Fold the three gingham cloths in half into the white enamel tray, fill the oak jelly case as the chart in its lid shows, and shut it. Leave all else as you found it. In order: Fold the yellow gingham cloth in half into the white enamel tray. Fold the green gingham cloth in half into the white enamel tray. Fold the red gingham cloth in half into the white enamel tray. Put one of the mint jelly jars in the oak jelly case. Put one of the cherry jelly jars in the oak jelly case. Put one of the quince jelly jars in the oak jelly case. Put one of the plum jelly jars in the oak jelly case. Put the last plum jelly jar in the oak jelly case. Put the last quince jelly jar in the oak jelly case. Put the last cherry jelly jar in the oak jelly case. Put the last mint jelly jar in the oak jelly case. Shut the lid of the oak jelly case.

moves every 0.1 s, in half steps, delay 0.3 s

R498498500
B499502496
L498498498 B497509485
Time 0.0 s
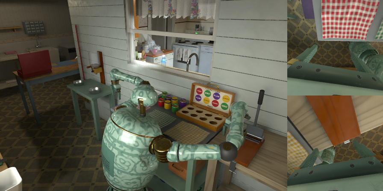C525 R633692495501600500555500416110e599665437 L436684645499600500554501416110e500650618

B494518470
R498498500 L496500500 B490527456
B488534444
B487540434
B486544428
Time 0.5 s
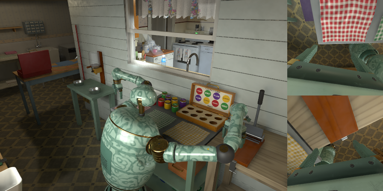C525 R629692488500600500550500413110e593665434 L441684649499600500549501413110e502649619

B485546424
B485546425
B486543430
B488539436
B490532446
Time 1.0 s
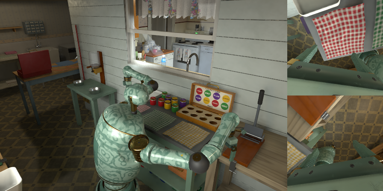C525 R606692462501600500527500404110e560665419 L464684666499600501526501404110e516650620

B491525458
B493517472
B497507488
hold
hold
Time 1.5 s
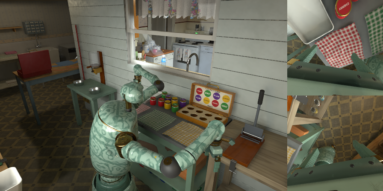C525 R584692447501600500507500400110e527665413 L485684674499600501507501400110e528650619

hold
hold
R498498500
hold
hold
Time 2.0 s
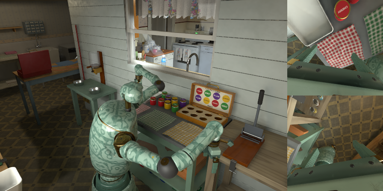C525 R583692446501600500506500400110e524665413 L486684674499600501505501400110e529650619

hold
L474466495504506512460
L448432490507512526460
L439414482509514532460
L443414478507512534476
L447410472505512536500
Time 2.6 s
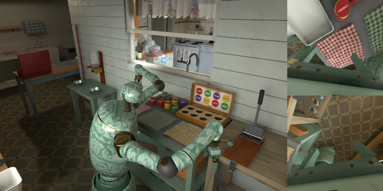C525 R583692446501600500506500400110e524665413 L485682674496600502504502400104e529649619

L449410466503510536500
L451410458501508534500
L457412455501504534500
L464414449499502532500
L468414443497500532500
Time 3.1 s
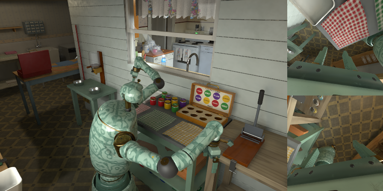C525 R583692446501600500506500400110e524665413 L470658667467594509492507401050e527642613

L472416435495498530500
L478418431495498530500
L484424427493496528500
L491428424493492528500
L495430418493490526500
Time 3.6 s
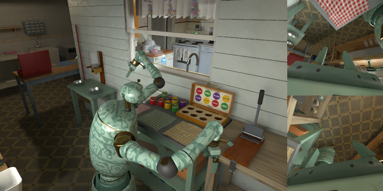C525 R583692446501600500506500400110e524665413 L461636653442581509489503401050e527637604

L501434416493490524500
L507438412491488522500
L511444410491486520500e505504468
L517450409491484518500e507510466
L521456407491482518500e509514472
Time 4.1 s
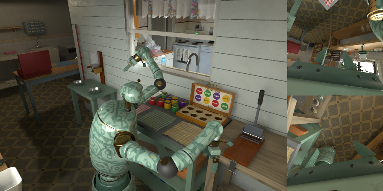C525 R583692446501600500506500400110e524665413 L459617632424565501495495400050e529637595

L529462403491482516500
L533468405492482512500
L537474405492480510500
L541478405494480510500
L547486406494478508500
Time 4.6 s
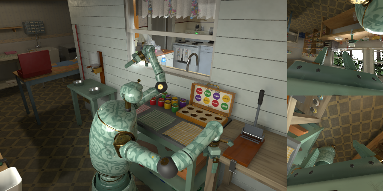C525 R583692446501600500506500400110e524665413 L464604607416552485510489401050e531639587

L551492406494478506500
L555498410494478502500e512526502
L559504412496476500500e510522502
L563512414498476500500e512526510
L565518416498478498500e511526516
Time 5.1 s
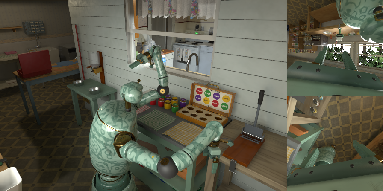C525 R583692446501600500506500400110e524665413 L476599581416544468529485405050e534645585

L569522422498478496500e509522518
L571528424500476494500
L572536430502476494500
L576540437502478492500
L578544443502480490500
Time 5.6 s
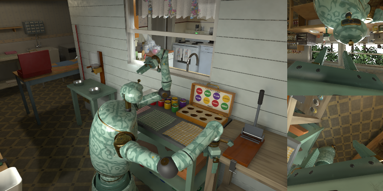C525 R583692446500600500506500400110e524665413 L493603559424544451546483413050e536651586

L578548447504480490500
L578556453506480488500
L579560459508480486500
L581562465510480486500
L579564471510482486500e501512518
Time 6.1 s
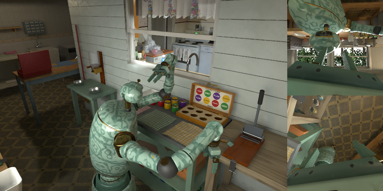C525 R583692446501600500506500400110e524665413 L512614542438550439560481423050e538656593

L579568477511484484500e501510518
L581572483513484484500e499512522
L578574491515486482500e499508520
L576574499517488483500
L574576504519488485500
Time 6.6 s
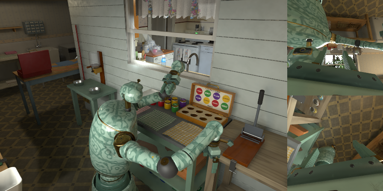C525 R583692446501600500506500400110e524665413 L534631533455562436570480431050e538660598

L574578510521488485500
L571578518521490483500
L569576524521492483500
L567578532523494483500
L565576538525494485500
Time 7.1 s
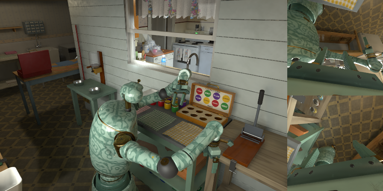C525 R583692446501600500506500400110e524665413 L554652533471577443574480436050e538661603

L561574542527496485500e498506510
L560574550527496485500
L556572556529498485500
L554570564528500487500
L550566568530500489500
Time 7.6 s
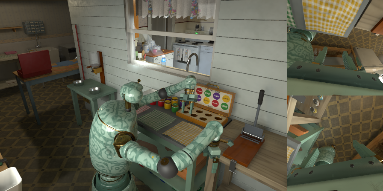C525 R583692446501600500506500400110e524665413 L572672542486590459575483436050e537662607

L548564574532500489500
L541560579532502489500
L533554577530504491500
L518532551520502495500
L505510518
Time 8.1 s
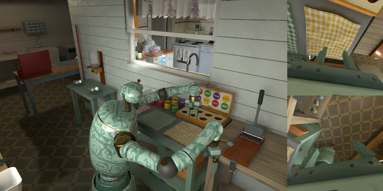C525 R583692446501600500506500400110e524665413 L586691559496599485573493432050e536662611

L498498502502500498500
hold
hold
hold
hold
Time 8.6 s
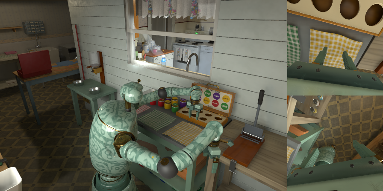C525 R583692446501600500506500400110e524665413 L591698570500600500572500431050e536662613

L498498498
L498496498
hold
L498498500
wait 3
R500500504500496500500
R500502510502492500500
R501504516504486500500
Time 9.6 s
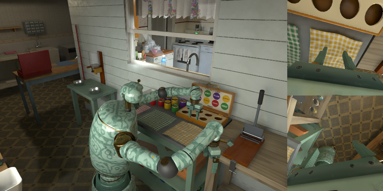C525 R583692446501600500506500400110e524665413 L591698570500600500572500431050e536662613

R501504524506478498500e504498504
R503506530508472498500e504502504
R503506540512466496500e504502504
R504510548514462496500e510506508
R504508556516458495500e508502508
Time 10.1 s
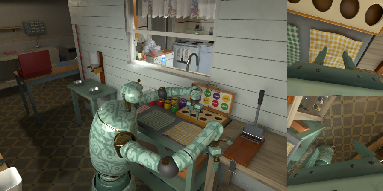C525 R584693450501600503519503402110e525665414 L591698570500600500572500431050e535662613

R502510566520454495500e508506508
R499508578524448493500e510508510
R495506586528446491500e514510512
R493502596532444489500e512510512
R488498606538444487500e514510514
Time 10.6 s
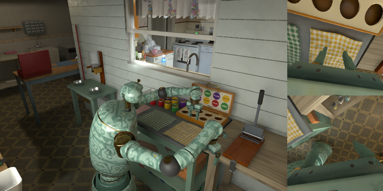C525 R585696465501598518555515418110e527666416 L591698570500600500572500431050e535662613

R484492616545444485500e512508514
R478484619551448484500e514512514
R474474623555452482500e515516517
R470464627561456482500e515516519
R468450627565462482500e515516521 Le502506498
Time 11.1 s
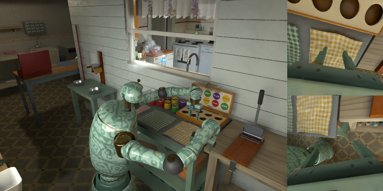C525 R582696492494587548589527463110e531668420 L591698570500600500572500431050e535662613

R468438623569470482500e515516521
R472430615571478484500e517520523
R480422605570488488500e517522525
R491420594568500492500e515522523
R503420582564510496500e515522525
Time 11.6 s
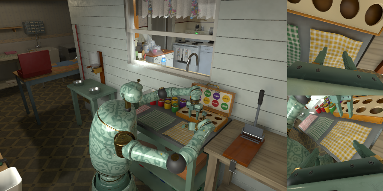C525 R574684524482552584598518509110e536671426 L591698570500600500572500431050e536663613

R518428573558520500500e515524525
R532440561552530506500e513524524
R544462552542536511500e513526526
R555484544529540517500e513526528
R557512540515542521500e511526528
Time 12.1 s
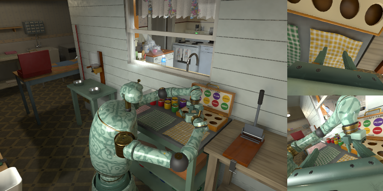C525 R575664547489500599599506511110e540676433 L591698570500600500572500431050e536663613

R555538538501542524500e511526528
R545566534489538528500e509526528
R535590531479534531500e509526528
R517606529467528533500e507520530
R499614524457520535500e507514528
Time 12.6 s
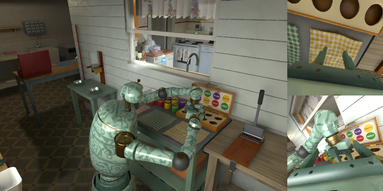C525 R589666558526486595595523477110e543682440 L591698570500600500572500431050e536663613

R483614515453512536500e507506528
R472608507449508538500e509498528
R464592497447504536500e509486528
R460574487447502536500e509474528
R461550475451502534500e507464528
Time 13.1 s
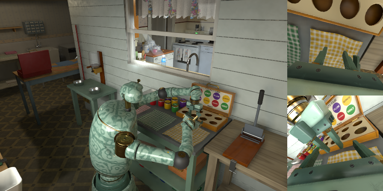C525 R591695564543528586578537450110e545687447 L591698570500600500572500431050e536663613

R461532467453502532500e505460526
R461514463455500529500e505456526
R461502459455500527500e503454526
R461492459457500523500e501454524
R461484459461498519500e499452522
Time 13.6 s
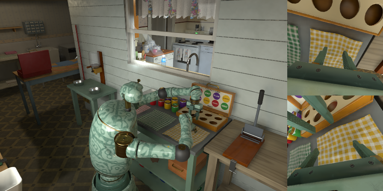C525 R581710559529573562566532432110e547681454 L591698570500600500572500431050e536663613

R461484461463496517500e499458522
R465482463465494515500e497462524
R465480467468492513500e497466526
R467480469470492511500e495466522
R469484471474490509500e495470520
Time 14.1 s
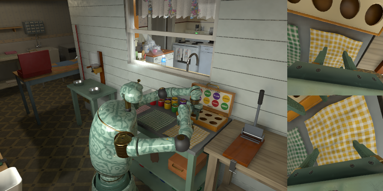C525 R571708548513594533563518424110e547669460 L591698570500600500572500431050e536663613

R475484473476490507500e494472514
R479484477480492505500e495476516
R483486483484492505500e496480514
R486488486488494504500e498486512
R488490490490496502500e498490510
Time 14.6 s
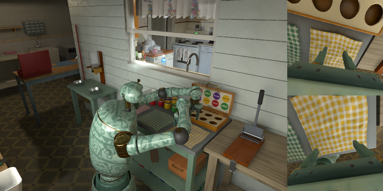C525 R563703541503600510569505428110e546661465 L591698570500600500572500431050e536663613

R492494494492496502500
R496496498
hold
hold
hold
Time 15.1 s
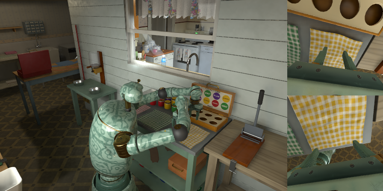C525 R561701538500600500572500431110e545658468 L591698570500600500572500431050e536663613

hold
hold
R498496498
hold
R498498500
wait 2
R498514500500500500460 L498516498
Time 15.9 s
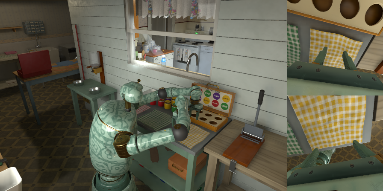C525 R561701538500600500572500431110e545657468 L591698570500600500572500431050e536663613

R498530500500500500460 L498534496
R498538500500500500460 L498544496
R498538500500500500480 L500544494
R496536500 L498542494
R498536500 L498542494
R500536500 L498542496
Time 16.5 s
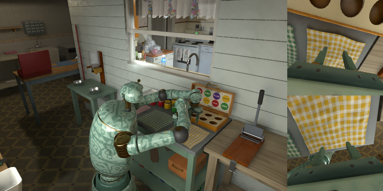C525 R561707538500600500572500431053e546661467 L591705569500600500572500431050e536667614

R498536500 L498540496
R496522500 L498526498
L498508500502500500500
L498498500
R500498500
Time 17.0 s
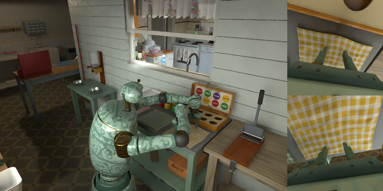C525 R560717538500600500572500431050e547667467 L591717568500600500572500430050e537674614

hold
R500502500 L500502500
R498502500 L498504500
R498504500 L498506500
R498504500 L498504500
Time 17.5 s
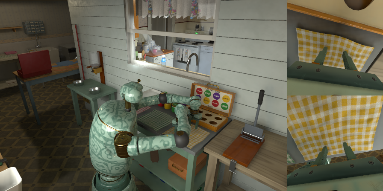C525 R560717538500600500572500431050e547668467 L591717568500600501572501430050e537675614

R498506500 L500504500
R498504500 L500504500
R498504500 L498506500
R498504500 L498506500
R498506500 L498504500
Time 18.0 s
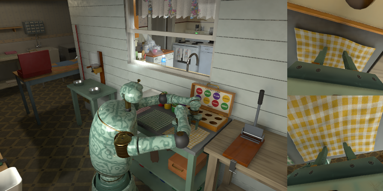C525 R560719538500600500572500431050e548669467 L591719568500600501572501431050e537676614

R500506500 L498504500
R500504500 L498506500
R500504500
L500502500
hold
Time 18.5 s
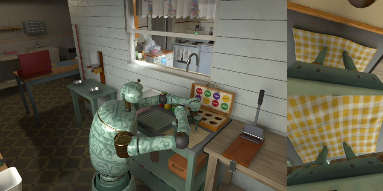C525 R560720538500600500572500431050e548670467 L591720568500600501572500430050e537677615

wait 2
L500502500
L500504500
hold
L500506500
hold
R500504500502502500492 L500506500500500500493
hold
R498506500500500500490
L500504500
R498504502500500502509
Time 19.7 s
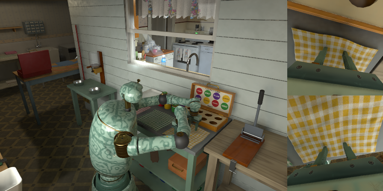C525 R560720538500600500572500430045e548670467 L591721568500600501572501431044e537677614

hold
L500506500
L500506498498500500503
R500504498500500500493 L500506500498500500495
hold
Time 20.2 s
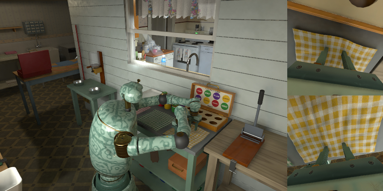C525 R560720538500600500572500430045e548670467 L591721568500600501572501431043e537677614

hold
hold
R500504500500500500496 L500504498500500500495
R500506500
R498506500500500500493 L500506498500500500494
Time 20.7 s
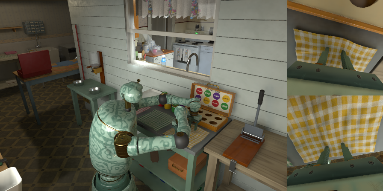C525 R560720538500600500572500430038e548670467 L591721568500600500572500431039e537677615

R498504500
R500504500500500500495 L500506500500502500495
hold
R500506500500500500495 L500504500500500500494
hold
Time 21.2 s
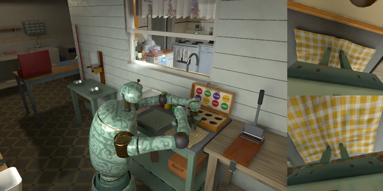C525 R560720538501600500572499430028e548670467 L591721568500600501572501431029e537677614

R500504500500500500493 L500506500500500500495
hold
R500504500500500500496 L500506500500500500495
R500506500
R500506500500500502497 L500506500500500500497
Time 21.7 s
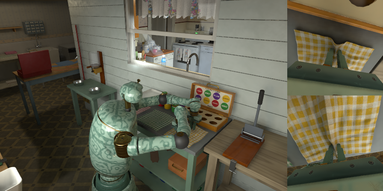C525 R560720538501600500571500430013e548670467 L591721567500600501572500430014e537677614

hold
R498504500 L500506502500500500495
hold
R498506500
hold
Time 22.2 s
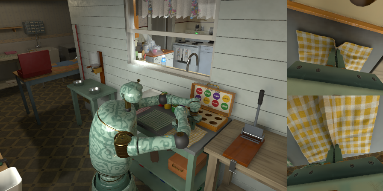C525 R560720538500600500572500430003e548670467 L591721567500600501572500430004e537677614

hold
hold
R498504500
hold
hold
R498506500
hold
hold
hold
R498504500
hold
hold
R498506500
hold
hold
hold
hold
R498504500
hold
hold
R498506500
hold
hold
hold
hold
R498504500
hold
R498506500
hold
hold
hold
hold
R498504500
hold
R498506500
hold
hold
hold
hold
R498504500
hold
R498506500
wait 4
R498504500
hold
R498506500
hold
hold
hold
R498494500500498500500 L500494500
R500482500 L500482500
R500474500 L500472500
R498470500 L498468500498500500500
R498470500 L498468500
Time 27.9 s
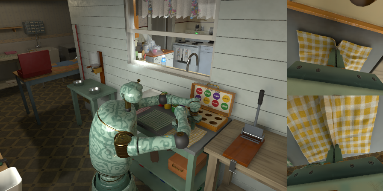C525 R560720538500600500572500430003e548670467 L591721567500600501572500430002e537677615

R498472500 L500470502
R498472500 L498470500
R498472500 L498470500
R500470500504500498500 L500466502504498498500
R500466500506500494500 L500466502506498494500
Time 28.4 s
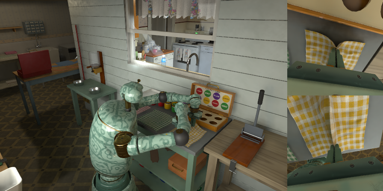C525 R561713538500600500572500431003e547664467 L591713568500600500572500430002e537672614

R500464498506500492500 L498464500508500492500
R500464498506500492500 L498464502508500492500
R500464500508500494500 L498464502508500492500
R500464500508500494500 L500464500506500492500
R500464500506500492500 L500464500506500494500
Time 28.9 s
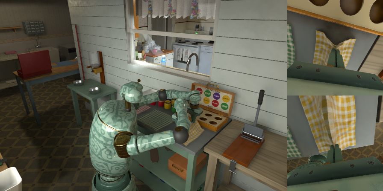C525 R561705538504600503572500431003e546659465 L591705568503600503572500431002e536666613

R498462498506500492500 L498462500508500494500
R498464498508500494500 L498464502508500492500
R500464500508500494500e496492490 L498464502508500492500
R500464500506500492500e496494492 L500464502508500492500e496484494
R500464500506500492500 L500464502508500492500e494478492
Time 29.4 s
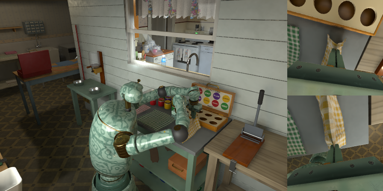C525 R561695538510599510572500431003e544655462 L591695568509599510572500431002e535658611

R500464500508500492500 L500466500506500492500e492474494
R500466500506500494500 L500464500506500492500e490466492
R498478498504500496500 L498478500e492480496
Le496492500
R498498500
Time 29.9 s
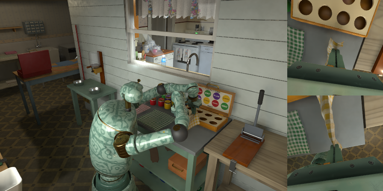C525 R561686538516597517572500431003e543652459 L591686568516597516572500431002e533652610

hold
hold
hold
hold
hold
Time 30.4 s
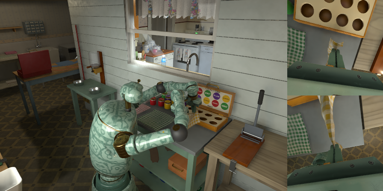C525 R561683538518597519572500431003e543651459 L591683568517597518572500431002e532649609

hold
hold
hold
hold
hold
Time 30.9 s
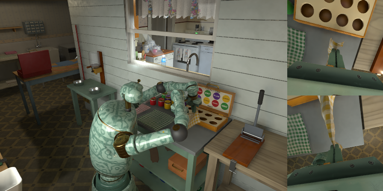C525 R561683538518597519572500431003e543651459 L591683568517597518572500431002e532649609

hold
B499501500
B497503500
B494507500
B490512500
B486517500
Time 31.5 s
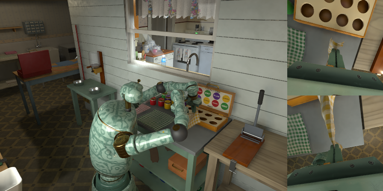C525 R561683538518597519572500431003e543651459 L591683568517597518572500431002e532649609

B482521500
B479524500
B476527500
B473531499
B470535499
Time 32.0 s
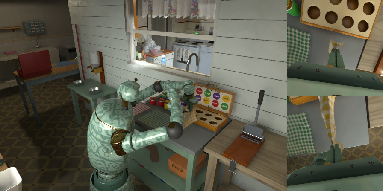C525 R555683545518597519572500431003e536651465 L584683575517597518572500431002e526649616

B467538500
B466540500
B464543500
B462545499
B460546500
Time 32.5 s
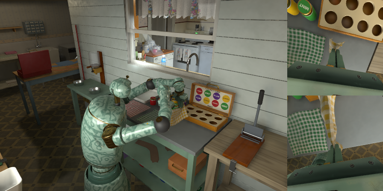C525 R539683560518597519572500431003e521651481 L569683591517597518572500431002e511649631

B459546500
B458548500
B458549499
B459548500
B459548500
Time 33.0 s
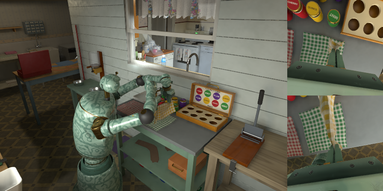C525 R518683583518597519572500431003e499651503 L547683613517597518572500431002e489649654

B460547500
B461546499
B462544499
B463542500
B465540500
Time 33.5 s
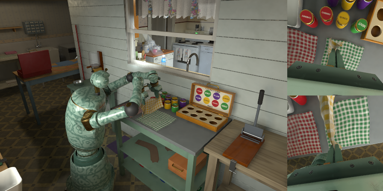C525 R495683607518597519572500431003e476651527 L524683637517597518572500430002e466649678

B468537500
B471534500
L500500498502500500500 B473531500
L500498500 B477528500
B480524500
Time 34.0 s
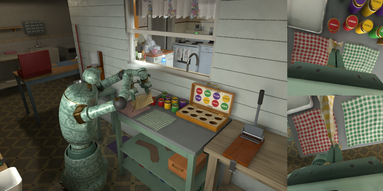C525 R474683628518597519572500430003e456651548 L504683658518597518572500430002e446649698

B483520499
B486516499
B490512500
B494507500
L500500500 B497503500
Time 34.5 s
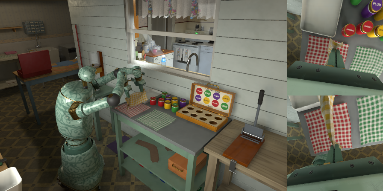C525 R462683641518597519572500430003e443651561 L492683671517597518572500430002e434649711

B501503500
B504508500
B507515500
B509521500
B512527500
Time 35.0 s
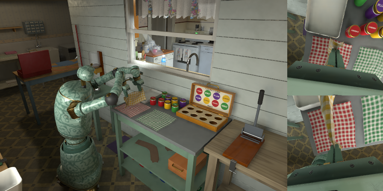C525 R459683644518597519572500430003e440651565 L488683674517597518572500430002e431649715

B514531500
B516535500
B517538500
B518540500
B518541500
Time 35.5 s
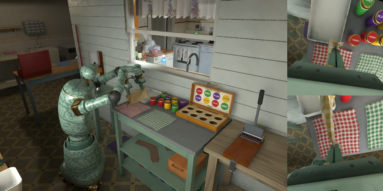C525 R463683656518597519572500430003e445651577 L493683686517597518572500430002e435649727

B518541499
B517539500
B517538500
B516535500
B514531500
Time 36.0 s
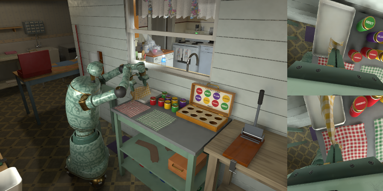C525 R472683677518597519572500430003e453651598 L501683708517597518572500430002e443649748

B512526500
B509521500
B506515500
B504509500
hold
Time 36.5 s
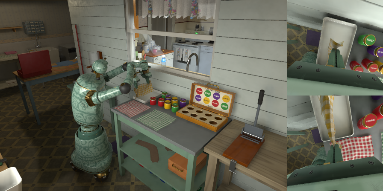C525 R479683695518597519572500430003e460651616 L508683725517597518572500430002e450649766

hold
hold
hold
hold
hold
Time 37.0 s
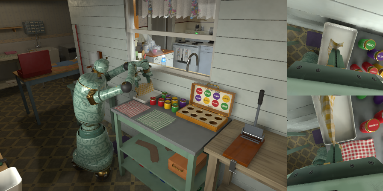C525 R481683699518597519572500430003e461651620 L510683730517597518572500430002e452649770

hold
L498498500
hold
hold
hold
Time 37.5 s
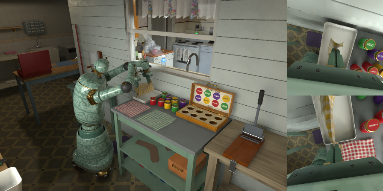C525 R480683699518597519572500430003e461651620 L510683730517597518572500430002e452649770

hold
hold
hold
hold
hold
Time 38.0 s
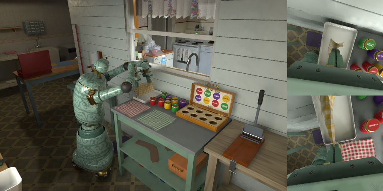C525 R480683699518597519572500430003e461651620 L510683729517597518572500430002e452649770

hold
R512500496 L512502498
R526502495 L526504495
R532506493 L534506493
R532504493 L532504493
R530502493 L532502493
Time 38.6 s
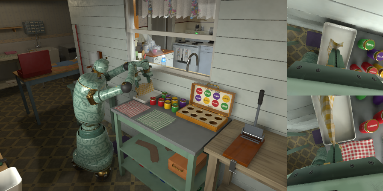C525 R482683699518597519572500430003e461652620 L512683729517597518572500430002e452649770

R530502493 L532504493
R532504491 L532506493
R532504493 L532506493
R532504493 L532504493
R532504493 L532504493
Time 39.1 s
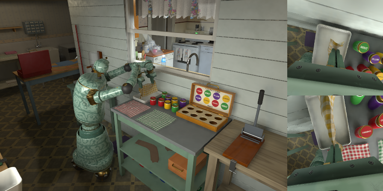C525 R491685697518597519572500430003e463655621 L520685727517597518572501430002e455650760

R532504493 L534504493
R530502493 L534506493
R528502493 L526506495500498498500e491522396
R528502493 Le491518418
R518500495
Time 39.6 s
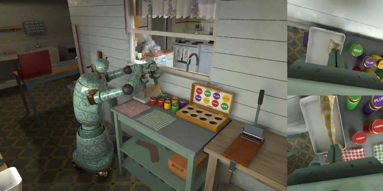C525 R500686696517597519572500430003e464657622 L529686726517597518572501430002e456653746

R506500500 L500498502502500498500
R500498502
R498498500
L498498500
hold
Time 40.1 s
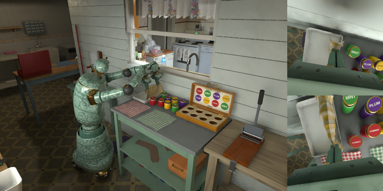C525 R505687695518597519572500430003e464659624 L532687725518597519572500430002e455656731

hold
hold
hold
hold
hold
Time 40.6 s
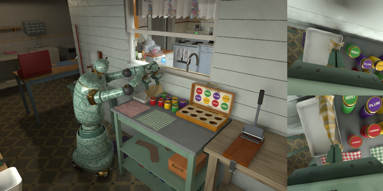C525 R505687694518597519572500430003e464659624 L532687725518597519572500430002e455656731

hold
hold
hold
hold
hold
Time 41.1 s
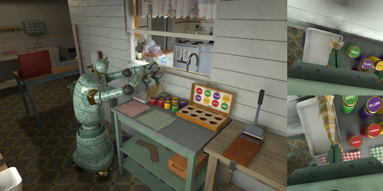C525 R505687694518597519572500430003e464659624 L532687725518597519572500431002e455656731

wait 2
R496510502498498498500 L502510502e511500532
R496520504 L504520502498500498500e516502563
R496524506498500498500 L506526502496498498500e510504556
R494522504498500498500 L504522502
R490522506498500496500 L498520506496500498500
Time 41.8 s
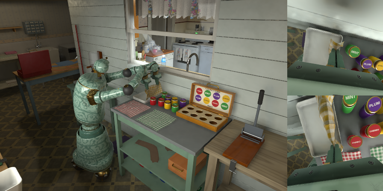C525 R505687694518597518572500431003e464659623 L532688725518596519572500430002e455656733

R488516510496500494500 L492514510494500494500
R484514513494500494500 L485512516494500494500
R484512513494500496500 L483512515494500494500
R484512511494500494500 L486512514494500494500
R484510513492500492500 L483510515492500492500
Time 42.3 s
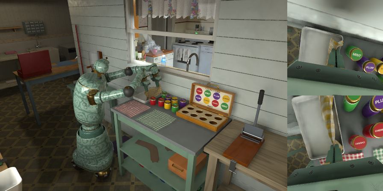C525 R504694696521596516572496431003e465662623 L533694726520597516572496431002e458657749

R481510515492500492500 L481508517492500492500
R481510517492500494500 L481508519492500492500
R479510517492500494500 L481510517492500492500
R481510515492500492500 L483510515492500492500
L488504512
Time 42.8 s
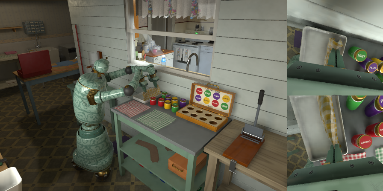C525 R500697700527596510572487431003e465661626 L529697730527596510572488431002e457659767

hold
R498498498
hold
hold
hold
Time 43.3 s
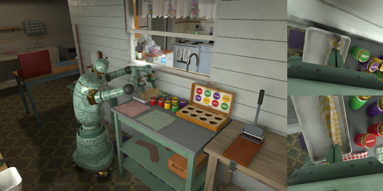C525 R496699703532595506571480432003e465660630 L525700734531595506571481432002e454662777

hold
hold
L500500502
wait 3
R492506506496500498500 L494504506496500496500
R488512510494500494500 L488510512494500494500
R483514515494500494500 L483514515492498494500
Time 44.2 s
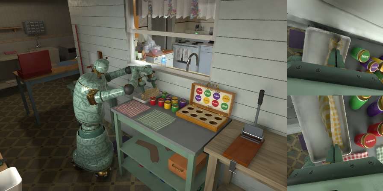C525 R496699703532595506571481432003e465660630 L525700734531595506571481432002e454662777

R484514513494500494500 L486514514492498492500
R484514511492500494500e499502522 L486516514494500492500
R484514513492500494500 L485514516494500492500
R483514515492500494500 L483514515492500494500
R484514513494500494500 L484514513492500494500
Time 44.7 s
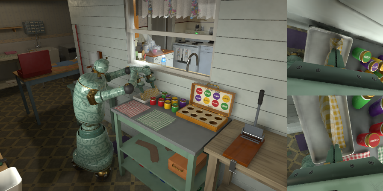C525 R494702706536593502570475433002e465660633 L523703736535593501570474433002e452666784

R484516511494500494500 L486516514494500494500e485530530
R486518512494500494500 L488516512494500494500
R486520512494500494500 L488520512494498494500
R486518512494500494500 L486520514496498494500
R486518512494500494500 L486520512496500494500
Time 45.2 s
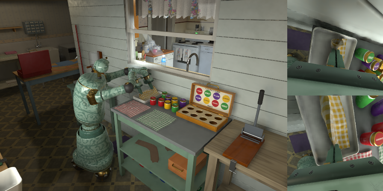C525 R490707709541591496568467435002e464660639 L519707740541591496568466435002e448672793

R486518512494500496500 L488518512494500494500
R488520510496500498500 L490518512
R490518508498500498500 L490518510498500496500
R490518506 L492518508498500498500
R490516506498500498500 L492516506498500498500
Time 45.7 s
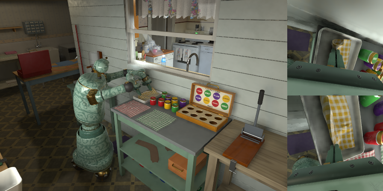C525 R487712713546588492566460437002e463660645 L516712743546589492566460437002e443678800

R494510504
L498502502
hold
hold
R498498500500500500517 L500498500500500500518
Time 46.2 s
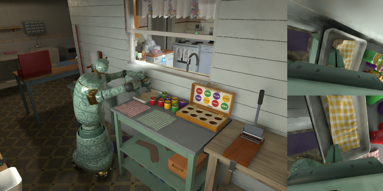C525 R485717714547588490565458437003e463662648 L514717745547588490566458438002e440682803

hold
hold
hold
L498500500
hold
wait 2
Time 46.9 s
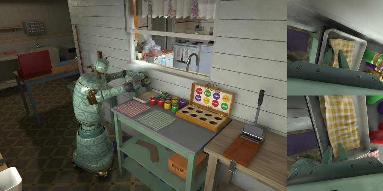C525 R485716714547588490565458437020e463662648 L514717745547588490566458438020e440681803

R496496500 L496494500
R492488500 L494488500
R490482502 L490482502
R488480502 L488480502
R488478502 L486478502
R486474502 L486474502
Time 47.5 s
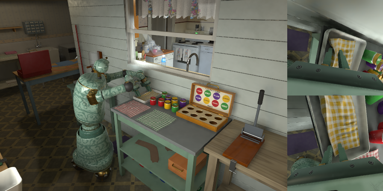C525 R484715714547588490565458437020e463661648 L513716745547588490566458438020e440681804

R484472503 L484472503
R484470503 L482470503
R482466503e492478502 L482466503
R480462503e490474502 L480462503
R482468503e492482506 L482468503
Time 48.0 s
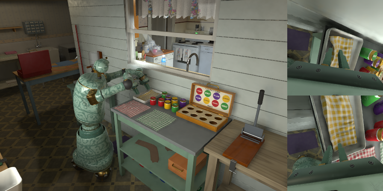C525 R481709715547588490565458437020e461656648 L510709745547588490566458438020e439678805

R490482502e494486502
Re498496502 L496496500
hold
hold
R501494484504500514531 L503494484504502512530
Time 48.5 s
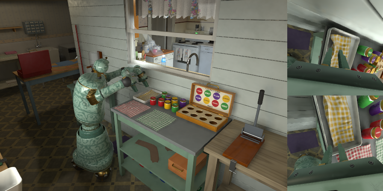C525 R477702716547588490565458437020e459651649 L506703746547588490566457438020e437674807

R505490468507502526500 L509490468507504526500
R509490458509504532500 L511486458509504534500
R507488460509504534500 L507486460509504534500
R505486462509504534500 L505484462507504532500
R507486462507504532500 L505486462507506532500
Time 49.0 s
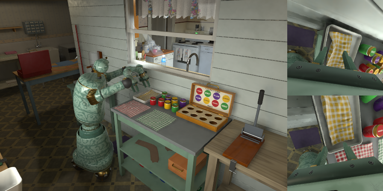C525 R478701712536593493569468435051e460651645 L507702742536593492569468435050e441671802

R507486460507504532500 L507486460509506534500
R505486464507504532500 L507484462509504530500
R503492476505504520500 L503488476505502518500
L500494492
R498498502500500500500
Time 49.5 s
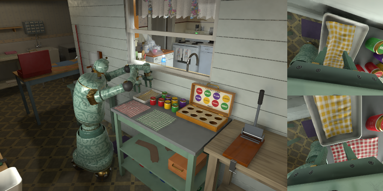C525 R480698702506600499573495432051e463654633 L509698732505600499572495431050e452660782

R498498502
hold
B497495500
B493486500
L496496498500500500500 B488475500
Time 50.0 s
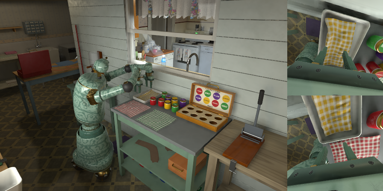C525 R480697700500600501572500431051e463655630 L510697730500600500572500431050e454657774

B483465500
B478458500
L498498498 B476453500
B474450500
B474448500
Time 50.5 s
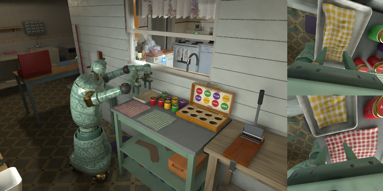C525 R475697688500600500572500431051e459655620 L505697718500600500572500431050e450657765

B474449500
B476452500
B479458499
B483466499
B487476500
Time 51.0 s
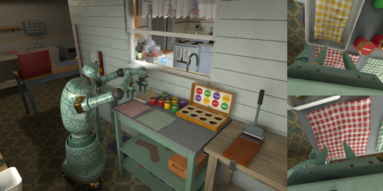C525 R463697661500600501572500431051e447655594 L493697691500600500572500431050e438657738

B492486500
B498495500
B501498500
B503497500
B504495500
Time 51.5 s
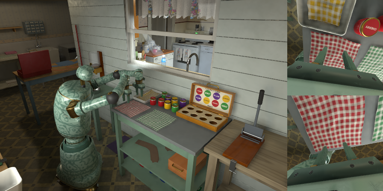C525 R456697646500600501572500431051e439655577 L486697677501600500572500430050e430657721

B506493500
B508491500
B509489500
B510487500
B511485500
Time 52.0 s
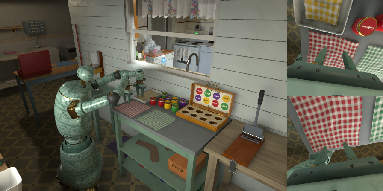C525 R459697644500600501572500431051e441655575 L488697675500600500572500431050e432657719

B513484500
B514483500
B515481500
B516480500
B517479500
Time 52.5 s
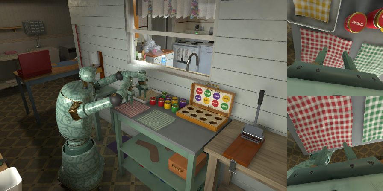C525 R465697637500600501572500431051e447655568 L495697668500600500572500431050e438657713

B518478500
B518478500
B518477500
B518477500
B519476500
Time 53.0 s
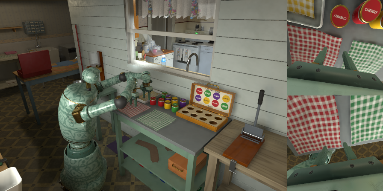C525 R475697627500600501572500431051e456655558 L504697657500600500572500431050e447657702

B519476500
B519476500
B519477500
B518478500
B517478500
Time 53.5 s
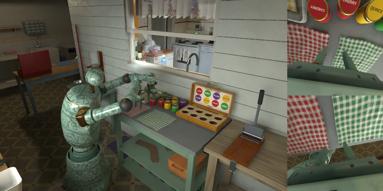C525 R485697615500600501572500431051e467655546 L515697645500600500572500431050e458657691

B517479500
B517480500
B516481500
B515481500
B513483500
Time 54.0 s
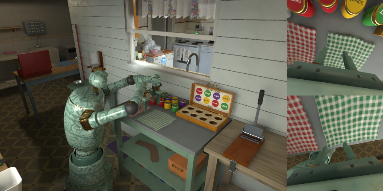C525 R495697604500600501572500431051e477655535 L524697634500600500572500431050e468657679

B512485499
B511487500
B510488500
B508489500
B506491500
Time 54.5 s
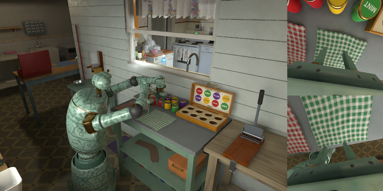C525 R503697595500600501572500431051e485655526 L532697625500600500572500430050e476657670

B505494500
B504496500
hold
hold
hold
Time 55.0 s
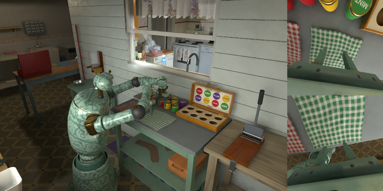C525 R506697591500600501572500431051e489655521 L536697621500600500572500430050e480657665

hold
hold
R500520500 L500520498
R498538502 L500540498
R500550502 L504552500
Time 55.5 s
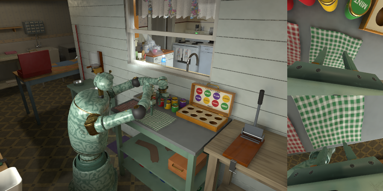C525 R507697590500600501572500431051e489655520 L536697621500600500572500430050e480657665

R500548500 L504550500
R498548500 L502548498
R500548500 L502548498
R500548502 L502550498
R500544502 L502548500
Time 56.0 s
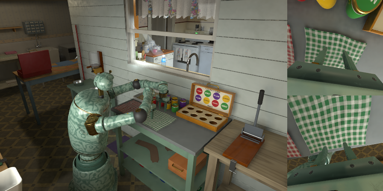C525 R507708591500600501572500431051e491661520 L537708621500600500572500430050e482663666

R498528500 L500530500
L498508500500500500500
R498498500 L498498498
hold
hold
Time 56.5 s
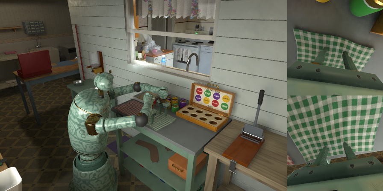C525 R507718591500600500572500431051e493668520 L538719620500600500572500430050e482670667

R498502500 L498500500
R498504500 L498502500
R498504500 L500506500
R500504500 L500506500
R500504500 L498506500
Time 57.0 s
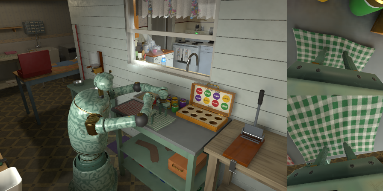C525 R507718591500600501572500431051e493668520 L538719620500600500572500430050e483670667

R498504500 L498504500
R498504500 L498504500
R498506500 L498506500
R500506500 L498508500
R500506500
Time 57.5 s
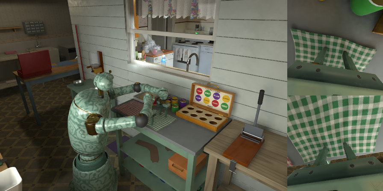C525 R507720591500600501572500431051e493669520 L538721620500600500572500430050e483671667

hold
L498506500
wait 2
R500506500500500502492 L500506500498498500493
hold
R500504500 L500506498500500500500
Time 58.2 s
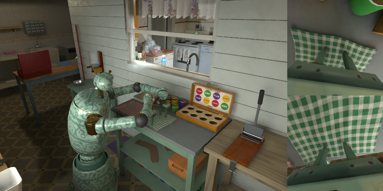C525 R507720591501600500572500431050e493670520 L538721620500600501572500430050e483671667

R498504500500500500500
R498504500500500500495 L500506498498500500495
L500504498498500500500
R500506500
hold
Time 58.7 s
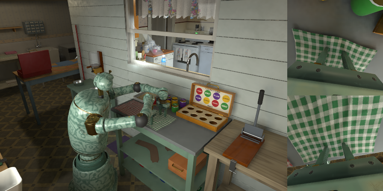C525 R507720591501600500572499431039e493669520 L538721620500600501572500431039e483671667

R500506500500500500494 L500506500498500500494
R500504500
hold
R500506498
R500506498500500500494 L500506498500502500494
hold
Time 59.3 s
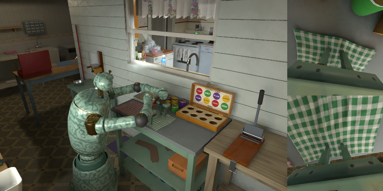C525 R507720591501600500572500431033e493669520 L538721620500600500572500431033e483671667

hold
hold
R500504500500500502494 L500506498500500500494
hold
R500500500500500500500 L500500500
hold
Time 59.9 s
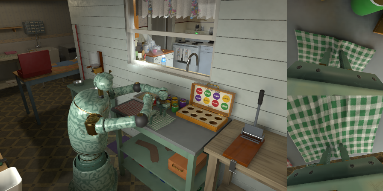C525 R507720591501600500572499431028e493670520 L538721620500600500572500431028e483671667

hold
hold
R500500500500500500503 L500500500500500500503
R500500500500500500490
R500502500500500500496 L500502500500500500496
R500504500 L500504500
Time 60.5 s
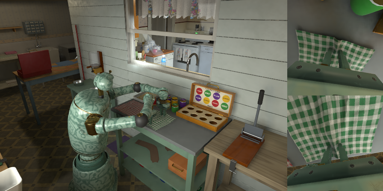C525 R507720591500600500572500431022e493669520 L538721620500600500572501430022e483671667

R498504500500500500509
L498506500
hold
hold
hold
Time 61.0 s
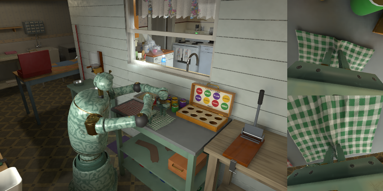C525 R507720591500600500572500431012e493669520 L538721620500600500572500431021e483671667

hold
hold
R500506500500500500495 L500506500500500500494
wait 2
R500504500
R500504500500500500495 L500506500500500500496
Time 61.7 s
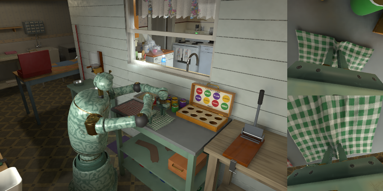C525 R507720591501600500572500431016e493669520 L538721620500600501572500431016e483671667

hold
R500506498500500500494 L500506500500500500494
R500506498500500500494 L500504500500500500494
R500506498500500500495
L500506500
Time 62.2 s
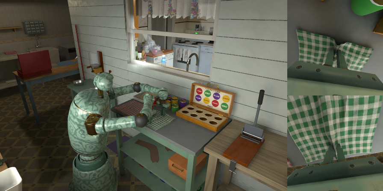C525 R507720591501600500572499431003e493669520 L538721620500600501572500431004e483671667

hold
R500504500
hold
R498506498
hold
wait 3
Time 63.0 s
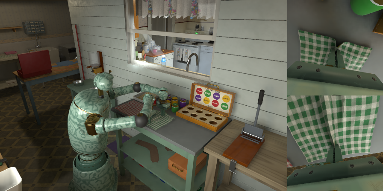C525 R507720591501600500572500431002e493670520 L538721620500600501572500431004e483671667

hold
hold
hold
hold
R500504500
hold
R498506498
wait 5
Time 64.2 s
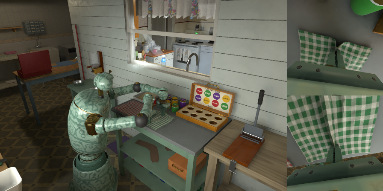C525 R507720591501600501572500431002e493670520 L538721620500600500572500431004e483671667

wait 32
R500494500 L500494500
R500482500498500502500 L500482500
R498472498 L498472500500500500495
R498470498500500502500 L496468500
R500472500 L498468500
R500472500 L500470500
R500472500 L498470500
R500470500 L498468500
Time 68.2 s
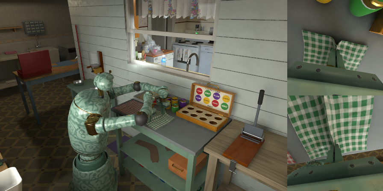C525 R507715591500600500572500431002e492666520 L538716620500600501572500431002e482668667

R500468500502500498500 L498468500502500498500
R500466500504500494500 L498466500504500496500
R500464498506500492500 L498464500506500492500
R500464500508500492500 L498464500508500492500
R498464500508500494500 L498464500508500492500
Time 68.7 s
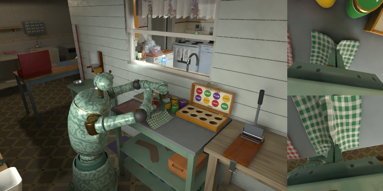C525 R508708591500600500572500431002e491661520 L538708620500600501572500431002e482663666

R500464500508500494500 L500464500508500494500
R500464500508500492500 L498464500506500494500
R500466500506500492500 L498464500506500492500
R498464500506500492500 L498464502508500492500
R498462500508500494500 L498464502508500492500
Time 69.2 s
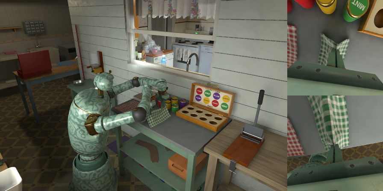C525 R508699591506600507572501431002e490656517 L538699620507599508572501431002e480656664

R500464498508500494500e496492488 L498462500508500492500
R500464498506500492500e496494488 L498464500508500492500
R500464500506500492500 L500464500506500492500
R500466500506500494500 L498466500506500494500
R498478500504500496500 L498478500504500496500
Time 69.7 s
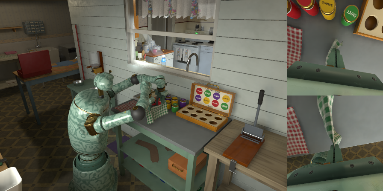C525 R508689591512598514572501431002e488653514 L537689621513598514572500431002e479649662

hold
hold
hold
hold
hold
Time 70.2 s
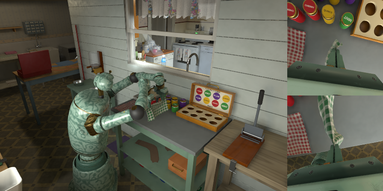C525 R508683591517597518572500431002e487650512 L537683621518597518572500431002e477645660

hold
hold
hold
hold
hold
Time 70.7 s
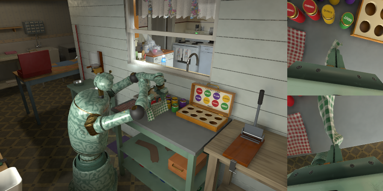C525 R508683591517597518572500431002e487650512 L537683621517597518572500431002e477645660

hold
B499501500
B496505500
R498498500 B491511500
B485519500
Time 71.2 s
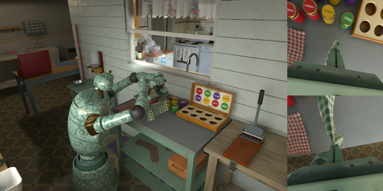C525 R508683591517597518572500431002e487651512 L537683621517597518572500431002e477645660

B480526500
B475532500
B471537500
B468541500
B466544500
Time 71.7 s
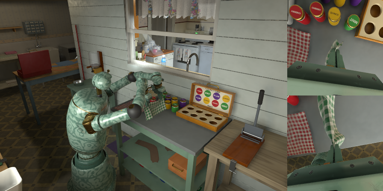C525 R502683597517597518572500431002e481651519 L531683627517597519572500431002e471645667

B464546500
B464546499
B465545499
B467543500
B469539500
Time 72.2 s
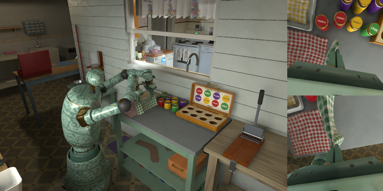C525 R484683619517597518572500431002e463651540 L513683649517597518572500431002e453645688

B473534500
B478528500
B483522500
B488515500
B494507500
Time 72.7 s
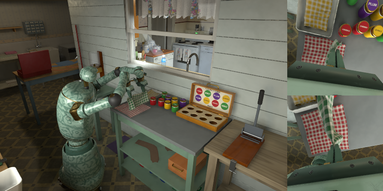C525 R466683639517597518572500431002e445651560 L495683669518597518572500431002e435645709

B499503500
B503505500
B506510500
B508515500
B510520500
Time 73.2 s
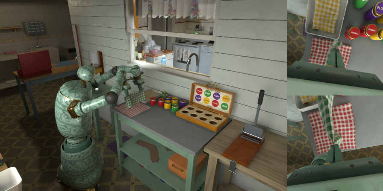C525 R461683646517597518572500431002e440650567 L490683676518597518572500431002e430645715

B512524500
B514528500
B516531500
B517533500
B518534500
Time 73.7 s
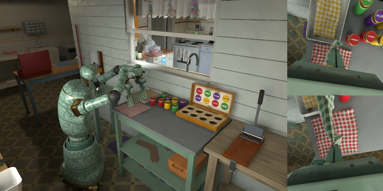C525 R465683654517597518572500431002e444651576 L494683684518597518572500431002e434645724

B519536500
B519537500
B518537500
B518535500
B517532500
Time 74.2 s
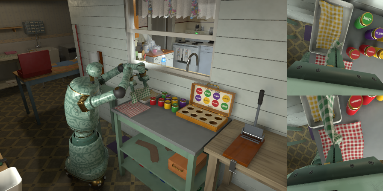C525 R473683672517597518572500431002e452651594 L502683702517597518572500431002e442645742

B516530500
B514527500
B512524500
B510520500
B508516500
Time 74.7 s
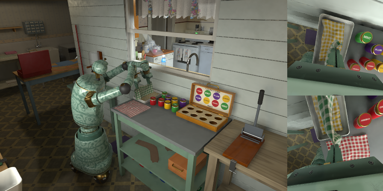C525 R482683690517597518572500431002e460650612 L511683720517597518572500431002e450645760

B505510500
B503505500
hold
hold
hold
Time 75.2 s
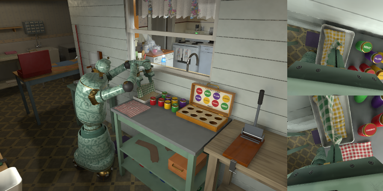C525 R486683701517597518572500431002e465650622 L515683731517597518572500431002e455645770

hold
hold
hold
R500498500 L500498500
R512500496 L512502496
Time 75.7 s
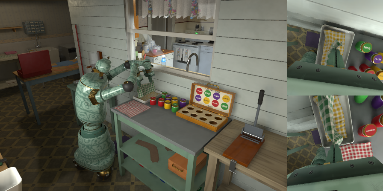C525 R486683701517597518572500431002e465651622 L515683731517597518572500431002e455645770

R526504491 L526504491
R534506489 L534506489
R534506489 L534506489
R532504491500500498500 L532504491
R532504489 L532504489
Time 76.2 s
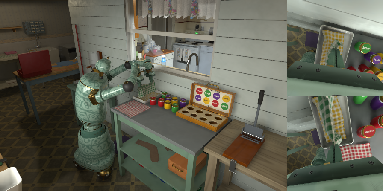C525 R489683700517597518572500431002e465651622 L518684730517597518572500431002e456645768

R532504489502500498500 L532506489
R532504489 L534506489
R532504491 L534506489
R530506491 L532506491
R520512493 L520512495500500498500
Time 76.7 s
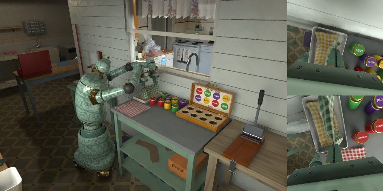C525 R498685697517597518572500431002e467655622 L527685727517597518572500431002e459648757

R508516496498500498500 L508516494500500496500
R500520498498500496500 L502520498498500496500
R498520500498500496500 L498520500
R494518504498500498500 L494518504496500496500
R488516508496500496500 L490514510496500496500
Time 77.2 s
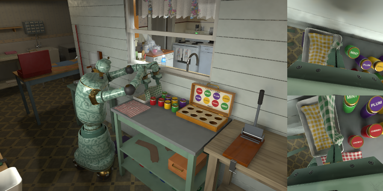C525 R505688695518597518572500431002e468658622 L534688725518597518572500431002e460652747

R484514513494500494500 L485512516494500494500
R484512513494500494500 L483512515494500494500
R483512515494500494500 L483512515494500494500
R481510515492500494500 L481512515492500494500
R481510515492500492500 L481510515492500492500
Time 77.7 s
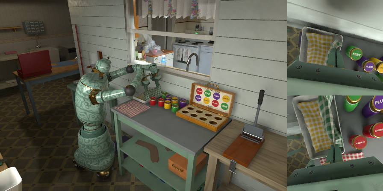C525 R503693697522596515572495431002e468660622 L532693727522596515572495431002e461653758

R481510515492500492500 L481508517492500492500
R481510515492500492500 L481508515492500492500
R481510515492500492500 L481510517492500492500
R479514517490500492500 L481514517490500492500
R481518517490500492500 L479518517490500492500
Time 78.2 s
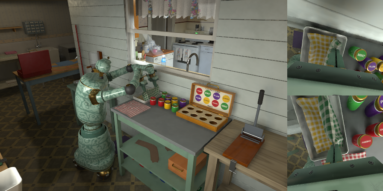C525 R499696701528596509571486431002e468658626 L528697731528595509571486431002e459656773

R481520517490500492500 L481520517492500492500
R479520517492500492500 L481518517492500492500
R479518517492500490500e499502528 L479518517490500492500e482534545
R481518515492500490500 L481518517490500490500
R483520515492500492500 L483522517492498492500
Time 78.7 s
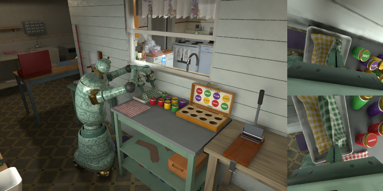C525 R494701705535594502570475433002e468656632 L523701735536593502569475433002e455661787

R486520512492500494500 L486520514494500494500
R486518510494500494500 L488518512494500494500
R486518512494500494500 L488520512494500494500
R486518512494500494500 L488520512494500494500
R486520512494500496500 L488520512496500496500
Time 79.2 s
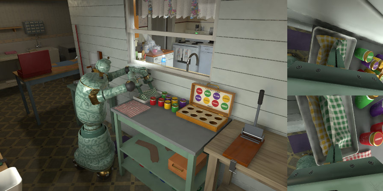C525 R490706709542591495567465435002e467657639 L519707740542590495567465435002e450669797

R488518508496500496500 L488518508496500496500
R490518506 L490516506
R492518506 L492516506498500498500
R494516506498500498500 L494516506
R496510504 L496510504
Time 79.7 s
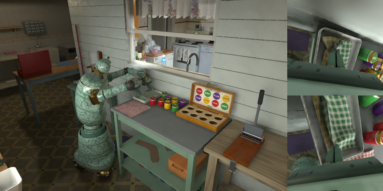C525 R487712712546588491566459437002e466657645 L516712742546588491566459436002e445674803

R496502502
hold
hold
R498500500500500500518 L498500500500500500518
hold
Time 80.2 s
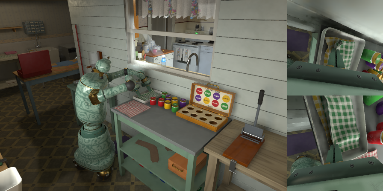C525 R486715713548587490565457437002e466658647 L514715743547588490565458437002e444676805

hold
L500498500
hold
hold
hold
hold
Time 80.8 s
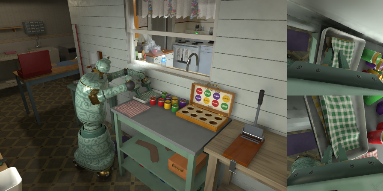C525 R485715714547587490565458437020e466658647 L515716743547588490565458437020e444676805

R498496500 L498498500
R496492500 L494492502
R492486500 L492484502
R490480502 L490480502
R488476502 L488478502
R486476502 L486476502
R486474504 L484474501
R484472503 L484472501
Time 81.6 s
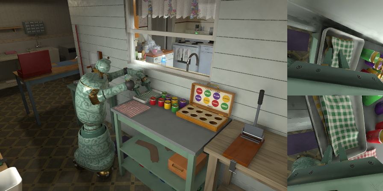C525 R484713714547587490565458437020e466656647 L513713744547588490565458437020e443675806

R482468503 L482468503
R480464503e490476504 L480464505
R480462503e490478504 L480462505
R486474504 L486474502
hold
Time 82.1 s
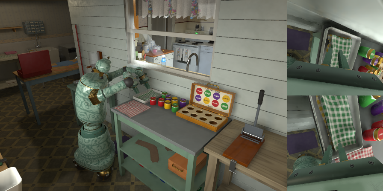C525 R480706714547587490565458437020e463650648 L509706744547588490565458437020e441671807

hold
hold
L498498500
hold
L498498500
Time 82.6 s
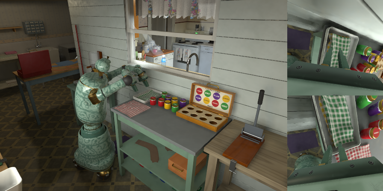C525 R478701715547588490565458437020e462647649 L507701745547588490565458437020e440668808

L498498498
hold
hold
hold
R493490472504502512530 L495490476504502510530
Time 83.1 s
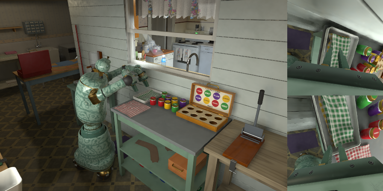C525 R478701715547587490565458437020e462647649 L507701745547588490565458437020e440668808

R488480446507504522500 L490480450505504522500
R486476430509504528500 L488474434509504526500
R486478432509504528500 L488476436509504526500
R478486431505504522500 L482486433505502520500
R473494423503502516500e499506416 L474494425503502516500
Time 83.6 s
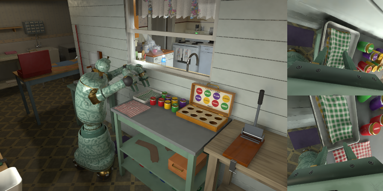C525 R476698708538592492568466435050e463646642 L506699738538592492568466435050e444665803

R469500419502502512500 L469500421502502512500
R471500419502502512500 L471500419502502510500
R469498421502502512500 L469498421502500510500
R467500419502500512500 L469500421502500510500
R469502419502500512500 L471502421502500512500
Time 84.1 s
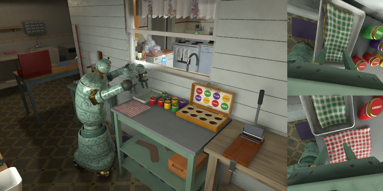C525 R471697689523597496571481432050e463647620 L500697719522597496571481432050e454658786

R471502419502502512500e473518419 L471502419502502512500
R469500419502502512500 L469500421502502512500
R469500419502500512500 L469500421502502510500
R471500419500500512500 L471500421502502510500e509504424
R471500419500502512500 L471500421502500510500
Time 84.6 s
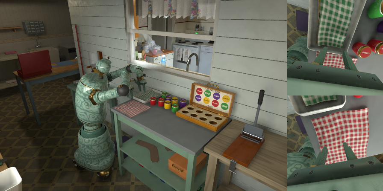C525 R463697668513599499572490431050e457649598 L493697698512599498572490432050e460655768

R469502419502502512500 L471500421502500512500
R470502425502500512500 L472500427502502510500
R482500451 L482500453500502506500
hold
L500500502
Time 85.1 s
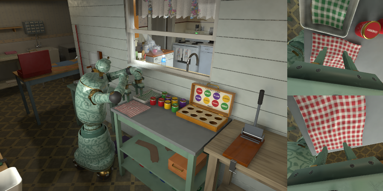C525 R456697647502600501572499431050e445654578 L485697677502600500572499431050e461655747

hold
R498502498 L500502498
R496520498 L500518498
R496538500 L500538498
R498548500 L502550496
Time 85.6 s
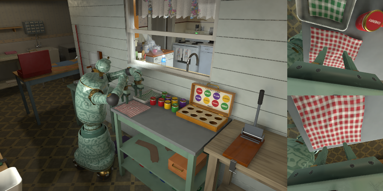C525 R454697643500600500572500431050e440656573 L484697673500600500572500431050e461655741

R498548500500502500500 L502552496
R496548498 L500552496
R496548500 L500550496
R496548500e508538500 L500550496
R496544500498500500500 L502548496
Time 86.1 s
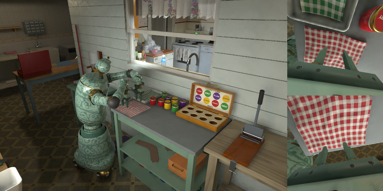C525 R454708642500600500572500430050e441662572 L484708672500600500572500431050e462661741

R498528498 L500530498
R498510500
L498498500
hold
hold
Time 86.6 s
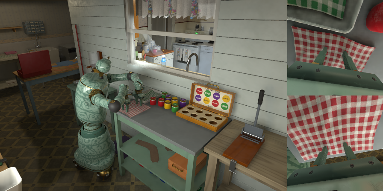C525 R453719642500600499572500430050e443669571 L485719671500600500572500430050e464669741

L498502500
R498502500 L498504500
R498504500 L500504500
R500504500 L500504500
R500504500 L498504500
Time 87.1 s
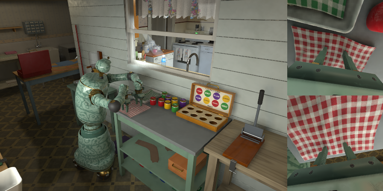C525 R453719642500600499572500430050e442669571 L484720671500600500572500430050e464669741

R498504500 L498506500
R498504500 L498506500
R498504500 L500506502
R500504500
R500504500
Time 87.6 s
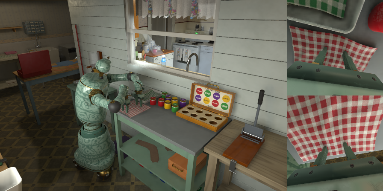C525 R453720642500600499572500430050e443670571 L484721671500600500572500430050e464670741

L500504500
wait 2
R500504500500500500492 L500506500500500500492
hold
L500504500
R500502500
R500502500502500500496 L500504500500500500496
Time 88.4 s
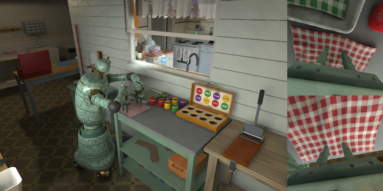C525 R453720642500600499572499430043e443671571 L484721671500600500572500431043e464670741

hold
R498504500500500500494 L500504500500500500494
hold
R498504502500500502494 L500504500500500500495
hold
R500502500500500500495 L500506500500500500494
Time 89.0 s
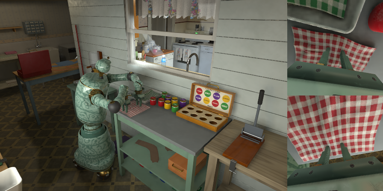C525 R453720642500600500572500430034e442671571 L484721671500600500572500431034e464670741

hold
R498504500500500500494 L500504500500500500494
hold
R498504500500500500495 L500504500500500500495
hold
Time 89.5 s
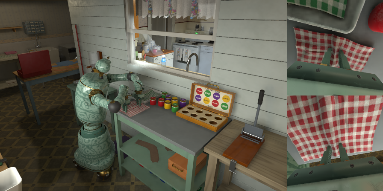C525 R453720642500600499572499430024e443671571 L484721671500600500572500431024e464670741

R500504500500500500495 L500506500500500500495
hold
R500504500500500502497 L500504500500500500497
hold
R500504500500500500495 L500506500500500500495
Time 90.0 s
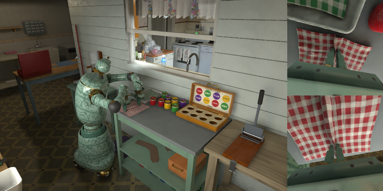C525 R453720642500600499572499430009e443671571 L484721671500600500572500431009e464670741

hold
hold
hold
L502504500
hold
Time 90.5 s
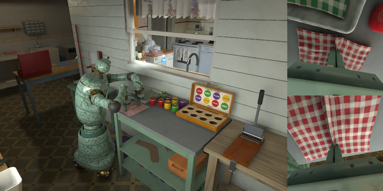C525 R453720642500600499572499430002e443671571 L484721672500600500572500431002e464670741

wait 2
R500488500 L500488500
R502472500502500500500 L500472500
R502462500 L498460500
R500462500 L496458500
R500462500500498500500 L496460500
R500462500 L496460500
R502460502502500498500 L496458502502502498500
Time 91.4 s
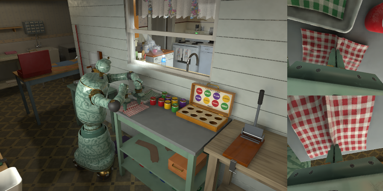C525 R454716642500600500572500430002e442668571 L484716672500600500572500431002e464666741

R500460502504500496500 L498458504504502496500
R500460502506500494500 L498460504504500494500
R500458502506500494500 L498460504506500494500
R502458504506500494500 L498458504506500494500
R500460502506500496500 L500458504506500494500
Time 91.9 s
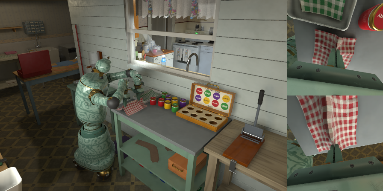C525 R454705642502600502572500431002e440662571 L484706672502600502572500430002e462659740

R500460502506500496500 L500458504506500494500
R500458502506500494500 L498460504506500494500
R500458502506500494500 L498460504506500494500
R500458502506500494500 L498458506506500494500
R502458504504500494500e488476502 L498458506506500494500
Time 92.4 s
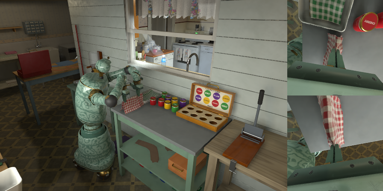C525 R454695643506600507572501431002e437658570 L484695673507600507572500430002e458650738

R502462504504500494500e476466497 L498460504504500494500
R500476502e478474495 L498476502
Re488490496 L498490500
hold
hold
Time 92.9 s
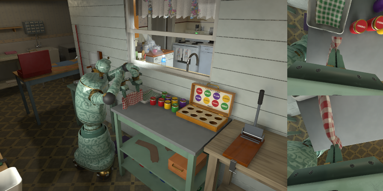C525 R455684644511599512572500431002e433652570 L484684674512599512572499431002e454641735

hold
hold
R498498502
R498500502
hold
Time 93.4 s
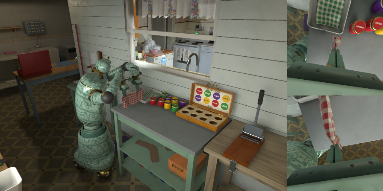C525 R455683644512598513572500431002e432650569 L484683674512599512572499430002e453641735

hold
hold
hold
R498498500
R506498508 L506498508
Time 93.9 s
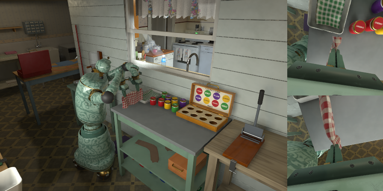C525 R455683644512598513572500431002e432650569 L484683674513599512572499430002e453641735

R523498527502500500500 L523498529502500500500
R539498545502500498500 L540498547502500498500
R546498554 L546498554502500498500
R546498554502500496500 L544498554502500498500e509506532
R546498552504500496500 L544498552504500498500
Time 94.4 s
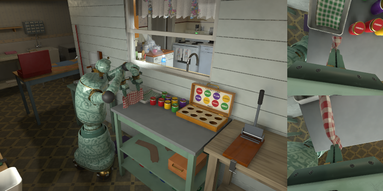C525 R456683646512598513572501431002e434649571 L486683676513598512572500430002e454641737

R546498552 L546498552
R546496554504500498500 L546496552502500496500
R544498554 L544496554
R544498554502502496500 L544498552502500496500
R546498552502500496500 L546498552
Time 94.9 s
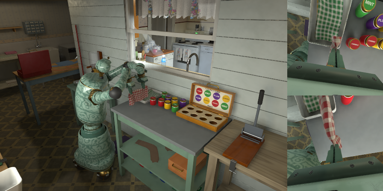C525 R469682660513598514572500431002e446647583 L498683690513598515572501430002e455641744

R546496552504500496500 L544498552504500498500
R546496552504500496500 L544498552
R546496554 L544498552502500498500
R546496554502500496500 L546496552502500496500
R546498554 L546498552
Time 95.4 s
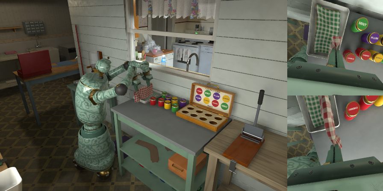C525 R481682674515598516572501431002e455646596 L510682704515597516572500430002e456642750

R546498552504500496500 L544498552502500498500
R544496552 L544498552504500498500
R539496543 L539496543
R521496525502500496500 L521498525
hold
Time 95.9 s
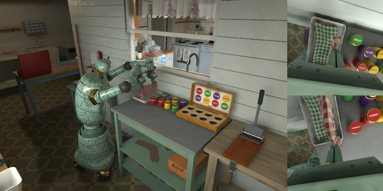C525 R493682687516597518572501431002e461647611 L522682718517597518572500430002e457644751

hold
L496498498500498498500
L498498500
hold
hold
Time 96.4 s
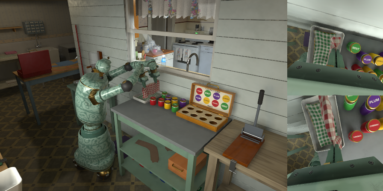C525 R499682693518596519572500431002e463648617 L528682724517597519572501430002e458645750

hold
R500498500 L500500498
hold
hold
hold
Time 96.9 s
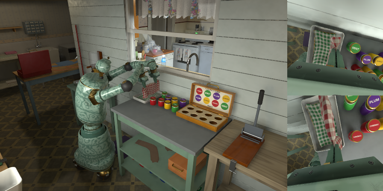C525 R499682693518596519572500431002e463648617 L528682724518597519572500431002e457645750

hold
hold
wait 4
R510506504 L510506504
R520514509 L522516509500502500500
R526520511498500502500 L528522511
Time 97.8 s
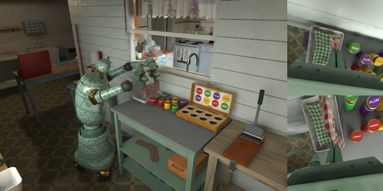C525 R499682693518596519572500431002e463648617 L528682723518597519572500431002e458645750

R526518511 L526520511
R514518506500500498500 L514518506
R504520500500500496500 L506518500498500498500
R500520496 L502520496
R500520498498500498500 L500520498498500498500
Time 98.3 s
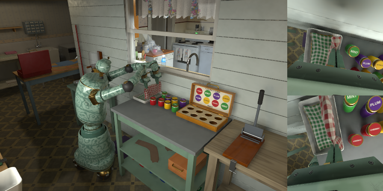C525 R504685695517597518572500431002e465650621 L533686726518597519572500430002e459649745

R494518504496500498500 L496518504496500496500
R488516510494500496500 L488514512494500496500
R484514513494500494500 L483512515494500494500
R484514513494500494500 L484512513494500494500
R484510513494500494500 L484510513494500494500
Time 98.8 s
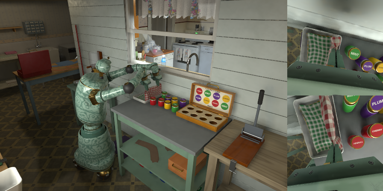C525 R505691695519597517572498431002e466653621 L534691726520597517572498430002e460651750

R481508515494500494500 L481508517492500494500
R481506517492500494500 L481506517492500492500e492512560
R481506517492500492500 L481506517492500492500e490514558
R481506515492500492500 L481508517492500492500e490512552
R481508515492500492500 L481506515492500492500e488514550
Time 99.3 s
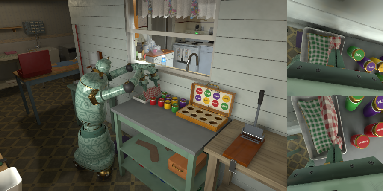C525 R501694699525596512572490431002e466652624 L530695729525596512571490431002e459651767

R481512517492500492500 L479510515492500492500
R479518517490500492500 L479518517490500492500
R479520517490498490500 L481520519490500492500
R481518517490500490500 L481518519490500492500
R479520517492500492500 L481518517490500492500
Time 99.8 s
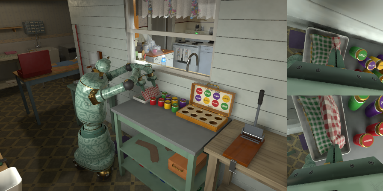C525 R496697703532595505570480432002e465650629 L525697734532594505570480432002e456655781

R481520515492500492500 L481520517492500492500
R484520513492500492500 L483520515494500492500
R484518513492500494500 L486520514494500492500
R486518512494500494500 L486520512494500494500
R486518512494500494500 L488518512494500496500
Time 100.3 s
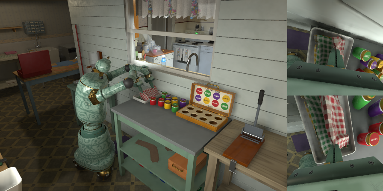C525 R491702708539592498568469434002e464648637 L521703739539592497568469434002e451662794

R486520510494500494500 L488518512494500494500
R488518510494500494500 L488518512494500494500
R490518510 L488520510496500496500
R490518508498500498500 L492518506498500498500
R490518506 L492518506498498498500
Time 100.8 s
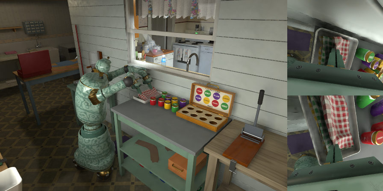C525 R488708711545589492566461436002e463648644 L517708742545589493566461435002e446667801

R492516506498498498500 L492516506
R496510504
L498502502
hold
hold
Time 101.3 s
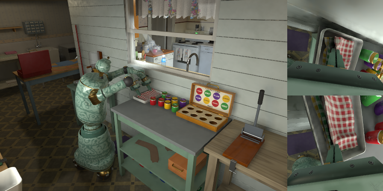C525 R486713713547588490566458437002e463649648 L515713744547588491565458437002e443671805

R498498500
hold
hold
L500500502
hold
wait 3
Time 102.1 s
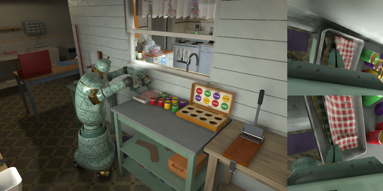C525 R486713714547588490566458437002e463650648 L515714744547588491565458437002e443671805

R498498500500500500518 L500498500500500500518
hold
hold
hold
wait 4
R498498500 L496496500
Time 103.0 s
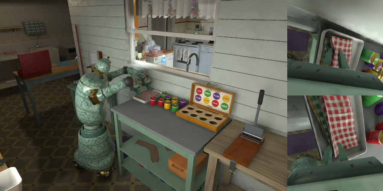C525 R486713714547588490566458437020e463650648 L515714744547588491566458437020e443671805

R494490500 L494490500
R490484502 L490482502
R488480502 L488478502
R488478502 L488478502
R486476502 L486476502
R486472504 L484474501
R484468503 L484470503
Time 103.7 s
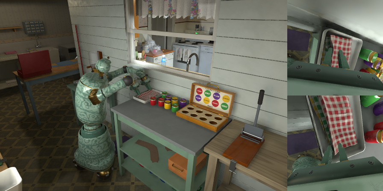C525 R484710714547588490566458437020e462648648 L513711745547588491566458437020e442670806

R482466503 L482466503
R480462503 L478462503
R480466503 L480464503
R488480502
R496494500 L496494500
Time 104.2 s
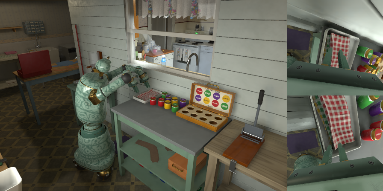C525 R480703715547588490566458437020e459642649 L509703745547588490565458437020e440666808

hold
hold
R498494500 L498494500
R496482500e484472503 L498482500500500498500e494486500
R496466500500500498500e470444505 L496464500e488468498
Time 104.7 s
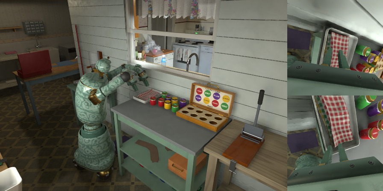C525 R478699715547588490566458437020e457639649 L507700746547588491566458437020e439664808

R494448500e462428505 L494446500e486452494
R494442498e464432503 L494440498e486448492
R500444498e470440501 L500444498e488450492
R502452500e476448501 L502452500500500500500e488452492
R500456500e480454503 L500456500e488454492
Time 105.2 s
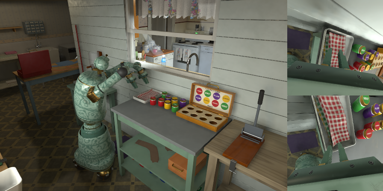C525 R477691715548587490565457437020e452629650 L506691746548587491565458437020e437658808

R500464500e484460503 L500464500e490458492
R502478500e490470504 L502480500e492468494
R504494500500500502500e496486504 L504496500500500502500
Re500498502
hold
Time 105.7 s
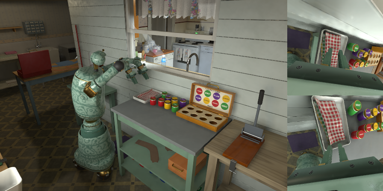C525 R477679715548587490565457437020e446615650 L507680746548587490565458437020e434645805

hold
hold
B499499500
B496493502
B491483504
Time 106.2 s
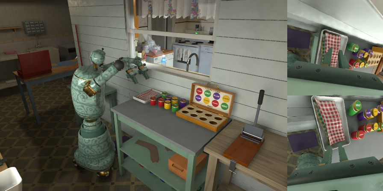C525 R478679715547588490566458437020e445614650 L507680746547588490565458437020e434644804

B486473507
B482465509
B479458511
B476453512
B474450513
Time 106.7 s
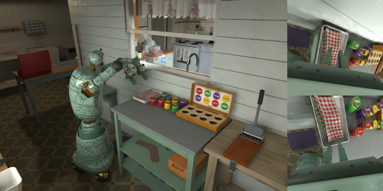C525 R474679709547588491567458438020e443614645 L503680740547588491566458438020e429644799

B474449513
B475450512
B477454511
B480461510
B484469508
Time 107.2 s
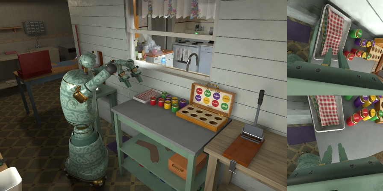C525 R461679688547588493569458441020e433614624 L489680720547588493569458441020e413643777

B488477506
B493487503
R500500502
B501498500
B503497501
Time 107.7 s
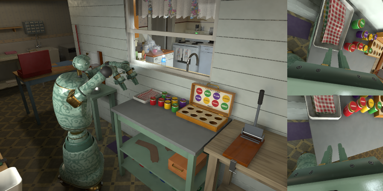C525 R453679673548588495571458443020e427614606 L480679706548588495571458443020e402643759

B504494501
L498498496 B505492501
B507490501
B508489502
B509487502
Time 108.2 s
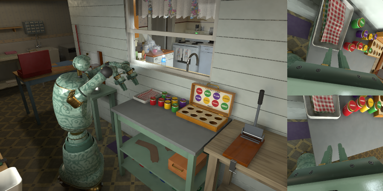C525 R455679671548588494571458444020e428613604 L481680705548588495571458443020e402643757

B511484502
B512482502
B513481502
B514479503
B516478503
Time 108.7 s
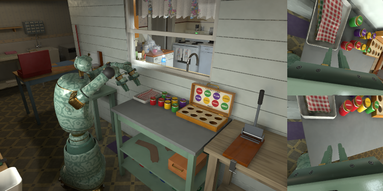C525 R460679666548588495571458444020e433613599 L486680699548588495571458444020e407644751

B517476503
B518474503
B519472504
B519471504
B520470504
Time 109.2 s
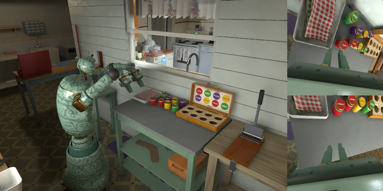C525 R469679657548588495572458445020e443613590 L495680691548588495572458444020e415643742

B522469504
B523468504
B523467505
B523466505
B524465505
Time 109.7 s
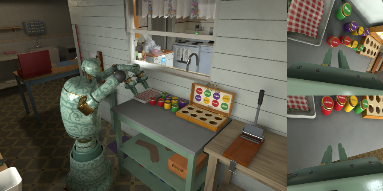C525 R482679645548588496573458446020e456613578 L507680679548588496573458445020e426643729

B524464504
B525464505
B525464505
B526463505
B526462505
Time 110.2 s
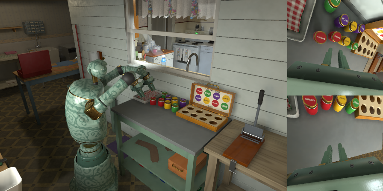C525 R497679631548588497574458447020e472613564 L522680665548588497574458447020e439643715

B526462505
B526462505
B526462505
B526463505
B525463505
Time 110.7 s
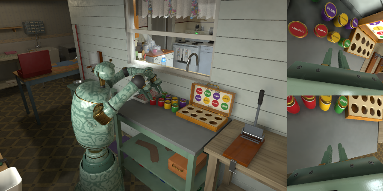C525 R513679616548588498575458449020e489613549 L537680651548588498575458448020e454643699

B525463505
B525464505
B525465505
B524465504
B523466504
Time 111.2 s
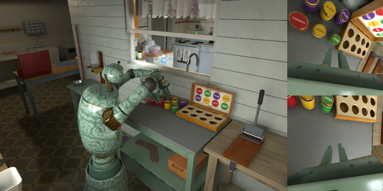C525 R529679602548588499576458450020e507613534 L553680638548588499575458450020e469644684

B522468504
B522469504
B521470504
B520471504
B519472504
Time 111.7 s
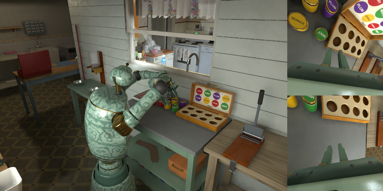C525 R545679589548588499576458451020e523613521 L568680625548588500576458451020e483643670

B518473504
B517475503
B516476503
B515478503
B514480503
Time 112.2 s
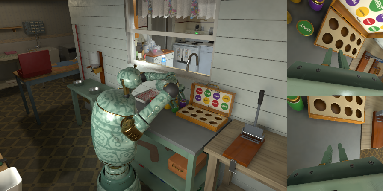C525 R558679579548588500577458452020e537613510 L580680615548588500577458452020e495643659

B513482502
B511484502
B510485502
B509487502
B507489502
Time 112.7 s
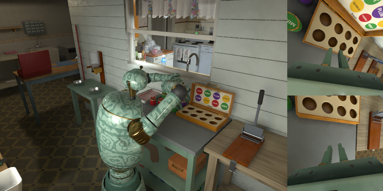C525 R567679572548588501578458453020e548613502 L589680608548588501577458453020e504643650

B506491501
B504494501
B503496500
B502497500
hold
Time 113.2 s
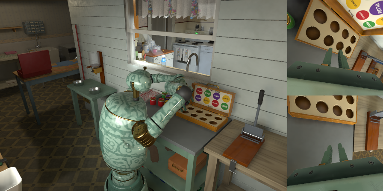C525 R572679568548588501578458453020e554613497 L594680604548588501578458453020e509643645

hold
hold
R505498470502502504540 L483504535502496504540
R514498438504504508540 L468508571504492508540
R519498423506506510540 L459510589506490510540
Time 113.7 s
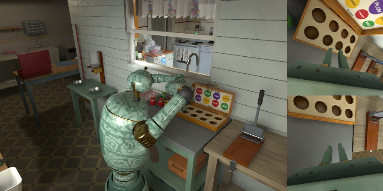C525 R573679567548588501578458453020e555613496 L595680603548588501578458453020e510643644

R519500425506508510522 L459510589506490510528
R519498425504508510500 L459508589506490508500
R519498425504506510500 L459510589506490510500
R516498427504506510500 L459510587506490510500
R516500427504506510500 L459510587506490510500
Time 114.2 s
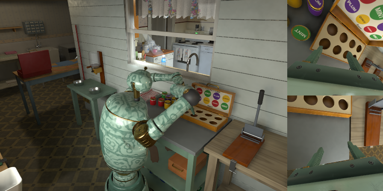C525 R577679551542591503578466448078e561612482 L586682622541591507584465458078e501644650

R519498425504506510500 L459510589506490510500
R519498425504506510500 L459510589506490510500
R518498427504506510500 L461508587506490510500
R516498427504508510500 L461508587506490510500
R516498427504508508500 L459508587506490510500
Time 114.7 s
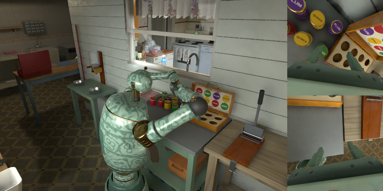C525 R582679532533594505578475443078e565614460 L576685646532594515590475464078e489646654

R518498427506506508500 L459510589506490508500
R516498427506506510500 L459510589506490508500
R516498427504506510500 L459508587506490510500
R518498427504506510500 L459508589508490510500
R518498427504506510500 L459510587508490510500
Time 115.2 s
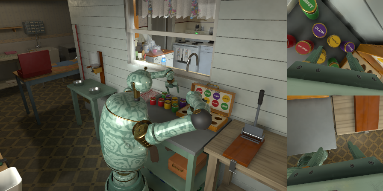C525 R587679512526596508577485438078e563619438 L565688669523595521594484471078e482647656

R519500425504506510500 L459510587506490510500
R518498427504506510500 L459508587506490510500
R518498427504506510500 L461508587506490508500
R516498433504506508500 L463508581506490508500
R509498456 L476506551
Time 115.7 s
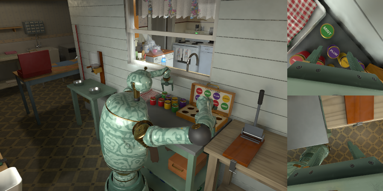C525 R592678493517598511574495433078e558627420 L554690692511596527598494479078e479648657

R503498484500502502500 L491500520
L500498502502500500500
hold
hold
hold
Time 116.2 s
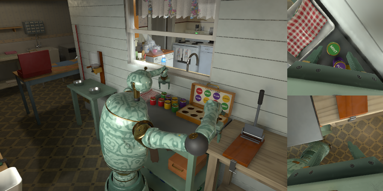C525 R595678481512598513572500431078e553633411 L548692706505595530599499484078e481648657

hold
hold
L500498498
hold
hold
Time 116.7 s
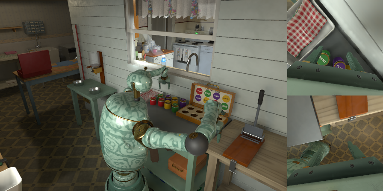C525 R595678481512598512572500431078e553632412 L548692706505595530599500484078e481648657

hold
L488506488500488500497
L477514477500478500500
L471518471500472500500
L471518471500472502500
L471518471500472502500
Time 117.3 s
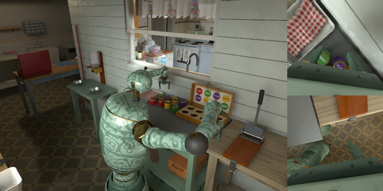C525 R595678482512598512572500431078e553632412 L548692705504595531599500487075e480648657

L471516471498472500500
L471516471498472500500
L473518473500476500500
L483524483500484502500
L492530494
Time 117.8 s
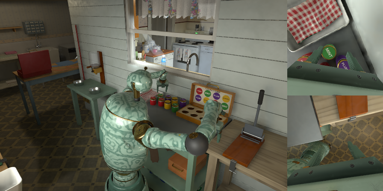C525 R595678481512598512572500431078e553632412 L540697697496595531599500512075e473651658

L498532498
L500532500
L500530500
L500528500
L500518500
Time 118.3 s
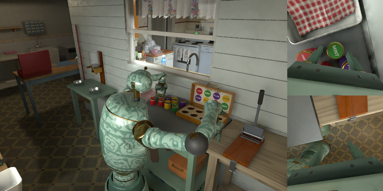C525 R595678482512598512572500431078e553632412 L537704693492595530597501525075e471653658

hold
hold
L498498498500500498473
hold
hold
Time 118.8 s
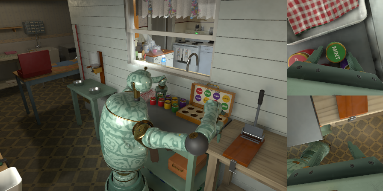C525 R595678482512598512572500431078e553632412 L537710694492595530597501524075e471655658

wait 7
L498500500
hold
hold
L498470502
L498438502
L502418498
L506414494500502500500e510468498
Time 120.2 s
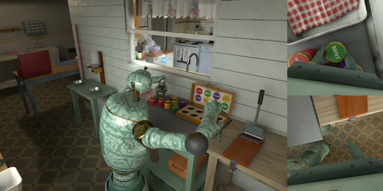C525 R595678481512598512572500431078e553632412 L537710693493595530597500524058e470655658

L514426486500506502500
L525440477500510502500
L543468459502516500500
L560486446502520500500
L564498440500522500500
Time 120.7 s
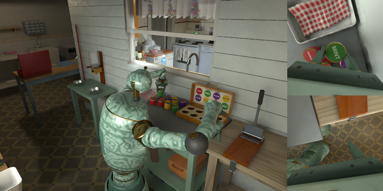C525 R595678482512598512572500431078e553632412 L538692692493595530597500523058e472649658

L566498438498524500500
L566498440500524498500
L568498438500524498500
L566498438500522500500
L566496438500522500500
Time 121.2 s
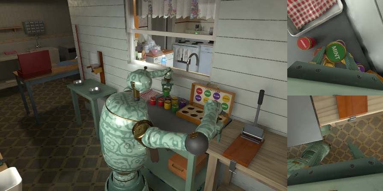C525 R595678482512598512572500431078e553632412 L553688679497595531600501505058e482645656

L566496438500522500500
L564498438500524498500
L564498440500524498500
L566498440500522500500
L566498438500522500500
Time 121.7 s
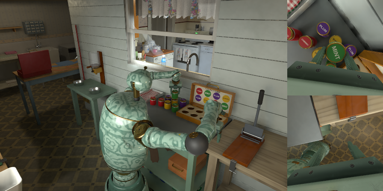C525 R595678482512598512572500431078e553632412 L571688663504595531599501484058e496643651

L566496436500524498500
L564496440500524498500
L564498440500522500500
L566498438500522500500
L566498438500522498500
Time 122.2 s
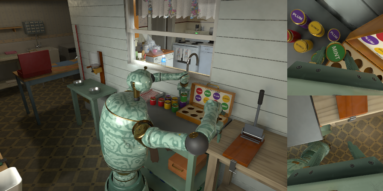C525 R595678481512598512572500431078e553632412 L589688647510595529593501464058e511642643

L566498438500524498500
L564498440500522498500
L560504444500518498500
L552508452500514498500
L529506473500508500500
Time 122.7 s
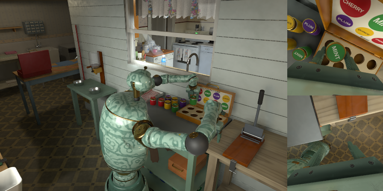C525 R595678481512598512572500431078e553632412 L606688631516595526584501445058e526642630

L508500490
R498498500 L498498500
hold
L498500500
L500516496500500498500
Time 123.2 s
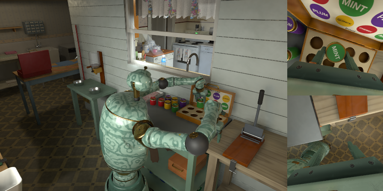C525 R595678481512598512572500431078e553632412 L617690621519595524578501437058e535644618

L502534492
L502540494
L500534496
L498518500
hold
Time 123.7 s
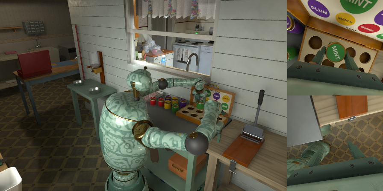C525 R595678481512598512572500431078e553632412 L617694621520595524578500437058e535646619

hold
hold
L500500498
L500504500
L498508500
L498510500
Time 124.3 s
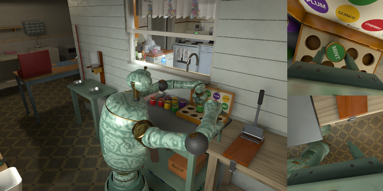C525 R595678481512598512572500431078e553632412 L617699621520595524578500437058e535649619

L498508498
L498510498
L500514498500500500500
L500498498
L502496498
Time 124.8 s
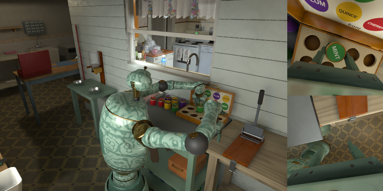C525 R595678481512598512572500431078e553632412 L617701621520595524578500437058e535650619

hold
hold
hold
hold
L500498498
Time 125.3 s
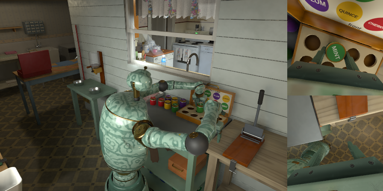C525 R595678481512598512572500431078e553632412 L617701621519595524578500437058e535650619

L498498500
L496502500
L496506500
L498510500
L500514500
L500514500
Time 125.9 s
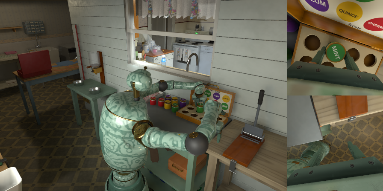C525 R595678481512598512572500431078e553632412 L617701621520595524578500437058e535650620

L500508500
L500508500
L500508500
L500510500
L500510500
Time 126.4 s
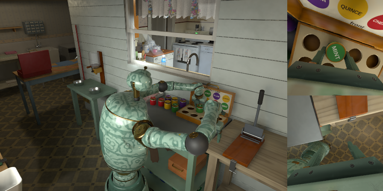C525 R595678481512598512572500431078e553632412 L617704621519595524578500437058e535651620

L500510500
L500508500
L500510500
L500514500
L500498500
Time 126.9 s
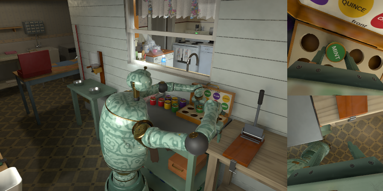C525 R595678481512598512572500431078e553632412 L617707621520595524578500437058e535653620

hold
hold
hold
hold
hold
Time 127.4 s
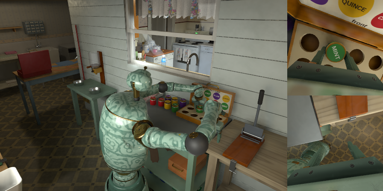C525 R595678481512599512572500431078e553632412 L617707621519595524578500437058e535653620

L500500500500500498510
hold
L498500500
hold
hold
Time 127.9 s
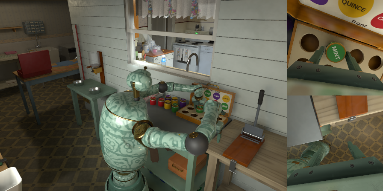C525 R595678481512598512572500431078e553632412 L617708621520595524578500437068e535653621

hold
L500496500
L498486500
L498474500
L498462500
L500452500
L498446500
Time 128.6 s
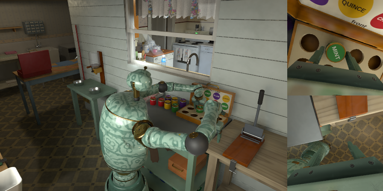C525 R595678481512598512572500431078e553632412 L617707621520595524578499437068e534653621

L498446498
L498464500
hold
hold
hold
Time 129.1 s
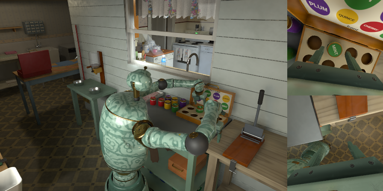C525 R595678481512598512572500431078e553632412 L617695621520595524578499437068e534646620

L467498517500492500507
L437498534500484500500
L418498547500480500500
L418498545500480502500
L421498543500480502500
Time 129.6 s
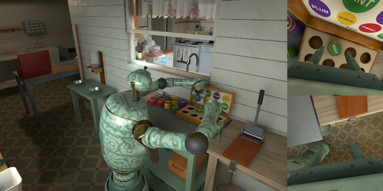C525 R595678481512598513572500431078e553632412 L615693622520595525579500439075e532645622

L421498543500480502500
L418498545500478502500
L418500545500478502500
L419500543498480502500
L421498543500480500500
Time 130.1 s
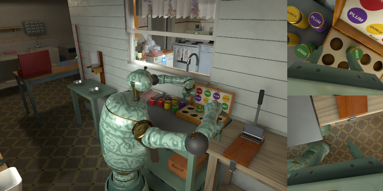C525 R595678481512598513572500431078e553632412 L595693634515595528588500453075e517643639

L421498543500478500500
L418498545500478502500
L418500545500480502500
L421500543500480502500
L421500543500480502500
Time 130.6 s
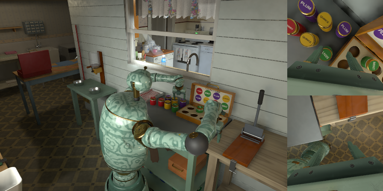C525 R595678481512598513572500431078e553632412 L574693645510595530596499470075e499643650

L421498543500480502500
L421498541500480502500
L423498543500478500500
L423500543500480500500
L421500543500480502500
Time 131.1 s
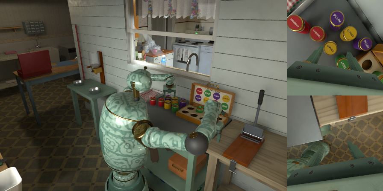C525 R595678481512598513572500431078e553632412 L553693657504595531599500488075e480645656

L421498543500480502500
L423498543500480502500
L423498541500480502500
L427500540502480502500
L453500524
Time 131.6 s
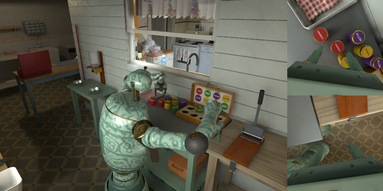C525 R595678481512598513572500431078e553632412 L533693668498595531600500506075e462651658

L482500509
L498498502500498500500
L500498500500498500500
L498502500
L492522506
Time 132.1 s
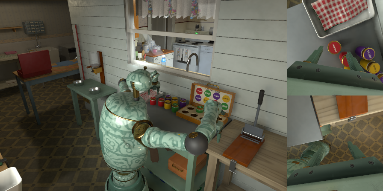C525 R595678481512598513572500431078e553632412 L519693676494595530598500518075e451658656

L486544514
L488548512
L494540504
L500532498
L500530498
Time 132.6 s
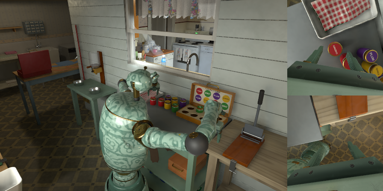C525 R595678481512598512572500431078e553632412 L517697677494595530598500519075e449659656

L498532500
L498530500
L500518498
L500506498
hold
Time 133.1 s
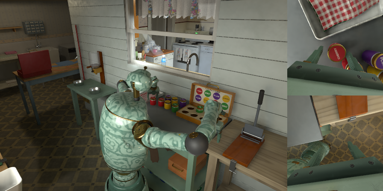C525 R595678481512598512572500431078e553632412 L517707678494595530598500519075e448660656

hold
L500498500500500500473
hold
L498500500
hold
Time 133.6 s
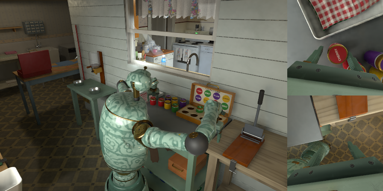C525 R595678481512598512572500431078e553632412 L517710677494595530598500519074e448661656

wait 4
L498466500500500498500
L496434500
L498416498
L504414496
L518424491502506500500
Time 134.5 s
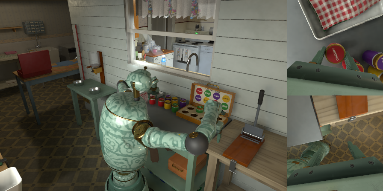C525 R595678482512599512572500431078e553632412 L517705678494595530598500519058e448661656

L533438485502510500500
L551462474500516500500
L569484464500522500500
L579496461500524500500
L581498461500524500500e560468502
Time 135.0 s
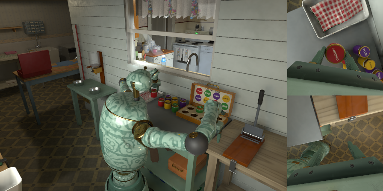C525 R595678481512598512572500431078e553632412 L521687675496595531599499515058e453656657

Re498494500 L579498461500524498500e560468498
L577498461500524498500
L579498461500524500500
L581498461500524500500
L579496459500524498500
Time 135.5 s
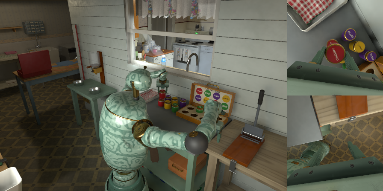C525 R595678481512599512572500431078e553631412 L542686665502595531600500493058e468648658

L577496459500524498500
L577498461500524498500
L581498461500526498500
L581496461500524498500
L579496461500524498500
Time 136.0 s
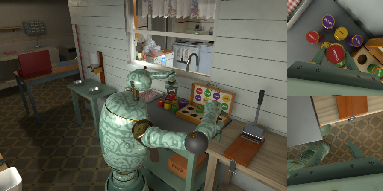C525 R595678481512598512572500431078e553631412 L563686655508595530596500472058e486644655

L577496461500524498500
L579496461500524498500
L579496461502524500500
L577498461502524498500
L563508468500520498500
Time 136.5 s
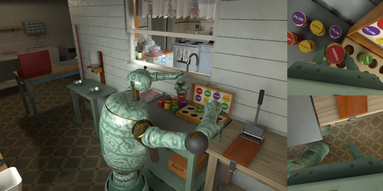C525 R595678481512598512572500431078e553631412 L584686645515595527588500452058e504642648

L543520479500514498500
L522528491
L510528496
L502516498
L498504498500502500500
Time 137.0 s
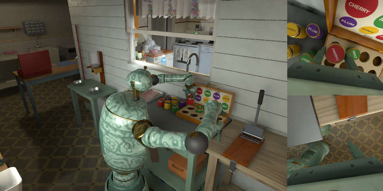C525 R595678481512598512572500431078e553631412 L600689637520595524578500438058e518643638

hold
L498496500500500500500
L500500500
L502512500
L502524502
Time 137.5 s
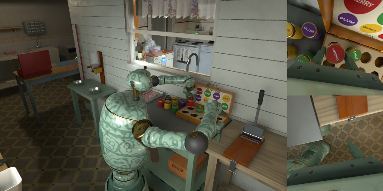C525 R595678481512598512572500431078e553631412 L601693636520595524577500437058e519646638

L502524502
L500518502
L498508500
hold
hold
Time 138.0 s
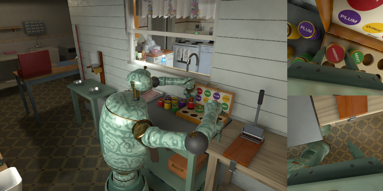C525 R595678481512598512572500431078e553631412 L602698637520595524578500437058e519648638

hold
L498498498
L500504498
L500508500
L498508500500498502500
L498508500
L498510498500500500500
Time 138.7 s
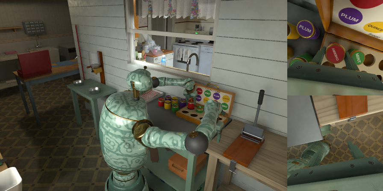C525 R595678481512598512572500431078e553631412 L602699637520595524578500437058e519649638

L498510500
L498508500
L498508500
L500508498
L500508500
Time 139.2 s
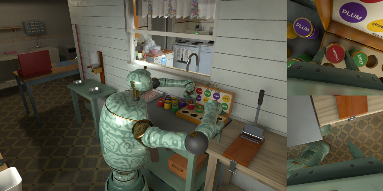C525 R595678481512598512572500431078e553631412 L602702637519595524578500437058e520650638

L498508500
L498510500
L498510498
L498508498
L498508500
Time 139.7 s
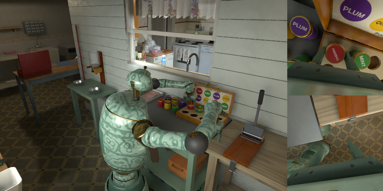C525 R595678481512598512572500431078e553631412 L602705637519595524578500437058e520652638

L498510500
L498514500
L500498500
hold
hold
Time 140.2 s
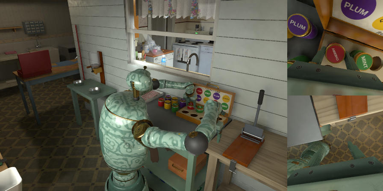C525 R595678481512598513572500431078e553631412 L602707637519595525578500437058e520653638

hold
hold
L498498500
L498500500500500500510
hold
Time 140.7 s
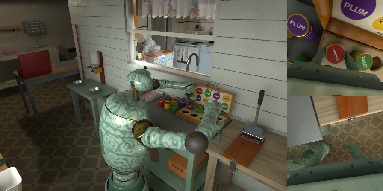C525 R595678481512598512572500431078e553631412 L602707637519595524578500437058e520653638

hold
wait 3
L498492500
L498482500
L500470500
L500460500
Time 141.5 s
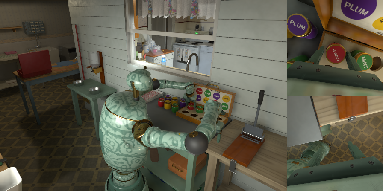C525 R595678481512598512572500431078e553631412 L602707637519595524578500437068e520653638

L498450500
L498442500
L498450500
L500472500
hold
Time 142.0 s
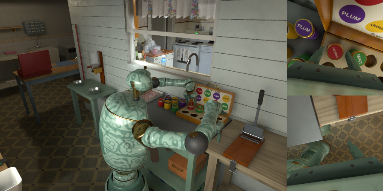C525 R595678481512598512572500431078e553631412 L602699637519595524578500437068e520649638

hold
hold
L477500523500486500506
L456500547500472500500
L446498558500464500500
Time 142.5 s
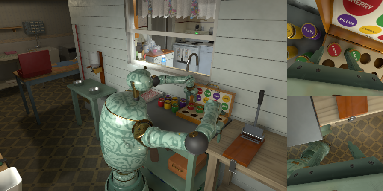C525 R595678481512598512572500431078e553631412 L602693637519595524578500437068e520645637

L448496558500464500500
L448496556500464500500
L448498556500464500500
L446500556500464502500
L448498556500464502500
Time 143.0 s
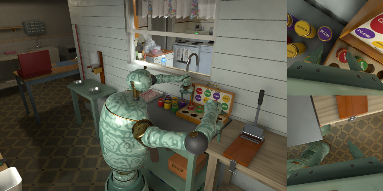C525 R595678482512598512572500431078e553631412 L592693648513595528590500457074e513644642

L448498556500464500500
L448498556500466500500
L446500556500466500500
L450500552500468500500
L469508533502478500500
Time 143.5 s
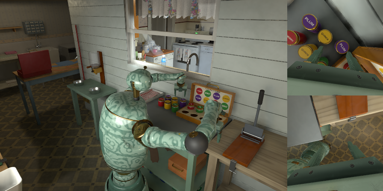C525 R595678481512598513572500431078e553631412 L579693662504595530599500488074e504644648

L488518512
L498518500
L500512498
hold
hold
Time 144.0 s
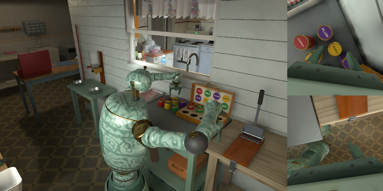C525 R595678481512598512572500431078e553631412 L569695673497595531599500510074e498645651

L500498500
hold
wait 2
L502514498498488502500
L506528498498478502500
L504534498500482500500
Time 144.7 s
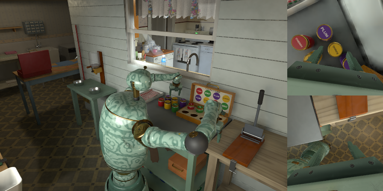C525 R595678481512598512572500431078e553631412 L569696673497595531599500510074e498646651

L500532498
L498528500
L498528500
L500530500
L498528500
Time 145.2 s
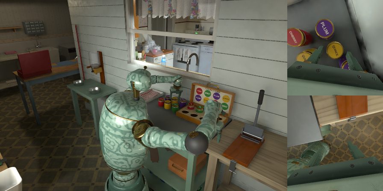C525 R595678481512598512572500431078e553631412 L570704672493595530598500521074e501649650

L498516500
hold
hold
L500498500500500500474
hold
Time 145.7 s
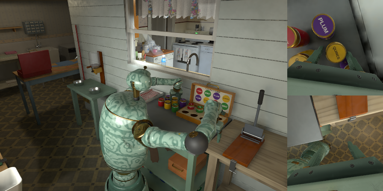C525 R595678481512598512572500431078e553631412 L570710672493595530598500521074e501652650

hold
hold
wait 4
L500466500
L500432498
L500412496
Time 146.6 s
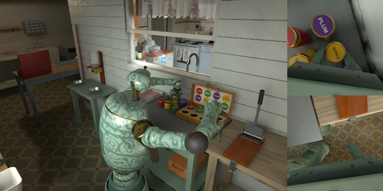C525 R595678481512598512572500431078e553631412 L570710672493595530598500521058e501652650

L500414492500502500500
L507424484500506500500
L513438468500510500500
L524462447502520500500e512490490
L532484429502528500500e516500491
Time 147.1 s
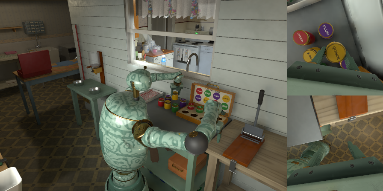C525 R595678481512598512572500431078e553631412 L570692672494595530598500520058e501645649

L537498423500530500500e522498487
L537498421498530500500
L535496421500532500500
L535498419500532500500
L537498421500530500500
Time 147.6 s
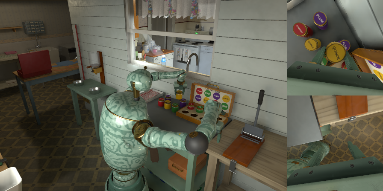C525 R595678482512598512572500431078e553631412 L578686656500595531600500499058e505641647

L537498419500530498500
L535496419500532498500
L535496421498532500500
L535498421498530500500
L537498419500532500500
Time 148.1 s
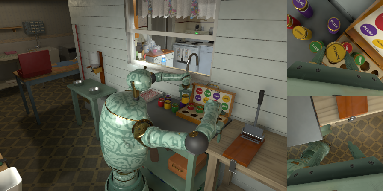C525 R595678481512599512572500431078e553631412 L588686635509595530596500471058e513640641

L535496419500532498500
L533496423500530498500e535504465
L526506441500522500500e529510471
L519518459500514500500e521516481
L509534478500508498500
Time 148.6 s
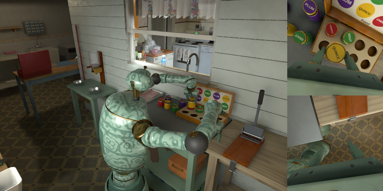C525 R595678481512598512572500431078e553631412 L598686614517595526583500445058e523639633

L502544490
L498542498500500500500
L498532498
L498518500
L498508500
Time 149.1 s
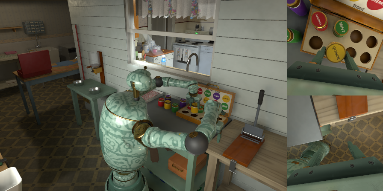C525 R595678481512598512572500431078e553631412 L602694606520595524577500437058e528644629

hold
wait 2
L498500500
L498502500
L498504500
L498504500
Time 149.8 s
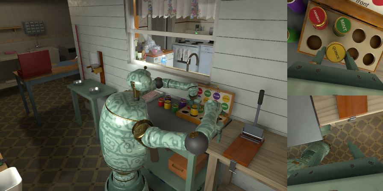C525 R595678481512598512572500431078e553631412 L602698606519595524578500437058e528647629

L496506500
L498506500
L498508500
L498510500
L498510500
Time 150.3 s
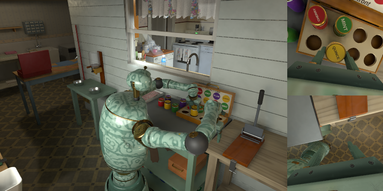C525 R595678481512598512572500431078e553631412 L601700606519595524578500437058e528648629

L498508500
L498508498
L498508498
L498510500
L500510500
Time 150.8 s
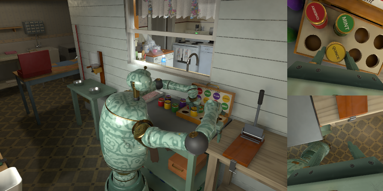C525 R595678481512598512572500431078e553631412 L601703606519595524578500437058e528649629

L500510500
L498508498
L498508500
L498508500
L498508500
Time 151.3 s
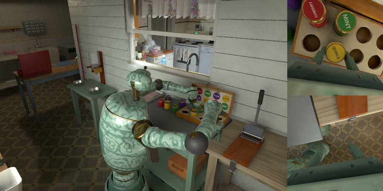C525 R595678481512598512572500431078e553631412 L601706606519595524577500437058e528651629

L498510500
L500498500
hold
hold
hold
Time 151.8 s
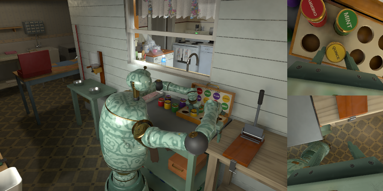C525 R595678481512598513572500431078e553631412 L601708606520595524577500437058e528652629

L498498500
hold
L498500500500500500510
hold
hold
hold
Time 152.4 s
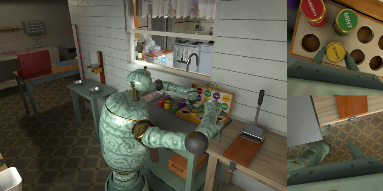C525 R595678481512598512572500431078e553631412 L601708606519595524577500437058e528652629

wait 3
L498488498
L498476498
L498464500
L498458500
L500448500
L500442500
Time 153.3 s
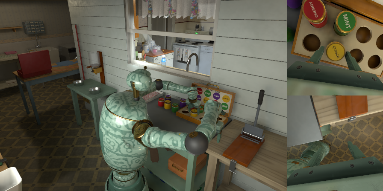C525 R595678481512598512572500431078e553631412 L601705606519595524578500437068e528651629

L500458500
L498482500
hold
hold
L491498538500498500506
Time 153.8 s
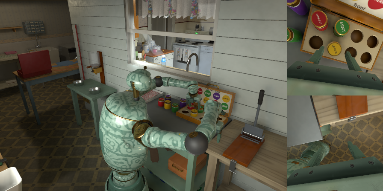C525 R595678481512598512572500431078e553631412 L601693606519595524578500437068e527643629

L484498573
L479498593500498498500
L479498591500498498500
L481496589500498500500
L481496589500496500500
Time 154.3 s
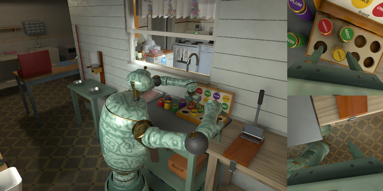C525 R595678481512598513572500431078e553631412 L599693616519595524578500438074e524643632

L479498591
L479498591
L479498589500498500500
L481496589502496500500
L481496589
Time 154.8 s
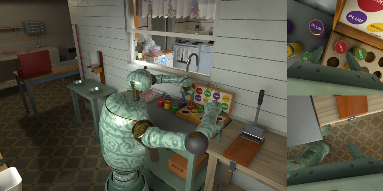C525 R595678481512598513572500431078e553631412 L594693640519595524579499439074e514644642

L481498585500498500500
L486508554500498500500
L493518520
L500518500e502516502
L500512498
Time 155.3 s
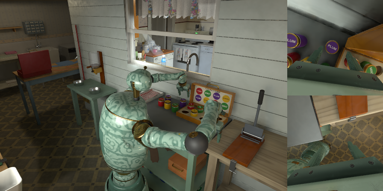C525 R595678481512598512572500431078e553631412 L589693663518595524581499441074e507645647

hold
hold
hold
L496514498500500500497
L494528496
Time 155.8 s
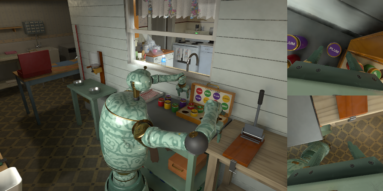C525 R595678481512598512572500431078e553631412 L589696663518595525581500441074e506648647

L494534498
L498530498
L500530498
L498530500
L498530500
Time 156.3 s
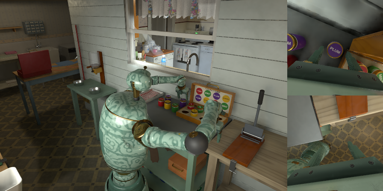C525 R595678481512598512572500431078e553631412 L588702663518595525581500441071e506650648

L498526500
L500516500
L500506500
hold
hold
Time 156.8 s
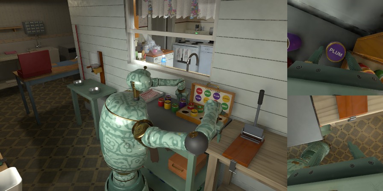C525 R595678481512598512572500431078e553631412 L588709663518595525581500441071e506654648

L498498500500500500477
hold
hold
hold
hold
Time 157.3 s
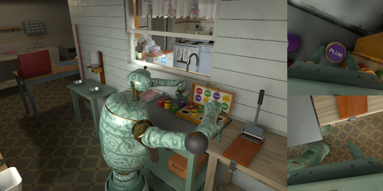C525 R595678481512598512572500431078e553631412 L588710663518595525581500441059e506654648

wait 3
L498464500
L498430500
L498410496
L498412492
L499422480
L497436466502502500500
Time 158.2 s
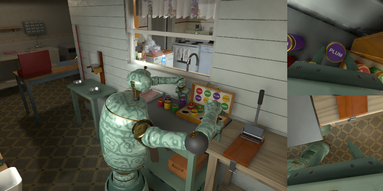C525 R595678482512598512572500431078e553631412 L588701663518595525581500441059e505651648

L494464446
L494486430500504500500
L495498424
L495498422498504500500
L495498420
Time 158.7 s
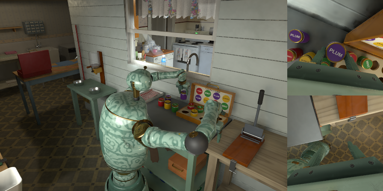C525 R595678481512598512572500431078e553631412 L587686654518595526580500440059e505642647

L495498420500504500500
L495498422
L493498424500504500500
L494506438
L495516456
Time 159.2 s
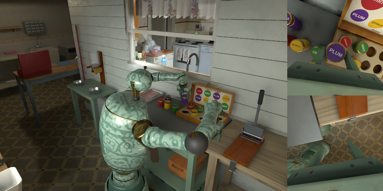C525 R595678481512598512572500431078e553631412 L586686633519595525578500438059e507641645

L499534476
L498544488
L498542496
L498532500e502526504
L498520500
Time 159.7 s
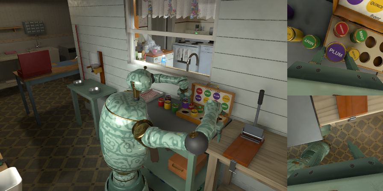C525 R595678481512598512572500431078e553631412 L586692621520595524577500437059e511642643

L498510500
hold
hold
hold
L500500500
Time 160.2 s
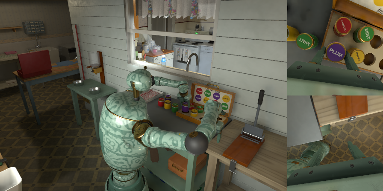C525 R595678481512598512572500431078e553631412 L586699621520595524577500437059e512647644

L500504498
L500508496
L498508496
L498508498
L498510500
L498510500
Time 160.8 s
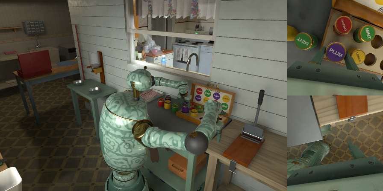C525 R595678481512598512572500431078e553631412 L586700621520595524578500437059e512648644

L498510500
L500508500
L500508500
L498508500
L498510500
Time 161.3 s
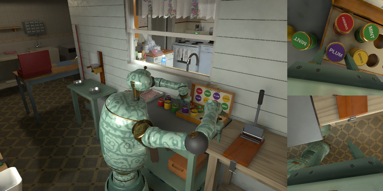C525 R595678481512598512572500431078e553631412 L586703621520595524577500437059e512649644

L498510500
L500510500
L500508500
L498508498
L498508498
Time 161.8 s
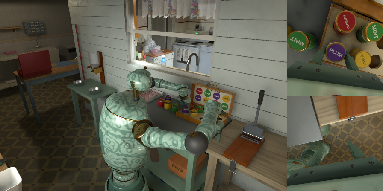C525 R595678481512598512572500431078e553631412 L586706621520595524577500437059e512651644

L498508500
L498510500498498500500
L500498500500500500500
hold
hold
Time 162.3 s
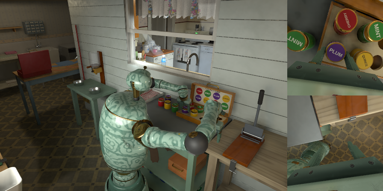C525 R595678481512598513572500431078e553631412 L586708621520595524577500437059e512652644

hold
hold
L498498500
L498500500498498500510
hold
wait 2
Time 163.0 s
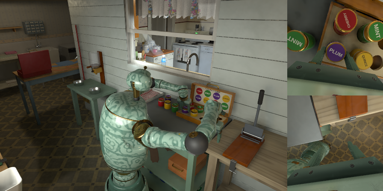C525 R595678481512598512572500431078e553631412 L586708621520595524577500437059e512652644

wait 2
L498494500
L498482500
L498470500
L500460500
L500452500
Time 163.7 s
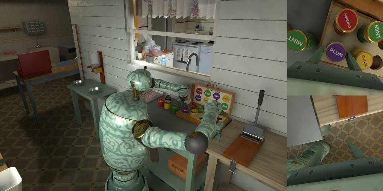C525 R595678481512598512572500431078e553631412 L586707621520595524578499437069e512652644

L500444498
L498448500
L498470500
hold
hold
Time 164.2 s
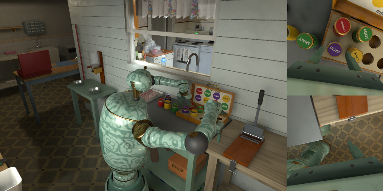C525 R595678481512598512572500431078e553631412 L586696621520595524578499437069e512646644

hold
L485498532500492500505
L470498563500484500500
L463498579500478500500
L461496579502478500500
L463496577502478500500
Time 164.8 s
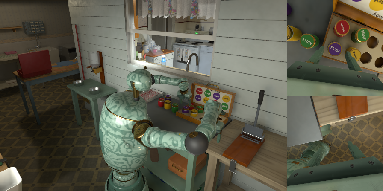C525 R595678481512598513572500431078e553631412 L585693623519595524579499439073e510644644

L463498575500478500500
L463498577500478502500
L463496577502478502500
L465496575502478500500
L463498575500478500500
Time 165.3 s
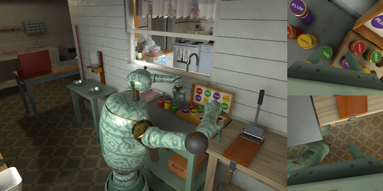C525 R595678481512598513572500431078e553631412 L575693643514595527590499456074e499645651

L463498577500478500500
L463496577502478500500
L463496575502478500500
L463498575500478500500
L463498577500478500500
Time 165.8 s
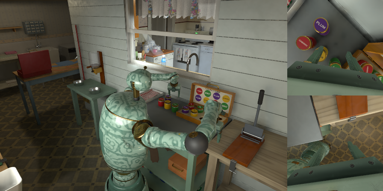C525 R595678481512598513572500431078e553631412 L566693664508595530597500475074e489646654

L466500571502480500500
L479508543502488500500
L491516516
L500516500
L500512498500500500500
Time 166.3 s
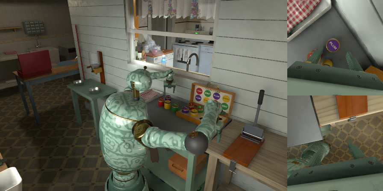C525 R595678481512598512572500431078e553631412 L557692683502595531600500494074e484647656

hold
hold
hold
L500516496500498500500
L500532494
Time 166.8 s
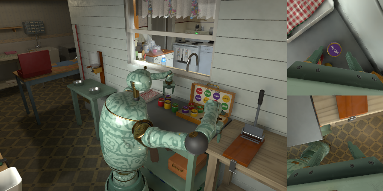C525 R595678481512598512572500431078e553631412 L556696685501595531600500496074e483648656

L500536496
L500530500
L500530500
L498530500
L498530500
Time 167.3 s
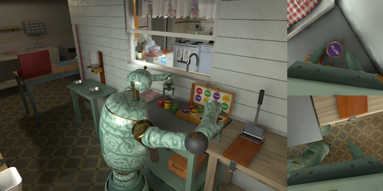C525 R595678481512598512572500431078e553631412 L556701685501595531600500496074e484650656

L498528500
L498516500
hold
L500498498
L500498498500500500474
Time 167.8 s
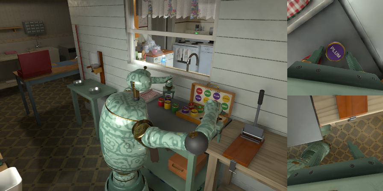C525 R595678481512598512572500431078e553631412 L556709685501595531600500496074e484653656

hold
hold
hold
hold
hold
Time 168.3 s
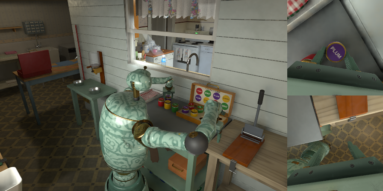C525 R595678481512598512572500431078e553631412 L556710685501595531600500497059e484653656

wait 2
L500466500
L498432500
L498412496500502498500
L498412492500504498500
L503420480500508500500
L503434470500512500500
L503460476
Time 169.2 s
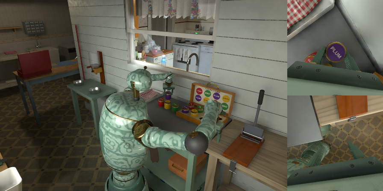C525 R595678481512598512572500431078e553631412 L556697684502595531600499495059e483650656

hold
hold
hold
hold
B502496500
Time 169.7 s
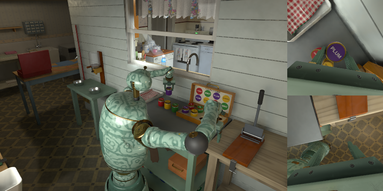C525 R595678481512598512572500431078e553631412 L556686680504595530599499490059e483645656

B507489500
B512480500
B516474500
B519468500
B521464500
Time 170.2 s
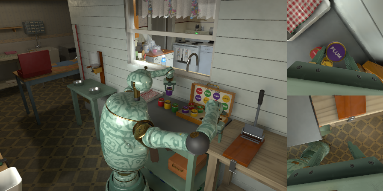C525 R597678480512598512572500431078e554631410 L558686678504595530599499490059e484645654

B522463500
B523463500
B522465500
B519468500
B515474500
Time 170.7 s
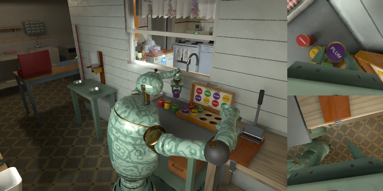C525 R612678465512598512572500431078e568631397 L574686663504595531599499490059e499645641

L496496500 B511481500
B507490500
hold
hold
hold
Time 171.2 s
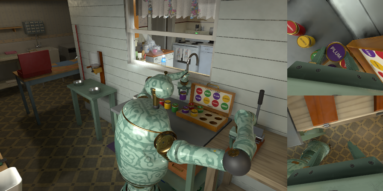C525 R624678454512598513572500431078e581631385 L586686652504595531599499490059e512645628

hold
hold
hold
hold
hold
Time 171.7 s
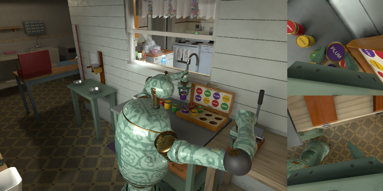C525 R625678454512598512572500431078e582631384 L586686652504595531599499490059e512645628

hold
L527498471500510500500
L554498444500520500500
L566498430502524500500
L566498430500526500500
L564496430500526500500
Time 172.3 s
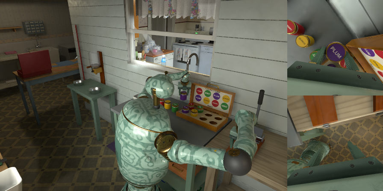C525 R624678454512598512572500431078e582631384 L588686650505595530599499487059e514644628

L564498430500524500500
L566498432500524498500
L566498432500524500500
L564496430500526500500
L564496430500526500500
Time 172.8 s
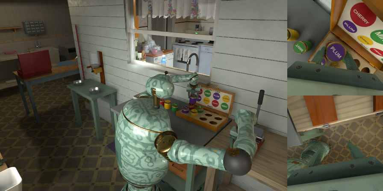C525 R624678454512598512572500431078e582631384 L606686632511595529594500466059e528642623

L564498430500524498500
L562500434500524498500
L550506448500518498500
L533516467500512500500
L517532485500506500500
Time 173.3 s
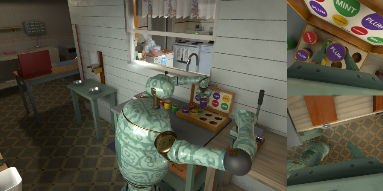C525 R625678454512598512572500431078e582631384 L623686614516595526584500445059e543641613

L504540494
L498534498
L498522500
L498512498
L498504498
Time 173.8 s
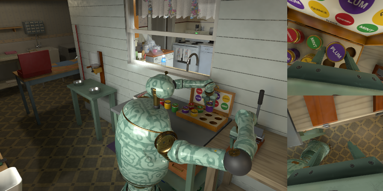C525 R625678454512598512572500431078e582631384 L632693606519595524578500437059e550645608

L498500500
hold
hold
hold
L498498500
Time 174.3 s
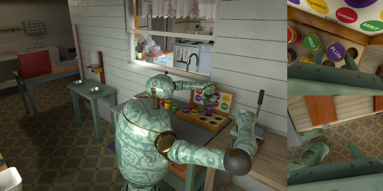C525 R625678454512598512572500431078e582631384 L632697606519595524578500437059e550647609

L498502500
L498506500
L498506500
L498506500
L498506498500500498500
L498508498
L498508500
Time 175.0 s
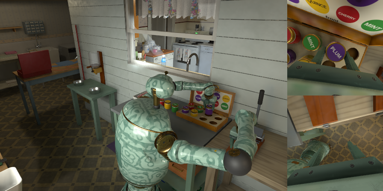C525 R625678454512598512572500431078e582631384 L632698606519595524578500437059e550647609

L498508500
L498508500
L498510500
L498510500
L498510500
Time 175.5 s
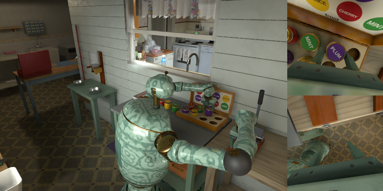C525 R625678454512598512572500431078e582631384 L631701606520595524578500437059e550649610

L500508500
L500508500
L498508498
L498510500
L498510500
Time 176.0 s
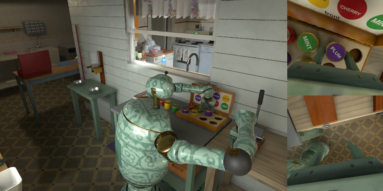C525 R625678454512598512572500431078e582631384 L631704606520595524578500437059e550651610

L498508500
L498508498
L500508498
L500510500
L500498500500500500500
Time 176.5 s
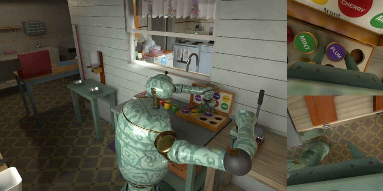C525 R625678454512598512572500431078e582631384 L631707606520595524578500437059e550652610

hold
hold
L498498500
hold
hold
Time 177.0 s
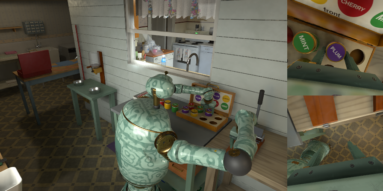C525 R625678454512599512572500431078e582631384 L632708606520595525578500437059e550652610

L498500500500500500510
hold
hold
hold
hold
hold
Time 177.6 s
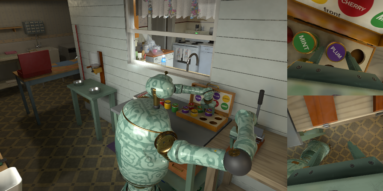C525 R624678454512598512572500431078e582631384 L631708606520595524578500437069e550652610

L500496500
L500488500
L498476498
L498464500
L498454500
L500446500
L500444500
L500460500
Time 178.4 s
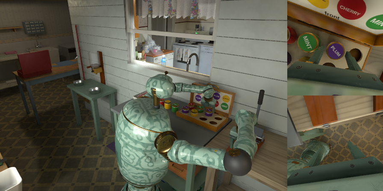C525 R624678454512598512572500431078e582631384 L631702606520595524578500437069e550650610

hold
L498498500
hold
L496498502500500500505
L471498517500494500500
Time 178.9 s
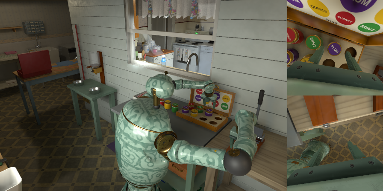C525 R624678454512598512572500431078e582631384 L632693606520595524578500437069e550644609

L441498534500486500500
L424498548500482500500
L420498549498480500500
L422498547498480502500
L422498547500480502500
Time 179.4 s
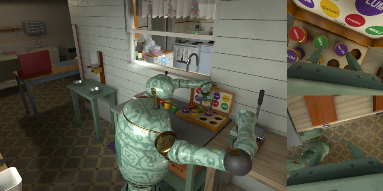C525 R625678454512598513572500431078e582631384 L624693611518595526582500442074e545644613

L422498547500480502500
L422498549500480500500
L422498549500482500500
L422498547500482502500
L424498546500480502500
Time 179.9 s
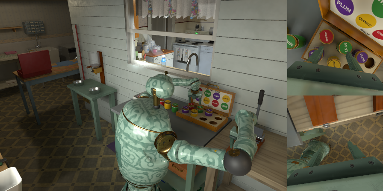C525 R624678454512598513572500431078e582631384 L604693623513595528591500458074e527644623

L424498546500480502500
L424498548500482500500
L422498547500482500500
L422498547500480502500
L424498548500480502500
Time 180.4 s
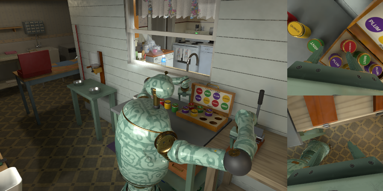C525 R625678454512598513572500431078e582631384 L584693636508595529596500474074e509647629

L424500548500480502500
L424498548502480500500
L422498545502480500500
L425500544500482502500
L451508528500488502500
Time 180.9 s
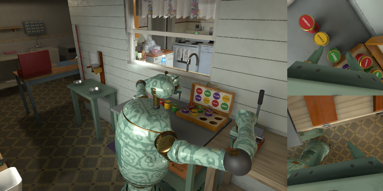C525 R624678454512598513572500431078e582631384 L564693648503595530600500491074e492652630

L482518511
L498518502
L502512500
hold
L500502498
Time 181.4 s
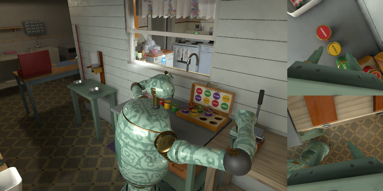C525 R624678454512598512572500431078e582631384 L551695656499595530600500502074e481657629

hold
hold
hold
L498514498
L498528496
L498534498500500498500
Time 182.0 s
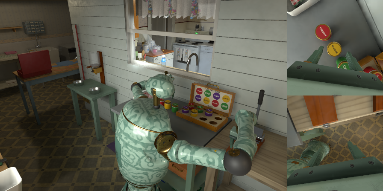C525 R624678454512598512572500431078e582631384 L551696656499595531600500501074e481657629

L500530498
L500530498
L500530500
L500530500
L498528500
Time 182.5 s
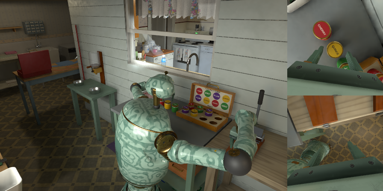C525 R624678454512598512572500431078e582631384 L551703655500595531600500501074e480658629

L498516500
hold
hold
L500498500500500500474
hold
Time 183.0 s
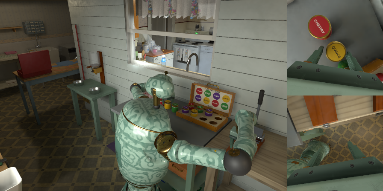C525 R624678454512598512572500431078e582631384 L551710655500595531600500501074e479659628

hold
hold
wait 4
L498466498
L500432498
L500414496
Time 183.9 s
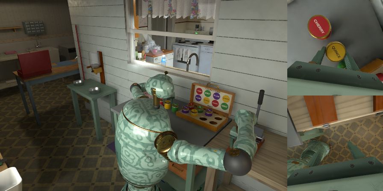C525 R624678454512598512572500431078e582631384 L551710655500595531600500501059e479659629

L504412494
L514422490502502502500
L529436481502508502500
L551462466500512500500
L568484454500514500500
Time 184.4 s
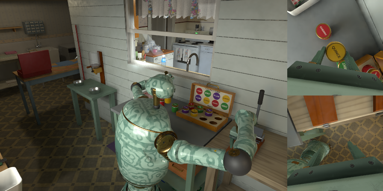C525 R624678454512598512572500431078e582631384 L552692654500595530600500501059e481657629

L576496450500516500500e558472502
Re498494500 L576498448500516498500e558470500
L574498448500516498500
L574498448500516500500
L576498448500516500500
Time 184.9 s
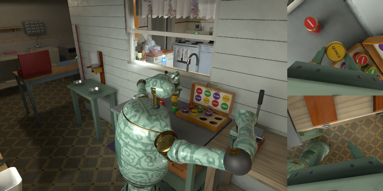C525 R625678454512598512572500431078e582631384 L568686645503595531599501490059e494651630

L576498446500516498500
L574498448500516498500
L574498448500516498500
L576496448500516500500
L576498448500516500500
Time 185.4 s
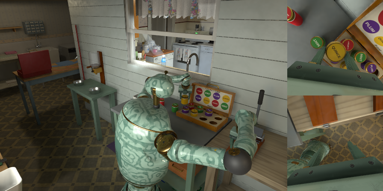C525 R624678454512598512572500431078e582630384 L587686631507595530597500476059e511645628

L574498448500516498500
L574498448500516498500
L576496448500516498500
L576496448500516498500
L574498448500516498500
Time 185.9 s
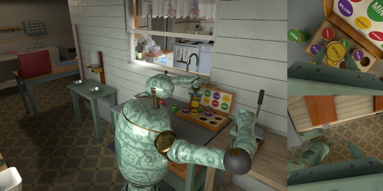C525 R625678454512598512572500431078e582630384 L607686618511595528593501462059e530643622

L574496448500516500500
L574496450500514500500
L574498450500514498500
L574498448500516498500
L572498450500516498500
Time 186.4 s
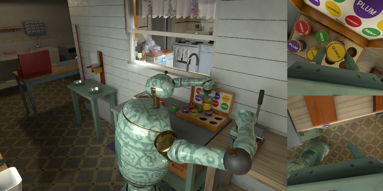C525 R625678454512598512572500431078e582630384 L628686604515595526586501449059e548642610

L557506460502514498500
L539518475502510498500
L518532489
L508542496500502498500
L502542500
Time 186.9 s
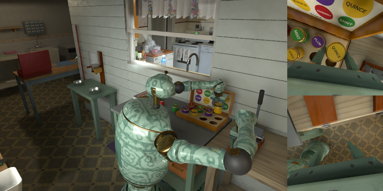C525 R625678454512598512572500431078e582630384 L645688592518595524579501438059e563643592

L500532500
L498518500
L496508500
hold
hold
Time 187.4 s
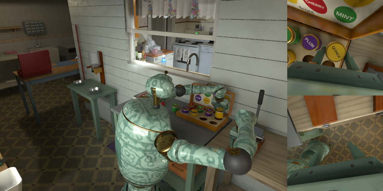C525 R625678454512598512572500431078e582630384 L647698591520595524578500437059e565648590

hold
L498498500
L496502500
L496508498
L498510498
L498508500
L498508500
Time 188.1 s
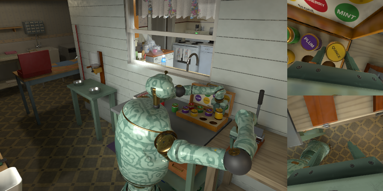C525 R625678454512598512572500431078e582630384 L647699591519595524578500437059e565649591

L498510500
L498514500
L500510500
L498508500
L498508500
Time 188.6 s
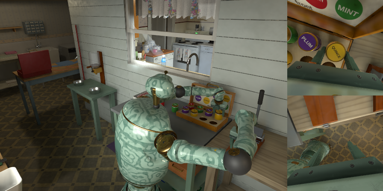C525 R625678454512598512572500431078e582630384 L647703591520595524578500437059e564651591

L498508500
L498508500
L498508500
L498510500
L498510500
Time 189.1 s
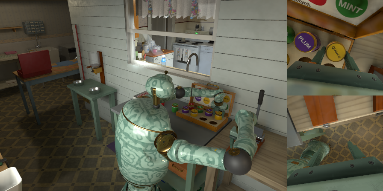C525 R625678454512598512572500431078e582630384 L647706591520595524578500437059e565653591

L498510500
L498498500
hold
hold
hold
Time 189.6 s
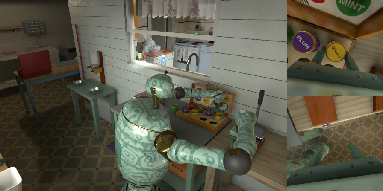C525 R624678454512598513572500431078e582630384 L647707591520595524578500437059e565654591

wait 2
L498498500500500500510
L498498500500500502509
hold
L500500500
hold
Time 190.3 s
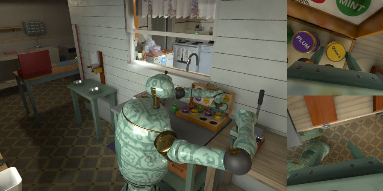C525 R625678454512598512572500431078e582630384 L647707591520595524578500437069e564654592

L498492500
L498480500
L498466500
L500456500
L500448500
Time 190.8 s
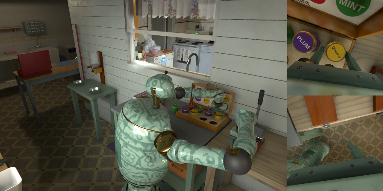C525 R625678454512598512572500431078e582630384 L647706591519595524578501437068e565654591

L498442500
L498454500
hold
L500496500
hold
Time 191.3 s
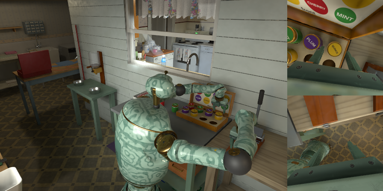C525 R625678454512598512572500431078e582630384 L647694591519595524578500437068e565647590

Re502508500 L498498500500500500506e500506508
L480498513500496498500
L451500534500490500500
L430494552500488500500
L422496553500486500500
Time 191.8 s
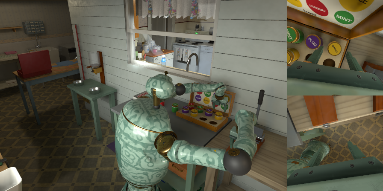C525 R624678454512598512572500431078e582631384 L646693591519595524578500437074e565646590

L424498552500484500500
L426500552500484500500
L424500554498486502500
L422500555498486502500
L422498553500484500500
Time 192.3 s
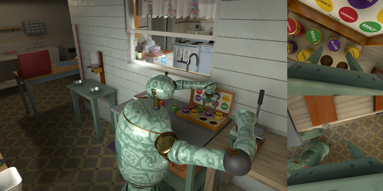C525 R625678454512598513572500431078e582632384 L629693604517595527585500447074e551645608

L424498554500484500500
L424500554500486502500
L424500554500486502500
L424498552500484502500
L426498552500484500500
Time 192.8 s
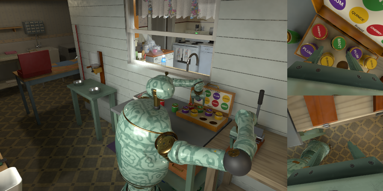C525 R624678454512598513572500431078e582632384 L609693618513595528591499459074e534645621

L426498552500486500500
L424500554500486502500
L426498554500484502500
L424500552500484500500
L426500552500486500500
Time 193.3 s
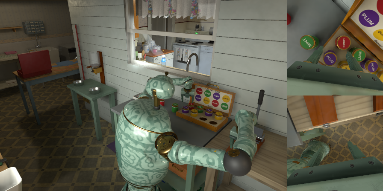C525 R624678454512598513572500431078e582632384 L590693632510595529596499471074e515647628

L426500552502486502500
L426498554502484502500
L424498552500484500500
L426498552500486500500
L426498552500486500500
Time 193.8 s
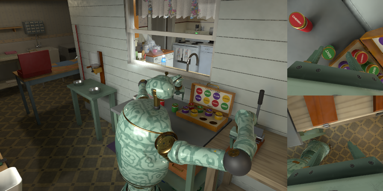C525 R624678454512598513572500431078e582632384 L570693646505595530599500484074e497651630

L426498552500486500500
L424500552502484502500
L426500552502484502500
L426500552500486500500
L445506538500490500500
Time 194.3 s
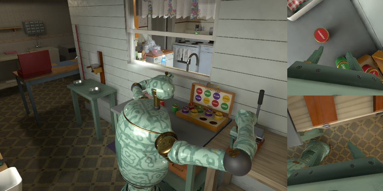C525 R624678454512598513572500431078e582632384 L550693659502595530600499498074e482658629

L473516519
L496518504
L500514500
L500508498
hold
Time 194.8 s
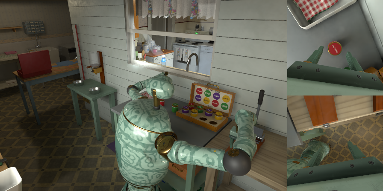C525 R624678454512598512572500431078e582632384 L537695669499595530600499506074e473662627

hold
hold
hold
L500512500500498500500
L502524502
L502530502
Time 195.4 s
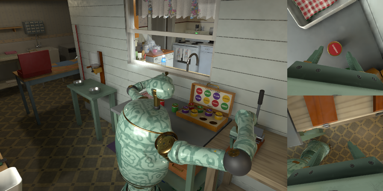C525 R624678454512598512572500431078e582632384 L538697668498595531600500506074e472662626

L500530500
L498530498
L498530498
L500530500
L500528500
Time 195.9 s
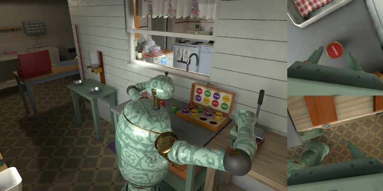C525 R624678454512598512572500431078e582632384 L538703669498595531600500507074e472662626

L498516500
hold
hold
L500500500500500500474
hold
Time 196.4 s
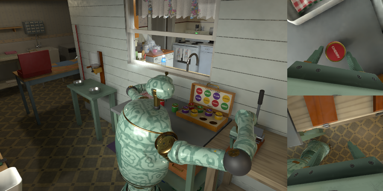C525 R624678454512598512572500431078e582632384 L538710669498595531600500507074e471663626

hold
L500498500
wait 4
L500464498
L500430498502500500500
L500414496
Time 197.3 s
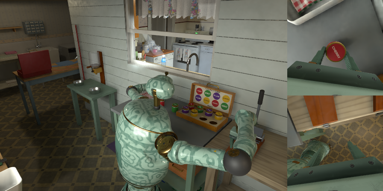C525 R624678454512598512572500431078e582632384 L538710669498595531600500507059e471663626

L504414494
L514422486500504502500
L525436475500508502500
L541462459500514500500
L554484446500516500500
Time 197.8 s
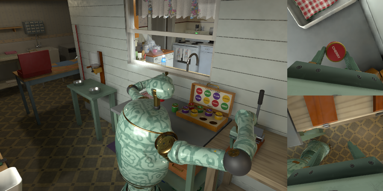C525 R624678454512598512572500431078e582632384 L538694668498595531600500507059e473660627

L560498438500516500500
L562500438500516500500
L562498436500518500500
L562498436500518498500
L560498438500516498500e544484505
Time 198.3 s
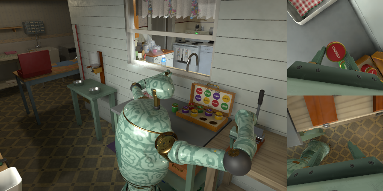C525 R624678454512598512572500431078e582632384 L550686657501595531600501496059e481657629

L560496438500516500500e548480506
L560496438500518500500e552480504
L560498438500518500500e554484500
L562498438500518500500e560486496
L560498438498516498500e560486494
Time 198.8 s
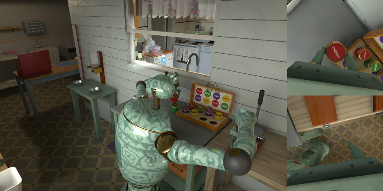C525 R624678454512598512572500431078e582631384 L566686641506595531598501481059e493653630

L560498438498516498500
L560498438500516500500
L562498438500518500500
L562498438500518498500
L560498438500518498500
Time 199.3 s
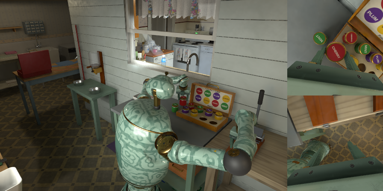C525 R624678454512598512572500431078e582631384 L583686625510595529594500466059e509649629

L560496438500516500500
L560496438500516500500
L560498438500516498500
L560498438500518498500
L558498440500518500500
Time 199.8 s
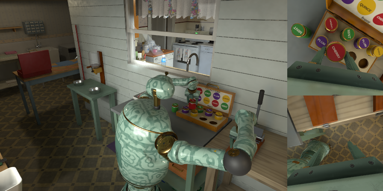C525 R624678454512598512572500431078e582631384 L599686608514595527588501452059e527646624

L548506452500514500500
L531518467500510498500
L515534482500506498500
L506544492
L502542498
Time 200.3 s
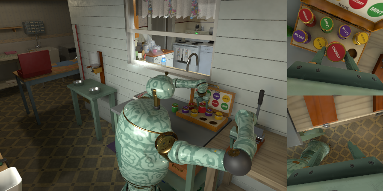C525 R625678454512598512572500431078e582631384 L614687593518595525579501439059e542645615

L498532500
L496518500
L498508500
L500500500
hold
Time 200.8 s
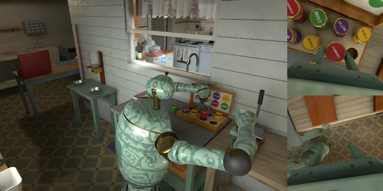C525 R625678454512598512572500431078e582631384 L617697591519595525578501437059e544651615

hold
L498498500
L498502498498500500500
L498506498
L498508498
L498508498
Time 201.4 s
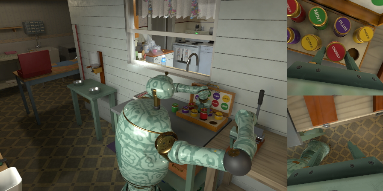C525 R625678454512598512572500431078e582631384 L617699591519595525578501437059e544652615

L498510498
L498510500
L498510500
L500510500
L500508500
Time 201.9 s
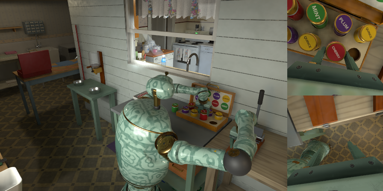C525 R624678454512598512572500431078e582631384 L617702590519595524578500437059e544653615

L498508500500500498500
L498510500
L500510500
L500508500
L500508500
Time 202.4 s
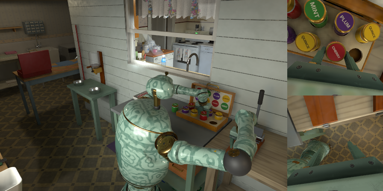C525 R625678454512598512572500431078e582631384 L617705590520595524578500437059e544655615

L498510500
L498510500
L498510500
L500512500
L500498500
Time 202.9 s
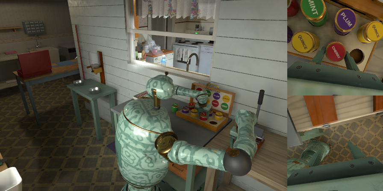C525 R624678454512598512572500431078e582631384 L617708590520595524578499437059e544656615

hold
hold
L498498500
hold
hold
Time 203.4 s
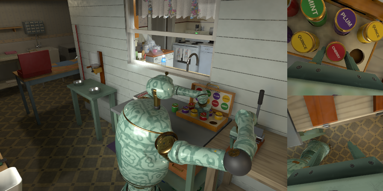C525 R625678454512599512572500431078e582632384 L617708590520595524578500437059e544656615

L500500500500500500510
L500500500500500500509
hold
L498498500
L498498500
hold
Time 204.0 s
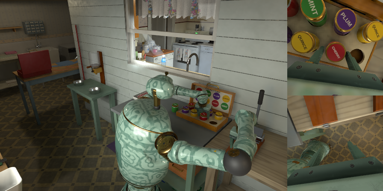C525 R624678454512598512572500431078e582631384 L617708590520595524578499437068e544657615

L498494500
L498482500
L498468500
L500458500
L500450500
L498444498
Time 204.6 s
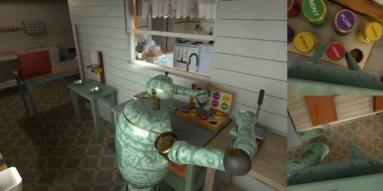C525 R625678454512598512572500431078e582631384 L617706590520595524578499437068e544656615

L498452498
L500474500
hold
hold
hold
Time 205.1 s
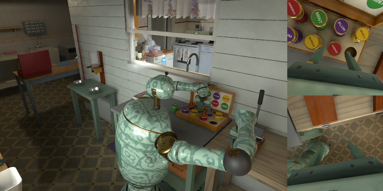C525 R624678454512598512572500431078e582631384 L617693590520595524578499437068e544649615

L471498527500490500506
L442498554500480500500
L430498568500476500500
L432496566500474500500
L432496564500474502500
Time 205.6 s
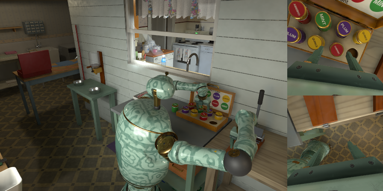C525 R625678454512598513572500431078e582631384 L613693594518595525581500441074e542648616

L432498566502474502500
L432498568502474502500
L432498566500476500500
L432498564500476500500
L432498566500474500500
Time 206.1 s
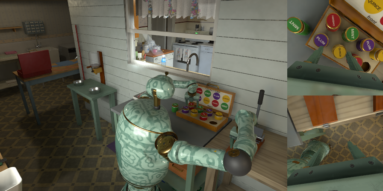C525 R624678454512598513572500431078e582632384 L595693612512595528592500461074e524649625

L432498566500474502500
L430496566502474502500
L430496566502474502500
L436500560500476500500
L461510537500486500500
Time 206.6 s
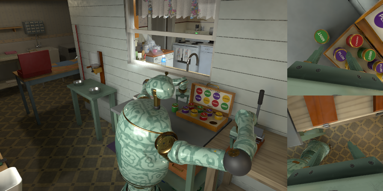C525 R624678454512598513572500431078e582632384 L577692629506595530599500483074e506651630

L486518514
L498516502
L500510500
hold
L500502500
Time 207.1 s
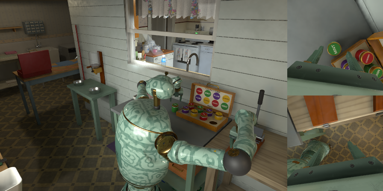C525 R624678454512598512572500431078e582631384 L567695639501595531600500496074e495654630

hold
hold
hold
L498514498500490500497
L498530496500484500500
L498536498500488500500
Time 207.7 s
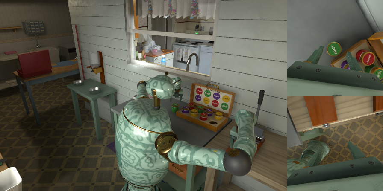C525 R624678454512598512572500431078e582631384 L567696639501595531600500496074e495654630

L498532498
L498528500
L500528500
L500530500
L500528500
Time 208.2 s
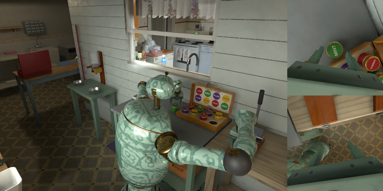C525 R624678454512598512572500431078e582631384 L567703639499595531600500504071e495655631

L498516500
hold
hold
L500498498500500500477
hold
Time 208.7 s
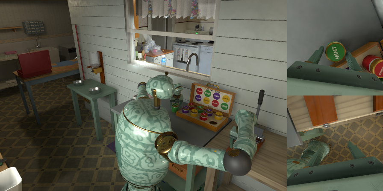C525 R624678454512598512572500431078e582631384 L567710639499595531600500504071e495657631

L500500500
hold
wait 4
L500466500
L502432500
L502414498
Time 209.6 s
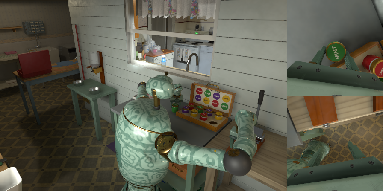C525 R624678454512598512572500431078e582631384 L566710639499595531600500504059e495657631

L504414494500502500500
L512422486502506500500
L523436475502508500500
L539462459500512500500
L554486448500518500500
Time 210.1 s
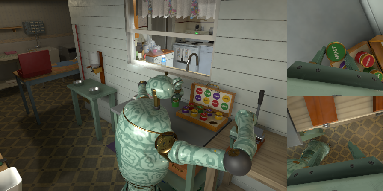C525 R624678454512598512572500431078e582631384 L567694638499595531600500503059e497654630

L560498442500520500500
L562500438500520500500
L562498438500520498500
L560498438500520498500
L560498440500520500500
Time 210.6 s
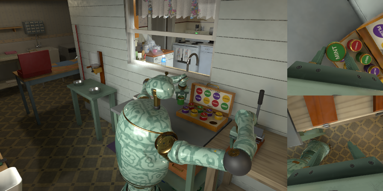C525 R625678454512599512572500431078e582631384 L578686628502595531600501491059e508649629

L560498440500520500500
L560496440500520498500
L560498438500520498500
L560498440500518500500
L560498440500520500500
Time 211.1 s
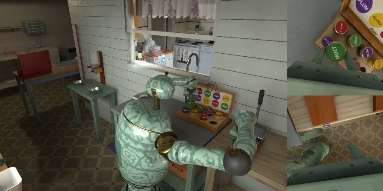C525 R625678454512598512572500431078e582631384 L595686612508595530596501473059e525646625

L560496440498520498500
L560496440498520498500
L558498440500520498500
L560498440500520498500
L560498440500520500500
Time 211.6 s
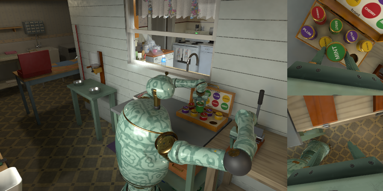C525 R625678454512598512572500431078e582631384 L611686596513595528590500456059e541645616

L558498442500518500500
L546506453500516498500
L531518469500512498500e525518475
L517534485e514528488
L508544494e506532498
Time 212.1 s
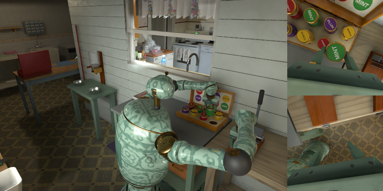C525 R625678454512598512572500431078e582631384 L627686580517595525581501441059e555644603

L502542498
L498532498
L498518500
L496508500
L498500500
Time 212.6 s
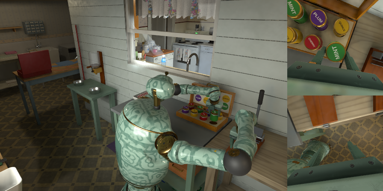C525 R625678454512598512572500431078e582631384 L632696576519595524578500437059e559650600

hold
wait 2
L498500500
L498504500
L498508500
L498508500
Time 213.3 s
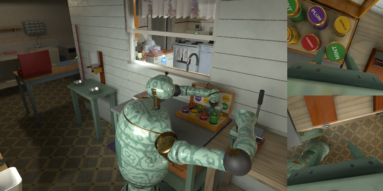C525 R625678454512598512572500431078e582631384 L632699576519595524578500437059e559652600

L498510500
L498510500
L498510500
L498508500
L498508500
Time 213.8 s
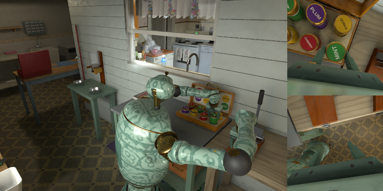C525 R625678454512598512572500431078e582631384 L632701576519595524578500437059e559654600

L498508500
L500510500
L500510500
L498510500
L498508500
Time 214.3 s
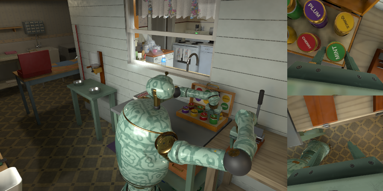C525 R625678454512598512572500431078e582631384 L632704576519595524578500437059e559655600

L498508500
L500508500
L500510500
L500512500
L500498500
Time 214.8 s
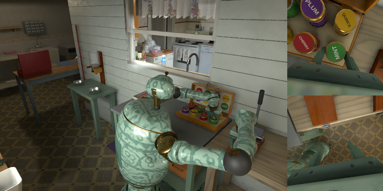C525 R625678454512598512572500431078e582631384 L632707576519595524578500437059e559657600

hold
hold
hold
hold
hold
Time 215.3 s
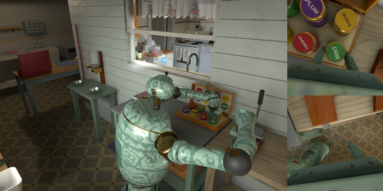C525 R625678454512599512572500431078e582631384 L632708576519595524578500437059e559657600

L498500500500500500510
hold
hold
L500498500
hold
hold
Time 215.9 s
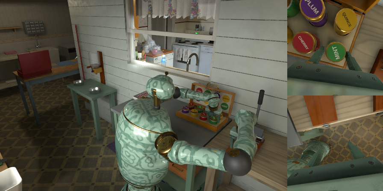C525 R624678454512598512572500431078e582631384 L632708576519595524578500437069e559657600

L498496500
L498486500
L498472500
L498460500
L498454498
L500444498
L500448500
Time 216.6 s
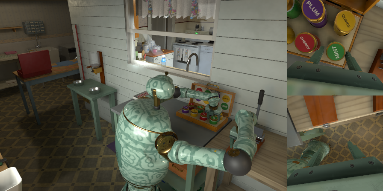C525 R625678454512598512572500431078e582631384 L632705576519595524578500437069e559655600

L498466500
hold
hold
L500482512500488492460
L497462522498476486500
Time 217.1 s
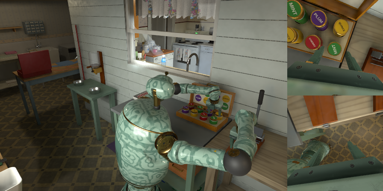C525 R624678454512598512572500431078e582631384 L632693576519595524578500437069e559648600

L495452526497472482500
L495454528495472482500
L497454528495470482500
L497454528497470482500
L497454528497472484500
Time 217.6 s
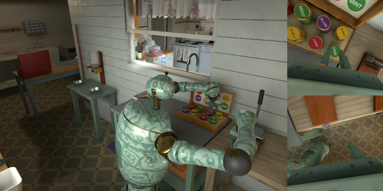C525 R624678454512598512572500431078e582631384 L631687579524594526585493448029e557646602

L495452528497470484500
L495454528497470484500
L495454528497472482500e482472509
L497454528497472482500e482470507
L495454528497470482500e484472505
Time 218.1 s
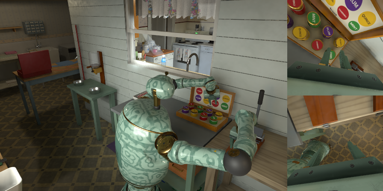C525 R624678454512598512572500431078e582631384 L631675587531590529593476473029e552642606

L495454528497470484500
L495454528497472484500
L495454528495472482500e488476502
L497454530495472482500e486476502
L503464538495474484500e488488504
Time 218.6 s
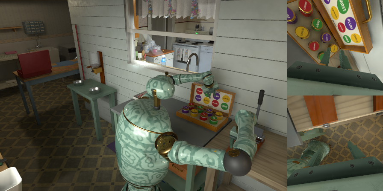C525 R624678454512598512572500431078e582632384 L630663594537586536592461499029e548635608

L508478548495476484500e492496506
L512482552495476482500e486492508
L510482552493476482500
L510480550493478482500
L510484550495478482500
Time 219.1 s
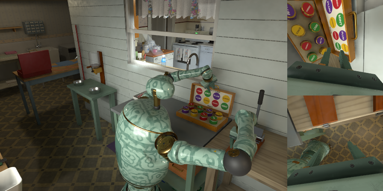C525 R625678454512598512572500431078e582631384 L631653604541582541582448523029e545631608

L512484552495478482500
L510482552493478482500e498496502
L510480550493478482500
L510482548495478482500
L509496534
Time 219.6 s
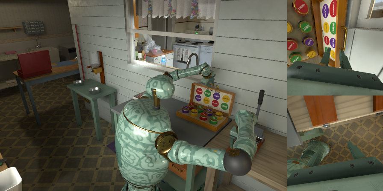C525 R625678454512598512572500431078e582631384 L634649617545577545566438542029e543632610

L509506518500496496500
L506508506
hold
L500500500
hold
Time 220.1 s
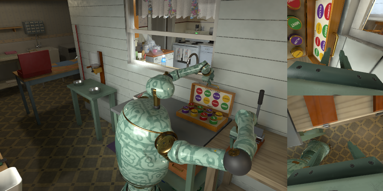C525 R625678454512598512572500431078e582631384 L637647628547574548552433553029e543632610

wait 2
L504508506498500500492
L510520512
L513526516
L513524516
L508514508
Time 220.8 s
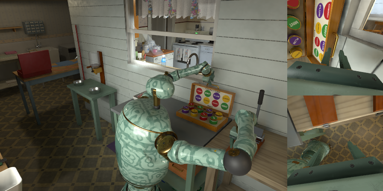C525 R624678454512598512572500431078e582631384 L637648628547574548552433553021e544633610

hold
hold
L498498500
hold
L500502502
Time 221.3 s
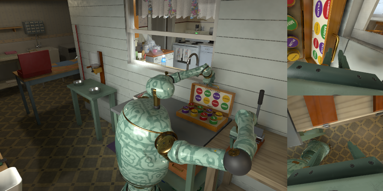C525 R624678454512598512572500431078e582631384 L640653631547574548552433553021e546636610

L502504504500498500500
L504506506
L504506504
L504506504
L504506506
L504506506
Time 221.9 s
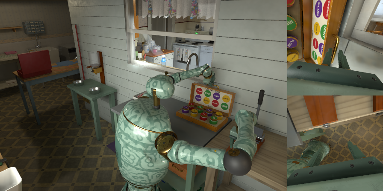C525 R625678454512598512572500431078e582631384 L641655632546574548551433554021e546636609

L502506504
L500504502
hold
hold
hold
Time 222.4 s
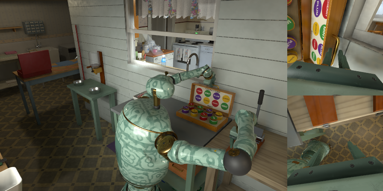C525 R625678454512598512572500431078e582631384 L642656634546574548551433554021e547637609

L502500500502500500497
L502500502502500500496
L502500502500500500497
hold
L498498498500500500497
L498498498
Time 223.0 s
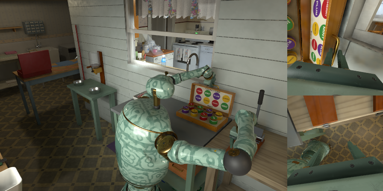C525 R625678454512598512572500431078e582631384 L642657634546574549551433553015e548637609

L498498500500500500497
hold
hold
L498498498
L494498496
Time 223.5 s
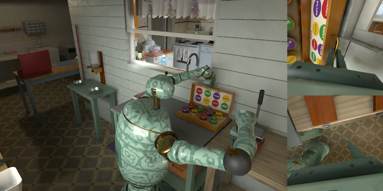C525 R624678454512598512572500431078e582631384 L642657634546574548552433553009e548637609

L488496490500500498500
L484496485
L481494481
L477494477
L475494475500500500500
L471496473
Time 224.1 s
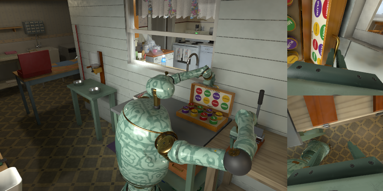C525 R625678454512598512572500431078e582631384 L641656632547574549551432553009e546637610

L471496471
L471498471
L471500471
L471500471
L471502471500500498500
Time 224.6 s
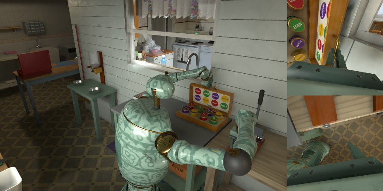C525 R625678454512598512572500431078e582631384 L634656626547573549552432552009e541636614

L473504473
L471506471
L473506473
L473508473
L475510473
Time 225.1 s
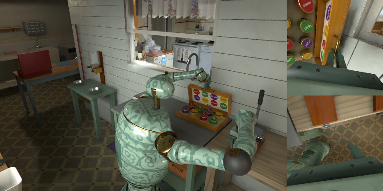C525 R624678454512598512572500431078e582631384 L628656619548572550551431552009e536636617

L473510473e488492504
L475512475500500500500e484486503
L485508483e494496502
Le500500500
hold
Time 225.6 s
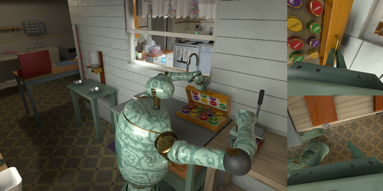C525 R624678454512598512572500431078e582631384 L621659612548572550551431552009e533635618

hold
L494504492
L487508484496498500500
L481514477
L479516477498500498500
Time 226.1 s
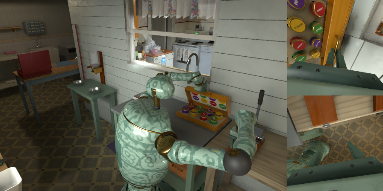C525 R624678454512598512572500431078e582631384 L619660610548572550551431551009e531634619

L479518475
L479518475500500500500
L479520475500500500500
L479520475
L479522475
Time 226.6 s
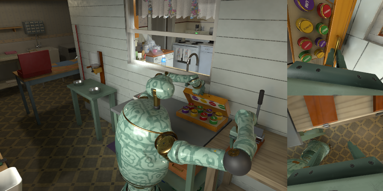C525 R624678454512598512572500431078e582631384 L614664605548572550550431552009e530635620

L481522477
L481524477500500498500e496500502
L483526477e494494502
L483526479
L483526479
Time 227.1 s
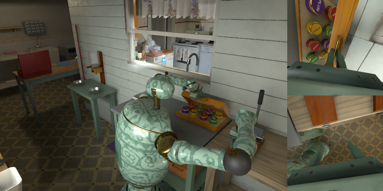C525 R624678454512598512572500431078e582631384 L609669599548572550550431552009e529636620

L485528479
L485528481e504502498
L487530482e504496496
L487530482500500498500e504494496
L487530484
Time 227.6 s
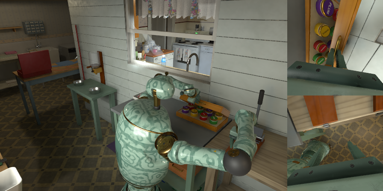C525 R624678454512598512572500431078e582632384 L604676594549571550549430551009e529636620

L489530484
L489532484e508500496
L488532486e506496496
L490532486
L490532488
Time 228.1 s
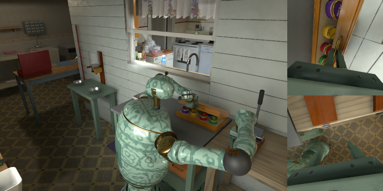C525 R624678454512598512572500431078e582631384 L600685590549571551549429551009e530635620

L492530488500500498500
L494526490e510502496
L494522492e508496494
L496520492e510498492
L496518494
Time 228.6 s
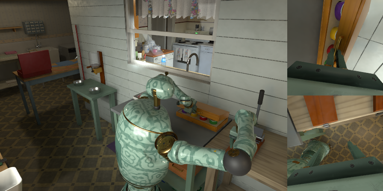C525 R624678454512598512572500431078e582632384 L597693587549570551549429551009e533636619

L498512494
L500506496
L500502498
hold
hold
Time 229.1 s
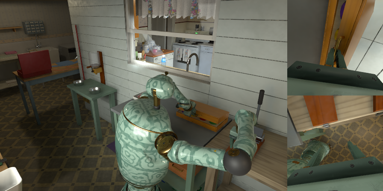C525 R624678454512598512572500431078e582631384 L596698586549570551549429551009e535636618

L500500498
L500506496
L498510496
L498510496
L498508496
L498508496
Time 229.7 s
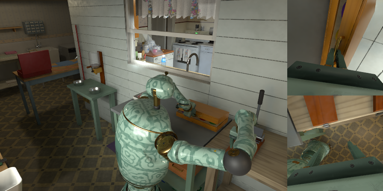C525 R624678454512598512572500431078e582631384 L596699586549570551549429551009e535637617

L498510496e508496494
L498510496e506492492
L498508496e506496496
L498508498500500498500e506496492
L498510496e506496496
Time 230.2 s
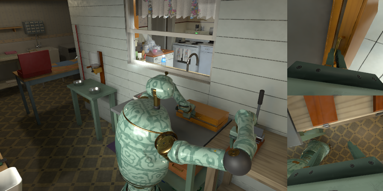C525 R624678454512598512572500431078e582631384 L596702585550570551548429551009e537638617

L500508498e506494492
L500508496
L500506498500500500500
L500508498e504500498
L500508498e504494496
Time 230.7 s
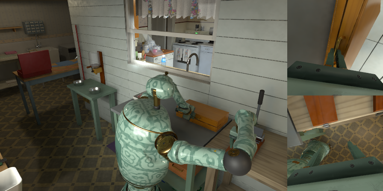C525 R624678454512598512572500431078e582631384 L595705585550569552548428550009e538636615

L500510498e506496494
L500500500500500500500e500500500
hold
L498498498
hold
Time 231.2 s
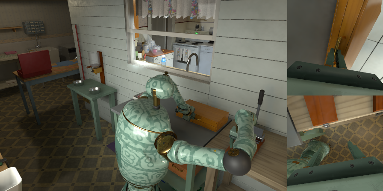C525 R624678454512598512572500431078e582631384 L596706585551569552547427550009e539635614

hold
hold
L498498498498500500511
hold
hold
hold
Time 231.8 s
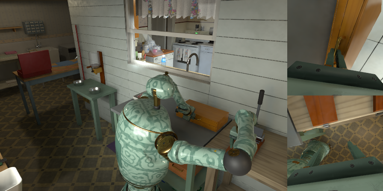C525 R625678454512598512572500431078e582631384 L596706585550569552548428550009e539635614

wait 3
L496494496
L492490492
L488484488
L486480488
L484478485
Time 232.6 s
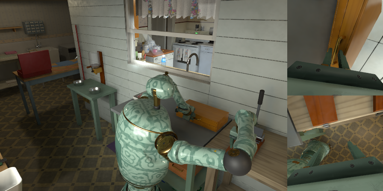C525 R624678454512598512572500431078e582631384 L595705584550570552548428550020e539635614

L483476483500500502515
L485466481496500506500
L489454480492502510530
L491448478488502512500
L491446478486500514540
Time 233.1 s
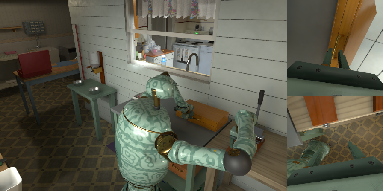C525 R624678454512598512572500431078e582631384 L591700580550570551548429551020e539631613

L493446478486500514540
L493446480486500514540
L491446480486500514521
L491446478488500514500
L493462484492500510500
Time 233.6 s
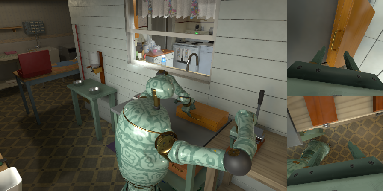C525 R624678454512598512572500431078e582631384 L589686575541581542556441558068e534626614

hold
L500498500
hold
hold
hold
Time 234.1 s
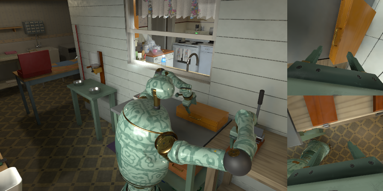C525 R624678454512598512572500431078e582631384 L588677571535587535560451562079e531622613

hold
hold
hold
hold
hold
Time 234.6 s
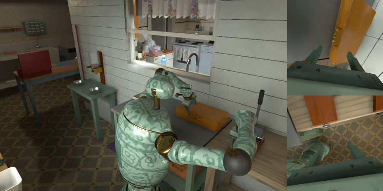C525 R624678454512598512572500431078e582631384 L588677571535587535560451562079e531622613

hold
hold
hold
hold
hold
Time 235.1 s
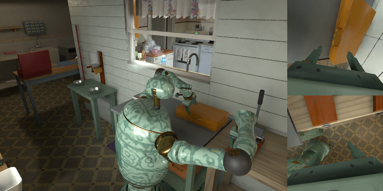C525 R624678454512598512572500431078e582631384 L588677571535587535560450562079e531622613

done
